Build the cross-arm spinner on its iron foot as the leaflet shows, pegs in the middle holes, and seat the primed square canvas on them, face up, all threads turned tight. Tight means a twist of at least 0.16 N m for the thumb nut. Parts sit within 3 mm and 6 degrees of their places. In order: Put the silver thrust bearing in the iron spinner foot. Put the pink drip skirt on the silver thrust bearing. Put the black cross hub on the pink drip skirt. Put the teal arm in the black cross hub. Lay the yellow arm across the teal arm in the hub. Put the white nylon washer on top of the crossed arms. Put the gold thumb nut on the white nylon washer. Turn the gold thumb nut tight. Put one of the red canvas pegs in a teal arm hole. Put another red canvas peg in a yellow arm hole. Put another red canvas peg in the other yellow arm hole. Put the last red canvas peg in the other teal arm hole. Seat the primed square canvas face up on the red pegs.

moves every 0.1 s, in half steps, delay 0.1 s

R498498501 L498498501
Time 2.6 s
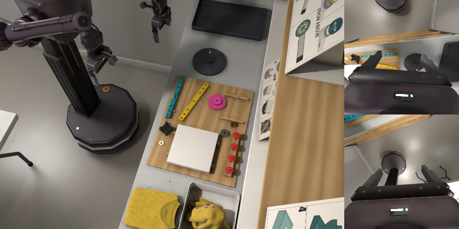C561 R416783465500600500454500411110e345695443 L477801538500600500546500589110e457713608

R498494501 L498494501
R498482501e505482502 L498480501e502484495
R496464502e504466500 L496464502e500466496
R496452502e505456502 L496452502e500458496
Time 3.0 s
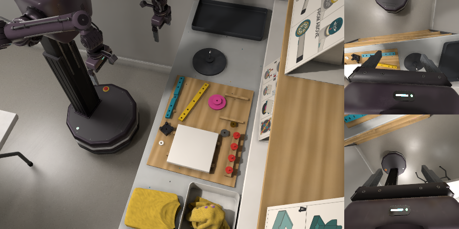C561 R416780465500600500454500411110e345694443 L477798538500600500546500589110e457711608

R496450502e503456503 L497450503e500458496
R499454503e505458502 L499454503e500460496
R499460503e507462501 L498462501e502462495
R498464501e506462499 L498464501e502464495
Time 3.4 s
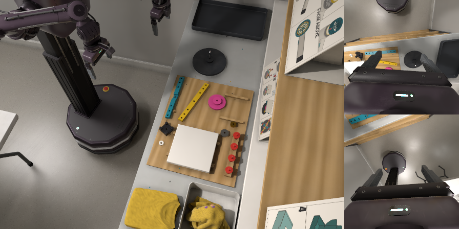C561 R416770465500600500454500411110e344684443 L476788538500600500546500589110e456701608

R498468501e508462498 L498466501e504464494
R496480502e510472498 L498478501e504474494
hold
L496500502
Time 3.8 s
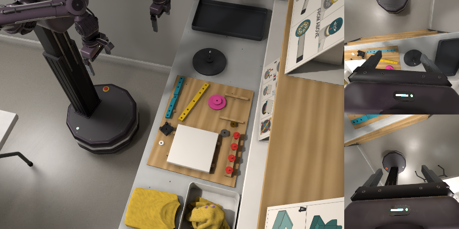C561 R416765465500600500454500411110e345676443 L477782538500600500546500589110e457694608

hold
hold
hold
B501499500
B505496498
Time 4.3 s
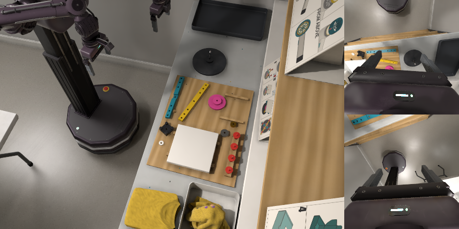C561 R416765465500600500454500411110e345676443 L477782538500600500546500589110e457694608

L498498501 B510491496
B516486495
B521482493
B526478491
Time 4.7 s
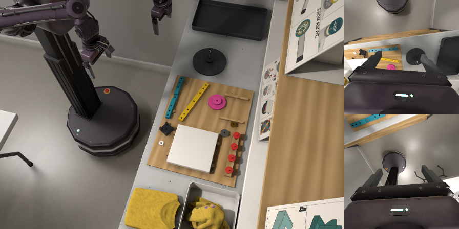C561 R417764459500600500453500412110e346676438 L479782531500600500547500588110e459694602

B530474490
B535471489
B538468487
B541465486
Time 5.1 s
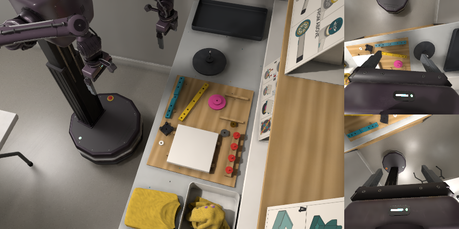C561 R421765439500600500450500413110e349676422 L485782509500600500550500587110e467694582

B543463486
B545461485
B547459484
B548458483
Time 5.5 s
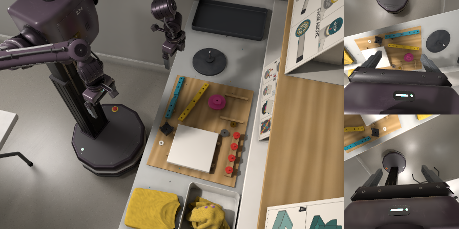C561 R425765412500600500446500416110e352676399 L492782479500600500554500584110e477694554

B548459484
B548459484
B547460484
B545461485
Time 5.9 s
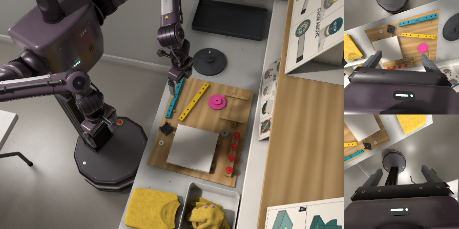C561 R428765382500600500442500419110e354676373 L499782445500600500558500582110e487694521

B543463486
B540465486
B537468487
B533472489
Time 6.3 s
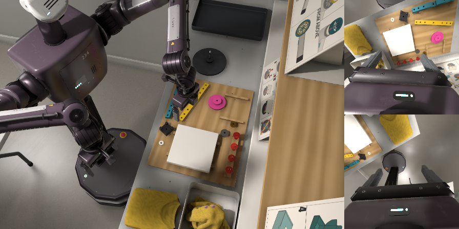C561 R429765355500600500438500421110e355676349 L503782416500600500561500579110e495694492

B530475490
B525479491
B520483493
B515487495
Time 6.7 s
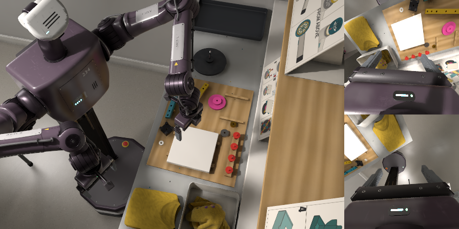C561 R429765338500600500436500423110e355676333 L505782396500600500564500577110e500694471

B510491497
hold
hold
hold
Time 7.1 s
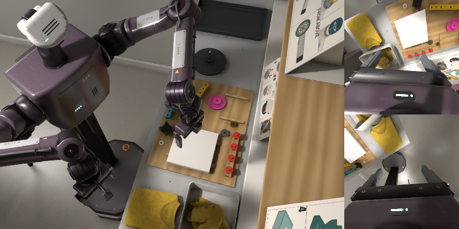C561 R429765333500600500435500424110e355676327 L505782390500600500564500577110e501694464

hold
hold
hold
hold
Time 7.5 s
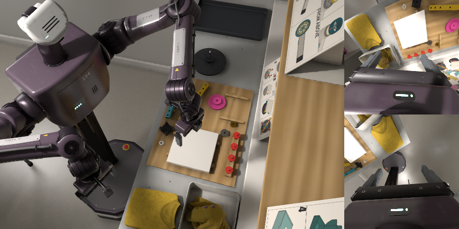C561 R429764334500600500436500424110e355676327 L505782392500600500564500577110e501694464

hold
hold
hold
L508510512500500500497
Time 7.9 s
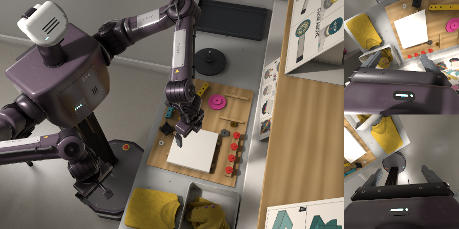C561 R429765333500600500435500424110e355676327 L505782391500600500564500577110e501694464

L518528520500500500488
L536552534
L551572549500502500481
L559584556500504500500
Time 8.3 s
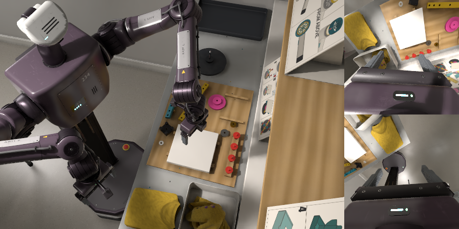C561 R429765333500600500435500424110e355676327 L511791396500600500565500576091e503697466

L561588560500506500490
L562588562497506499500e518568534
L561586560497506499491e515570537
L560588563499506498500e510562522
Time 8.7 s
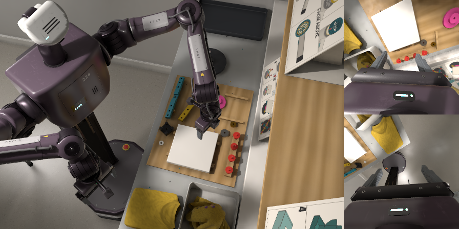C561 R429765334500600500435500424110e355676327 L525811409499600500568501574072e507709474

L561588560501508497490e508562516
L560588558499508498500e505560511
L559586556499506498493e504552498
L556578554499504498500e503544492
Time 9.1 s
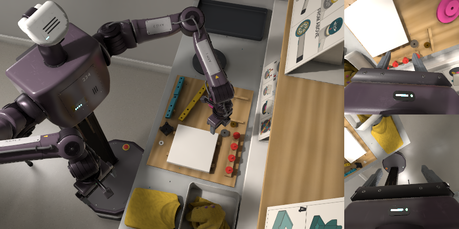C561 R430765334500600500435500424110e355677327 L539831422500600500572501570053e508723479

L547570544499504498500e505548487
L529564529e504548480
L512554512
L502538504
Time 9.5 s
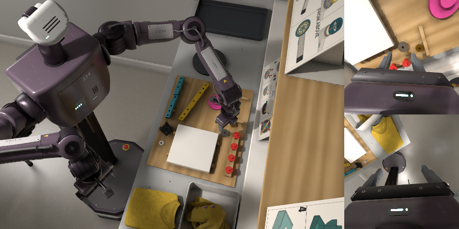C561 R430765334500600500436500424110e355676327 L549847431500600500573500568052e509733478

L497522499
L497508499
L496500502500500500500
hold
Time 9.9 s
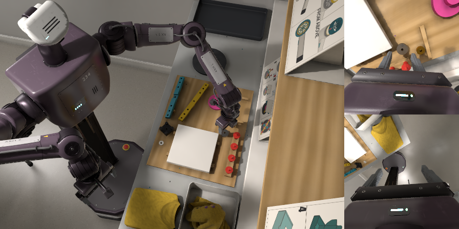C561 R430765334500600500435500424110e355676327 L549851431500600500573500568052e508736476

hold
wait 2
L497496499
L495494498
hold
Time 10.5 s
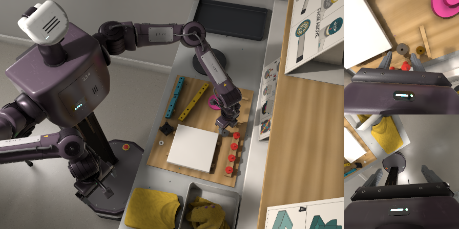C561 R430765334500600500435500424110e355676327 L549851431500600500573500568052e508736476

hold
hold
L498512501
L498526501
L498536501
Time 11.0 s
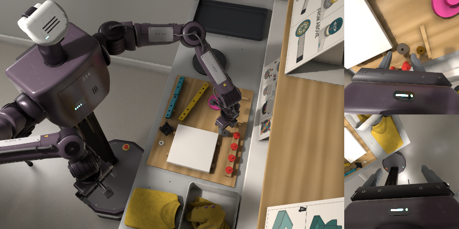C561 R429765334500600500435500424110e355676327 L549852431500600500573500568052e508737475

L498540501
L496536502
L497530499
L497520497
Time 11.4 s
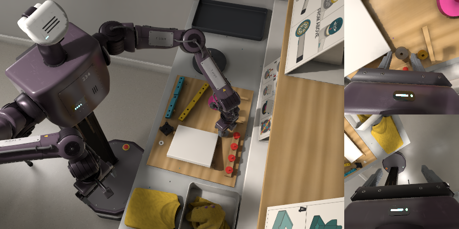C561 R430765334500600500436500424110e355676327 L549860431500600500573500568052e508742472

L497522497501500497479
L497522497
hold
hold
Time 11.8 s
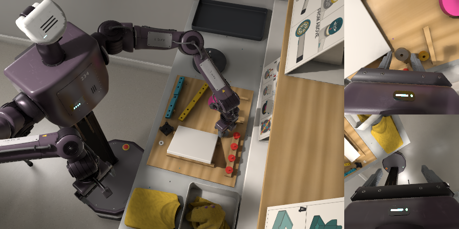C561 R429764334500600500436500424110e356676327 L549861431499600499574501568052e508743471

hold
hold
hold
hold
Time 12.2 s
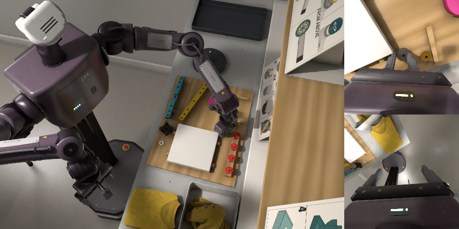C561 R429765333500600500435500424110e356676327 L548862430500600500574500568030e508744470

hold
hold
L501502502
hold
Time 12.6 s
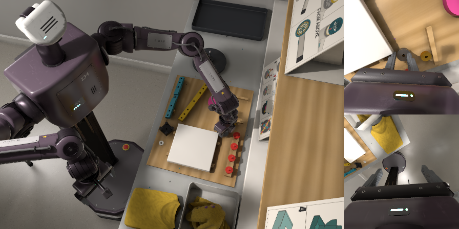C561 R429765333500600500435500424110e356676327 L548862430501600500573499568030e508744470

hold
hold
L498498501500500500500
hold
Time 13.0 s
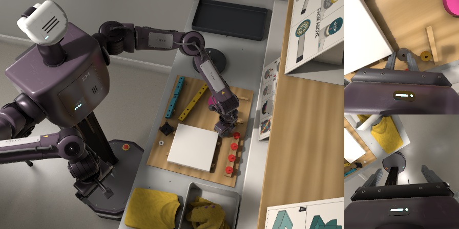C561 R429765334500600500436500424110e356676327 L548862430500600500573500568031e508743471

hold
hold
hold
hold
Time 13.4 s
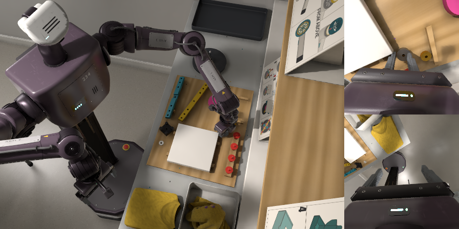C561 R430765334500600500435500424110e355676327 L548862430500600500573500568031e508743471

hold
hold
hold
L496498502500500500529
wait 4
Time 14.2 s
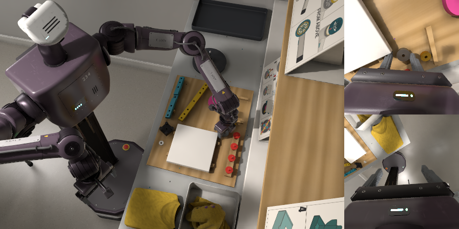C561 R430765334500600500435500424110e355676327 L548862430500600500573500568055e508743471

hold
L498494501500500500497
L502490504
L505480506500500500492
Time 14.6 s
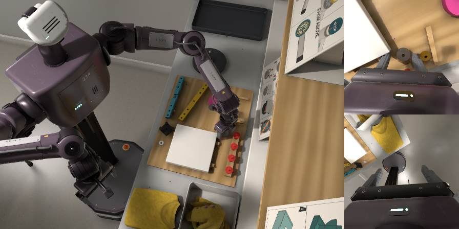C561 R430765334500600500435500424110e355676327 L549861430500600500573500568060e508743471

L503466505498500501500
L502458504498500501493
L501466502
L500480500
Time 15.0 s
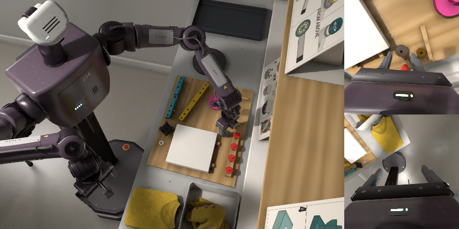C561 R430765334500600500435500424110e355676327 L550855431499600499573501568051e508739474

hold
hold
hold
L496498502
hold
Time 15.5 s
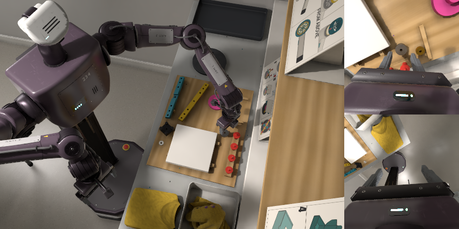C561 R430765334500600500435500424110e355676327 L550853431499600500573501568051e508738475

hold
hold
L496508500
L493520499501500497500
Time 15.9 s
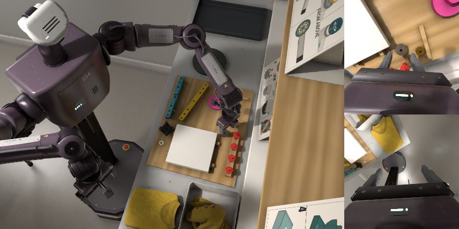C561 R430765334500600500435500424110e355676327 L550854431499600500573501568051e508738475

L493530499
L496532500
L496528502
L496522502
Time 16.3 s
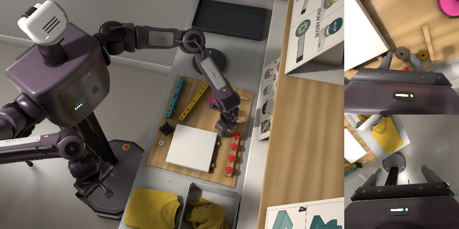C561 R430765334500600500435500424110e355676327 L549860431500600500573500568051e508742473

L496516500
L498510501
hold
hold
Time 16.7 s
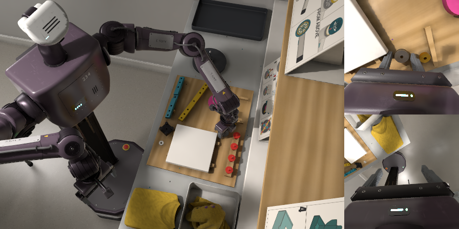C561 R430765334500600500435500424110e355676327 L549864431500600500573500568051e507745471

L497498499500500500480
hold
hold
hold
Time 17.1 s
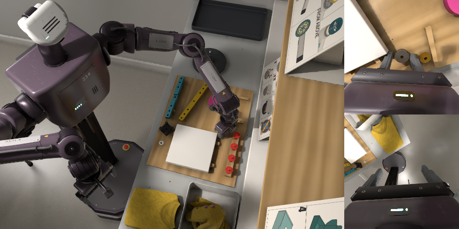C561 R430765334500600500435500424110e355676327 L549864431500600500573500568041e507745471

hold
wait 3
L496480502
L496458502
L497428508500502500500e505456526
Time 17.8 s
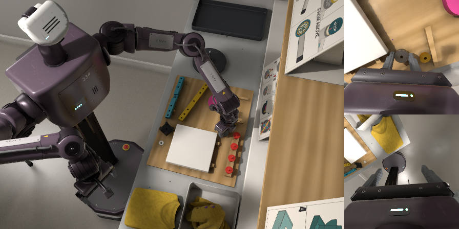C561 R430765334500600500435500424110e355676327 L549863431500600500573500568039e508744471

L494410525500508500500e503444545
L488428565500520500500e494452569
L483458601500534500500e481472588
L482478618500544500500e472486592
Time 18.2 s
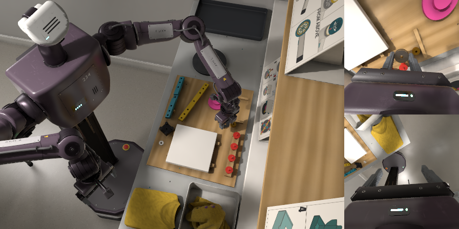C561 R430765334500600500435500424110e355676327 L548847438501600500578499562039e507733484

L485486624500550500500e464496589
L482488623501552502500e455502585
L481488621501552502500e453496575
L482488618500552500500e451494569
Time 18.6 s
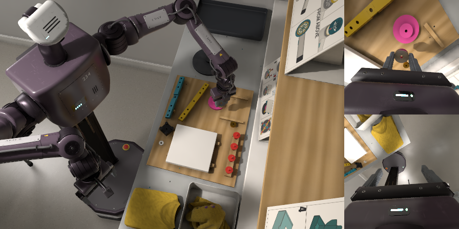C561 R430764334500600500436500424110e355677327 L545844465500600500595500530039e499731506

L480488619500554500500
L481488621502554499500
L482486623502552499500
L482486623500552500500
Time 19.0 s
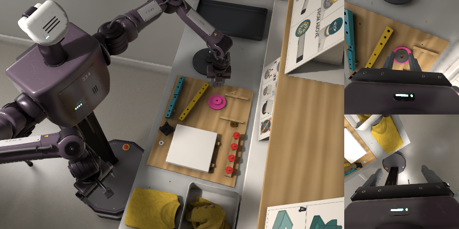C561 R430765334500600500435500424110e355677327 L542842492500600500599500490039e487731521

L481488621500552500500
L483488620500550500500
L482488618500546500500
L482488610500532500500
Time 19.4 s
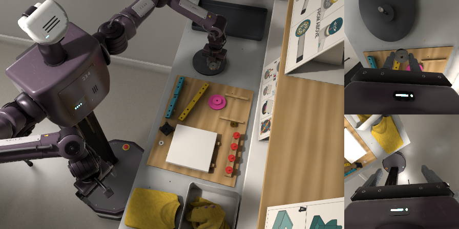C561 R430764334500600500435500424110e355677327 L539839519500600499588500453039e476731529

L485490597501516497500
L489496576501506497500
L489504553
L495510527
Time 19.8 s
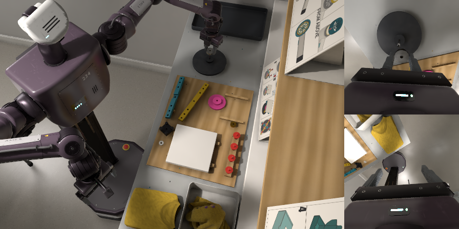C561 R430764334500600500436500424110e355677327 L536838540500600499580499440039e472730532

L497514508
hold
L496500500
L496496500500500500500
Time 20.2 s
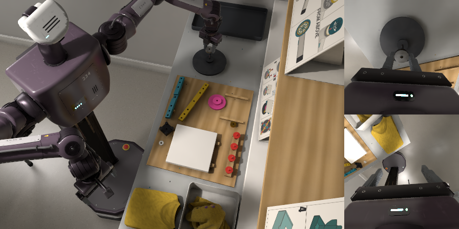C561 R430765334500600500435500424110e355677327 L536841544500600499580499439039e474730531

hold
hold
L497498499
hold
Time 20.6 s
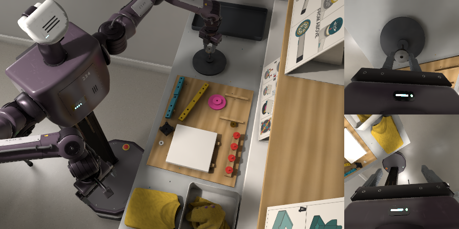C561 R430764334500600500435500424110e355677327 L536841544500600499580499439039e474730531

hold
hold
L501498502
L505500502
L506502499
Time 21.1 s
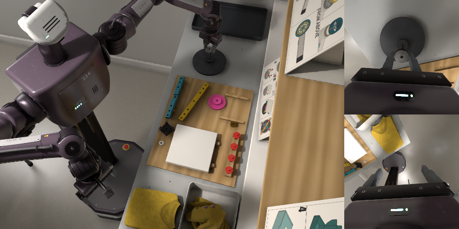C561 R430765334500600500435500424110e355677327 L537841544500600499580499440039e474730531

L502504499
L498506501
L497508499
L497508499
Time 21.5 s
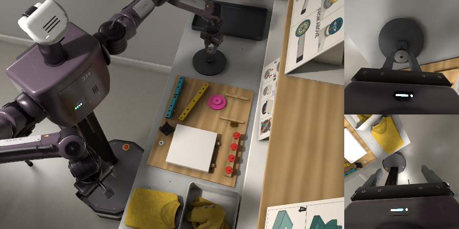C561 R430765334500600500435500424110e355677327 L538843544500600499580500440039e476731529

L496506500
L496504500
hold
hold
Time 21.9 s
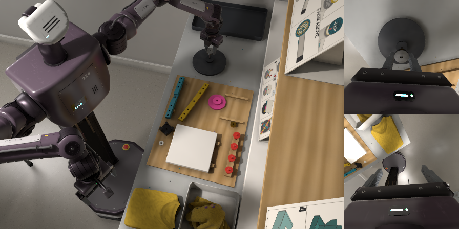C561 R430765334500600500435500424110e355677327 L538845544500600499580500440039e478731528

L497496499
L497498499
L497510499
L497526499
L497538499
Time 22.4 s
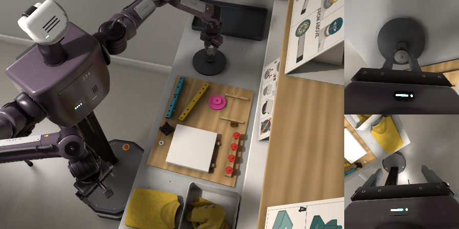C561 R430765334500600500435500424110e355677327 L538846544500600499580499439039e478731528

L499550498
L497542499
L497530497
L495518498502500499500
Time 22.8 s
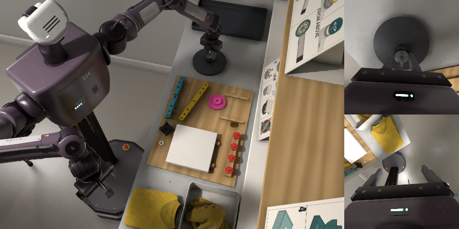C561 R430765334500600500436500424110e356677327 L538856544500600499580500439039e485733523

L495510498502500499515
hold
hold
hold
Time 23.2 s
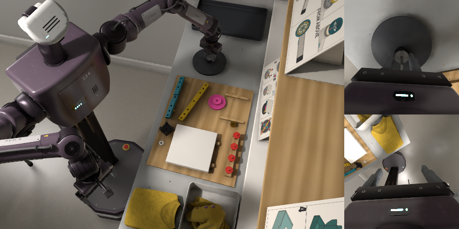C561 R429765334500600500435500424110e355677327 L538859544500600500580500440041e487734521

hold
L498498501
hold
hold
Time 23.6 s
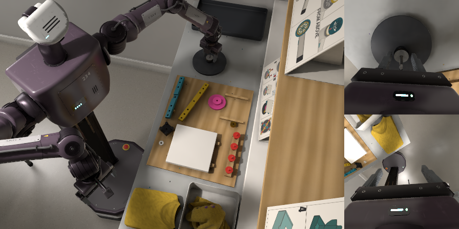C561 R430765334500600500435500424110e355677327 L538859544500600500580500440054e487734520

hold
L497480499
L497460499
L497430497
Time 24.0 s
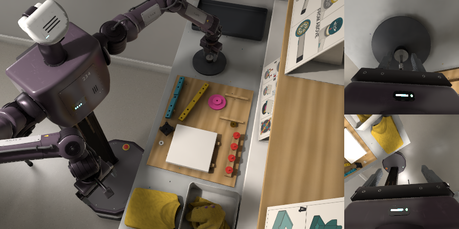C561 R430765334500600500435500424110e355677327 L538856544500600500580500439054e486734521

L496408486e450474541
L499418450
L504446412
L509478386
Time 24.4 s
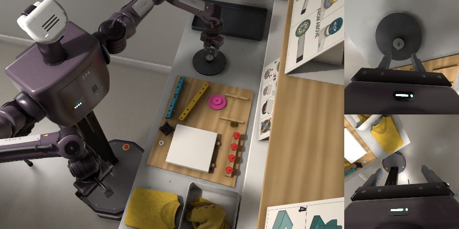C561 R429764334500600500435500424110e356676327 L538840537501600500580499439054e476729530

L510502379501500502505
L509512377
L507514378498500501507
L506512380
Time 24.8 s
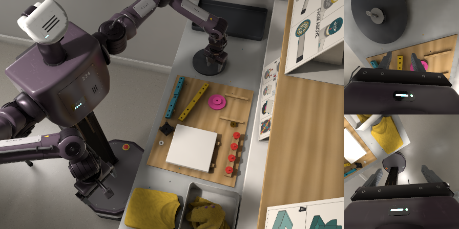C561 R430765334500600500435500424110e356676327 L541841510500600501580501439054e479729527

L505512383499500498510
L504512390
L504512403
L505514425
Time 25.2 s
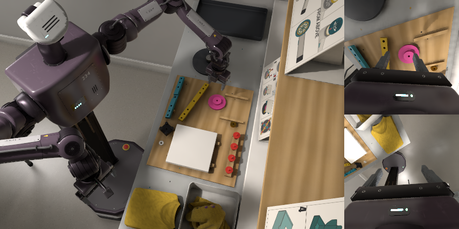C561 R429765334500600500435500424110e356676327 L542844485500600500580500439064e489731519

L502516448
L499518474
L497516493
hold
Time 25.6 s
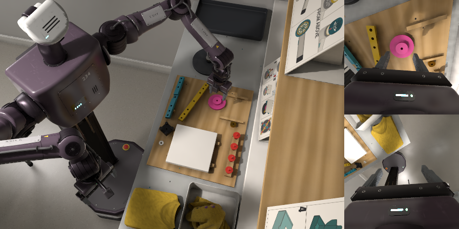C561 R430765334500600500436500424110e356676327 L543848476500600500580500439064e494733512

L496500502
L497498499
hold
hold
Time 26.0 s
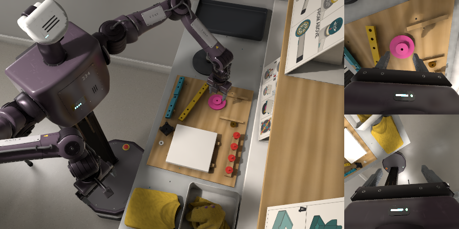C561 R430764334500600500435500424110e355676327 L543849476500600500580500439064e495734511

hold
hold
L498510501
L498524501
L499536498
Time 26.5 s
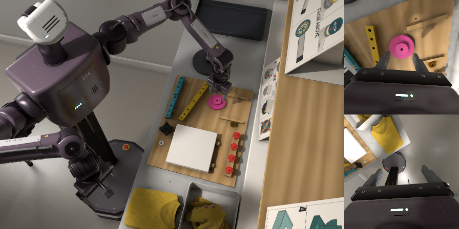C561 R430765334500600500435500424110e356676327 L543850476500600500580500439064e495734511

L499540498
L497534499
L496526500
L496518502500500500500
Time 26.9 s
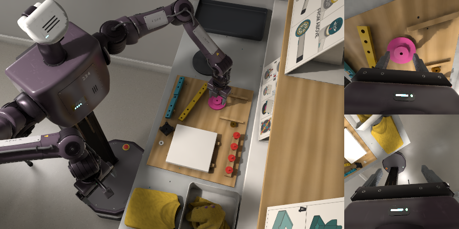C561 R430765334500600500435500424110e356676327 L543858476500600500580500439064e497737507

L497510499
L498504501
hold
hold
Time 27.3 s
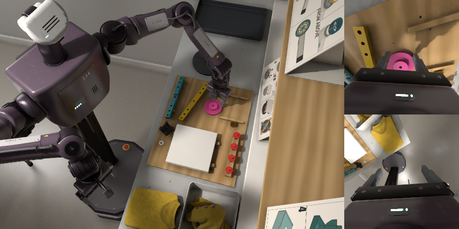C561 R430765334500600500435500424110e355676327 L543862476500600500580500440064e498739505

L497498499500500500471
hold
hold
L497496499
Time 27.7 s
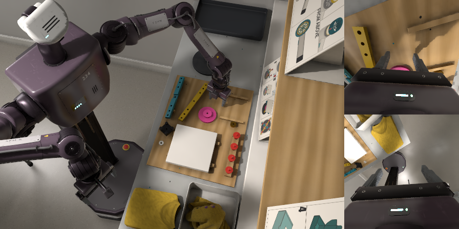C561 R430765334500600500435500424110e356676327 L543862476500600500580500440059e498739505

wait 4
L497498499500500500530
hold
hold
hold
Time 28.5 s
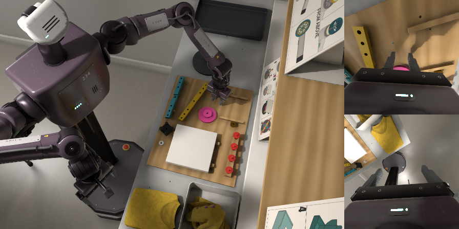C561 R430765334500600500435500424110e356676327 L543862476500600500580500440035e498739505

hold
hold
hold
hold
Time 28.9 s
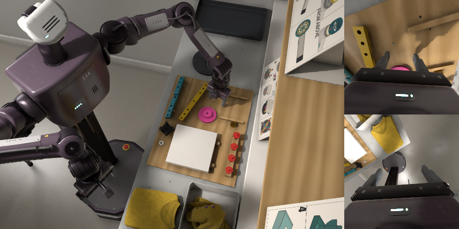C561 R430765334500600500435500424110e356676327 L543862476499600500580500440065e498739505

L496490502
L496474502
L497458499
L498448501
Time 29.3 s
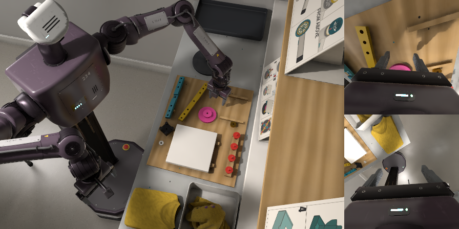C561 R430765334500600500435500424110e356676327 L543858476500600500580500440065e498738506

L498452501
L497466499
L496480500
R497500499
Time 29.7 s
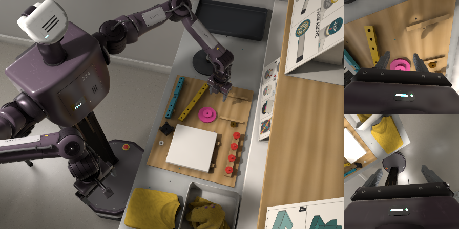C561 R429764334500600500435500424110e355676327 L543849476500600500580500439065e495735510

hold
hold
hold
hold
L488498488
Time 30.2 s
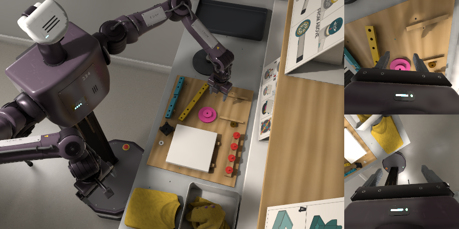C561 R430765334500600500435500424110e356676327 L543849476499600500580500440065e495734511

L478498473499500498500
L462498451
L451498437
L448504431
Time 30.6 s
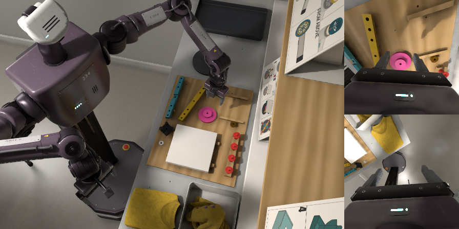C561 R430765334500600500435500424110e356676327 L537849468500600500580500440065e495734511

L454514440
L469532461
L488544488
L497540499e516510473
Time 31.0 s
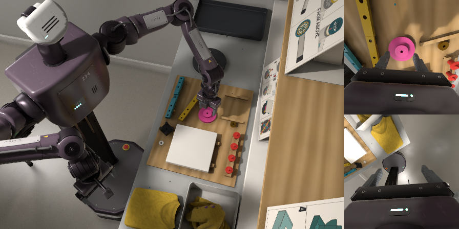C561 R429765334500600500435500424110e356676327 L530855457500600500580500440065e497737507

L498528501e512508479
L498518501
L495514503
L497506499
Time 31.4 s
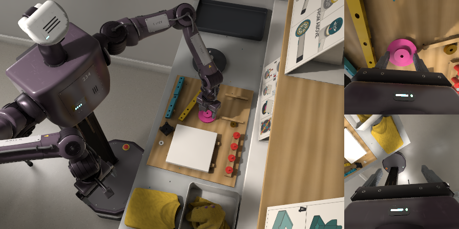C561 R430765334500600500436500424110e355677327 L530861458500600500580500440065e499739503

hold
hold
L497498499500500500470
hold
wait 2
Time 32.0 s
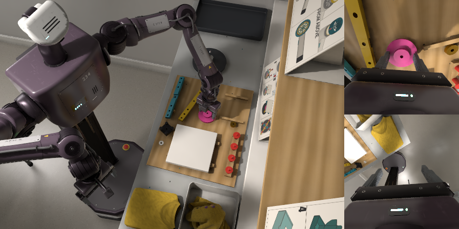C561 R430765334500600500435500424110e355677327 L530862458500600500580500440065e500740502

hold
hold
hold
L498498501500500500493
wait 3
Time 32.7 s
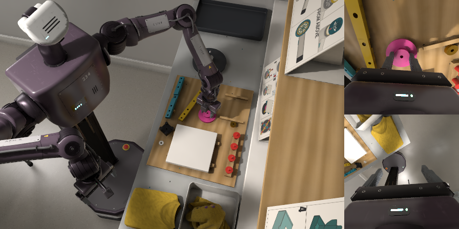C561 R430765334500600500435500424110e355677327 L530862458500600500580500440041e500740502

L496480500
L496458502
L500428509
L500410524
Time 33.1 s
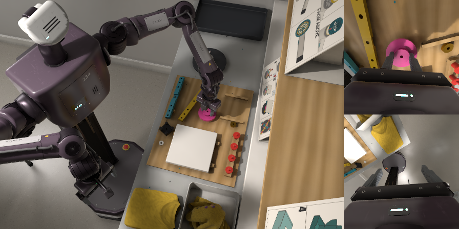C561 R430765334500600500435500424110e355677327 L530856458500600500580500439041e499738505

L503426563
L504454599
L507474620
L507482625
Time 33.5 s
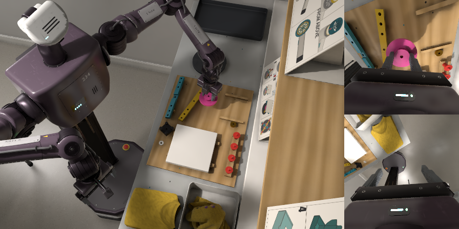C561 R429765334500600500435500424110e355677327 L531842474500600499580500439041e490732518

L507484625
L508482622
L507482620
L506482623e468498521
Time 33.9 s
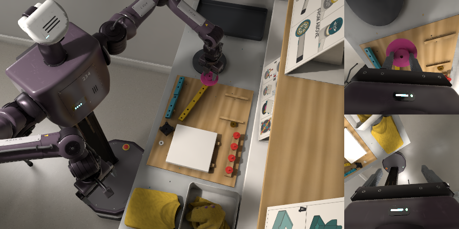C561 R430765334500600500436500424110e355677327 L534839502500600499580500439041e478729528

L509482624e477500517
L507484620e487498510
L506488612e497498503
L504494599
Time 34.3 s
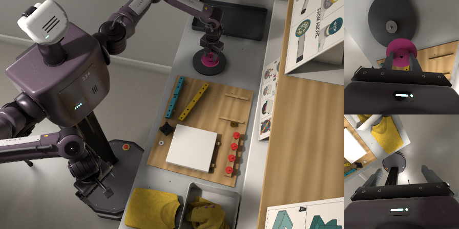C561 R430764334500600500435500424110e355677327 L536835529500600499580500439041e472728532

L505500577
L501506555
L500512529
L498514510
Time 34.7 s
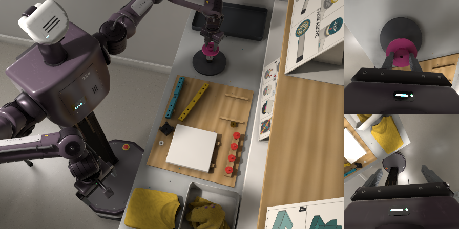C561 R430765334500600500436500424110e355677327 L538837544500600499580500440041e474728531

L497508499
hold
hold
hold
hold
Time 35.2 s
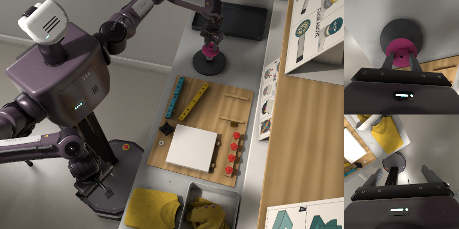C561 R430765334500600500435500424110e355677327 L538838544500600500580500440041e475729530

hold
L497500499
L496504500
L496506500
L496508500
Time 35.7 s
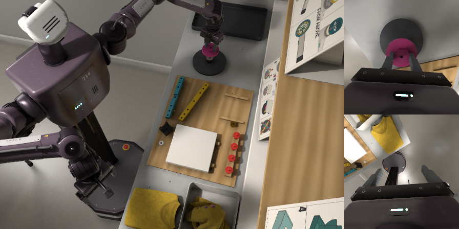C561 R430765334500600500435500424110e355677327 L538839544500600500580500440041e476729530

L497508499
L497508499
L496508500
hold
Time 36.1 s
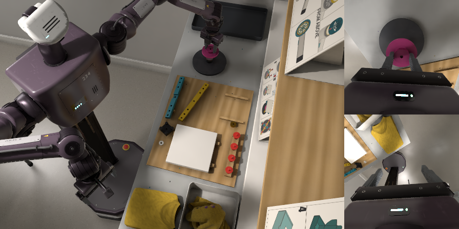C561 R430765334500600500435500424110e355677327 L538842544500600500580500440041e477729529

hold
L497500499
L497512499
L498524501
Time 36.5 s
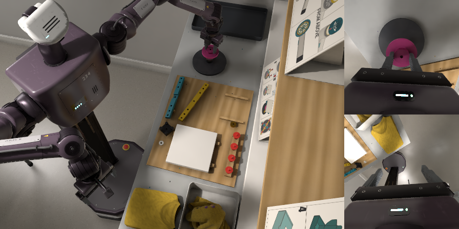C561 R430765334500600500435500424110e355677327 L538843544500600500580500440041e477729529

L498534501
L497540499
L497538499
L497530499
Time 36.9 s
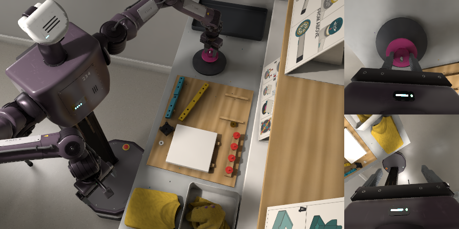C561 R430765334500600500435500424110e355677327 L538851544500600499580500440041e482731525

L496518500
L496508500499500498517
L497502499
hold
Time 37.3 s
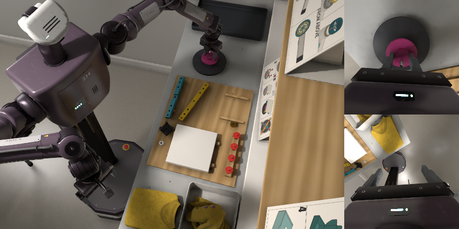C561 R430765334500600500435500424110e355677327 L538855544500600499580499440041e484733523

hold
hold
hold
hold
hold
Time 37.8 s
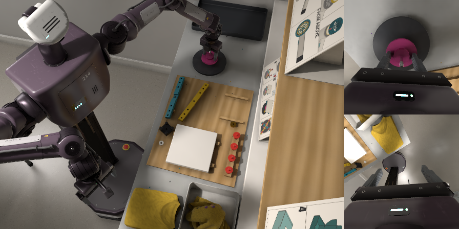C561 R430765334500600500435500424110e355677327 L538856544500600499580499440058e485733523

L497482499
L497462497
L494434492500504500500
L484416481500508500500e451468538
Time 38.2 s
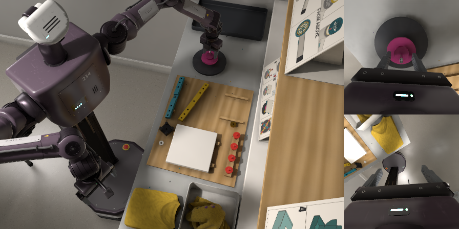C561 R430765334500600500435500424110e355677327 L538850544500600499579499439058e482732525

L465434448500520500500
L449468413500534500500
L443492396500544500500
L440502394501550502503
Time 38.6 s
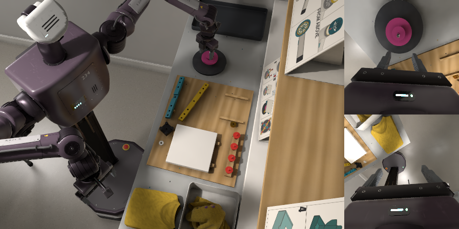C561 R429765334500600500435500424110e356676327 L530839531501600500566499425058e470725533

L440508394501552502500
L440510395500552500500
L439510396498552501500e504502498
L439508396498552501500e511508495
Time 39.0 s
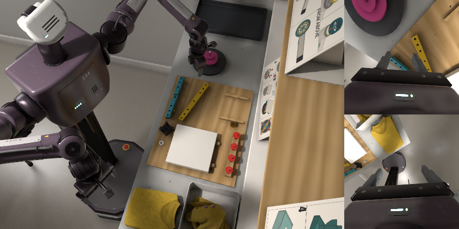C561 R430765334500600500435500424110e356676327 L517841507500600500532500405061e467722534

L439508396500552500500e522510490
L439508396500552500503e535512481
L440510395498550501500e543518478
L440510395498550501500e550526470
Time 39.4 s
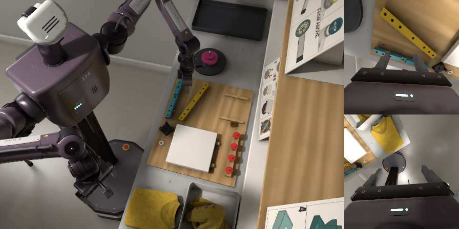C561 R429765334500600500435500424110e356677327 L503843485500600500492500400064e471724532

L440510395500552500500
L439510396500552500500
L441508397500550500500
L440508400500546500503
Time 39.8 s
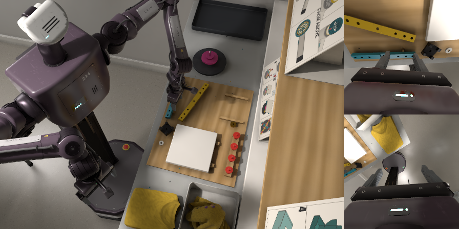C561 R430765334500600500435500424110e356676327 L491846461500600500454500411064e484731524

L444508407498534501500
L452508421498520501500
L462512438500510500500e541534431
L474516457e530524442
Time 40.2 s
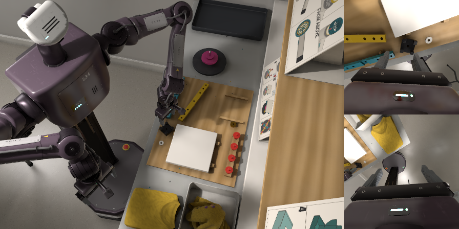C561 R430765334500600500435500424110e356676327 L479848442500600500435499424067e496741508

L487516477
L495516494
hold
hold
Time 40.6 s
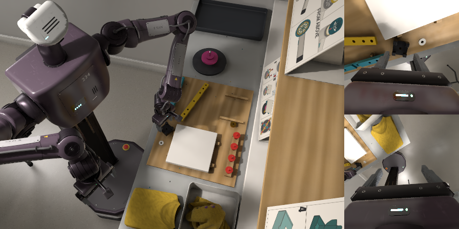C561 R429765334500600500435500424110e355676327 L477852438500600500435500424067e500745499

hold
hold
hold
L501508502499506498500
L503518503499512498500
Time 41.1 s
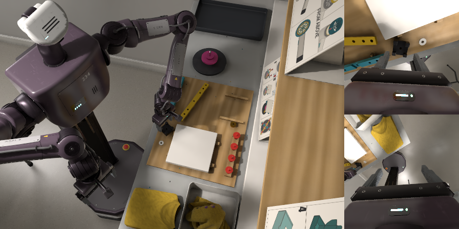C561 R429765334500600500435500424110e355676327 L477852438500600500435500424067e500745499

L503530503500514500500
L503540501500512500500
L501538502
L498532501
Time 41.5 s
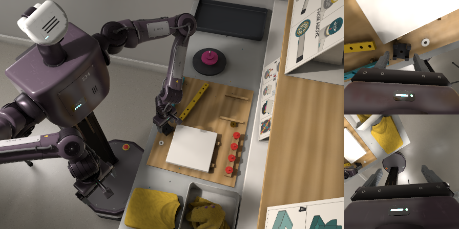C561 R429765334500600500435500424110e355676327 L478858438500600500428500431067e500747498

L498524501
L498516501
L498508501
hold
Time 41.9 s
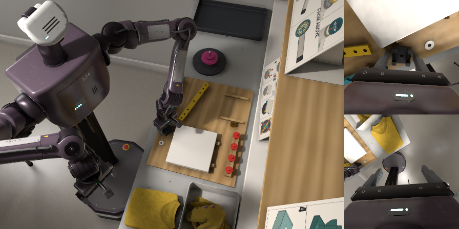C561 R429765334500600500435500424110e355676327 L478864438500600500428500431067e500750496

hold
L498498501500500500475
hold
hold
hold
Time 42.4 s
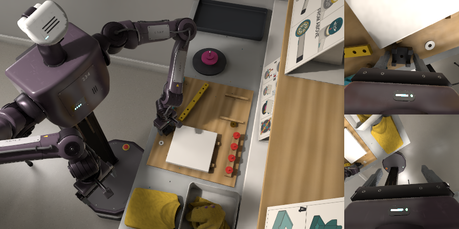C561 R429765334500600500435500424110e355676327 L478865438500600500428500431059e500750496

hold
hold
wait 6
L498484501
L499464503
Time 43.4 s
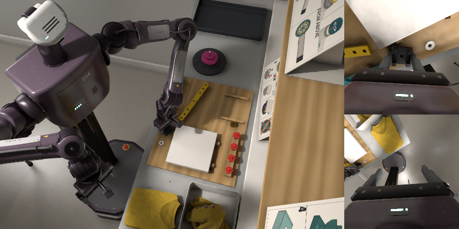C561 R429765334500600500435500424110e355676327 L478864439500600500428500431052e500750496

L503434505
L508414516500496500500
L525428550500484500500
L541456584500472500500
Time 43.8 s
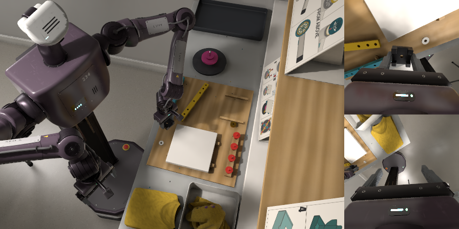C561 R430765334500600500435500424110e355676327 L480849441500600499430500429052e499744502

L552478602500464500500
L556488606500458500500
L556490606500454500500
L555490605500454500500
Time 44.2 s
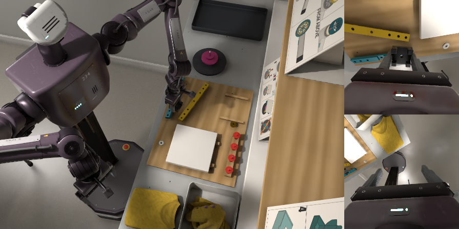C561 R429764334500600500435500424110e355677327 L492845463500600499453500412052e486732522

L554488603502454499500e446472540
L554488603502456499500e449482532
L555490605500456500500
L553490605500454500500
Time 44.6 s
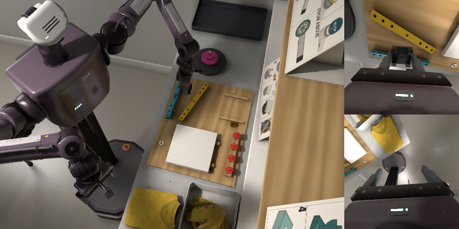C561 R430765334500600500435500424110e356677327 L505843486500600500486500401052e473725532

L553488605502454499500
L554488603502456499500
L554488603501456497500e495504503
L554488603501456497500e502508499
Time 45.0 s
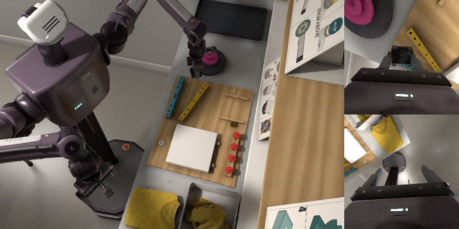C561 R430765334500600500436500424110e356677327 L518841509500600500521500402052e467722534

L554488603500458500500e512512497
L552488602500464500500
L549488592502478499500
L540492581502490499500
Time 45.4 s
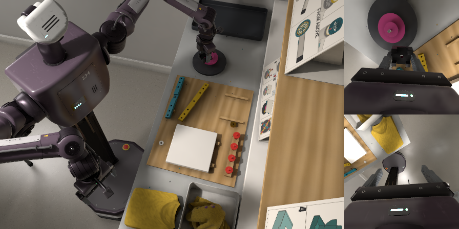C561 R430765334500600500435500424110e356676327 L531839532500600500549500413052e469724534

L533498562
L522506543
L508510523502500499500
L499512507
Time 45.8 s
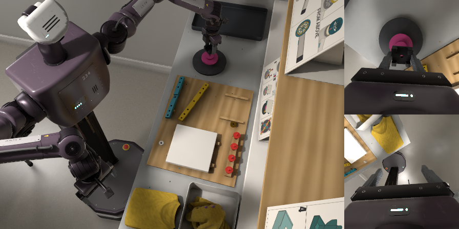C561 R430765334500600500435500424110e356676327 L538840544500600500551500414052e476727530

hold
L497500499
hold
hold
hold
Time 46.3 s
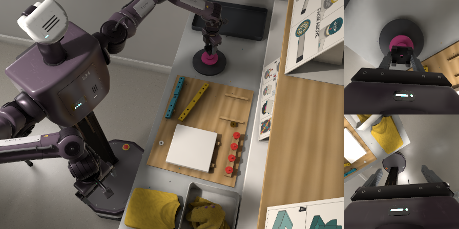C561 R430765334500600500435500424110e355676327 L538841544501600500551500414052e477727529

hold
hold
L495496498
hold
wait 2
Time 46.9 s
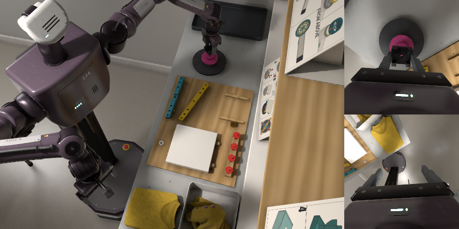C561 R430765334500600500435500424110e356676327 L538841544501600500551500414052e477727529

L497498499
L496500500
L496502500500498500500
L497506499
L497508499
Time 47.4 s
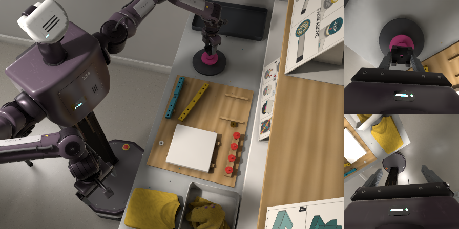C561 R430765334500600500435500424110e356676327 L537842544500600500551500414052e477727529

L496508500
L496508500
L497508499
hold
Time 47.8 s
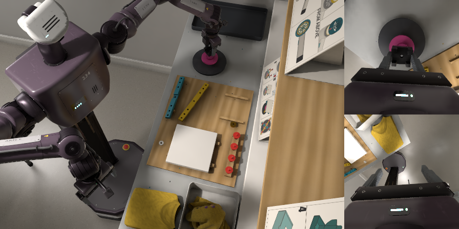C561 R430765334500600500435500424110e356676327 L537844544500600500552500414052e479728528

hold
L496498500
L496510500
L496522502
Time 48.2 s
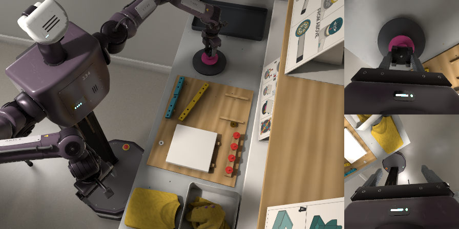C561 R430765334500600500435500424110e356676327 L537845544500600500552500414052e479728527

L497526499
L497530499
L497520499
L497508499500502500514
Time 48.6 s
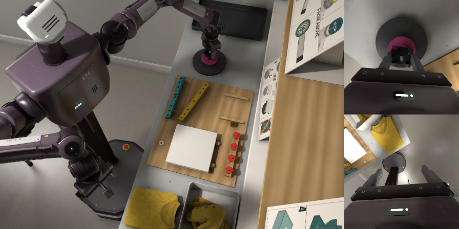C561 R430765334500600500435500424110e356676327 L537851544500600500552500414052e482731525

L495502498
hold
hold
hold
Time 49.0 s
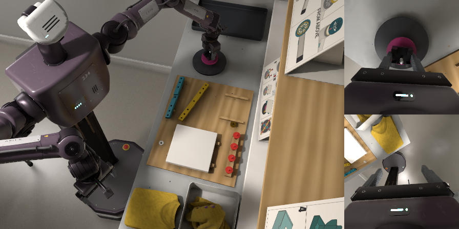C561 R429765334500600500435500424110e355676327 L537853544500600500551500414052e483731524

hold
hold
hold
L497480499
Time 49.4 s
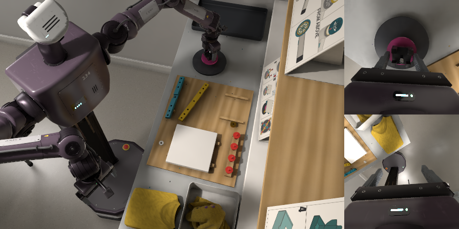C561 R430765334500600500435500424110e356676327 L537853544500600500551500414066e483731524

L497460497
L487438486500496500500
L472426469500492500500e442474540
L452448439500482500500e433480542
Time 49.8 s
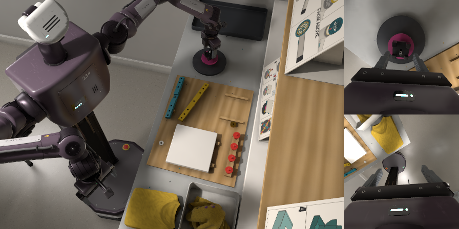C561 R430765334500600500435500424110e356676327 L536843542500600501553500415066e478728528

L433482412498474501496
L425504400498470501500
L427512399500466500491
L428514401500466500500
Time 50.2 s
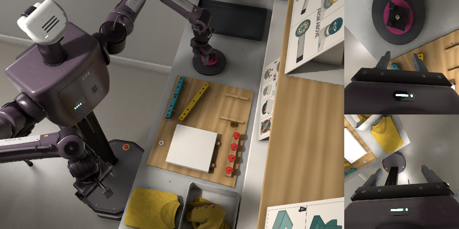C561 R429765334500600500435500424110e355677327 L522840523501600500569500427057e465724535

L426514402500468500496e484506508
L426514402498468501500
L426514402498466501496
L424514403500466500500
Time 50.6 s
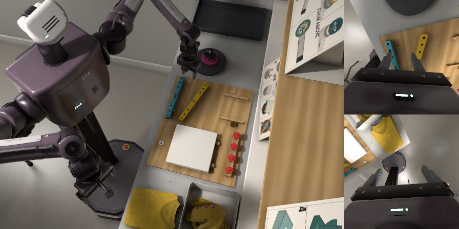C561 R430765334500600500435500424110e356676327 L506843502501600501585500447049e462724537

L429514403500468500497e532518488
L434514409500474500500
L442512421500482500500
L453514440500490500500
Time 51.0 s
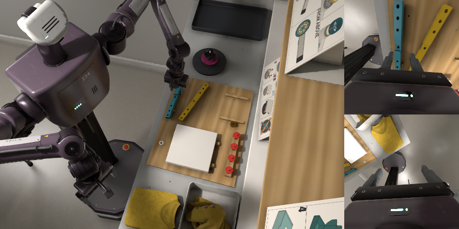C561 R430765334500600500435500424110e356677327 L491847481501600501594500466046e468727534

L465518459498496501500
L480518481
L491516495
L497510499
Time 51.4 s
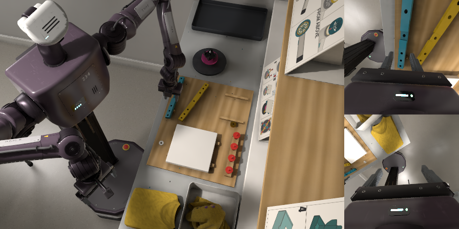C561 R430765334500600500435500424110e356676327 L485851474500600501595500470046e477730529

hold
hold
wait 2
L498510501
L501524502
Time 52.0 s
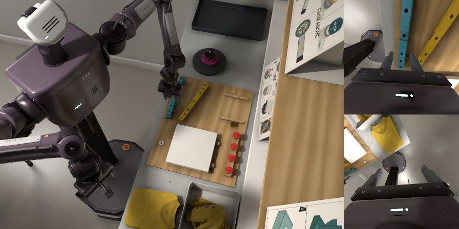C561 R430765334500600500435500424110e356676327 L485852474500600501595500469046e478730528

L501536502
L500542500
L498536501
L498526501
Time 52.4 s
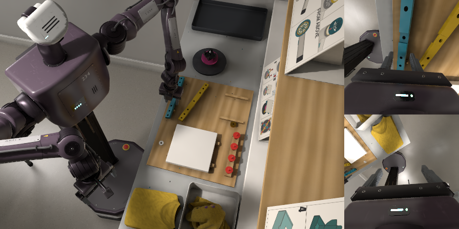C561 R430765334500600500435500424110e356676327 L485859474500600501595500469046e484732524

L496518502
L496512500
hold
hold
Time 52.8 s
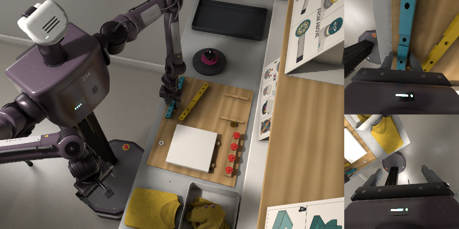C561 R430765334500600500435500424110e356676327 L485864474500600501595500469046e487734520

L498498501500500500470
hold
hold
L497498499
hold
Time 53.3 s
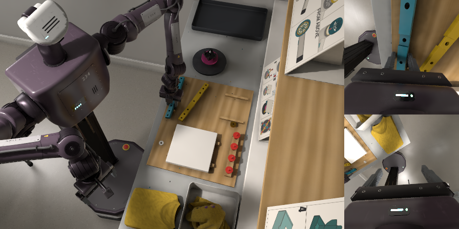C561 R430765334500600500435500424110e356676327 L486864474500600501595500469028e487734520

hold
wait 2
L497482499
L497462499
L498432501499500498500
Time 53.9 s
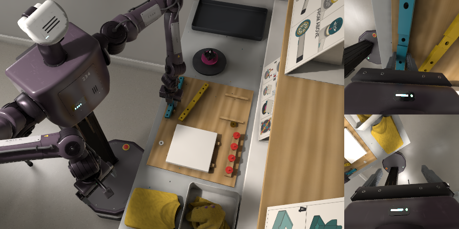C561 R430765334500600500435500424110e356677327 L485863474500600500595500469027e486734521

L499404503e439466548
L504390509500494500500
L516394521500486500500
L543426546500474500500
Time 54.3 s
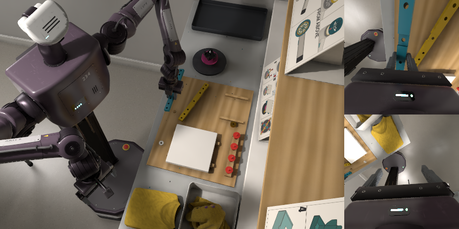C561 R429765334500600500435500424110e355677327 L486844475500600500596500471027e473726532

L567462573503464501500
L579488585503462501500e477500508
L582500587502460499500
L581504588502460499500
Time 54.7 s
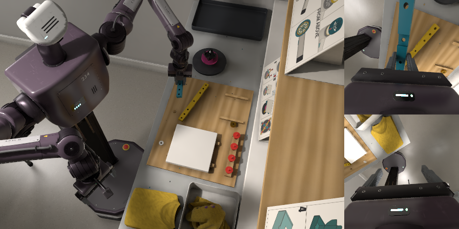C561 R429765334500600500435500424110e356677327 L499834489500600500600500494027e461723537

L578502587502462499500
L577502586501460497500
L578502587502460499500e527516492
L578502587502462499500
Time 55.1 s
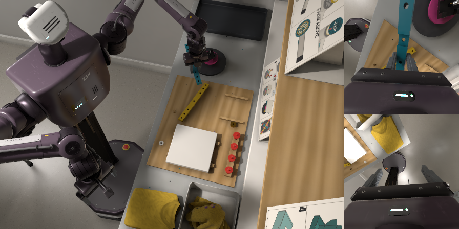C561 R430765334500600500436500424110e355677327 L518836508500600500597500525027e463723536

L576502584502466499500
L568504576502476499500
L560502567502488499500
L544504552
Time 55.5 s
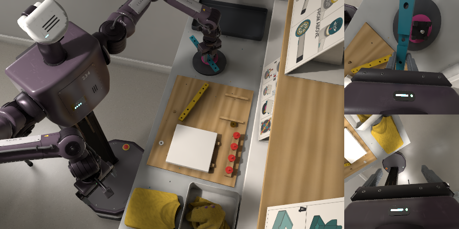C561 R430765334500600500435500424110e356676327 L535837526500600499588501548027e473727532

L530510537
L515514517
L501512506
L496506502
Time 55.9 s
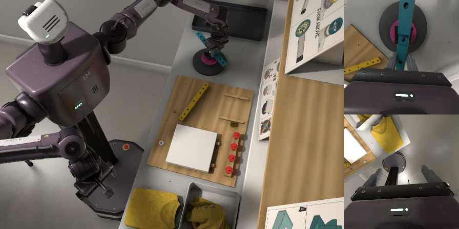C561 R430765334500600500435500424110e355676327 L543840534500600500587500550027e480729527

hold
hold
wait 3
L497498499
L497502499
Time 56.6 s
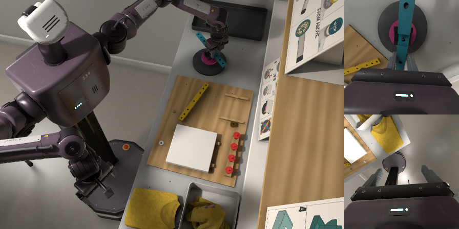C561 R430765334500600500435500424110e355676327 L543841535500600500587500550027e481729526

L497506499
L496506500
L496506500504498500500
L497508499508500498500
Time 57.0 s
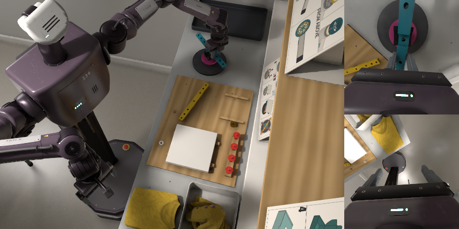C561 R430765334500600500435500424110e355676327 L543843534500600500587500550027e482730525

L497510497510500498500
L498510496507500497500
L500510500507500497500
L499508498
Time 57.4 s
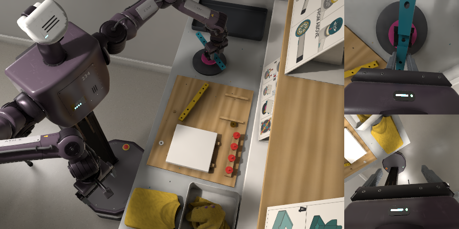C561 R430765334500600500435500424110e356676327 L543845534501600507586496550027e482730525

L499508498
L499508498496502500500
L499506498487502501500
L499504498486500502500
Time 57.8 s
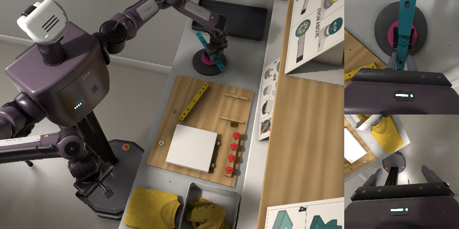C561 R429765334500600500436500424110e356676327 L543847535501600508586495550026e483731524

L497504499492500502500
L497506499
L497506499
L497504499
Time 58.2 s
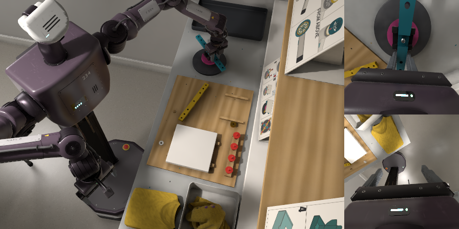C561 R430765334500600500436500424110e356676327 L543849535500600501587500550024e485731523

L497500499500500500500
hold
hold
L497490499499500498500
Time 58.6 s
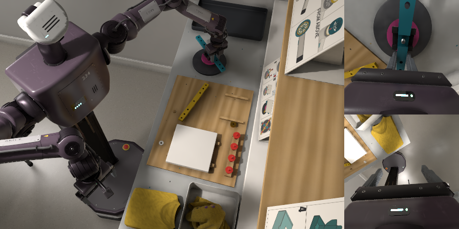C561 R430765334500600500435500424110e356676327 L543850535500600501587500550024e485732522

L497486499498500496500
L497484499497498497500
L497482499497498497500
L497482499498500496500
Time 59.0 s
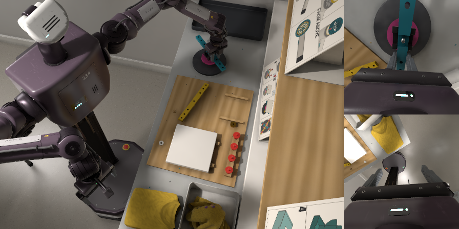C561 R430765334500600500435500424110e355676327 L544849535502600499586499550024e484731524

L496484500498500496500
L496484500497500497500
L496486500
L498490501499498498500
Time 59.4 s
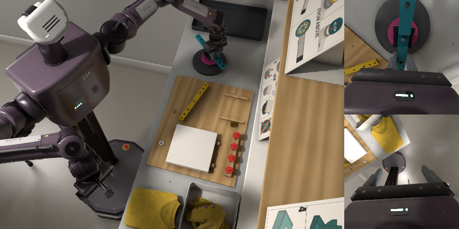C561 R430765334500600500435500424110e355676327 L543846534504600496586498551024e481729526

hold
hold
hold
L495498498504500500500
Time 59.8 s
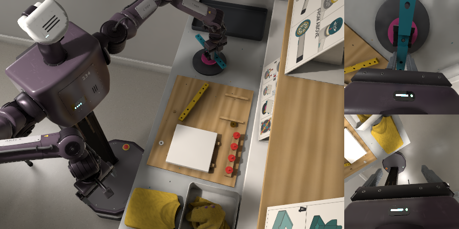C561 R430765334500600500435500424110e356676327 L544845535505600496586498551024e480729527

L497502497510500498500
L498504496514500496500
L498506496510502498500
L496508495
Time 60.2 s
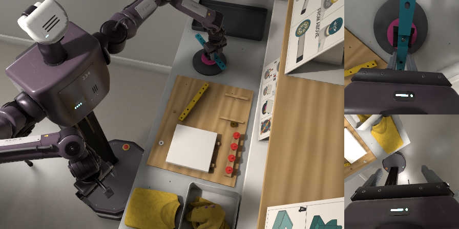C561 R430765334500600500436500424110e356676327 L543846535506600503586493551024e480729527

L498508496
L497506497494498501500
L496504500486498504500
L496504500486500504500
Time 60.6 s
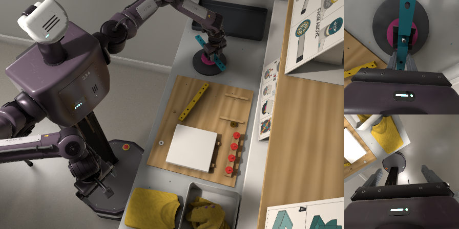C561 R430765334500600500436500424110e356676327 L543848535506600500586495551024e481729526

L496506500
L496506500
L496506500
hold
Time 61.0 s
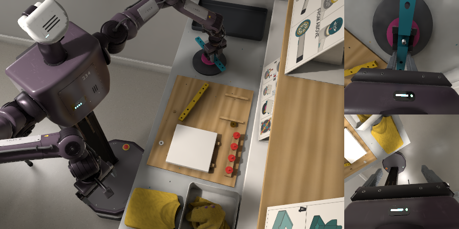C561 R430765334500600500435500424110e355676327 L543850534505600496586498551024e483730525

hold
L496498500500500500514
hold
hold
hold
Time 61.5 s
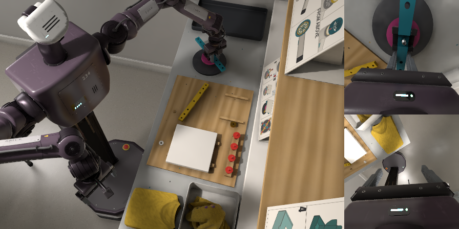C561 R430765334500600500435500424110e355676327 L543851534505600496586498551025e483731524

hold
hold
hold
L499486498
L497470499
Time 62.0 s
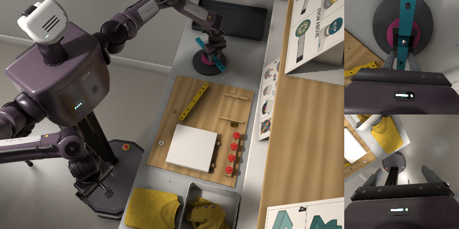C561 R430765334500600500435500424110e356676327 L543851535504600496586498551038e483731524

L489450485500504500500e471490522
L477436464501512502500e457488531
L461450434501528502500
L446478408502548504500
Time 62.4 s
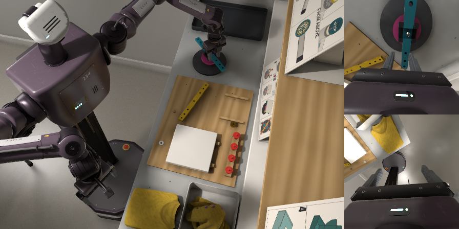C561 R430765334500600500436500424110e355677327 L540840529504600496589498545038e476728529

L440498394504558505500
L441506391505560502503
L441512393505562502500
L442518394504562500500
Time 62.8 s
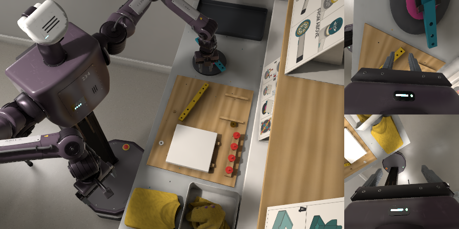C561 R430765334500600500435500424110e356677327 L528840506501600499600499503038e472726532

L441522397504562500500
L441526397504560500503
L447526404502552499500
L453524414502542499500
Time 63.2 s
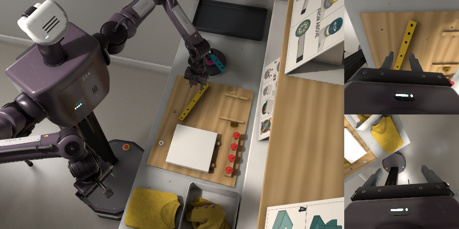C561 R429765334500600500435500424110e356677327 L515845483501600502590500457044e478727528

L462522432502526499500
L470524450500510500500
L482522471
L491520491
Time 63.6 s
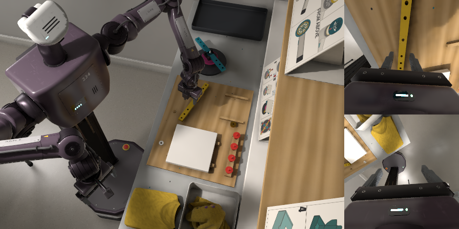C561 R430765334500600500435500424110e356677327 L508851470502600503582500443044e486732522

L496512500
hold
hold
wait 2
L497508495498500501500
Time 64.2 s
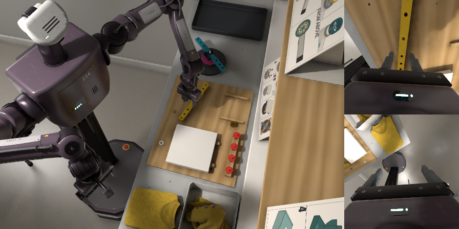C561 R430765334500600500435500424110e355677327 L508853469502600503582500443044e487734520

L497522493496500502500
L495532494496500502500
L496534495
L497530497e518510481
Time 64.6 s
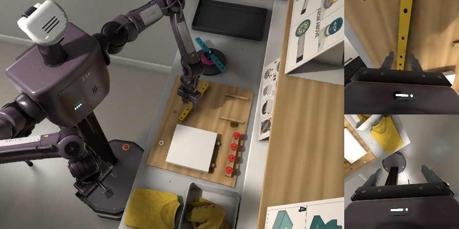C561 R430765334500600500435500424110e356677327 L507858468500600501582500443044e489735518

L496524500
L500514500
L496510502
L497506499
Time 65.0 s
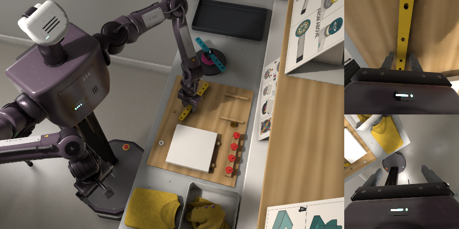C561 R430765334500600500435500424110e355677327 L507864468500600500582500443044e492737515

hold
hold
L496496502498500501472
hold
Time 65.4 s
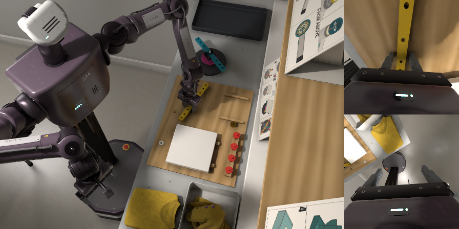C561 R430765334500600500435500424110e355677327 L507865468500600500582500443044e492738514

L497498499500500500500
hold
hold
hold
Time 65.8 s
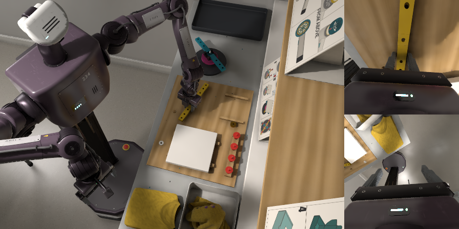C561 R430765334500600500435500424110e355677327 L507864468500600500582500443025e492738515

hold
hold
L497482499
L497460499
L498428501
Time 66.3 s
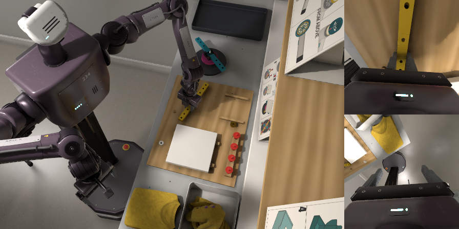C561 R430765334500600500435500424110e356677327 L507863468500600500582500443025e491737515

L499400503
L500388515502506499500
L504394533500512500500
L517428569500516500500
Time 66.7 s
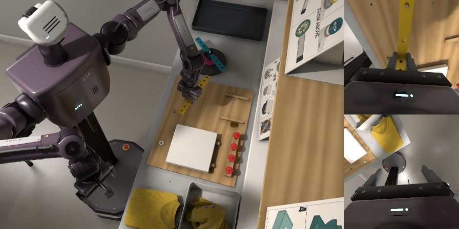C561 R430765334500600500435500424110e355677327 L508844469500600500581500442025e483730524

L527466600500520500500
L531492615500524500500e451486527
L531502620502524499500e459490521
L530504618502522499500e471490513
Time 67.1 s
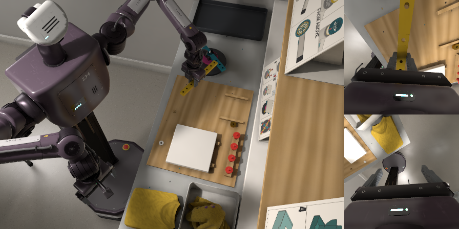C561 R429765334500600500435500424110e356677327 L513834489500600499572500430025e469725533

L530504616502524499500e482488508
L530504616502524499500e491492504
L531502614501522497500
L525502607501516497500
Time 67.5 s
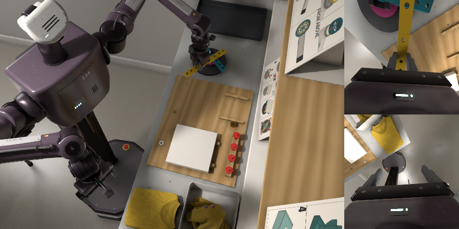C561 R430765334500600500435500424110e356676327 L521836514499600499558500418025e465722536

L523502593501508497500
L518508571504504498500
L512512550
L505514526
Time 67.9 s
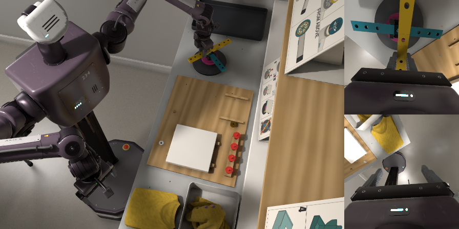C561 R430765334500600500436500424110e356676327 L527838535500600499551500414025e467722534

L499512507
L497506499
hold
hold
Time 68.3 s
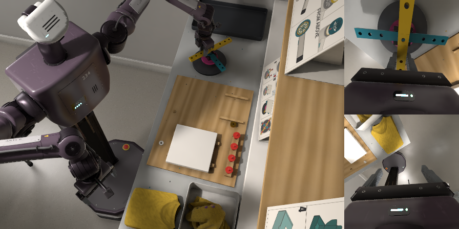C561 R430765334500600500435500424110e356676327 L528841538500600500551500414025e470723533

hold
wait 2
L496498500499500498500
L496502500
L496506502
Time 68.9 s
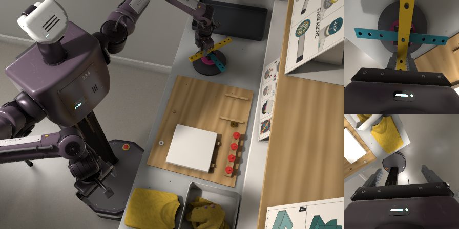C561 R430765334500600500435500424110e356676327 L528841538500600500551500414025e470723533

L498508501
L497508499
L497506499
L497506499
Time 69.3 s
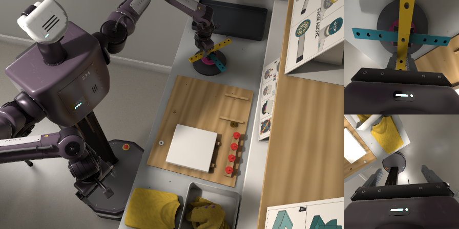C561 R430765334500600500435500424110e356676327 L528844539500600500551500414025e471724533

L496508500505500497500
L496508500510500498500
L497506499512500497500
L497506497509500496500e500508500
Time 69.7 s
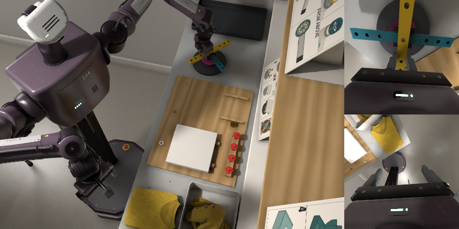C561 R430765334500600500435500424110e356676327 L528846539501600503551502414025e472724532

L497506497
L497506499
L496508500
L497506499496500502500
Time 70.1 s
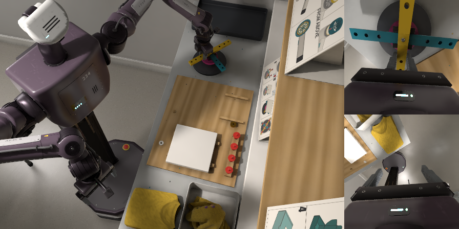C561 R430765334500600500436500424110e355677327 L528848539502600507551505414025e472725532

L497502499486500504500
L498500501487500501500
L498502501496500500500
hold
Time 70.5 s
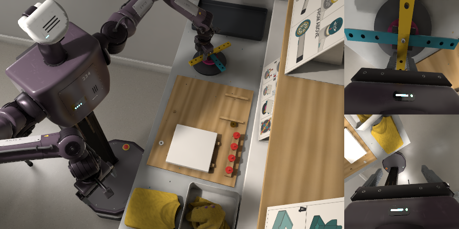C561 R430765334500600500435500424110e355677327 L528850538500600500551500414025e474726531

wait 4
L497496499
hold
hold
L498498501500500500514
hold
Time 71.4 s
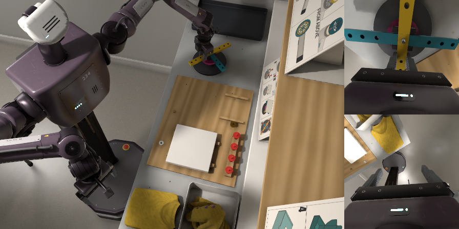C561 R430765334500600500435500424110e356676327 L528850539500600500551500414025e474726531

hold
hold
hold
hold
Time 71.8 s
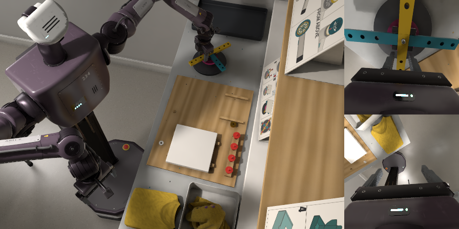C561 R430765334500600500435500424110e356676327 L528850539500600500551500414039e475727530

L496488500
L496472500
L491456486
L481442463
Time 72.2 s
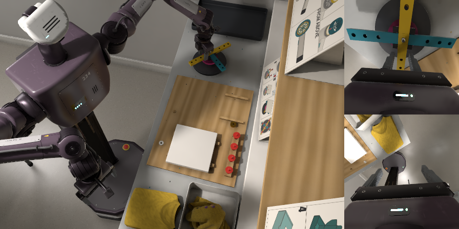C561 R430765334500600500435500424110e356676327 L528846538500600500551500414039e473726531

L467450434
L454476409
L449496394e480498509
L448502387498498501500e493506503
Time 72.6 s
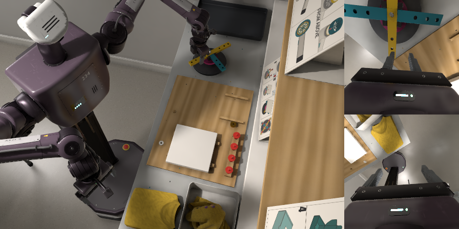C561 R429765334500600500435500424110e356676327 L520839522500600500551500414039e464721536

L448506387e507506497
L444508389e515510495
L446508388500500500503e526514490
L446510388500498500500e542514481
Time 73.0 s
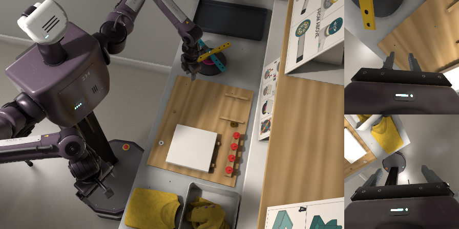C561 R430764334500600500435500424110e356676327 L509840498500600500552500414039e464722536

L444512389e552520474
L449508389e561528470
L449510389
L447510390500498500500
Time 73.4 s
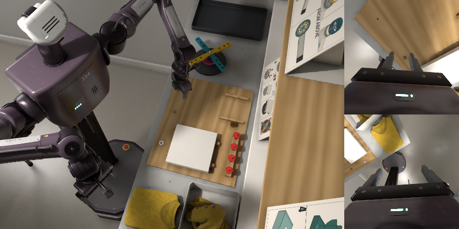C561 R430764334500600500435500424110e356676327 L497843473500600500552500415042e475727530

L444510389
L446510388
L447510390
L445510391500498500500e571544386
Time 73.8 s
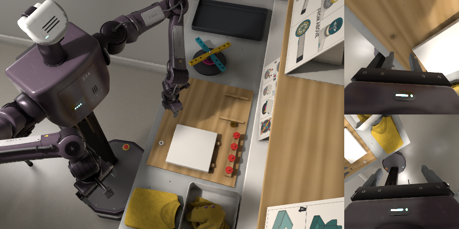C561 R430765334500600500435500424110e356676327 L485845449500600500553500415042e492736514

L449508396499498498503
L454508405
L460510424
L469514442
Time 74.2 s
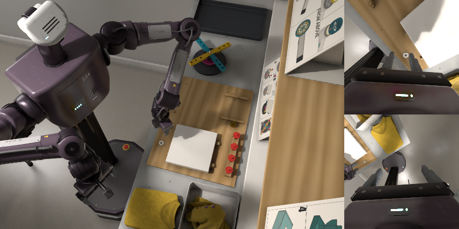C561 R430765334500600500435500424110e356676327 L475848426501600500554499416042e504745489

L481516465498500501503
L493518485
L498514501
L500506504500500500500
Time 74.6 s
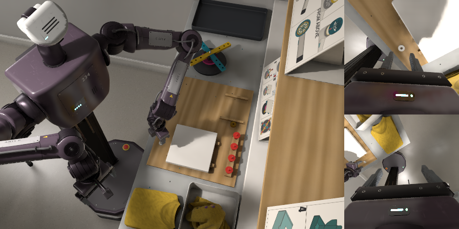C561 R429765334500600500435500424110e355676327 L472852420500600500554499416045e505750479

hold
hold
hold
hold
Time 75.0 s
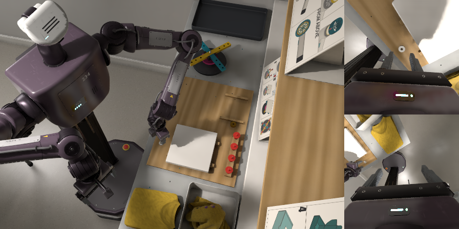C561 R429765334500600500435500424110e355676327 L472852420500600500554500416045e505751479

hold
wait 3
L499500503
hold
hold
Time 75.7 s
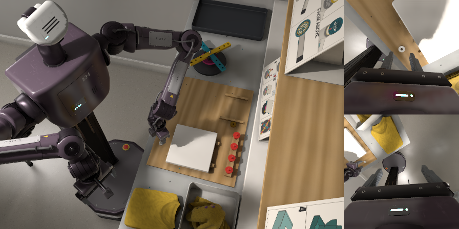C561 R429765334500600500435500424110e355676327 L472852420500600500554500416045e505751479

hold
L498512501
L498526501
L498536501e499510487
L499540503
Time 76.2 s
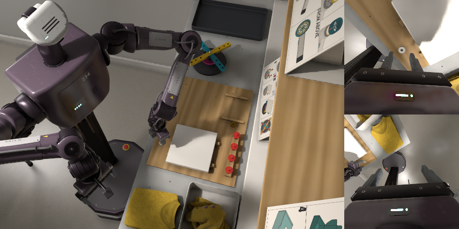C561 R429765334500600500435500424110e355676327 L472855420500600500554500416045e505752478

L500534500
L498526501
L498518501
L498512501
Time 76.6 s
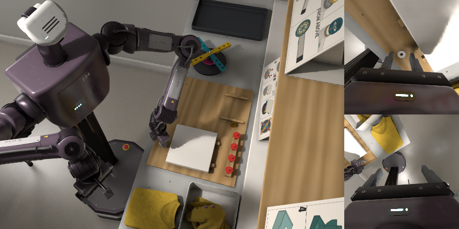C561 R429765334500600500435500424110e355676327 L472863420500600500554500416045e504755476

L498506501
hold
hold
L498498501500500500470
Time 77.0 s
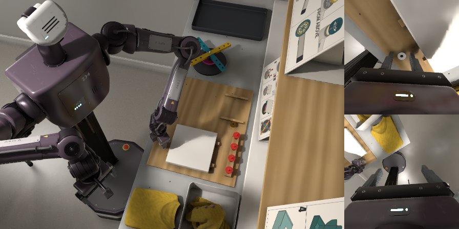C561 R429765334500600500435500424110e355676327 L472865420500600500554500416045e504756476

hold
hold
hold
hold
hold
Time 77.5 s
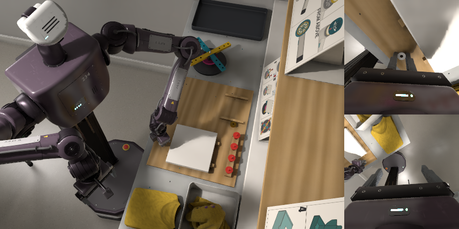C561 R429765334500600500435500424110e355676327 L472865420500600500554500416022e504755476

hold
L499500503500500500492
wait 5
L498482501
L499460503
L503430507
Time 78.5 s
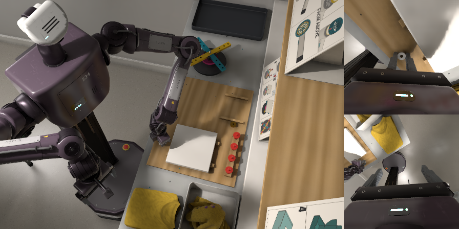C561 R429765334500600500435500424110e355676327 L472863420500600500554500416022e504755477

L510412522
L526430556
L545462592
L553480610
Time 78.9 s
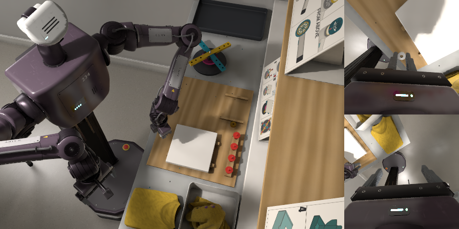C561 R429765333500600500435500424110e355676327 L475848426500600500554499416022e504746487

L555486613
L554488612
L555488609
L554488607
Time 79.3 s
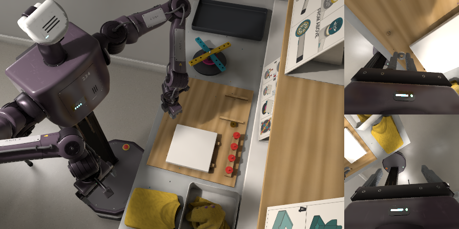C561 R430764334500600500435500424110e355676327 L488844450500600499554500416022e493736514

L554490607
L554490607e436474552
L553488610e440478541
L555488609e452484529
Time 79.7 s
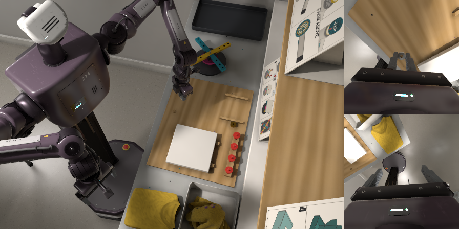C561 R430765334500600500435500424110e356677327 L501842474500600500554500416022e477727529

L555488609e463486519
L552488608e475490512
L553488610e484494508
L555490609e495498503
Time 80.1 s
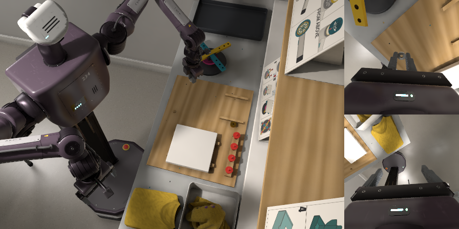C561 R430765334500600500436500424110e356677327 L513840498500600499554500416022e467724534

L554492607e505500497
L553494610e516504492
L551494606e524510489
L547496597e534510482
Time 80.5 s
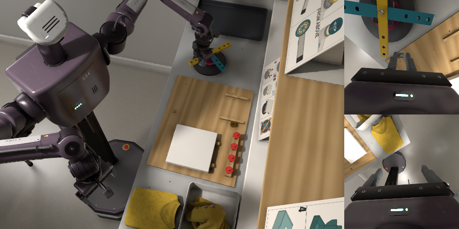C561 R430765334500600500435500424110e356676327 L526838523500600499554500416022e468724534

L542498586e539510480
L534502568e537514481
L525508548
L509512524
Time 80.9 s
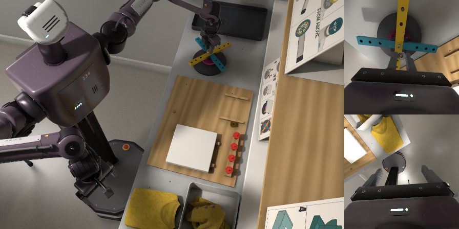C561 R430765334500600500435500424110e356676327 L536839542500600499554499416022e475726530

L499514507
L496508500
hold
hold
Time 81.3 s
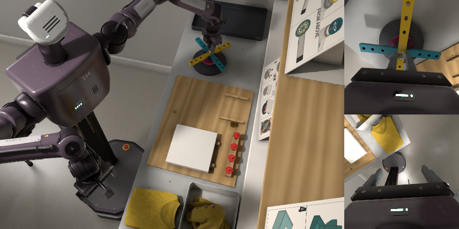C561 R430765334500600500435500424110e355677327 L538842545500600500554500416022e478728528

hold
hold
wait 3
L497498497
hold
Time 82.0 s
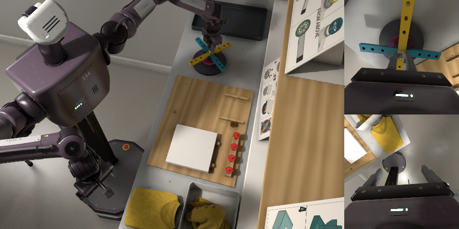C561 R430765334500600500435500424110e355676327 L538842545500600500554500416022e478728528

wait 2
L496498500
L496500500
L496502500
L497506499
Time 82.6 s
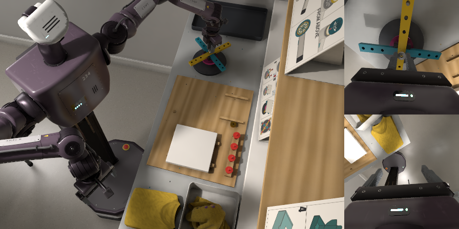C561 R430765334500600500435500424110e355676327 L538842544500600500554500416022e478728528

L497508499
L497508499
L497508499
L497510499
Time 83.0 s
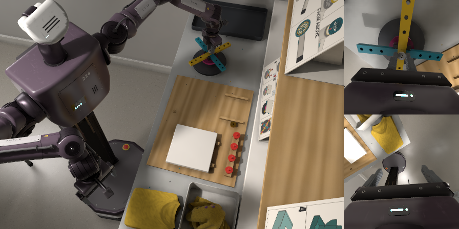C561 R430765334500600500435500424110e355676327 L538844544500600500554500416022e479728528

L496510500
L496508500
L497506499500500500516
hold
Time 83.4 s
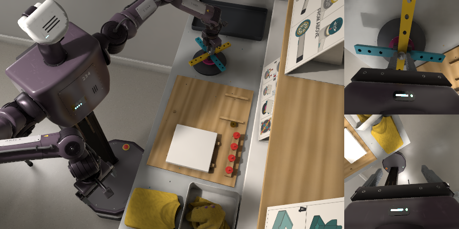C561 R430765334500600500435500424110e355677327 L538847544500600500554500416022e480729527

hold
hold
hold
hold
L496498500
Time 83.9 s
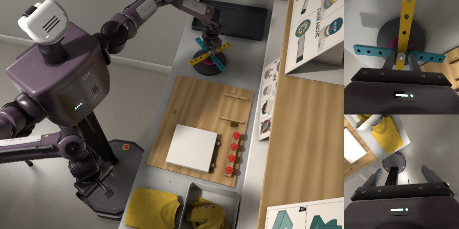C561 R430765334500600500435500424110e355676327 L538847544500600500554500416038e480729526

hold
hold
hold
L498482501
L500464496
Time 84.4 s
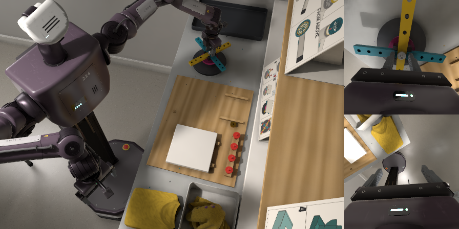C561 R430765334500600500435500424110e355677327 L538847544500600500554500416038e480729526

L505454469499498498500
L511454438500494500500
L517472408500486500500
L523494388500478500500
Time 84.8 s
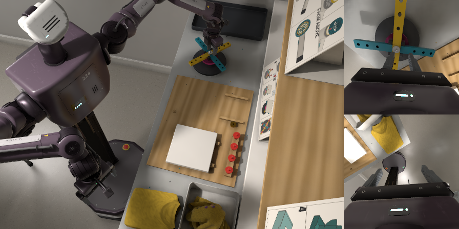C561 R429765334500600500436500424110e355677327 L539838538500600500556499417038e477727529

L528506379500474500500
L529508381500472500500
L527508382500472500500
L523508383500474500503
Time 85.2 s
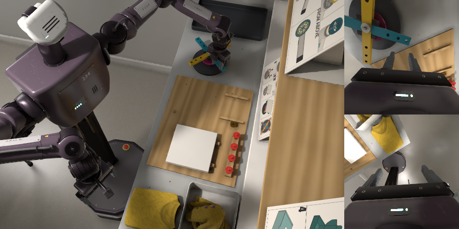C561 R430765334500600500435500424110e356676327 L545839512500600500570500429038e483729525

L523510383500474500500
L524512381500472500506
L524516381500472500500e553522429
L525516383500472500500e552520421
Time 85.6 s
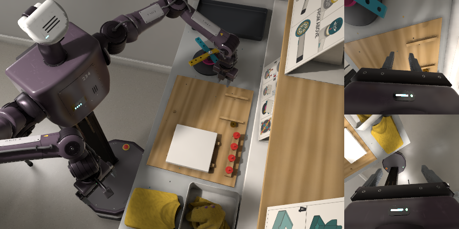C561 R429765334500600500435500424110e355676327 L551842486500600500584500445044e493735514

L528514384499472498500
L524514385500474500503
L520514396500480500500
L518512406499486498500
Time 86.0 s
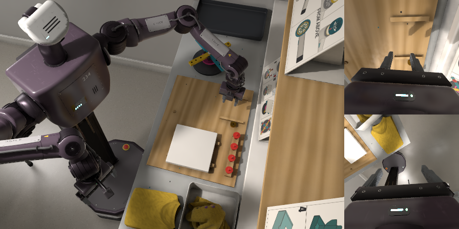C561 R430765334500600500435500424110e355676327 L557846460500600500593500464047e503740496

L514514430501492497500
L508516450
L502518475500500500500
L499516494
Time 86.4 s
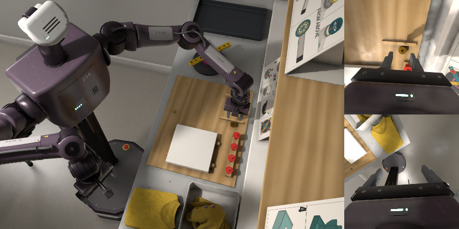C561 R430765334500600500435500424110e355676327 L561849443500600500596500470047e506745481

L496508502
hold
hold
L497498499
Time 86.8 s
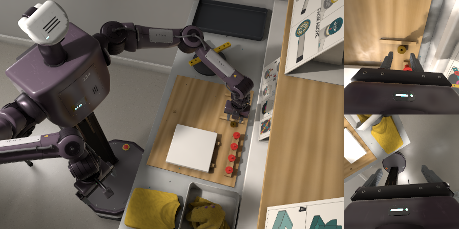C561 R430765334500600500436500424110e355676327 L561852443500600500596500470047e506746479

hold
hold
hold
L496510500
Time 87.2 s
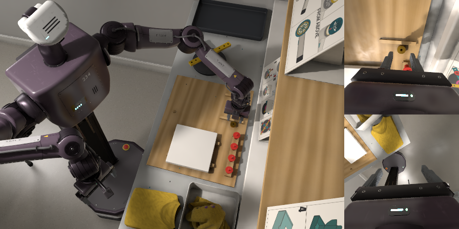C561 R430765334500600500435500424110e355676327 L561852442500600500595500470047e506746479

L496524500
L496534500
L497538499
L497534499
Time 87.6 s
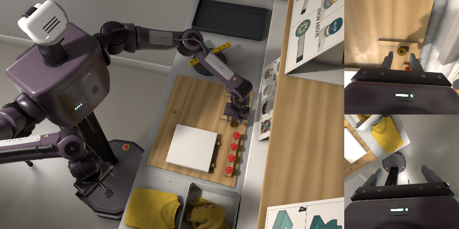C561 R430765334500600500435500424110e355676327 L561857442500600500596500470047e506749476

L497524499
L496516502
L496510500
L496504502
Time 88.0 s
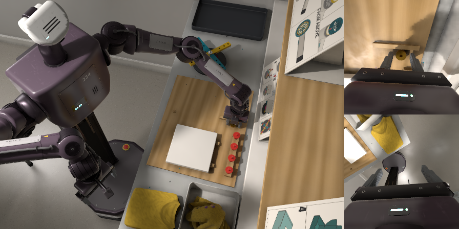C561 R430765334500600500435500424110e355676327 L561864442500600500595500470047e505753472

hold
hold
L496496500500500500473
hold
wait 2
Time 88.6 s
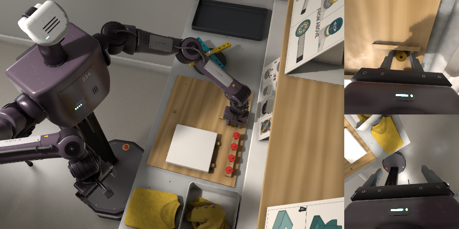C561 R430765334500600500435500424110e355676327 L561864442500600500595500470047e505754471

hold
hold
hold
hold
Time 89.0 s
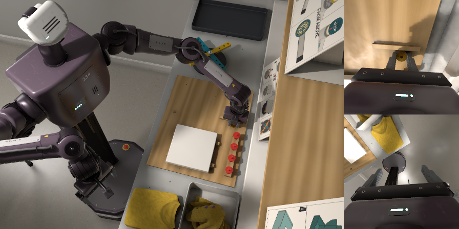C561 R430765334500600500435500424110e355676327 L561864442500600500595500470027e505754471

L496498500500500500492
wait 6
L496482500
L496464502
L496434506500498500500
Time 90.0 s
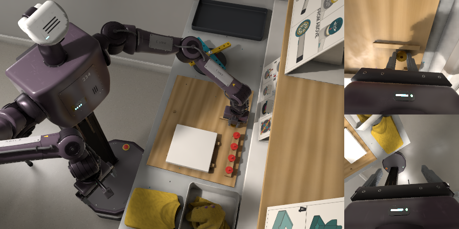C561 R430765334500600500435500424110e355676327 L561862442500600500595500470027e505753472

L492412517500494500500e505448553
L482422552500478500500e497452574
L475448589500460500500e480466591
L471470608500448500500
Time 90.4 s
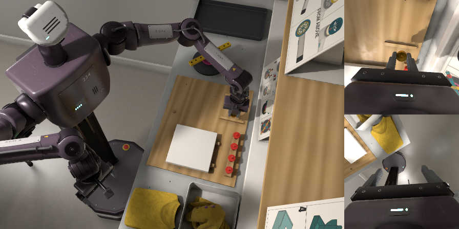C561 R430765334500600500435500424110e355676327 L559847450501600500598499482027e506743485

L469480614500440500500
L470482611500438500500
L470482611498438501500
L470482611498438501500
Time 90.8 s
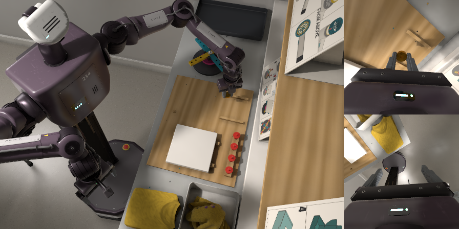C561 R430764334500600500436500424110e355676327 L554842475501600500596499527027e498738506

L470482611500436500500
L470484611500438500500
L469486614501438502500
L471488613501438502500
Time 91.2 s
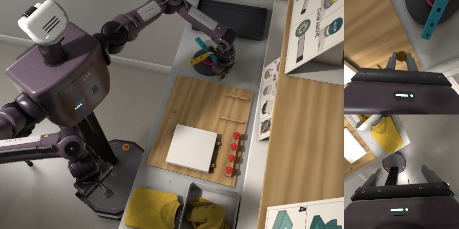C561 R430765334500600500435500424110e355677327 L548839500500600500572500569027e488732520

L471490613500438500500
L471492613500442500500
L469494609502450499500
L473496599502468499500
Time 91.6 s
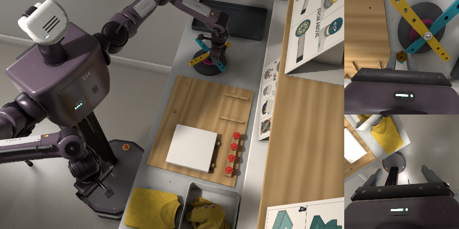C561 R430765334500600500435500424110e355677327 L542838525499600500534500594027e480727527

L476496586500484500500e489500510
L482502566
L487510543
L490514522
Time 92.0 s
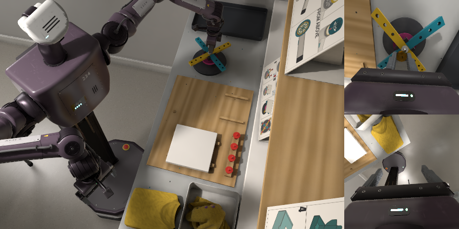C561 R430765334500600500435500424110e355677327 L538838543499600500523500597027e477726529

L494514507
L497508499
hold
hold
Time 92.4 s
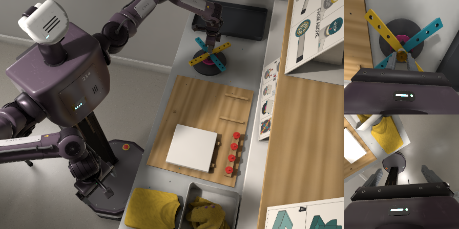C561 R430765334500600500435500424110e355677327 L538841544499600500523500597027e478727528

hold
hold
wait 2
L497498499499500498500
L497502499
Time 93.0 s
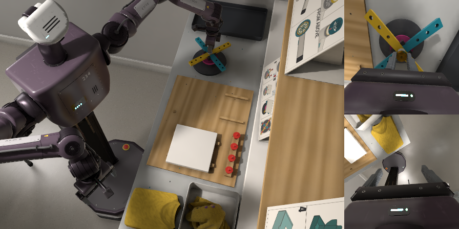C561 R430765334500600500435500424110e355677327 L538841544499600500523500597027e478727528

L498506501
L496508502
L496508500
L496508500
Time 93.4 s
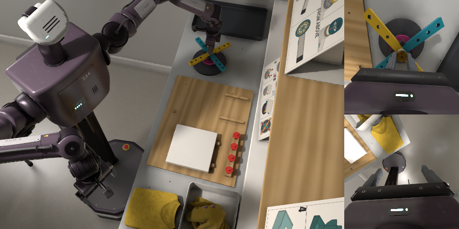C561 R430765334500600500435500424110e355677327 L538843545500600500523500597027e479727528

L497504499
L496502500
hold
hold
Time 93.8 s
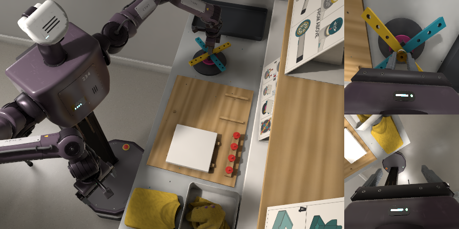C561 R429765334500600500435500424110e355677327 L538844544500600500523500597027e479728527

L496502500500544500490
L496502500500590500500
L496502500500606500500
L496502500500608500500
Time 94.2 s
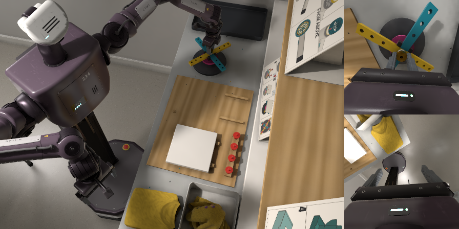C561 R430765334500600500435500424110e356677327 L538844544500600500562500579027e479727527

L496502500500608500500
L496502500500610500500
L496502500500610500500
L496502500500608500500
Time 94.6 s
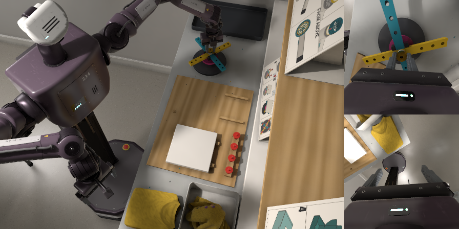C561 R430765334500600500435500424110e356677327 L538844544500600500600500509027e480727527

L497500499500608500500
L497500499500610500500
L498500501500608500500
L498500501500608500500
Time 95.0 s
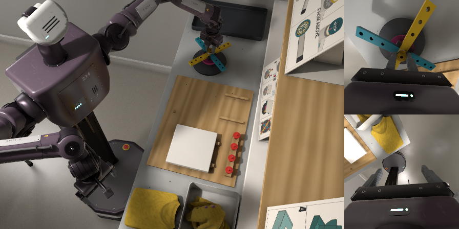C561 R430765334500600500436500424110e356677327 L538844544500600500574500433027e480726526

L498500501500608500500
L497500499500608500500
L497500499500608500500e503508501
L497500499500608500500
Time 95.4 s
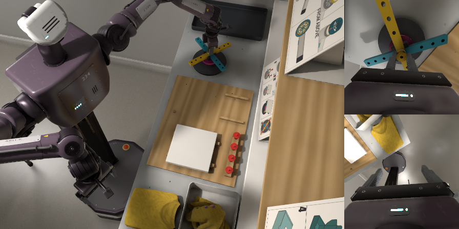C561 R430765334500600500435500424110e356677327 L537844544500600500502500400027e481726526

L497500499500608500500
L497500499500608500500
L497500499500608500500
L497500499500608500500
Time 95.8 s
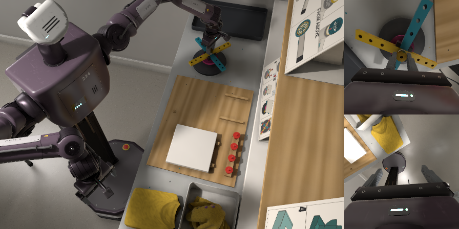C561 R430765334500600500436500424110e356677327 L538844544500600500428500431027e481726526

L497500499500606500500
L497500499500600500500
L497500499500562500500
L497500499500522500500
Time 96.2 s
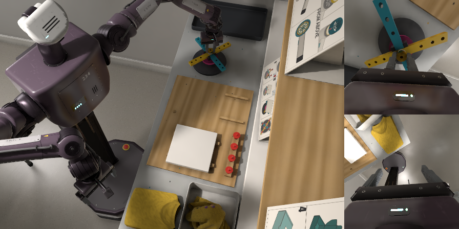C561 R430765334500600500435500424110e356677327 L538844545500600500400500498027e481725526

hold
hold
L497500499500498500513
hold
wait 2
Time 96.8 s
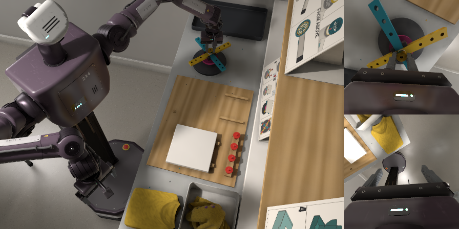C561 R430765334500600500435500424110e355677327 L538844545500600500400500502027e481725525

hold
hold
L497496499500498500500
L497498499500484500500
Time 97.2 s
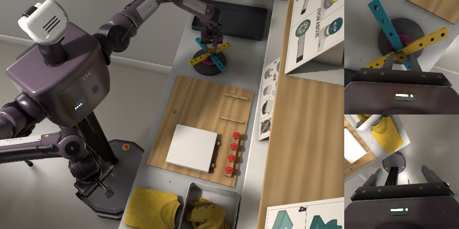C561 R430765334500600500435500424110e355677327 L538845544499600500400499502040e482725525

L497500499499466498500
L496500500500436500500
L496498500500408500500
L496498500500396500500
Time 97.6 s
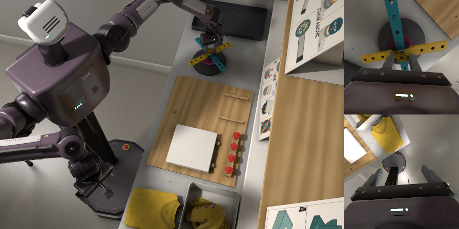C561 R430765334500600500435500424110e355677327 L538845544499600500406499465040e482726525

L497496499500392500500
L497498499502392499500
L496498500502394499500
L496498500500394500500
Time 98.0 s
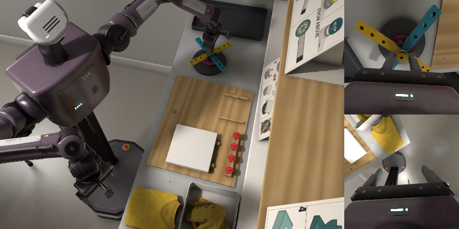C561 R430765334500600500435500424110e355677327 L538845544499600500461500408040e481726526

L497498499500392500500
Re504498500 L497498499500392500500e497510503
L497498499500394500500
L499498498501394497500
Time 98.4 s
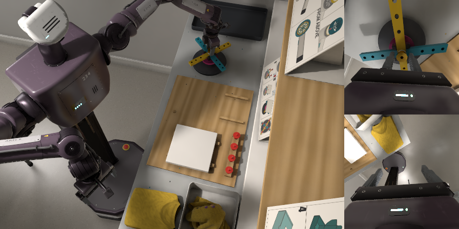C561 R430765334500600500435500424110e355677327 L538845544500600499541500409040e481726526

L495498503502394499500
L496496500500394500500
L497498499500394500500
L497498499500394500500
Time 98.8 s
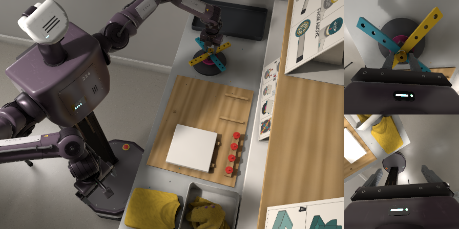C561 R430765334500600500435500424110e355677327 L538845544500600500594500467040e480727527

L497498499500394500500
L497498499500392500500
L497498499500394500500
L496498502500394500500
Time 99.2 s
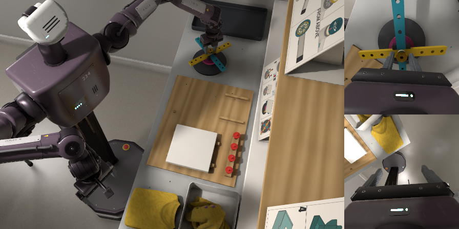C561 R430765334500600500435500424110e355676327 L538845544500600500589500546040e480727527

L496498502500392500500
L497498499500394500500
L497498499500394500500
L497498499500394500500
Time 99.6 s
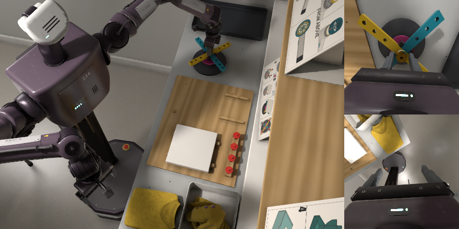C561 R430765334500600500435500424110e355676327 L538845544500600500527500596040e480727527

L496498500502394499500
L496496500502394499500e498510501
L497496499500400500500
L499498498499438498500
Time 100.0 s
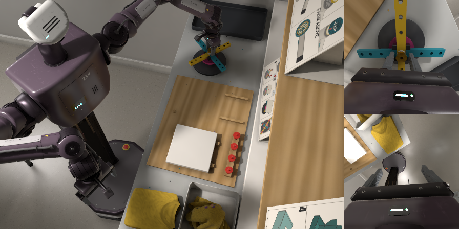C561 R430765334500600500435500424110e355677327 L538845544500600501449499586040e479728527

hold
L496498502500498500500
L496496500500500500476
hold
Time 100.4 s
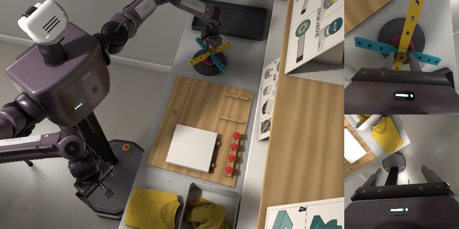C561 R430765334500600500435500424110e355677327 L538845544500600501434499576040e479728527

hold
hold
hold
hold
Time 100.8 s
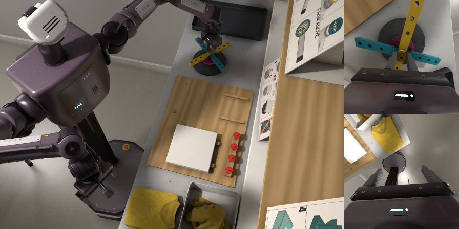C561 R430765334500600500435500424110e355677327 L538845544500600501435500576027e479728527

L498498501500508500500
L498498501500546500500
L498498501500588500500
L498498501500606500500
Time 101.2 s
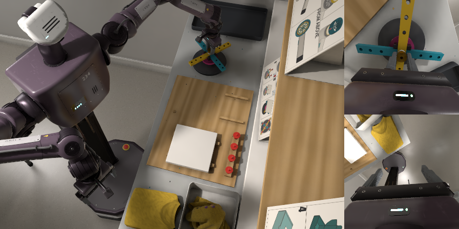C561 R429765334500600500435500424110e355677327 L538845544500600500455500589027e479728527

L497498499500610500500
L497498499500610500500
L497498499500610500500
L497498499500610500500
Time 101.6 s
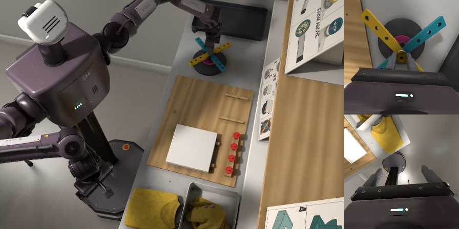C561 R430765334500600500435500424110e356677327 L538845544500600500536500593027e479727527

L497498499500610500500
L497498499500610500500
L497498499500608500500
L497498499500608500500
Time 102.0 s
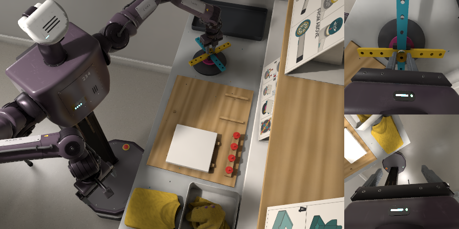C561 R430765334500600500435500424110e355677327 L538845545500600500593500536027e480727527

L497498499500610500500
L497498499500610500500
Re504498500 L497498499500610500500e502508499
L497498499500610500500
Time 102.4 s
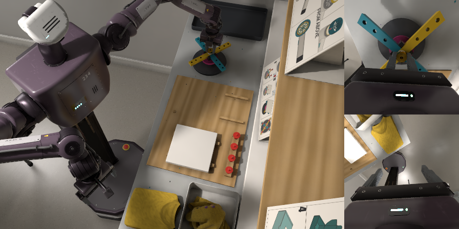C561 R430765334500600500435500424110e355677327 L538845545500600500589500455027e481726526

L497498497500610500500
L496498500500610500500
L496498500500610500500
L496498500500610500500
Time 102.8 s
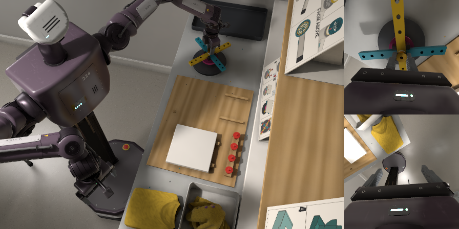C561 R430765334500600500435500424110e355677327 L538845544500600500526500403027e481726526

L496498500500610500500
L496498500500610500500
L496498500500610500500
L496498500500610500500
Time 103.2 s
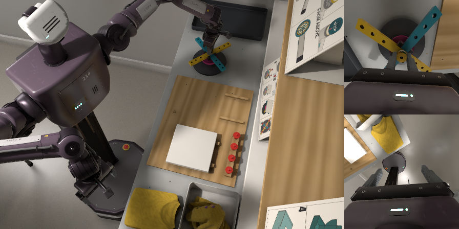C561 R430765334500600500435500424110e355677327 L538845544500600500445500416027e481726526

L496496500500608500500
L496496500500608500500
L496496500500602500500
L496496500500564500500
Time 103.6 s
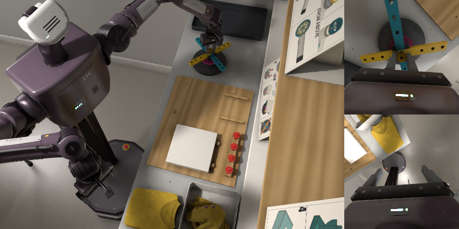C561 R430765334500600500435500424110e355677327 L538845544500600500401500483027e482725525

L496496500500522500500
hold
hold
hold
L496496502500500500513
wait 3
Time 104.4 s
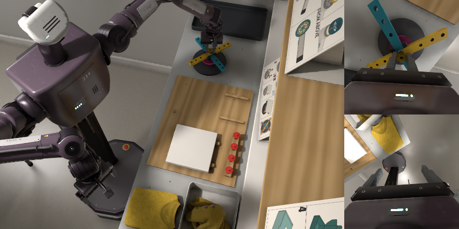C561 R430765334500600500435500424110e355677327 L538845544500600500400500502027e482725525

hold
L497498497
L498500496500498500500
L498500496500484500500
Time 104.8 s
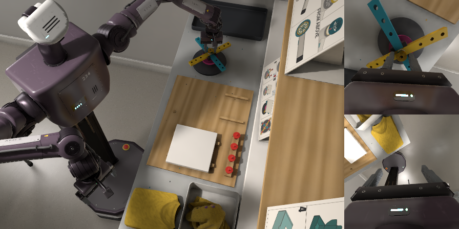C561 R430765334500600500435500424110e355677327 L537845545500600500400500502040e482725525

L497500499500466500500
L496498500500434500500
L496498500499408498500
L497498499499396498500
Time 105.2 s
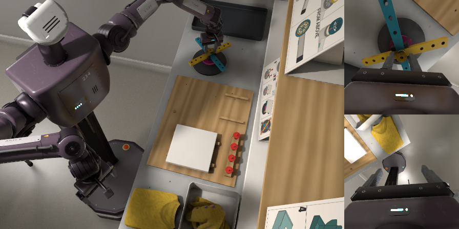C561 R430765334500600500435500424110e355677327 L538845544499600500403499474040e482725525

L497498499500392500500
L497498499500392500500
L496498500500394500500
L497498499500394500500
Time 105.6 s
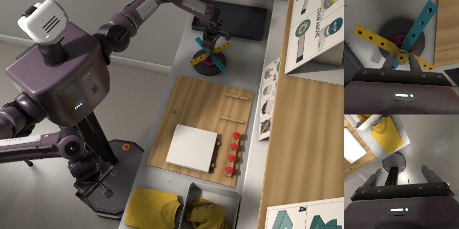C561 R430765334500600500435500424110e355677327 L538845544500600500452499412040e482726525

L497498499500394500500
L496498500502394499500
L497496499502392499500
L496496502500392500500
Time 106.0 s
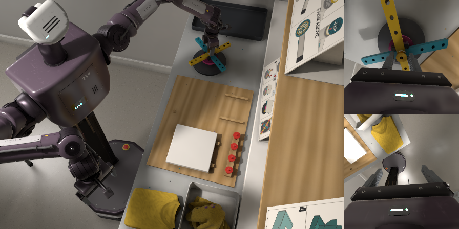C561 R430765334500600500435500424110e355677327 L538845544500600500531500405040e481726526

L496498502500394500500
L497498499500394500500
L497498499500394500500
L497498499500394500500
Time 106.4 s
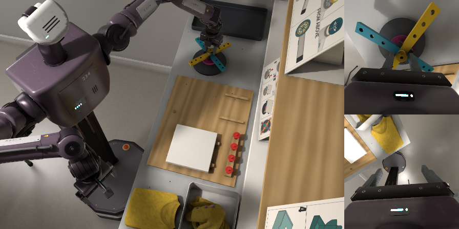C561 R430765334500600500435500424110e355677327 L538845544500600500591500458040e481726526

L497498499500394500500
L496498500500394500500
L496498502500392500500
L497498499500392500500
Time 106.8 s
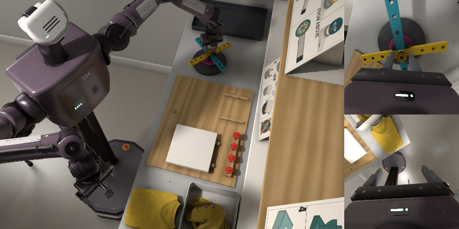C561 R430765334500600500435500424110e355677327 L538845544500600500593500537040e481726526

L496498500500394500500
Re506500499 L497498499500394500500e496510502
L497496499500394500500
L499498498500394500500
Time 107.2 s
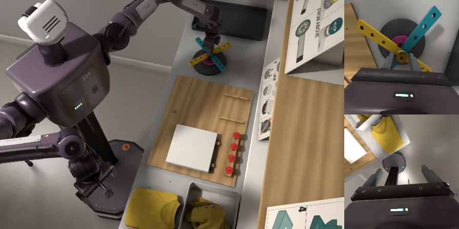C561 R430765334500600500435500424110e355677327 L537845545500600500537500593040e480727527

L495498503500394500500
L497498499500394500500
L497498499500400500500
L497498499500438500500
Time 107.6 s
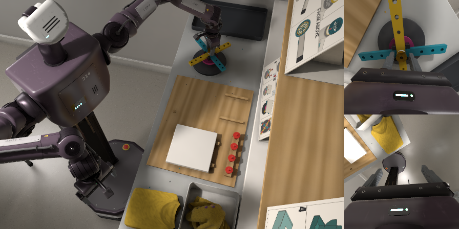C561 R430765334500600500435500424110e355677327 L538845544500600500458500591040e480728527

hold
L496498500500498500500
L496498500500500500476
hold
hold
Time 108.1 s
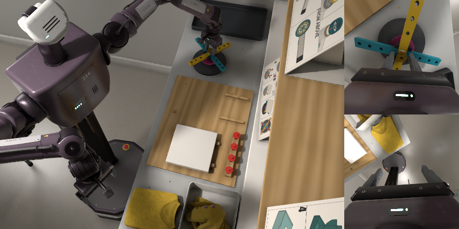C561 R430765334500600500435500424110e355677327 L538845544500600500434500575040e480728527

hold
hold
hold
L497498499500508500500
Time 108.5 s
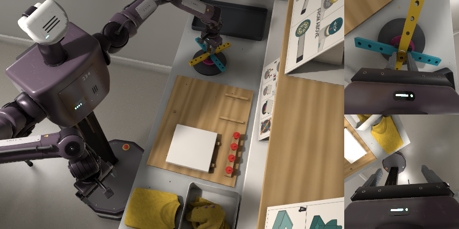C561 R430765334500600500435500424110e355677327 L538845544500600500435500576027e480728527

L497498499500546500500
L497498499500588500500
L497498499500606500500
L497498499499610498500
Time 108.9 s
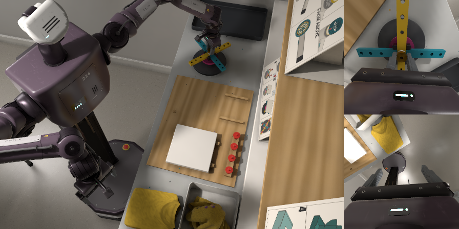C561 R430765334500600500435500424110e355677327 L538845544500600500464500593027e480727527

L497498499499610498500
L497496499500610500500
L497496499500610500500
L497496499500604500500
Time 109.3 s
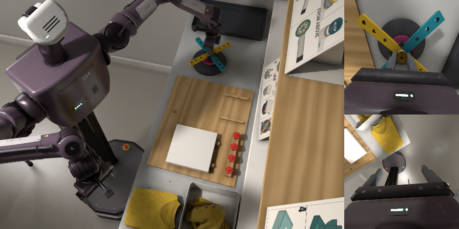C561 R430765334500600500435500424110e355677327 L538845544500600500546500589027e480727526

L497496499500578500500
L497496499500550500500
L497496499500538500500
L497496499500536500500
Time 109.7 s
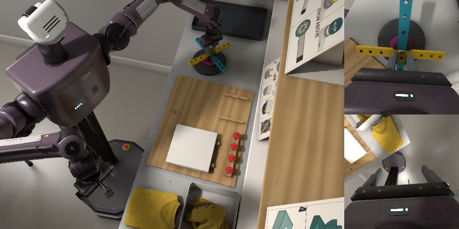C561 R430765334500600500436500424110e355677327 L538845544500600500588500547027e481726526

L497496499500536500500
L497496499500540500500
L497496499500566500500
L497496499500594500500
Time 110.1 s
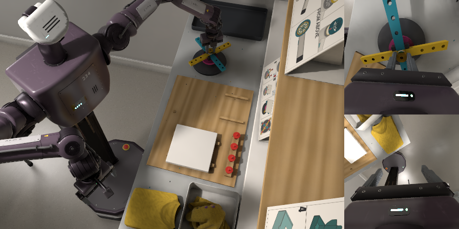C561 R430765334500600500435500424110e355677327 L538845544500600500598500520027e481726526

L497496499500608500500
L497496499500610500500e503506501
L497496499500610500500
L497496499500610500500
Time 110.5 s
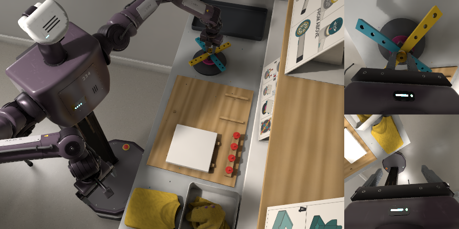C561 R430765334500600500435500424110e355677327 L538845544500600500584500446027e481726526

L496496500500610500500
L496496500500610500500
L496496500500610500500
L496496500500608500500
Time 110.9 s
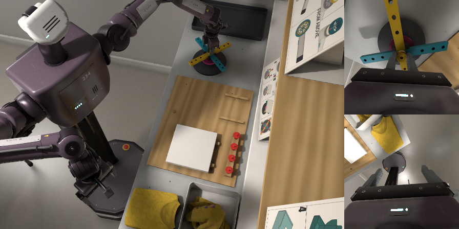C561 R430765334500600500435500424110e355677327 L538845544500600500515500401027e481725526

L496496500500608500500
L496496500500610500500
L496496500500610500500
L496496500500610500500
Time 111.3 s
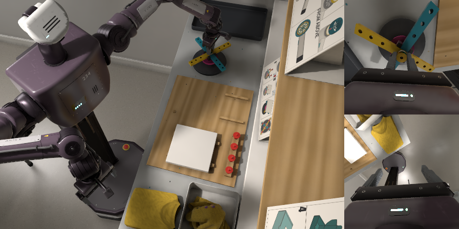C561 R430765334500600500435500424110e355677327 L538845544500600500437500422027e482725525

L496496500500610500500
L496496500500602500500e501506502
L497496499500562500500
L497496499500522500500
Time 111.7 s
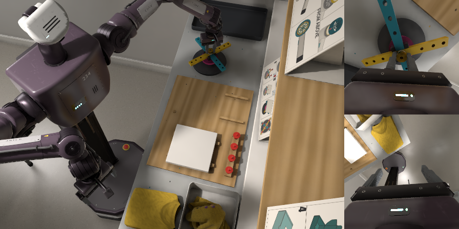C561 R430765334500600500435500424110e355677327 L538845544500600500400500493027e482725525

hold
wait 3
L496494500
hold
hold
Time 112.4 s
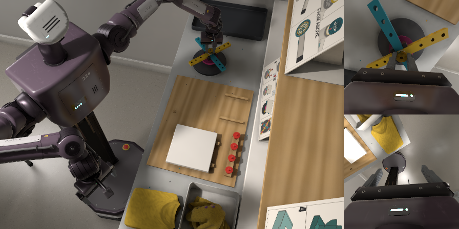C561 R430765334500600500435500424110e355677327 L538845544500600500400500502027e482725525

hold
L496494500502500499513
hold
hold
L497494499
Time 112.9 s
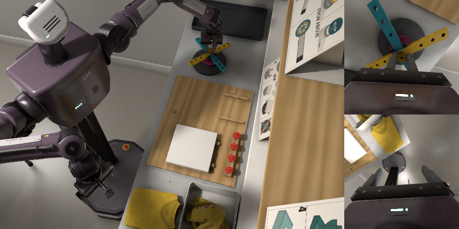C561 R430765334500600500435500424110e355677327 L538845544500600500400500502029e482725525

hold
hold
L498500501500490500500
L496500500500476500500
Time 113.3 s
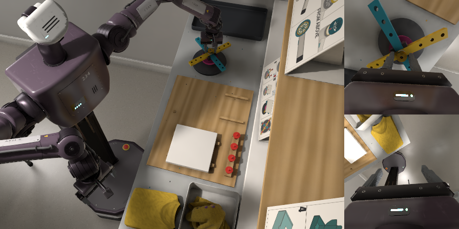C561 R429765334500600500435500424110e355677327 L538845544500600501400500502040e482725525

L496500500500452500500
L496498500500420500500
L496496500500400500500
L497498499500394500500
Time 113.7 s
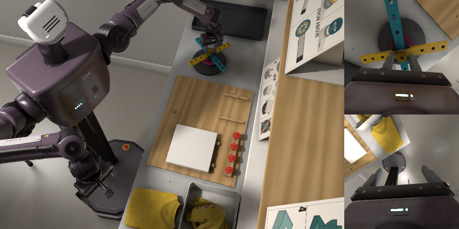C561 R430765334500600500435500424110e355677327 L538845544499600500406500465040e482725525

L497498499500394500500
L497498499499392498500
L497498499499392498500
L496498500500394500500
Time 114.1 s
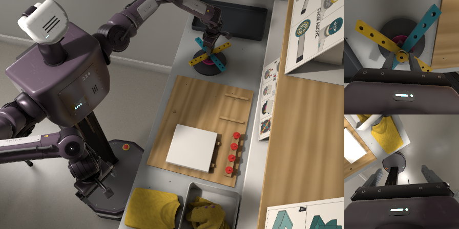C561 R430765334500600500435500424110e355677327 L538845544500600500461500408040e482725525

L497496499500394500500
L496498500500394500500
L496498500500394500500
L497498499500394500500
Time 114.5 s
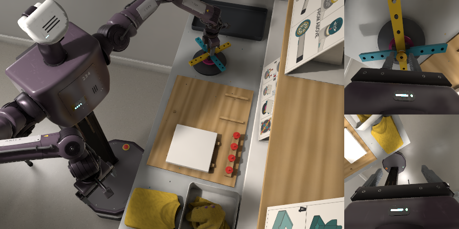C561 R430765334500600500435500424110e355677327 L537845544500600499541499409040e481726526

L498498501502392499500
L497498499502394499500
L496498500500394500500
L496496502500392500500
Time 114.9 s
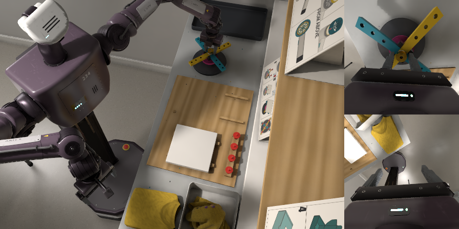C561 R430765334500600500435500424110e355677327 L538845544500600500594500467040e481726526

L498496501500394500500e499512503
L497498499500394500500
L497498499500392500500
L496498500500392500500
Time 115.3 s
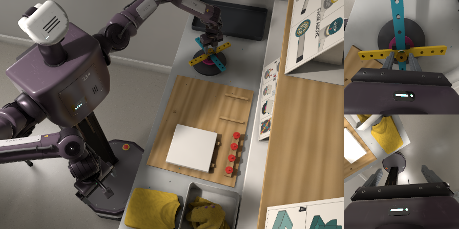C561 R430765334500600500435500424110e355677327 L538845544500600500589500546040e480727526

L497498499500394500500
L496498500500394500500
L496498500500394500500
L497498499500394500500
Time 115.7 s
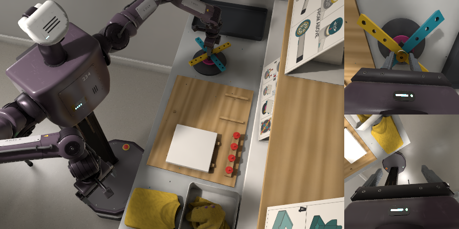C561 R430765334500600500435500424110e355677327 L537845544500600500527500596040e480727527

L497498499500394500500
L497498499500394500500
L497498499500418500500
L496498500500460500500
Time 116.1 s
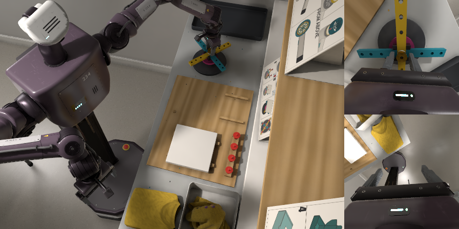C561 R430765334500600500435500424110e355677327 L538845544500600500449500586040e480728527

hold
hold
L497498499501500497476
hold
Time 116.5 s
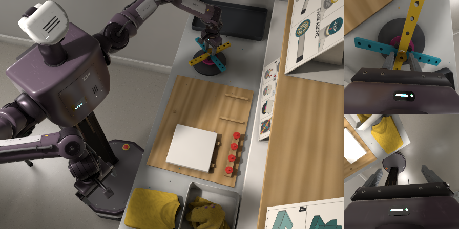C561 R430765334500600500435500424110e355677327 L537845544499600500434499576040e480728527

hold
hold
hold
hold
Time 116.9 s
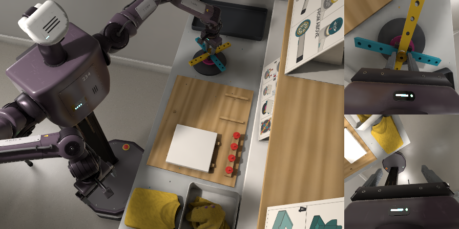C561 R430765334500600500435500424110e355677327 L537845544500600501434500575028e480727527

L498496501500526500500
L498496501500570500500
L498496501500600500500
L498496501500608500500
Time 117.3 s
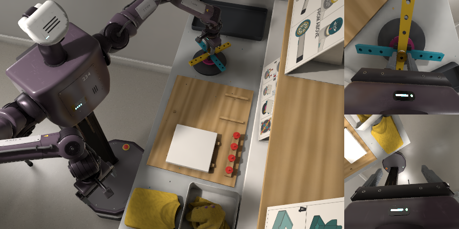C561 R430765334500600500435500424110e355677327 L537845544500600500455500589027e480727527

L497496499500610500500
L497496499500610500500
L497496499500610500500
L497496499500610500500
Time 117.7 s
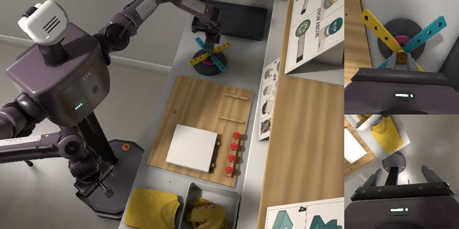C561 R430765334500600500436500424110e355677327 L537845544500600500536500593027e480726526

Re504498500 L497496499500608500500e502508499
L497496499500610500500
L497496499500610500500
L497496499500610500500
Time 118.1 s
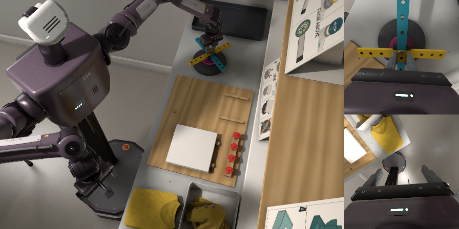C561 R430765334500600500436500424110e355677327 L538845545500600500593500536027e480727526

L497496497500610500500
L497496497500610500500
L497496497500610500500
L497496497500610500500
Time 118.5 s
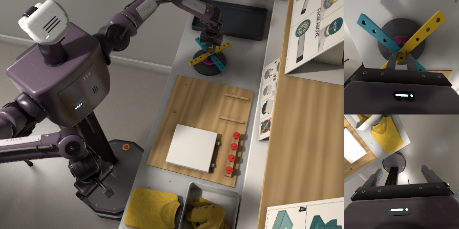C561 R430765334500600500436500424110e355677327 L538845545500600500589500455027e481726526

L495496498500610500500
L495496498500610500500
L495496498500608500500
L495496498500610500500
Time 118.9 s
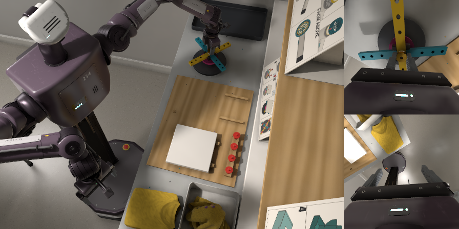C561 R430765334500600500435500424110e355677327 L538845544500600500526500403027e481726525

L496496500500610500500
L496496500500610500500
L496496500500610500500e501508502
L496496500500608500500
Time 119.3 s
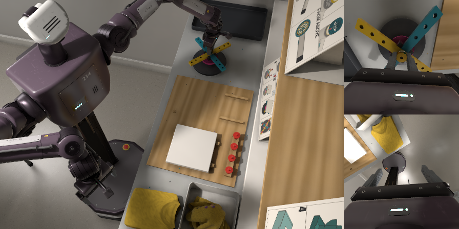C561 R430765334500600500435500424110e355677327 L538845544500600500445500416027e482725525

L496494500500608500500
L496494500500610500500
L496494500500586500500
L496494500500540500500
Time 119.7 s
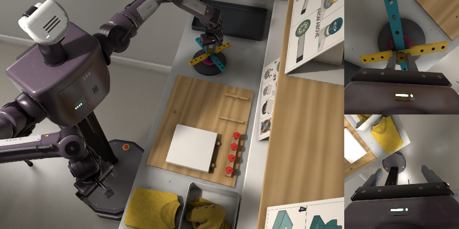C561 R430765334500600500435500424110e355677327 L538845544500600500401500484027e482725525

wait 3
L496494502500500500500
L496494502500500500513
hold
hold
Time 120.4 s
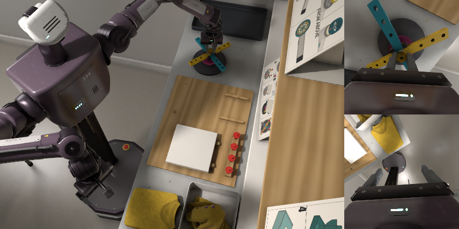C561 R430765334500600500435500424110e355677327 L538845544500600500400500502027e482725525

hold
L497498497
hold
L497500497500492500500
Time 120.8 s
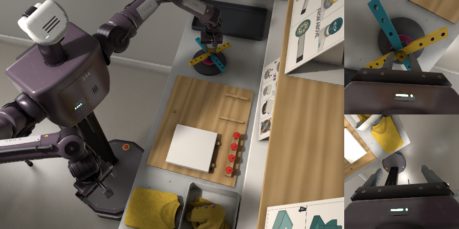C561 R429765334500600500435500424110e355677327 L538845545500600500400500502040e482725525

L497500499500478500500
L496500500500450500500
L496498500500418500500
L496498500500400500500
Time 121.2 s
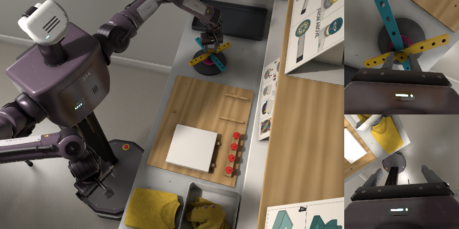C561 R430765334500600500435500424110e355677327 L538845544500600500402500482040e482725525

L497498499500394500500
L497498499500410500500
L497498499499438498500
L496498500500458500500
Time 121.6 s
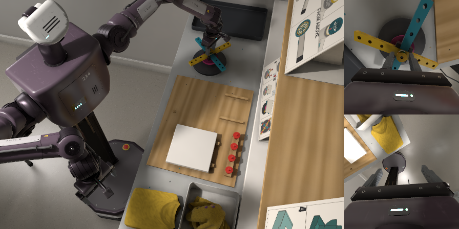C561 R430765334500600500435500424110e355677327 L538845544499600500439499420040e482726525

L496496500500464500500
L497498497502466499500
L497498499502466499500
L497498499500448500500
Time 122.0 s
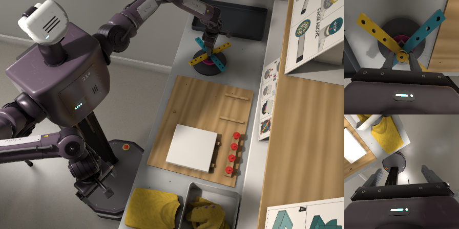C561 R430765334500600500435500424110e355677327 L537845544499600500466500406040e482726525

L498498501499420498500
L497498499499400498500
L496496500500394500500
L496496500500392500500
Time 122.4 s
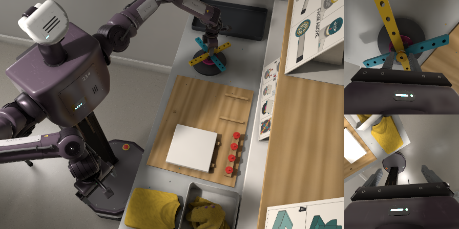C561 R430765334500600500435500424110e355677327 L538845544500600499522499402040e481726525

L496498502500392500500
L497498499500410500500
L497498499500440500500
L497498499500458500500
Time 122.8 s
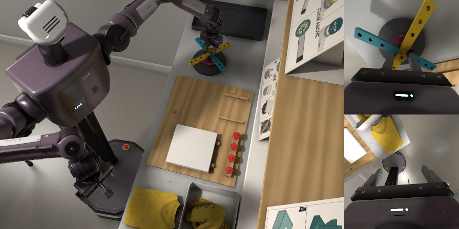C561 R430765334500600500435500424110e355677327 L538845544500600499584500445040e481726526

L498498501500464500500
L497498499500466500500
L496498500500466500500
L496498500502448499500
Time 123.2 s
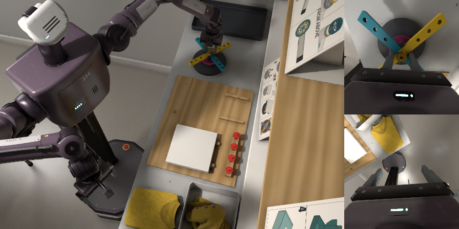C561 R430765334500600500435500424110e355677327 L538845544500600499596500472040e481726526

L497498499502420499500
L497498499500400500500
L498498501500394500500
L496496502500392500500
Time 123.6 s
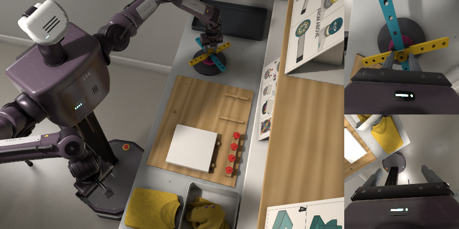C561 R430765334500600500435500424110e355677327 L538845544500600500596500528040e481726526

L496498500500392500500
Re504498500 L496498500500410500500e497510503
L497498499499438498500
L499496498499458498500
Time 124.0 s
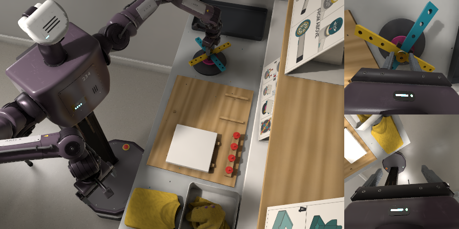C561 R430765334500600500435500424110e355677327 L537845545500600500549500587040e480727526

L496498500500464500500
L497498499500466500500
L497498499500466500500
L497498499500474500500
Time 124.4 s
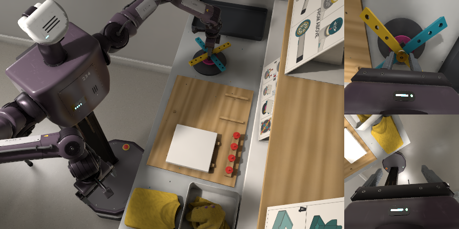C561 R430765334500600500435500424110e355677327 L538845544500600500521500598040e480727527

L496498500500488500500
hold
hold
L497498499500500500476
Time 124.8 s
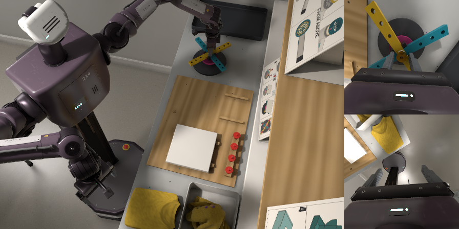C561 R430765334500600500435500424110e355677327 L537845544500600500509500600040e480727527

hold
hold
hold
hold
hold
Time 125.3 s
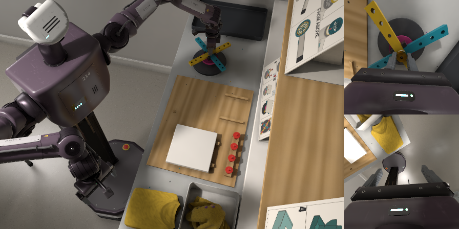C561 R430765334500600500435500424110e355677327 L538845544500600500509500600027e480727527

L497498499500508500500
L497498499500522500500
L497498499500530500500
L497498499500532500500
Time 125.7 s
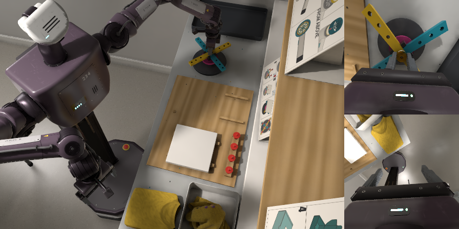C561 R430765334500600500435500424110e355677327 L538845544500600500519500598027e480727527

L497498499500534500500
L497498499500534500500
L497498499500548500500
L497498499500574500500
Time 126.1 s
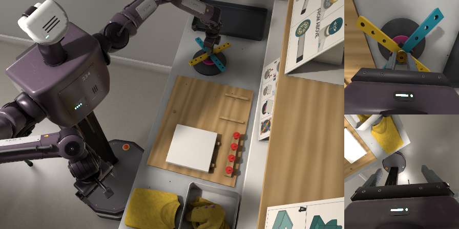C561 R430765334500600500435500424110e355677327 L538845544500600500545500589027e480727526

L497498499500592500500
L497498499500598500500
L497496499500600500500
L497496499500600500500
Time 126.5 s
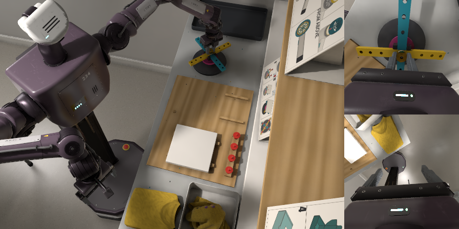C561 R430765334500600500435500424110e355677327 L538845544500600500592500540027e481727526

L497496499500584500500
L497496499500558500500
L497496499500540500500
L497496499500534500500
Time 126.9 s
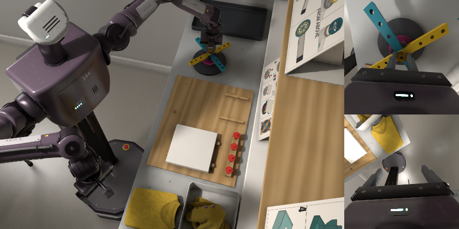C561 R430765334500600500436500424110e355677327 L538845544500600500599500485027e481726526

L497496499500532500500
L497496499500532500500
L497496499500548500500
L497496499500574500500
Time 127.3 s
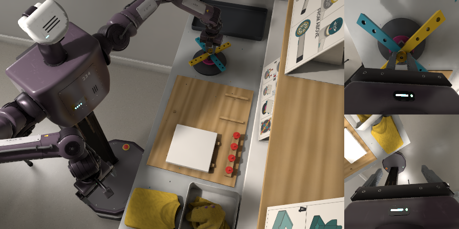C561 R430765334500600500435500424110e355677327 L538845544500600500591500459027e481726526

L497496499500578500500
L497496499500556500500
L497496499500538500500
L497496499500534500500
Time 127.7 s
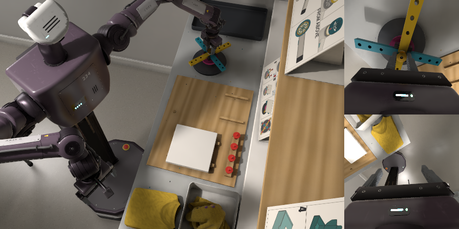C561 R430765334500600500435500424110e355677327 L538845544500600500562500421027e481726526

L497496499500534500500
L497496499500532500500
L497496499500546500500
L497496499500574500500
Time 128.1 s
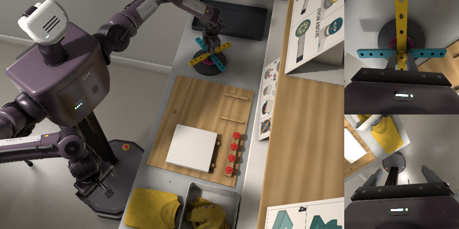C561 R430765334500600500435500424110e355677327 L538845544500600500538500408027e481726526

L497496499500594500500
L497496499500600500500
L496496500500584500500
L496496500500556500500
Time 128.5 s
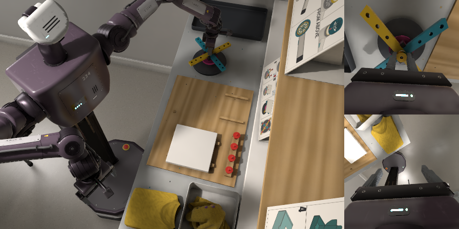C561 R430765334500600500435500424110e355677327 L538845544500600500471500404027e482725525

L497496499500540500500e499510503
L497496499500534500500
L497496499500532500500
L496496500500532500500
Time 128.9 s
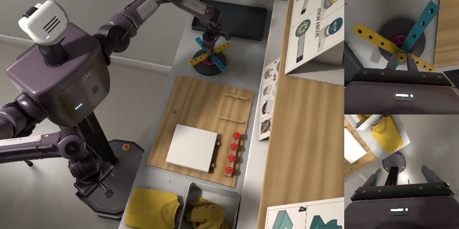C561 R430765334500600500436500424110e355677327 L538846544500600500443500418027e481726525

L497496499500538500500
L497496499500546500500
L497496499500544500500
L496498500500496500500
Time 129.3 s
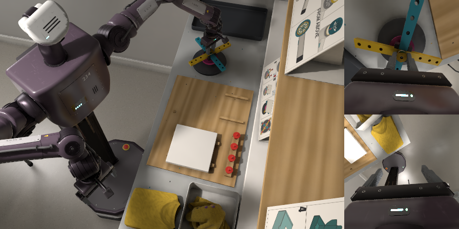C561 R430765334500600500435500424110e355677327 L538846544500600500421500439027e482726525

hold
hold
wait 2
L497498499500504500500
L497498499500510500500
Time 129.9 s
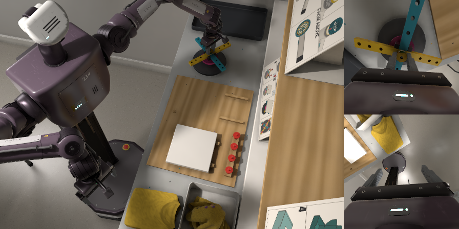C561 R430765334500600500435500424110e355677327 L538846544500600500424500435027e482726525

L497498499500514500500
L497498499500514500500
hold
hold
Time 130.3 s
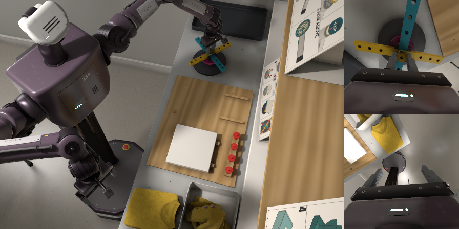C561 R430765334500600500435500424110e355677327 L538846544500600500420500441027e482726525

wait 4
L496500500
hold
hold
L497500499500510500500
L497500499500516500500
L496500500500518500500
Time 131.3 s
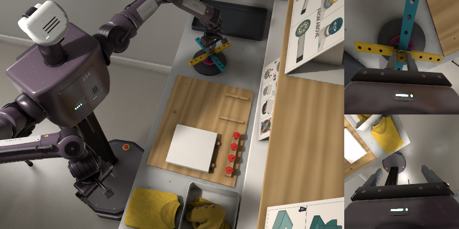C561 R430765334500600500435500424110e355677327 L538846544500600500418500443027e482726525

L496500500500518500500
L496500500500512500500
hold
hold
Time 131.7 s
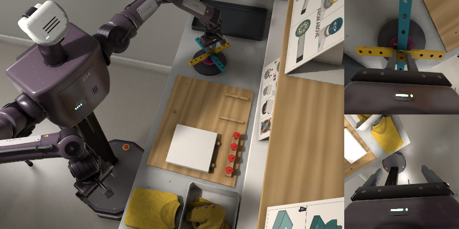C561 R430765334500600500435500424110e355677327 L538846544500600500413500451027e482726525

L497500499500504500517
hold
hold
hold
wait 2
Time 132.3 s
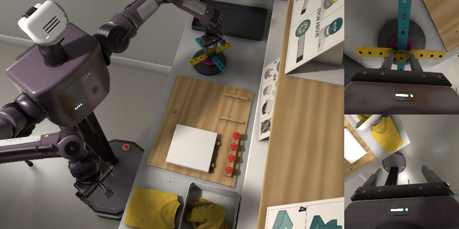C561 R430765334500600500435500424110e355677327 L538846544500600500412500452044e482726525

hold
hold
hold
L496480500
L497464495
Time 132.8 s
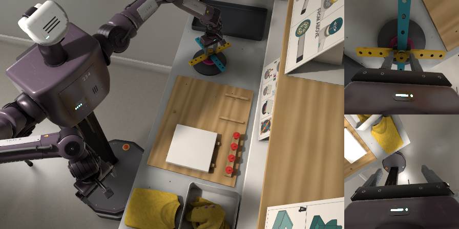C561 R430765334500600500435500424110e355677327 L538846544500600500412500453044e482726525

L505454467499500498500
L509458434497498499500
L517476404494494496500
L523498383490492493500
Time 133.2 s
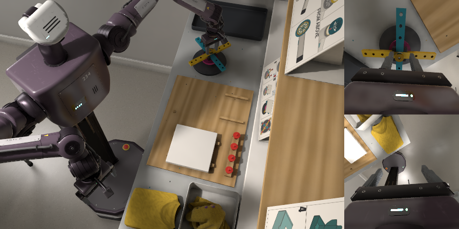C561 R430765334500600500435500424110e355677327 L539837537500600499412500452044e479720526

L524508376488490492500
L525508374488488492503
L526506376487488491500
L524506376487488491500
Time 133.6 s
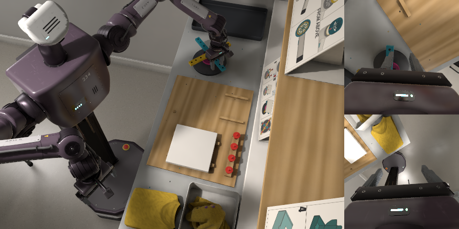C561 R430765334500600500435500424110e355677327 L545838510506599491416500445044e481722526

L524506376487488491500
L525506374487488491500
L524506376489488490500
L524506376489490490500
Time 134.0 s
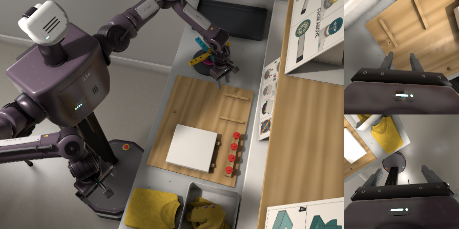C561 R429765334500600500435500424110e355677327 L551840483514597482422500438047e485730523

L526504376488490488500
L525506378488488488503
L525506378490488489500e529550453
L525504378490488489500e530548446
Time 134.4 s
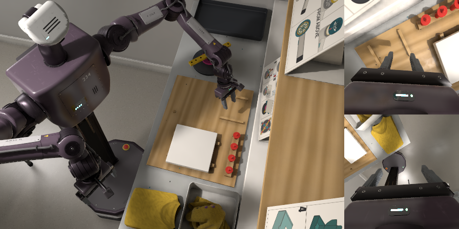C561 R430765334500600500435500424110e355677327 L556842455523594475427500431047e490741516

L522502386491492491500
L517506404495494494500
L513508423
L508514446
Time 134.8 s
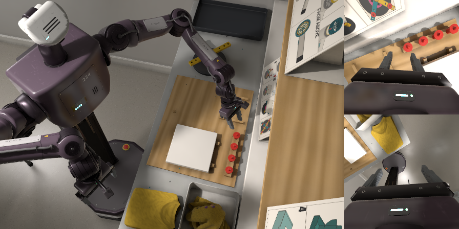C561 R430765334500600500435500424110e355677327 L562844430531591472432500426050e496751504

L503516472
L497516493
L496508502
hold
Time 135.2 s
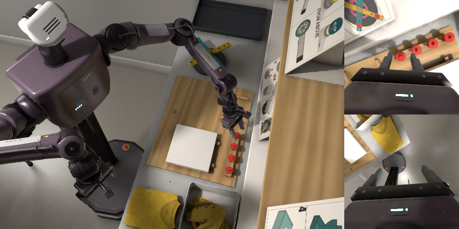C561 R430765334500600500435500424110e355677327 L563847423531591472433500426050e498755497

L498498501
hold
hold
hold
hold
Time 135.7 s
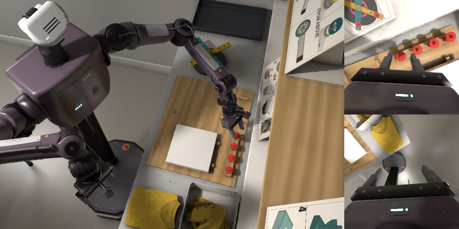C561 R430765334500600500435500424110e355677327 L563848423531591472433500426050e498755497

L496506502
L496518502
L496528502
L497530499
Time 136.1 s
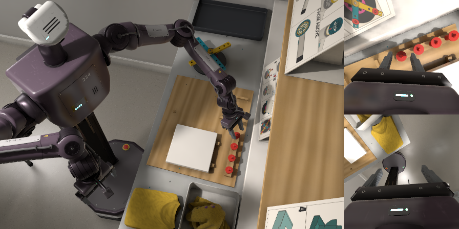C561 R430765334500600500435500424110e355677327 L563851423531591472433500426050e498756497

L498526501
L496520500
L496514500
L498508501
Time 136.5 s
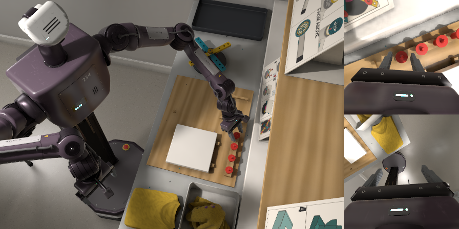C561 R430765334500600500435500424110e355677327 L563857423531591472432500426050e497759495

L498502501
hold
L496498500500500500475
hold
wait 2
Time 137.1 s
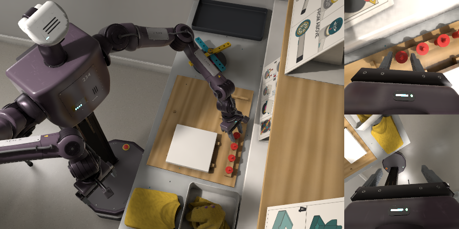C561 R430765334500600500435500424110e355677327 L563858423531591472433500426050e497760494

hold
hold
hold
hold
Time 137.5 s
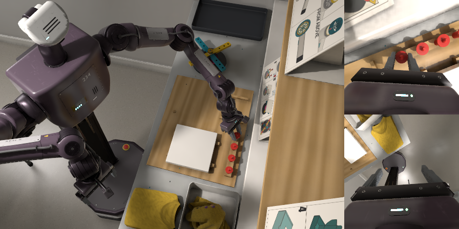C561 R430765334500600500435500424110e355677327 L563858423531591472433500426032e497760494

hold
L498496501499500498490
hold
L497498499500500500500
L497498499
hold
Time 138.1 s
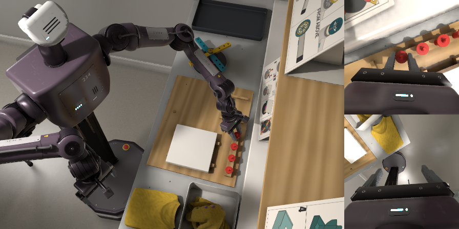C561 R430765334500600500435500424110e355677327 L563858423531591472433500426032e497760494

hold
hold
L496480502
L495458504
L494432516500498500500
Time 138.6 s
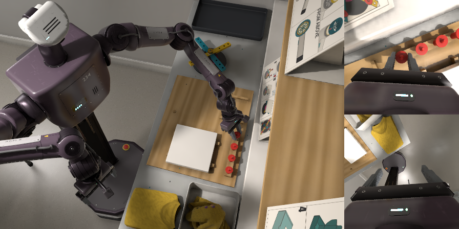C561 R430765334500600500435500424110e355677327 L563855423531591472433500426032e497759495

L487416535500496500500
L478434572500490500500
L468464607500484500500
L464480622498480501500
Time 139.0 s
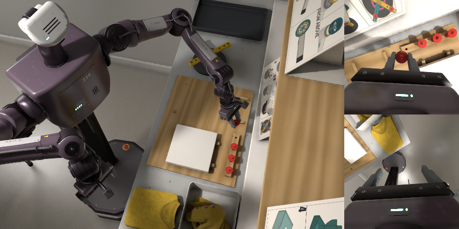C561 R430765334500600500435500424110e355677327 L560841435533591474437501422032e495749506

L465482624498476501500
L466484622500474500500
L465482620500476500500
L465482620500476500500
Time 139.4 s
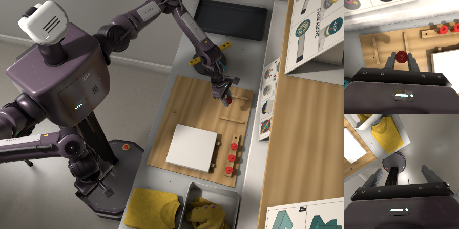C561 R430764334500600500436500424110e355677327 L553837463538590479452500412032e486733521

L464482622500476500500
L465482624500476500500e462436518
L464484622500476500500e459446517
L464486622500474500500
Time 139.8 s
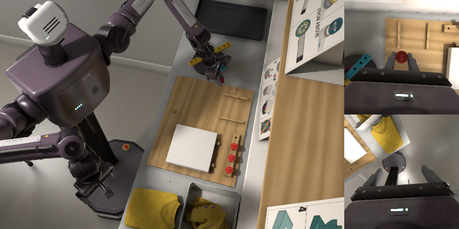C561 R430765334500600500435500424110e355677327 L547834490541590487469500405032e477716527

L465488624502474499500
L464492622502476499500
L464494622500476500500
L464496622500476500500
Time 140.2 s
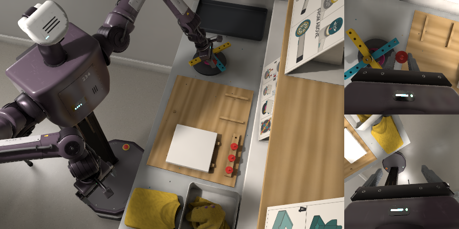C561 R430765334500600500435500424110e355677327 L539832517542590495488500401032e470706529

L463498625500476500500
L463498625500478500500
L463498621502480499500e490506507
L465498611502486499500
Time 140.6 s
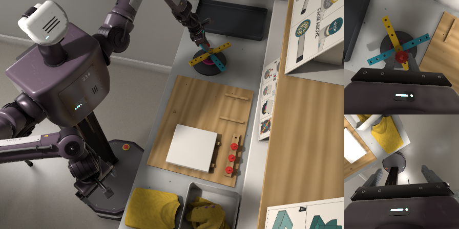C561 R430765334500600500435500424110e355677327 L532832545542591502506500400032e467703529

L469502596500494500500
L480518567500498500500
L488534536
L493534514
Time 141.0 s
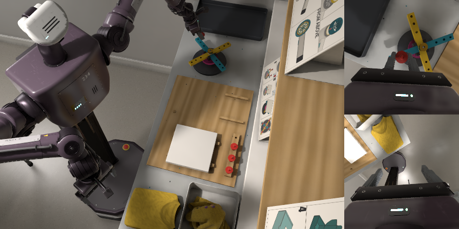C561 R429764334500600500435500424110e355677327 L527835563542591504511500401032e467707531

L496522502
L497508499
hold
hold
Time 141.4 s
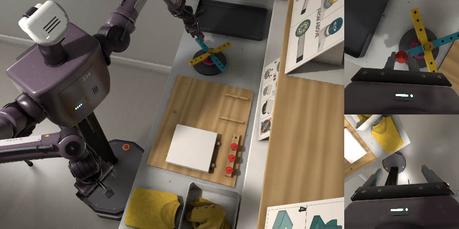C561 R430765334500600500435500424110e355677327 L527839564542591505511500401032e470712531

hold
hold
hold
hold
L497500497
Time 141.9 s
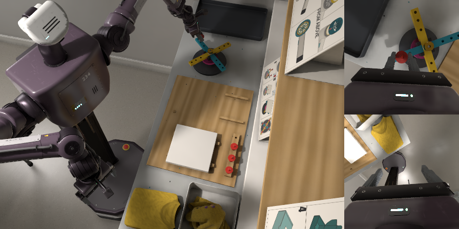C561 R430765334500600500435500424110e355677327 L527839564542590505511500401032e470712531

L497502497
L497502497
L497502499
L496504500
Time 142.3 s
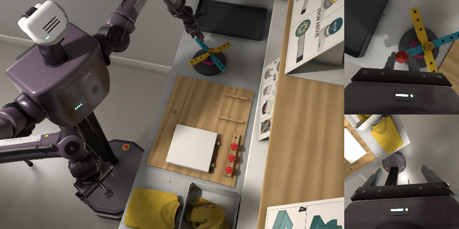C561 R430765334500600500435500424110e355677327 L527840564542590505511500401032e470712531

L497504499
L497502499
L497502499
L498502501
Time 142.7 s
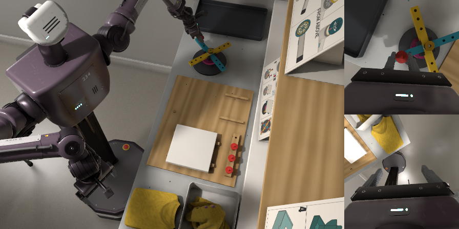C561 R430765334500600500435500424110e355677327 L527841564542591505511500401032e471713531

L498504501
L497506499
L497508499
L497508499
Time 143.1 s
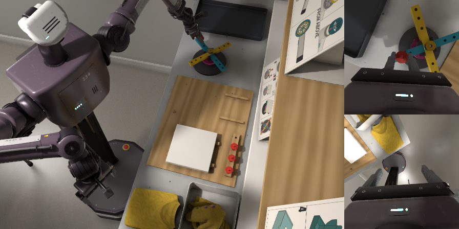C561 R430765334500600500435500424110e355677327 L527842564542590505511500401032e471714531

hold
hold
L497498499500500500515
hold
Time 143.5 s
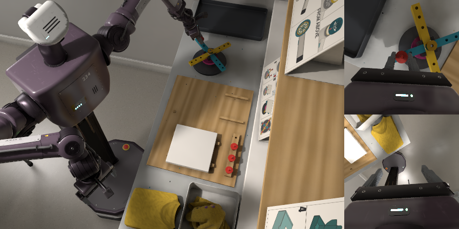C561 R430765334500600500435500424110e355677327 L527844564542591505511500401032e472715531

hold
hold
hold
hold
hold
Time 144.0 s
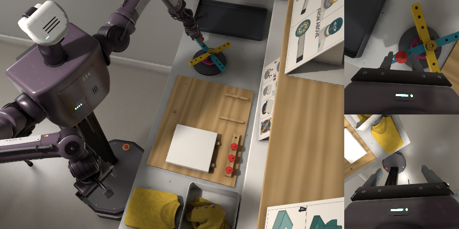C561 R430765334500600500435500424110e355677327 L527844564542591505511500401047e472715531

L496488500
L496472500
L501458482
L508450455500502500500
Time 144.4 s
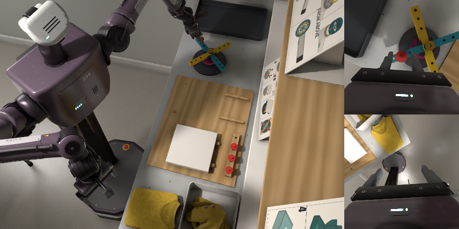C561 R430765334500600500435500424110e355677327 L527840564542591505511500401047e471713531

L513460423500506500500
L520482396500512500500e490478498
L522498382500520500500
L523500379500524500500
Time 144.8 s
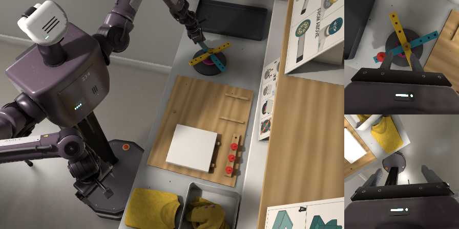C561 R429765334500600500435500424110e356677327 L531834544542591502504500400047e467704530

L521500380498526501500
L523498379498528501500
L521500380500526500500
L521502378500526500500
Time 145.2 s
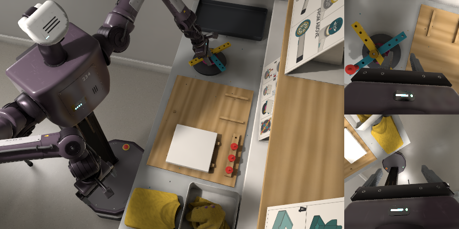C561 R430765334500600500435500424110e356677327 L536834518542591493484500401047e469704529

L521504378500528500500
L521506380500528500500
L521508380500526500500
L521508380497526499500
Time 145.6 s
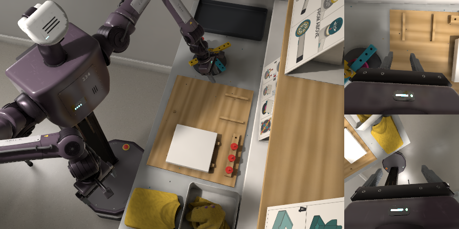C561 R430765334500600500435500424110e355677327 L541835491539591485464500407047e474711528

L521510380497526499500
L520510381500526500500
L520508381500526500500
L520508381500526500500
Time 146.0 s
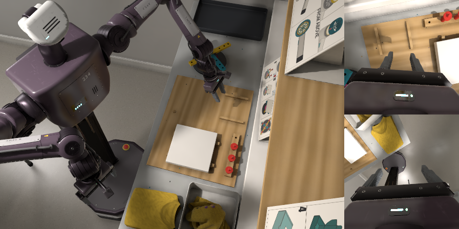C561 R430765334500600500435500424110e355677327 L546838464535591477445500416047e482724525

L520510381500528500500
L520510381500528500500
L520510381500524500500e543570431
L520510381499522498503
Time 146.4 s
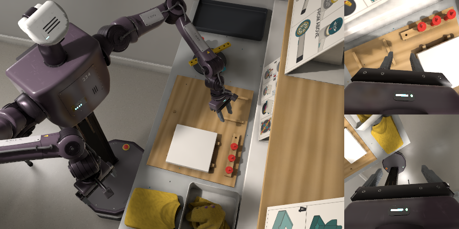C561 R430765334500600500435500424110e355677327 L551841438529591470429499429047e490742516

L519506388499518498500
L516508402500512500500
L514508421502506499500
L508514441
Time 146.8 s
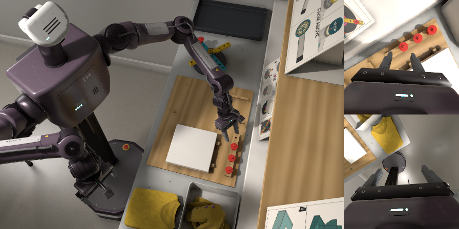C561 R430765334500600500435500424110e355677327 L556843414526591467421500438050e498754499

L503516468
L499516489499500498500
L498512501
hold
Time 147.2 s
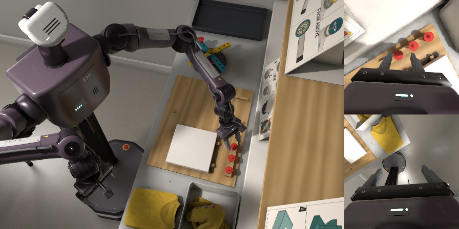C561 R429765334500600500435500424110e355677327 L557847408526591467421500439050e500758491

hold
hold
hold
L506504504
L512512508
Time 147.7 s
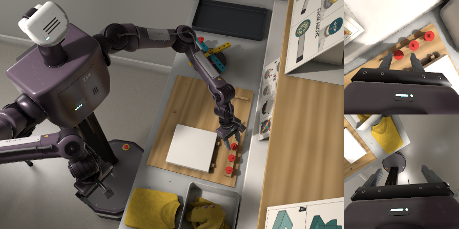C561 R430765334500600500435500424110e355677327 L557848408526591467421500439050e500758490

L509524505
L503532501
L498530501
L496522500
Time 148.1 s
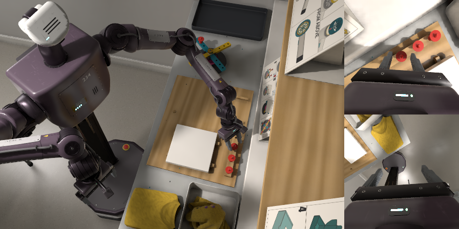C561 R430765334500600500435500424110e355677327 L559853409526591467421500439050e500760488

L496516502
L498510501
hold
L496500500
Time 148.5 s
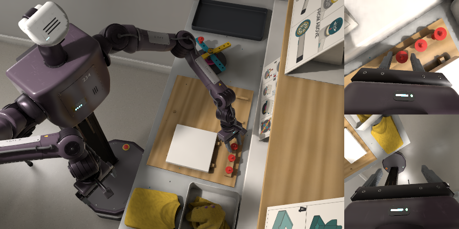C561 R430765334500600500435500424110e355677327 L559857409526591467421500439050e499762486

L496498500500500500475
hold
hold
hold
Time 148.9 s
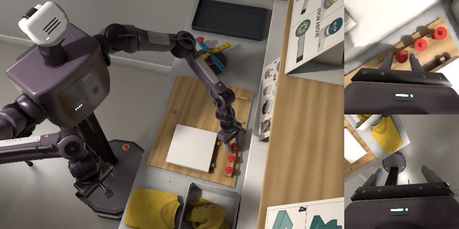C561 R430765334500600500435500424110e355677327 L559858409526591467421500439038e499762486

L498498501
hold
hold
L497498499500500500490
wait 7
L496498502
L497498503
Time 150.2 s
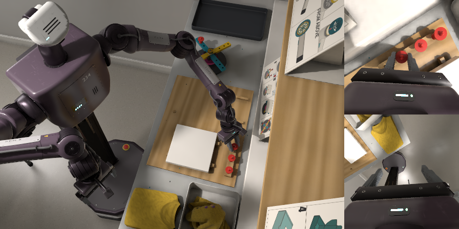C561 R430765334500600500435500424110e355677327 L559858409526591467421500439031e499762486

hold
hold
hold
L498482501
L497462503
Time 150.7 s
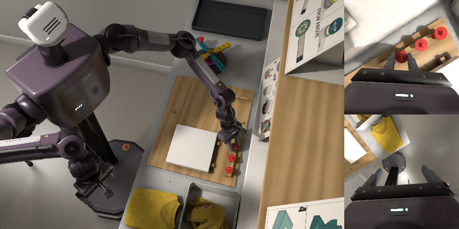C561 R430765334500600500435500424110e355677327 L559858409526591467421500439031e499762486

L497432512
L496416530500498500500
L498432567498492501500
L497460603498486501500
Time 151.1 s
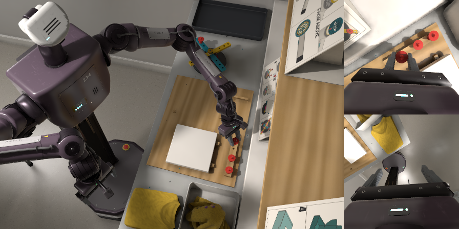C561 R430765334500600500435500424110e355677327 L559845412527591467422500438031e499756493

L496476621500482500500
L496480621500480500500
L496480621500478500500
L496480619500478500500
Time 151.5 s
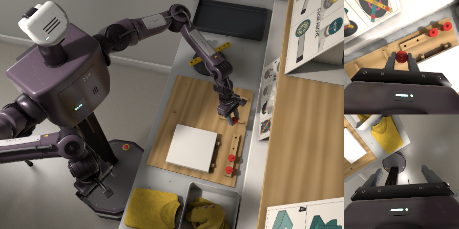C561 R430764334500600500435500424110e355677327 L559838437530591470430500428031e493745511

L496480619500478500500
L496480621500478500500
L496480621500478500500
L496480621500476500500
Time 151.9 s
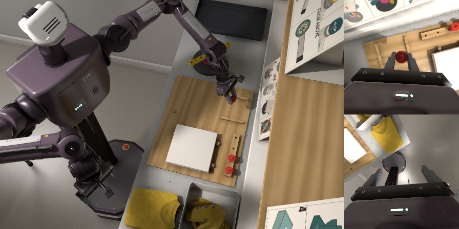C561 R430765334500600500435500424110e355677327 L559834463535591476444500417031e486731522

L496480621500476500500
L495480622500478500500
L495480622500478500500
L495484622502478499500
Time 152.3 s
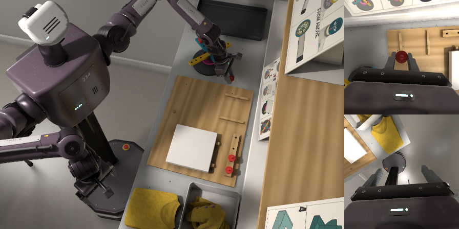C561 R430765334500600500435500424110e355677327 L559830490538591482459499409031e479719527

L496488621502478499500e482482508
L495490622500478500500
L495492623500476500500
L495496623500478500500
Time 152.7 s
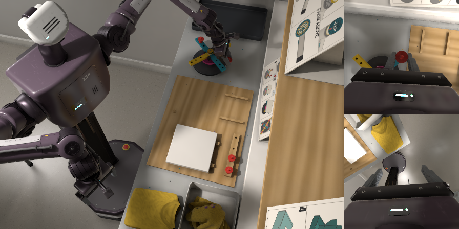C561 R430765334500600500435500424110e355677327 L559828517541591489475500403031e474713529

L495498622502480499500
L493500618502484499500
L494512602500490500500
L495524579
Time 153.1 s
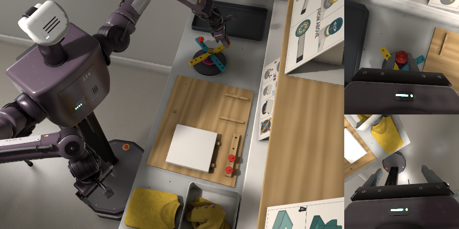C561 R430765334500600500436500424110e355677327 L559828545542591496490500400031e474713529

L497538546
L498546514
L498536501
L496520500
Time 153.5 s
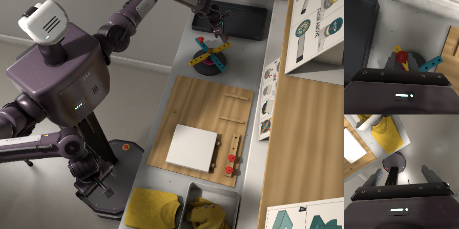C561 R430765334500600500436500424110e355677327 L558836556542591496492499400031e478722528

L496508500
hold
hold
hold
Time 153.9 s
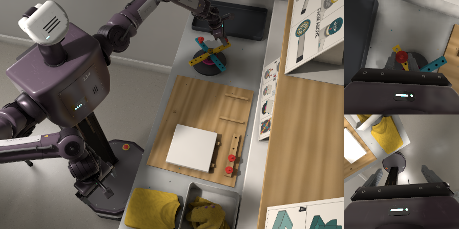C561 R430765334500600500435500424110e355677327 L559839556542591496492500400031e479725527

hold
hold
L496498500
L496500502
L496502502
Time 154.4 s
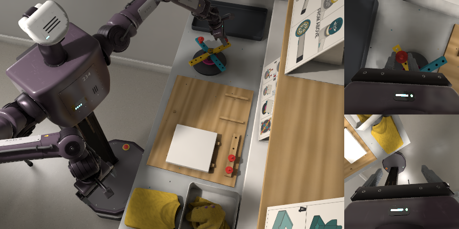C561 R430765334500600500435500424110e355677327 L558839556542591496492500400031e479725527

L496504500
L497502499
L497502499
L497502499
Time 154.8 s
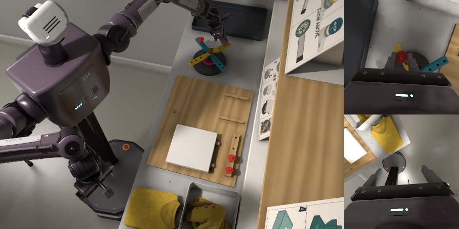C561 R430765334500600500435500424110e355677327 L558840556542591496492500400031e480725527

L497502499
L497502499
L497504499
L498506501
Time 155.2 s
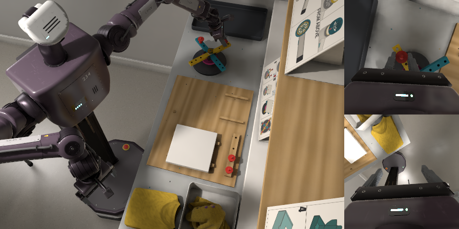C561 R430765334500600500435500424110e355677327 L558842556542591496492500400031e480726526

L496508502
L496506500
L497502499501498497500
L497500499
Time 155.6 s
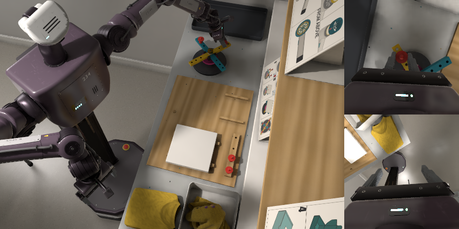C561 R430765334500600500435500424110e355677327 L558844556542591497492500400031e481728526

L497498499500500500500
hold
hold
L497498499500500500515
hold
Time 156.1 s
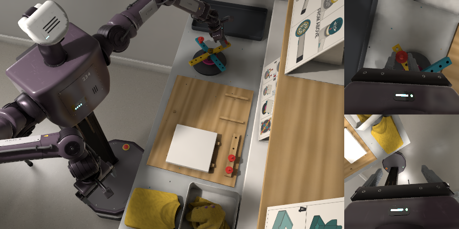C561 R430765334500600500435500424110e355677327 L558844556542591497492500400031e481728526

hold
hold
L497494499
L497480499
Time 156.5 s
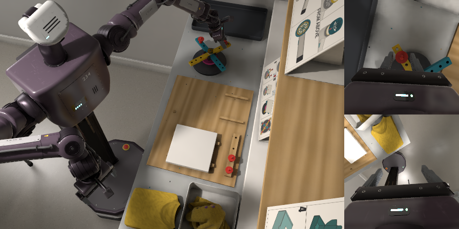C561 R430765334500600500435500424110e355677327 L558844556542591497492500400046e481728526

L497464493
L496452467
L496452434
L497470402500504500500
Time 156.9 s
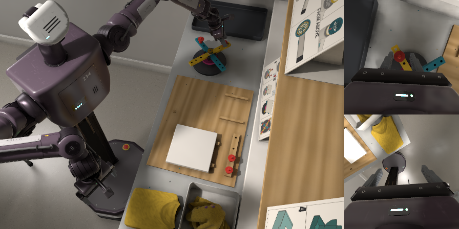C561 R430765334500600500435500424110e355677327 L558837553542591497493500400046e478722528

L496490383500506500500e487486506
L496500376500506500500
L497500376498508501500
L496502376498510501500
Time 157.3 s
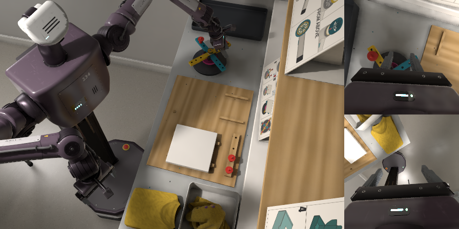C561 R429765334500600500435500424110e355677327 L558834529542590496489500401046e475716529

L496502376500508500500
L496504376500508500500
L495506375500508500500
L497506376500508500500
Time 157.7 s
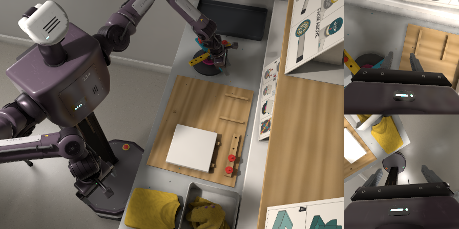C561 R430765334500600500435500424110e355677327 L557835502542591493483500402046e477719528

L497508376500508500500
L496510376500508500500
L495508379500508500503
L496508376500508500500
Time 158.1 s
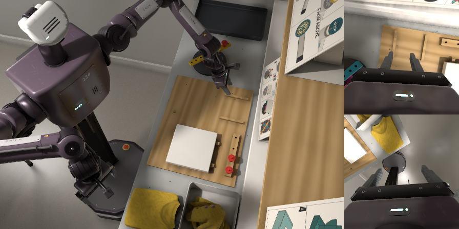C561 R430765334500600500435500424110e355677327 L557837474541591490477500403046e484729523

L496508376499508498500
L496508376499508498500e541558441
L496508376500508500500
L497508376500508500500
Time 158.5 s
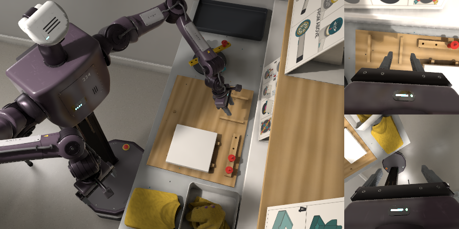C561 R430765334500600500435500424110e355677327 L556839447541591488471500404049e492742513

L495510379500508500500
L494508377500508500500
L496506381500506500500
L495506390500504500500
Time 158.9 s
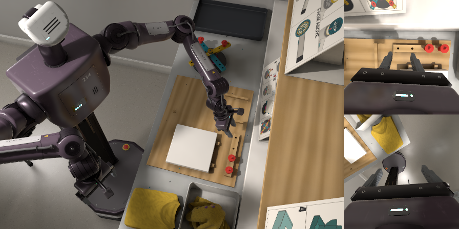C561 R430765334500600500435500424110e355677327 L556842419539591485465500406049e499753496

L496508405499504498500
L497512427
L497514451
L495516476
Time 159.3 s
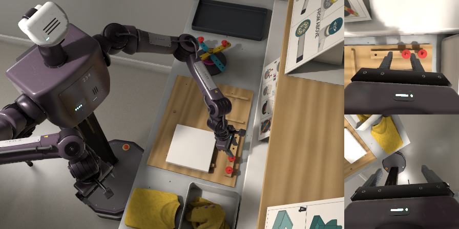C561 R430765333500600500435500424110e355677327 L555844398539591484462500407049e502760478

L496516495
hold
L499500503
hold
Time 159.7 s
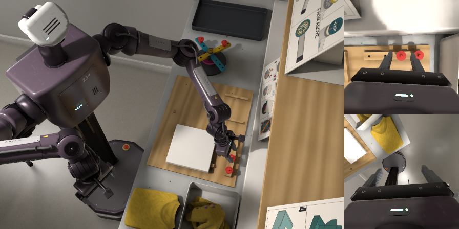C561 R429765334500600500435500424110e355677327 L555848395539591484462500407049e502761475

hold
hold
L498508501
L498518501
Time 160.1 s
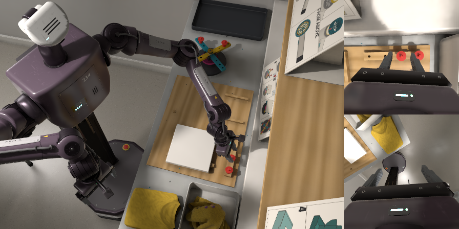C561 R429765334500600500435500424110e355677327 L555848395539590484462500407049e502761475

L498526501
L500530500
L497528499
L496520500500500500500
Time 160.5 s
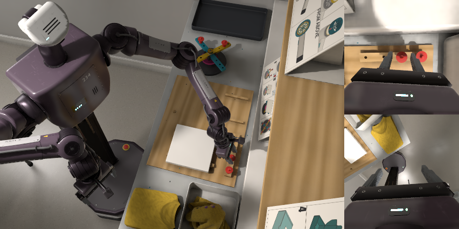C561 R429765334500600500435500424110e355677327 L555854395539591484462500407049e501763473

L496514502
L496510502
hold
hold
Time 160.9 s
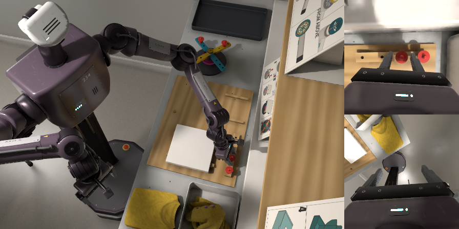C561 R429765334500600500435500424110e355677327 L555858395539591484462500407049e500765472

L498498501500500500475
hold
hold
hold
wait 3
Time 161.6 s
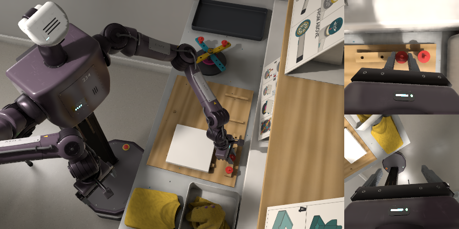C561 R429765334500600500435500424110e355677327 L555858395539591484462500407033e500765472

hold
L498482501
L499462503500500500490
L496436511
L490420527500498500500
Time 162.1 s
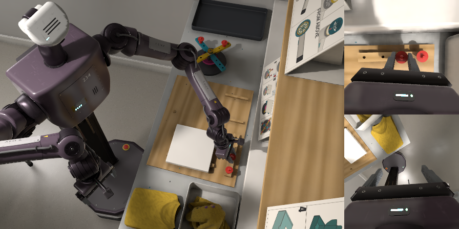C561 R430765334500600500435500424110e355677327 L555854395539591484462500407032e501764473

L481434564500492500500
L473462599500488500500
L468480616501486502500
L467484619501482502500
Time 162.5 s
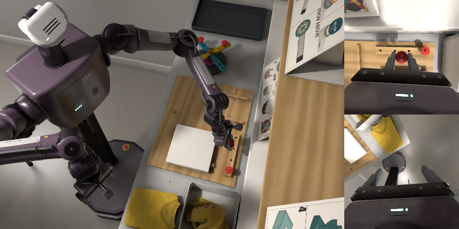C561 R429765334500600500435500424110e355677327 L552841408540590486467500406032e501757488

L466484617500480500500
L466484617500480500500
L467484614500480500500
L467484614501482502500
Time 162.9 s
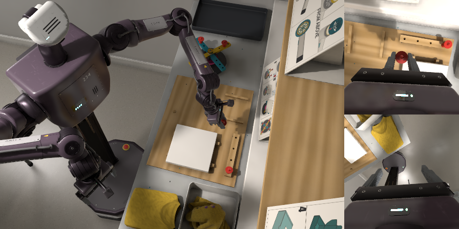C561 R430765334500600500435500424110e355677327 L545837434542590491481500402032e495747508

L466484617501482502500
L465484615500480500500
L465484615500480500500
L467484614500482500500
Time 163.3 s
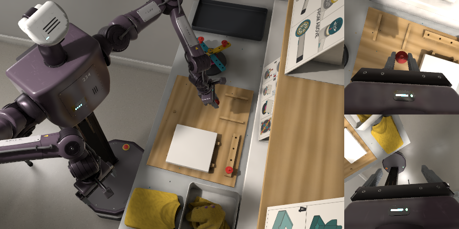C561 R430765334500600500435500424110e355677327 L539834459542591498495500400032e485731522

L467484614500482500500e448426531
L465482615500480500500
L465482615500480500500
L465484615500482500500
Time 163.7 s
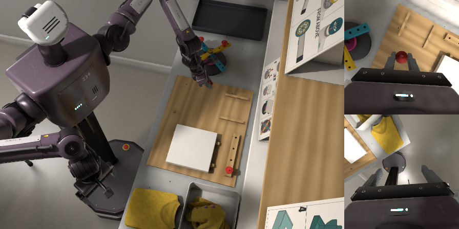C561 R430765334500600500435500424110e355677327 L532830485542591504510499401032e474714529

L467486614502482499500
L465488615502482499500
L465492615500484500500e462464500
L468498612500486500500
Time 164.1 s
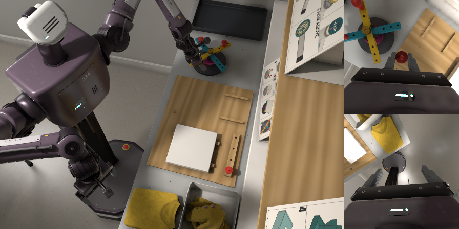C561 R430765334500600500435500424110e356677327 L525828510541591510524500403032e464701530

L470512593500492500500
L476526573
L486540542
L493546514
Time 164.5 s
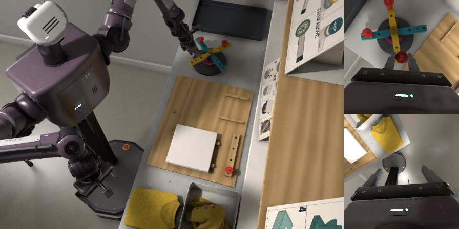C561 R429764334500600500435500424110e356677327 L520831532540591513530500405032e461698530

L496536500
L497520499
L496508500
hold
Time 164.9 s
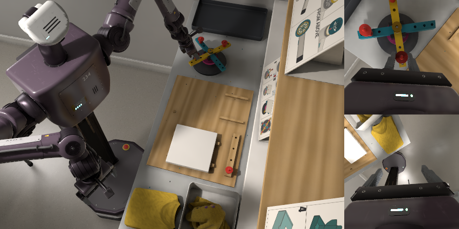C561 R430765334500600500436500424110e356677327 L519839533540591513530500405032e466704530

hold
hold
hold
hold
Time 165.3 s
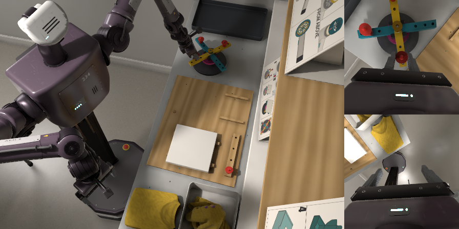C561 R429765334500600500435500424110e355677327 L519839533540591513530500405032e466704530

hold
L497498499
L497498497
hold
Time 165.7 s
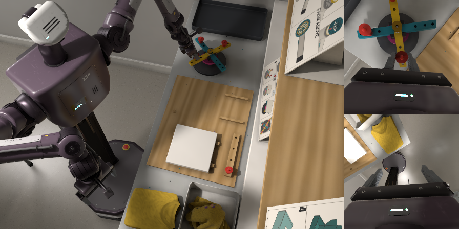C561 R430765334500600500435500424110e355677327 L519839533540591513530500405032e466704530

hold
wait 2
L499500498500498500500
L498500496
L497502497
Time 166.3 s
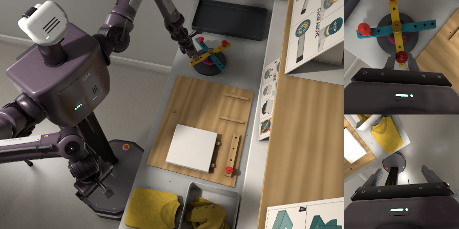C561 R430765334500600500435500424110e355677327 L519839533540591513531500405032e466704530

L497502499
L498502501
L496502502
L496504500
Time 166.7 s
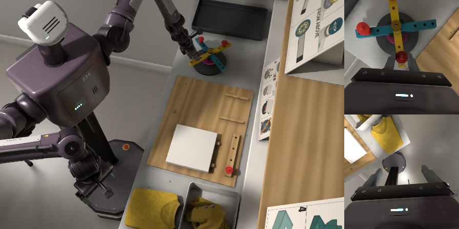C561 R430765334500600500435500424110e355677327 L519840533540591513531500405032e467705530

hold
L497502499
L497504499
L497508499
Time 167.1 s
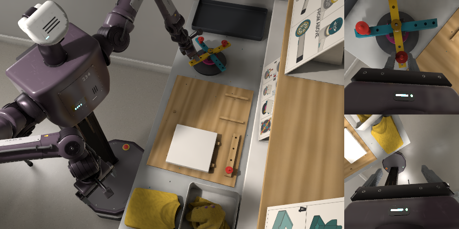C561 R430765334500600500435500424110e355677327 L519841533540591513531500405032e467706530

L497510499
L496508500
hold
hold
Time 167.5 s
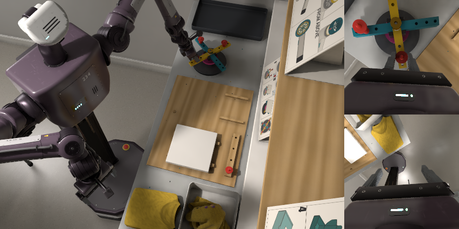C561 R430765334500600500435500424110e355677327 L519844533540591513531500405032e469708530

hold
hold
L498500501500500500515
hold
L497498499
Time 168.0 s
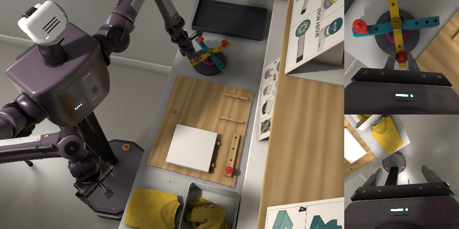C561 R430765334500600500435500424110e355677327 L519844533540591513531500405032e469708530

L497498499
hold
hold
L497494499
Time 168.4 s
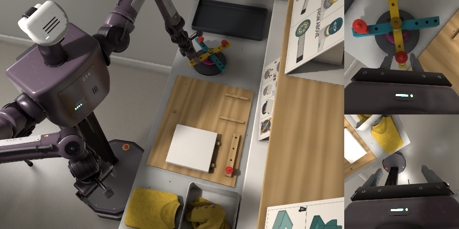C561 R430765334500600500435500424110e355677327 L519844533540591513531500405047e469708530

L497480499
L499466494
L504454471e473474504
L510452440500502500500
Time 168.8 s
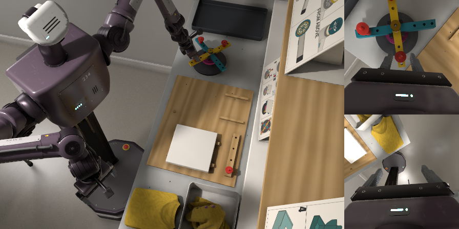C561 R430765334500600500435500424110e355677327 L520839531540591513531500405047e467705530

L516470411500506500500
L522494391500510500500
L527504382500514500500
L525506383500516500500
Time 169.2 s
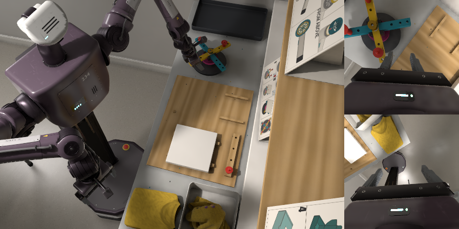C561 R429765334500600500435500424110e356677327 L524834511541591511526500403047e466704531

L523506383499516498500
L522506382499516498500
L521506382500516500500
L522506382500516500500
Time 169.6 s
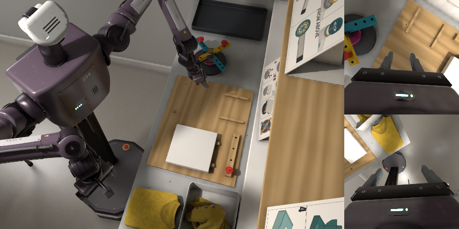C561 R430765334500600500435500424110e355677327 L529836485542591505513500401047e474715529

L525508383500516500500
L525508383500516500500
L523506383500516500500
L521506382500516500500
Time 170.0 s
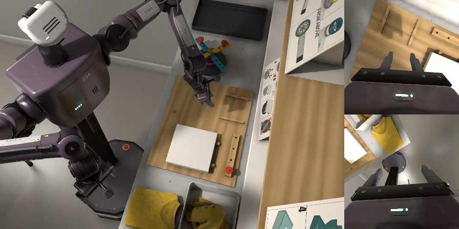C561 R430765334500600500435500424110e355677327 L535838458542591500501500400047e485732522

L522508382500516500500e549566429
L523506383499516498500
L522506382499516498500
L521508382500516500503
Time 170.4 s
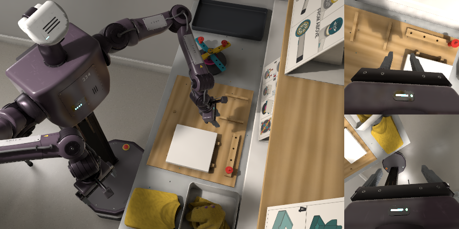C561 R430765334500600500435500424110e355677327 L540840432542591495488500401047e495746507

L523506383500516500500
L521506384500516500500
L521506384499514498500
L521506389499512498500
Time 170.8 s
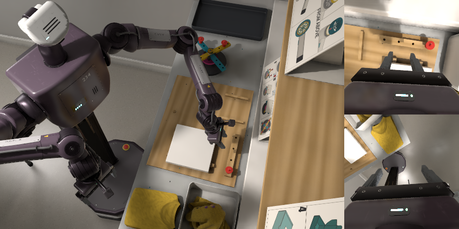C561 R430765334500600500435500424110e355677327 L546842406541591490476500403050e501756487

L519504399499510498500
L515504414
L512510435500502500500
L508514456
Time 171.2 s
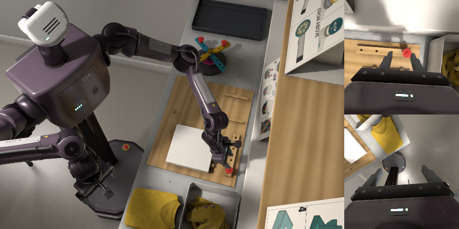C561 R429765333500600500435500424110e355677327 L550844384540591488471500404050e502760467

L502516481
L501514497
hold
L497500503
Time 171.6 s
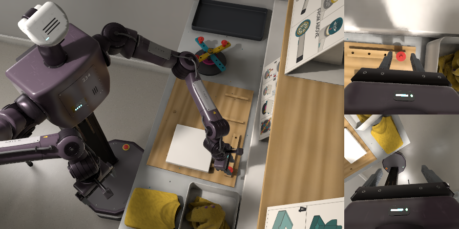C561 R429765334500600500435500424110e355677327 L551847380540591488471500404050e501762459

hold
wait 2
L498498501
hold
L498504501
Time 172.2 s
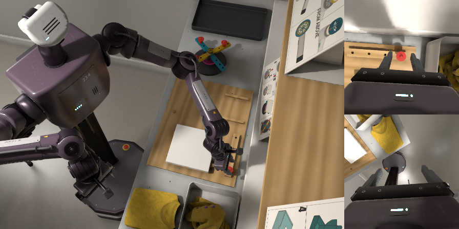C561 R429765334500600500435500424110e355677327 L551848380540591488471500404050e501762459

L496514502
L496524502
L497530499
L496530500
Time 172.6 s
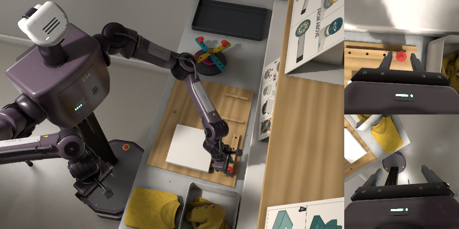C561 R429765334500600500435500424110e355677327 L551852380540591488471500404050e501763459

L496524502
L499516503
L498510501
L496506502
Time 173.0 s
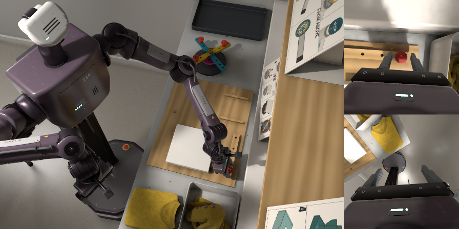C561 R429765334500600500435500424110e355677327 L551857380540591488471500404050e499765457

hold
hold
L499498503499500498475
hold
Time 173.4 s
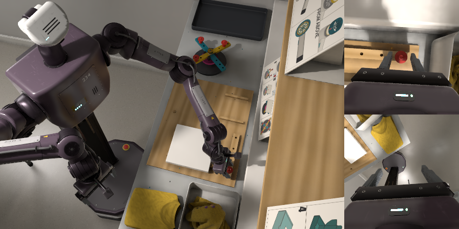C561 R429765334500600500435500424110e355677327 L551858380540591488471500404050e499765456

hold
hold
hold
hold
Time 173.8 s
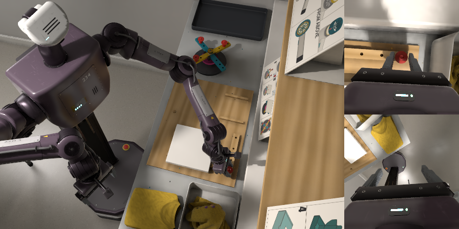C561 R429765334500600500435500424110e355677327 L551858380541590488471500404033e499766457

hold
hold
hold
L498498501500500500490
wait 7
L497498503
hold
hold
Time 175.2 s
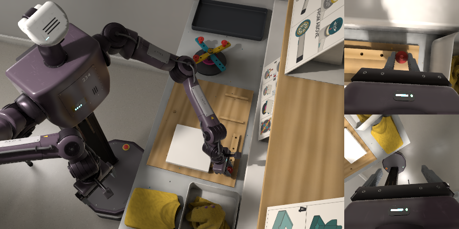C561 R429765334500600500435500424110e355677327 L551858380541590488471500404032e499765457

L498494501
L498482501
L499464503
L500436513
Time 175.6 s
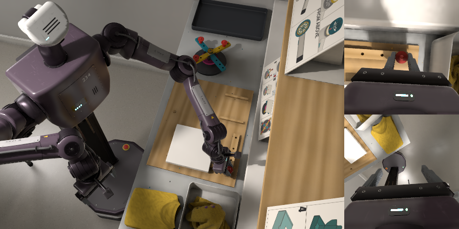C561 R429765334500600500435500424110e355677327 L551856380541590488471500404032e500765457

L499418531500498500500
L498434567498492501500
L498464605501488502500
L497480623501484502500
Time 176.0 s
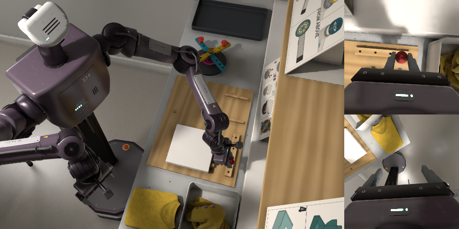C561 R429765333500600500435500424110e355677327 L551842388541590488473500404032e503760468

L498484624500480500500
L497486623500478500500
L496486621500478500500
L495486622501480502500
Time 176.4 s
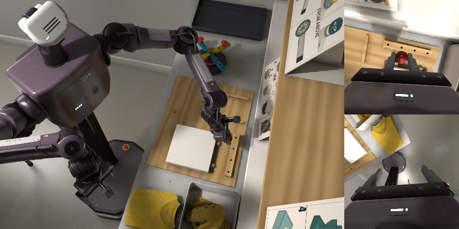C561 R430765334500600500435500424110e355677327 L551838414542590494487499401032e501755489

L495484623501480502500
L496482621500480500500
L496484621502480499500
L496486621502478499500
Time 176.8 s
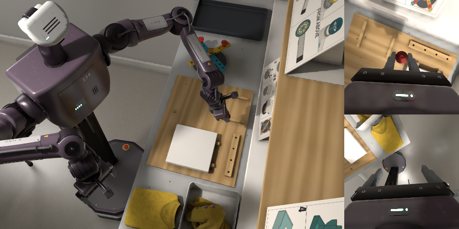C561 R430765334500600500435500424110e355677327 L551835441542591500502499400032e495746508

L496484621500478500500
L496484619500480500500
L496484619500480500500
L494484620500480500500
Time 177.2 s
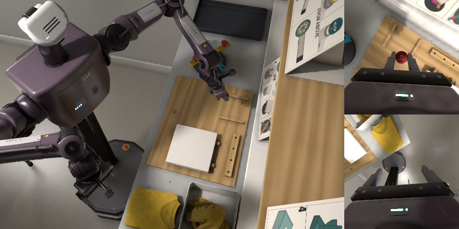C561 R430765334500600500435500424110e355677327 L551832468542590508519500402032e487733520

L495484622500480500500
L496484619500480500500e463460526
L496484619502480499500e465466520
L496488619502482499500
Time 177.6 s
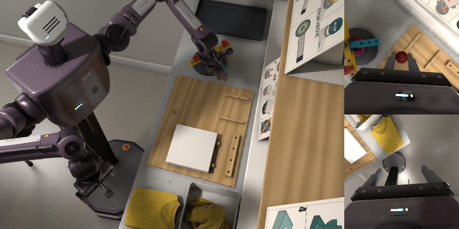C561 R430765334500600500435500424110e355677327 L551829495540591514534500406032e478721527

L494494615500486500500
L497508598500492500500
L497524579500496500500
L496538544
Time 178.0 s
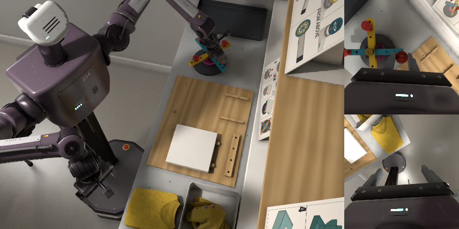C561 R430765334500600500435500424110e355677327 L551829520538591518544500410032e473715530

L495546513
L496536500
L497520499
L497508499
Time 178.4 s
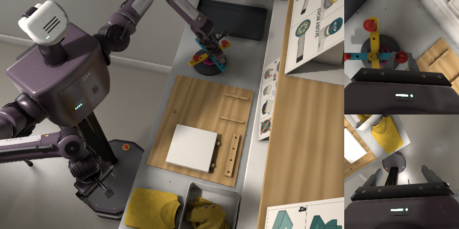C561 R430765334500600500436500424110e355677327 L551838525538591519544500410032e476718529

hold
hold
hold
hold
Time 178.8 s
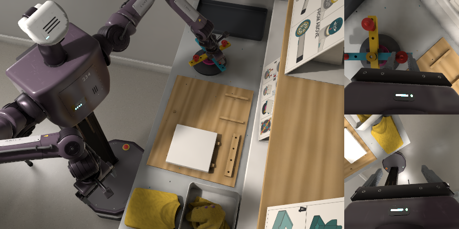C561 R429765334500600500435500424110e355677327 L550839525538591519544500410032e477719528

L497498499
hold
L497498497
hold
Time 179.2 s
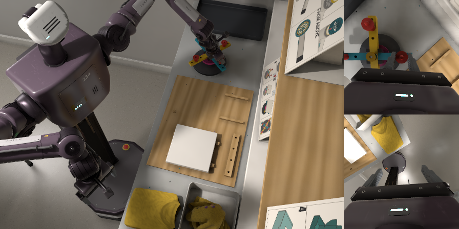C561 R430765334500600500435500424110e355677327 L551839525538591519544500410032e477719528

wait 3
L497498499
L497500499
L497502499
L496504500
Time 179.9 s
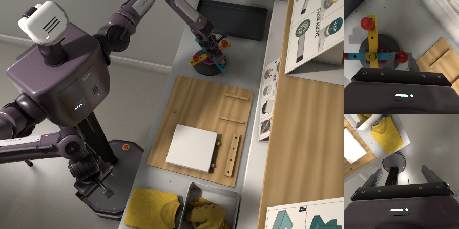C561 R430765334500600500435500424110e355677327 L551840525538591519544500410032e477719528

hold
L497502499
L497502499
L497502499
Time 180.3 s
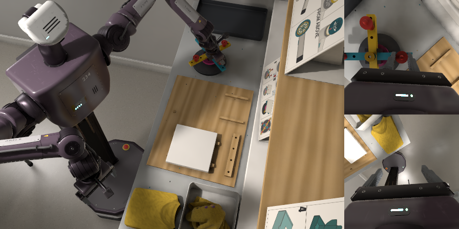C561 R430765334500600500435500424110e355677327 L551841525538591519544500410032e477720528

L496502500
L496504500
L497508499
L497508499
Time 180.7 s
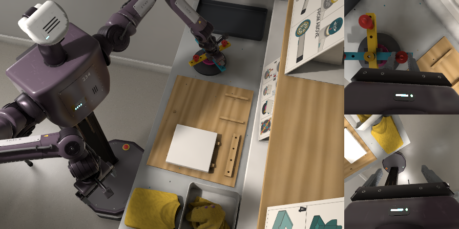C561 R430765334500600500435500424110e355677327 L550842525538591519544500410032e478720528

L497508499
hold
hold
L497498499499500498514
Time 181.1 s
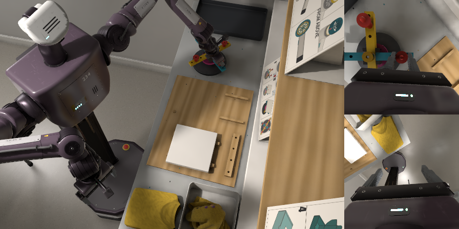C561 R430765334500600500435500424110e355677327 L550844525538591519544500410032e478721527

hold
L497498499500500500500
hold
hold
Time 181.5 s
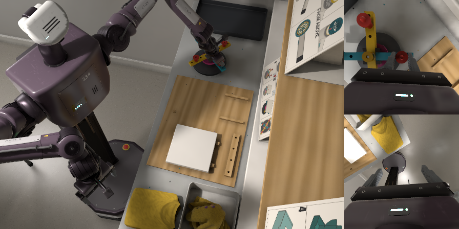C561 R430765334500600500435500424110e355677327 L550844525538590519544500410041e478721527

hold
hold
L496488502
L496470500500500500507
L494446487
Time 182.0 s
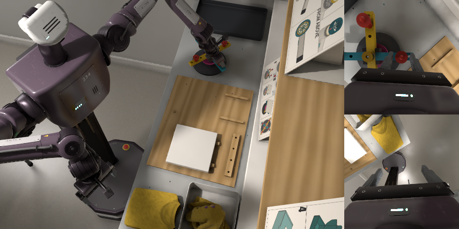C561 R430765334500600500435500424110e355677327 L550843525538590519544500410046e478721528

L488422468500500500522
L475432437488508503500e466466513
L464462402472522506515e470476512
L457484383459534510500e477484508
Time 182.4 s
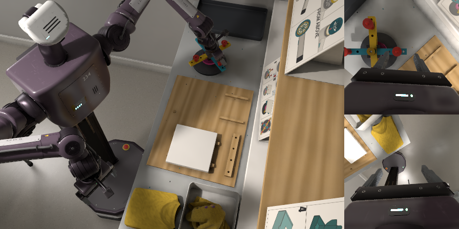C561 R430765334500600500436500424110e355677327 L548830517538591515542497409068e472713530

L459488382451540514514e482494508
L458492385448542515500
L455494384447542514504
L453500385447542514500
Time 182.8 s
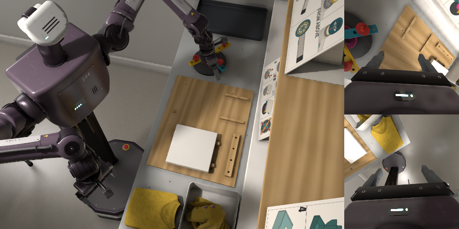C561 R429765334500600500435500424110e356677327 L539827492527593474518468407096e468711532

L453504385445544514500
L453512389446542516500
L453520394448542515500
L454522400450538512500
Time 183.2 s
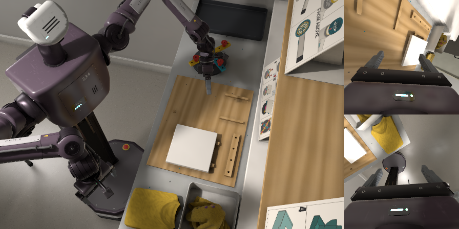C561 R430765334500600500435500424110e356677327 L529828468502576434496435424100e474719530

L457524407459534510500
L462524423473522508500
L471522436486510504500
L479516455
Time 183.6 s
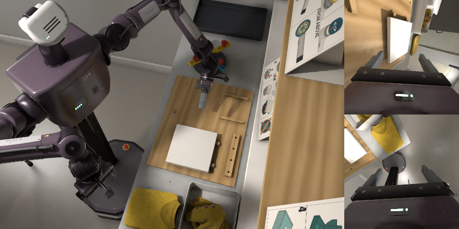C561 R430765334500600500435500424110e355677327 L520834448478552417487414450100e485733522

L487510471499500498500
L491504486
hold
hold
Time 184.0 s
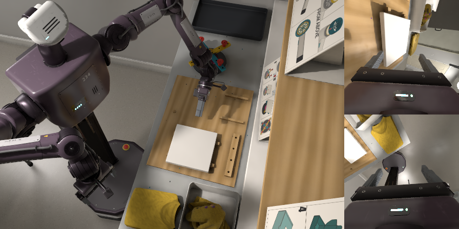C561 R429765334500600500435500424110e355677327 L517837440477550417486413452100e487737520

hold
hold
L497500499
L497504497495500503500
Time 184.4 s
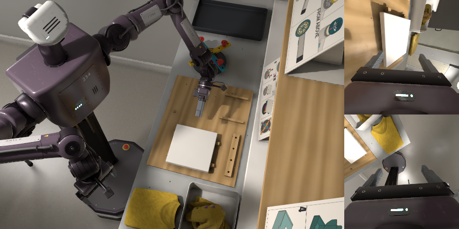C561 R430765334500600500435500424110e355677327 L517837440477550417487413452100e487737520

L497510495488500503500
L498522492482500504500
L496530486475500507500
L494530487472500506500
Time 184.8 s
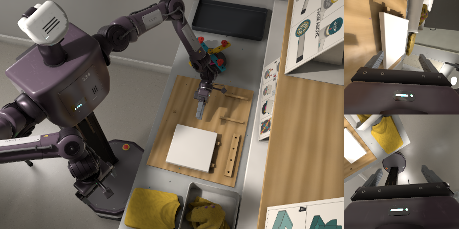C561 R429765334500600500435500424110e355677327 L517841439475540412489408461100e488742517

L492528488476500505500
L491526486482500504500
L491524485488500503500
L491520480
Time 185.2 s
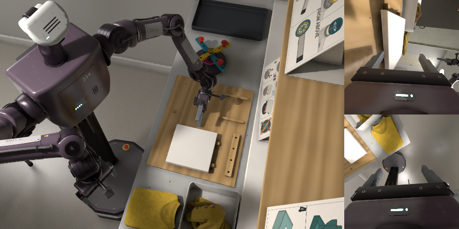C561 R430765334500600500435500424110e355677327 L516847436473524407493403477100e487759511

L491514476
L493508475
L492504477500500500500
L493500481
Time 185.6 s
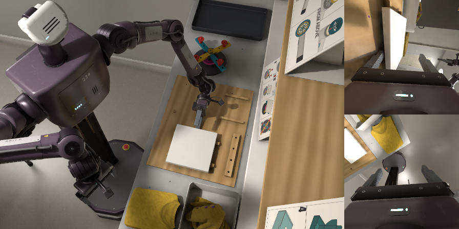C561 R430765334500600500435500424110e355677327 L515850431473523406494403478100e487764508

L493498485
L493498490
hold
hold
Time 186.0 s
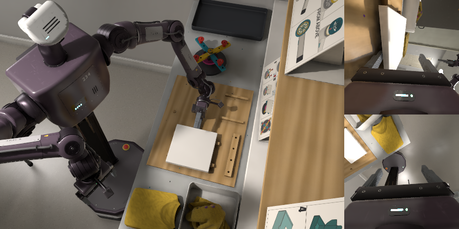C561 R430765334500600500436500424110e355677327 L514850429473523406494403478100e487764507

hold
hold
L497498499500500500460
L497498499500500500460
L497498499500500500460
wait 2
L497498499499500498460
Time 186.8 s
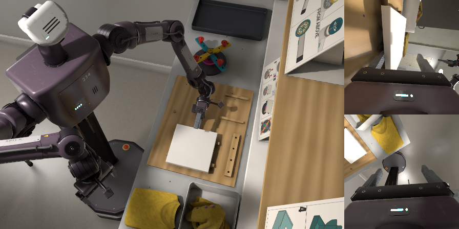C561 R430765334500600500435500424110e355677327 L514850428473523406494403478080e488764507

L497498499499500498460
L497498499500500500460
L497498499500500500465
hold
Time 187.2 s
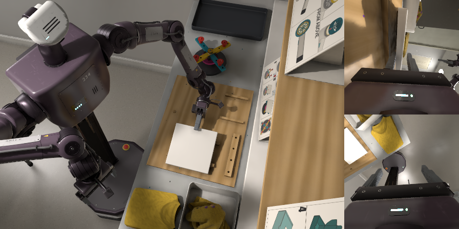C561 R430765334500600500435500424110e355677327 L514850428473523406494403478022e487764507

hold
hold
hold
L496496500500500500496
L496496500498500501504
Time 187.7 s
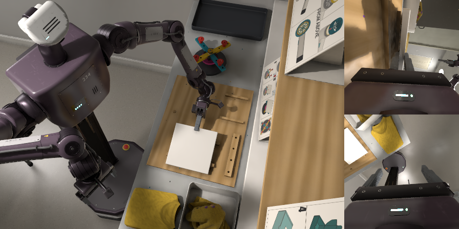C561 R430765334500600500435500424110e355677327 L514851428473523406494403478013e488764507

hold
L498498501
L497498499500500500500
hold
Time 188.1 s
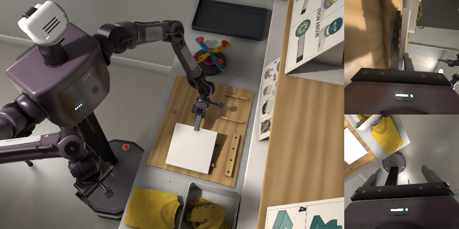C561 R430765334500600500435500424110e355677327 L514850428473522406494403478013e487764507

L497496499
hold
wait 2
L498482501
L498462501
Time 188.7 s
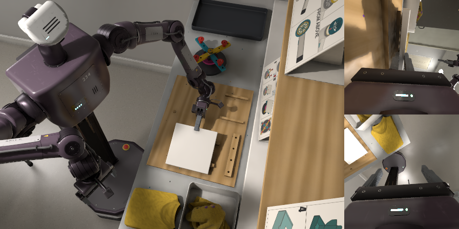C561 R430765334500600500435500424110e355677327 L514850428473523406494403478013e488764507

L496432502
L494408507496498500500
L497406537487492501500
L496424568479486503500e479478532
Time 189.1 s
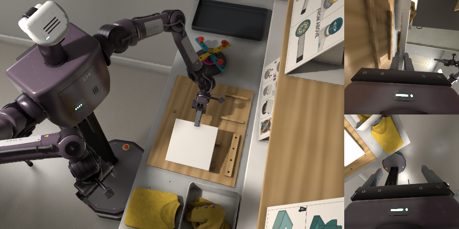C561 R430765334500600500435500424110e355677327 L514837429474522406494403479013e488752514

L498452580474482505500
L497478579471480505500
L496494581473476504500
L496498588484468503500
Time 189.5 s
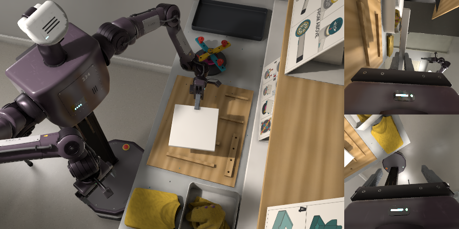C561 R429764334500600500435500424110e355677327 L515826445486505401499400495013e483754519

L496500590494460501500
L498498591497456499500
L499500593497456499500
L500500599498454501500
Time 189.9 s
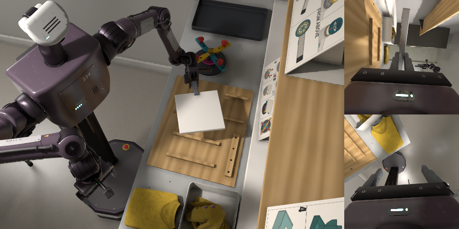C561 R430765334500600500436500424110e355677327 L516825464515498401500400502013e471760525

L503500611500446500500
L504500624499440498500e405496533
L502498629499438498500e394500529
L499498635500436500500e391498522
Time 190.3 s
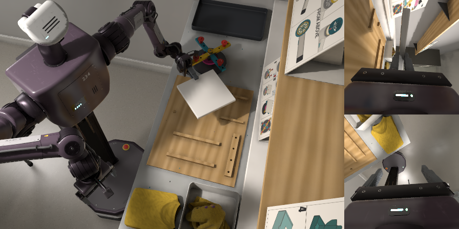C561 R430765334500600500435500424110e356677327 L517826488551498414499400502013e454759533

L499498635500436500500e391502511
L498498638502436499500e392508499
L495500637502440499500e414510491
L492500636500446500500
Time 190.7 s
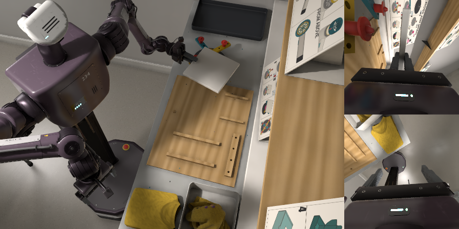C561 R429764334500600500436500424110e356677327 L518825516585498447499400501013e431758536

L493500622500460500500
L491502604500476500500
L491510577499488498500
L490518551
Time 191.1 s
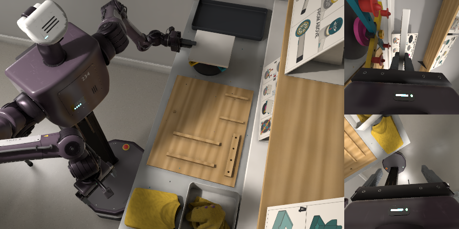C561 R430765334500600500435500424110e356677327 L518826542597499474499400501013e423761534

L492520526
L494518507
L497510499
hold
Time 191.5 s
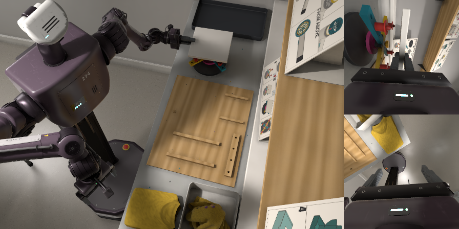C561 R430765334500600500436500424110e356677327 L517830549597498476498400501013e424769530

hold
hold
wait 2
L496496500501500497500
L496496502
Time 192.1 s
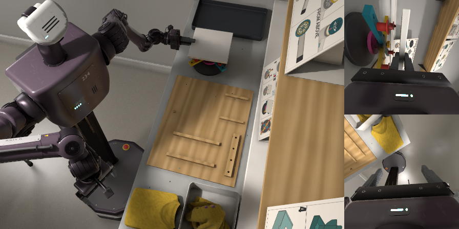C561 R430765334500600500435500424110e356677327 L517831549597498476498400501013e424770529

L498496501
hold
hold
L496506502
L496516502
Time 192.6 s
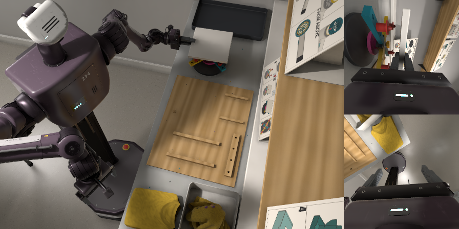C561 R430765334500600500435500424110e356677327 L517831549597498476498400500013e424770529

L498518501
L498514501500502500500
L496512502
L496510500
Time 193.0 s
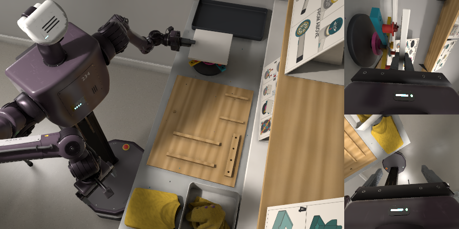C561 R430765334500600500435500424110e356677327 L517835550597498475498400500013e426775526

L497508499
L497506499
L497506499
L497506499
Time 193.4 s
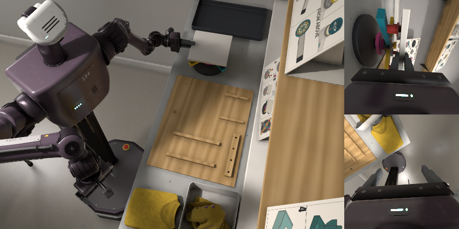C561 R430765334500600500435500424110e356677327 L517837550597498475498400500013e427778523

hold
hold
hold
hold
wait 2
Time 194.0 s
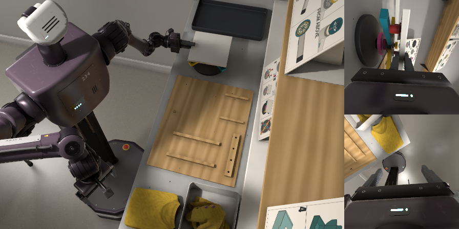C561 R430765334500600500435500424110e356677327 L517838550597498475499400500013e427779522

hold
hold
L498498501499500498521
hold
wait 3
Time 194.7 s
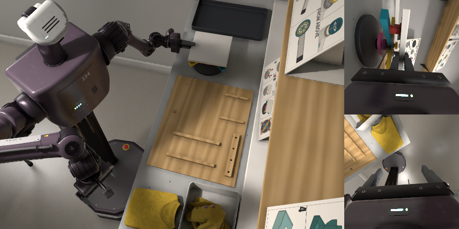C561 R430765334500600500435500424110e356677327 L517839550597498475498400501013e428780522

hold
hold
L497498499
L489498501
L474498505
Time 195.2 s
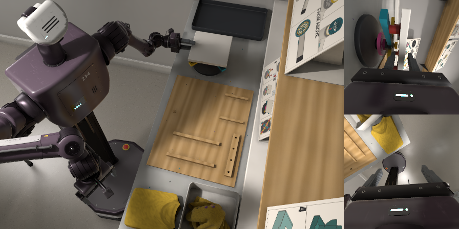C561 R430765334500600500435500424110e356677327 L517838550597498475498400501034e428780522

L457498507
L443496506
L437492487500504500510
L437488450500510500500
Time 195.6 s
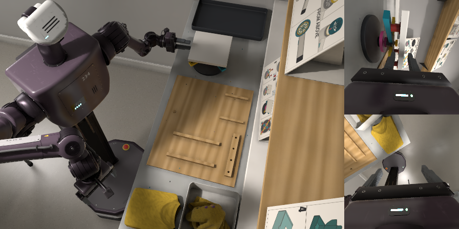C561 R430765334500600500435500424110e356677327 L509838551597498475498400501034e423780521

L442486421500516500519e443448524
L448484412501520502500e448444526
L454482415501520502510
L463486429500518500500
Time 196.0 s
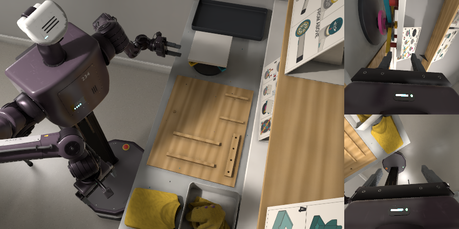C561 R429765334500600500435500424110e356677327 L497836537594499465499400501053e412770526

L473490446500514500500
L482494466
L490496483
hold
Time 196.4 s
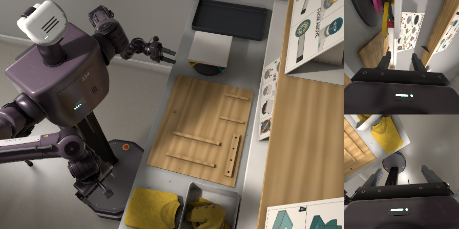C561 R429765334500600500435500424110e356677327 L491833525590500457500400500058e409763529

L497498499501502497503
hold
L498498501500500500500
hold
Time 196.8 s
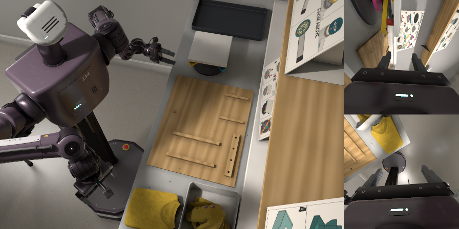C561 R429765334500600500435500424110e356677327 L490833524590499456499400500058e409764529

L497498499500500500503
hold
hold
L498500501
hold
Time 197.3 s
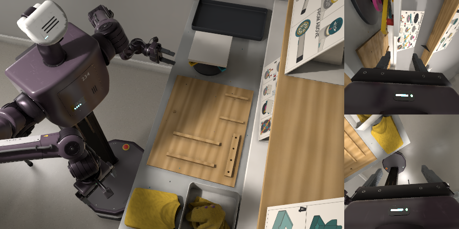C561 R429765334500600500435500424110e356677327 L490833524590500456500400500061e409763529

hold
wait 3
L498500501
hold
hold
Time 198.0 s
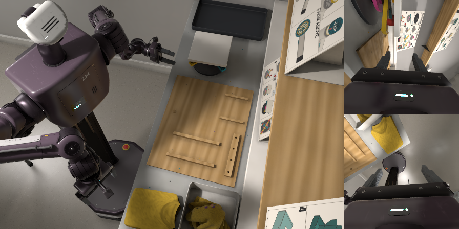C561 R429765334500600500435500424110e356677327 L490834524590500456500400500061e409763529

hold
hold
hold
hold
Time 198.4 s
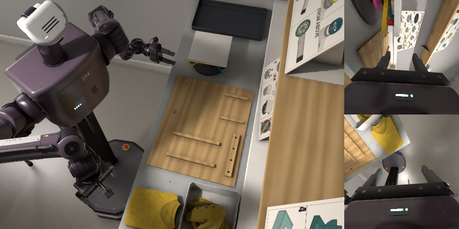C561 R429765334500600500435500424110e356677327 L490834524590500456500400500061e409763529

hold
hold
hold
hold
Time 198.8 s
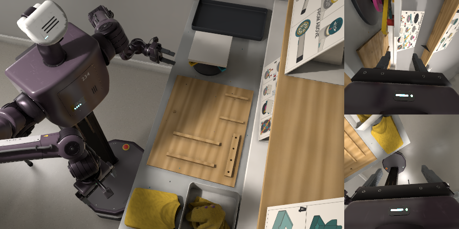C561 R429765334500600500435500424110e356677327 L490834524590500456500400500061e409763529

done
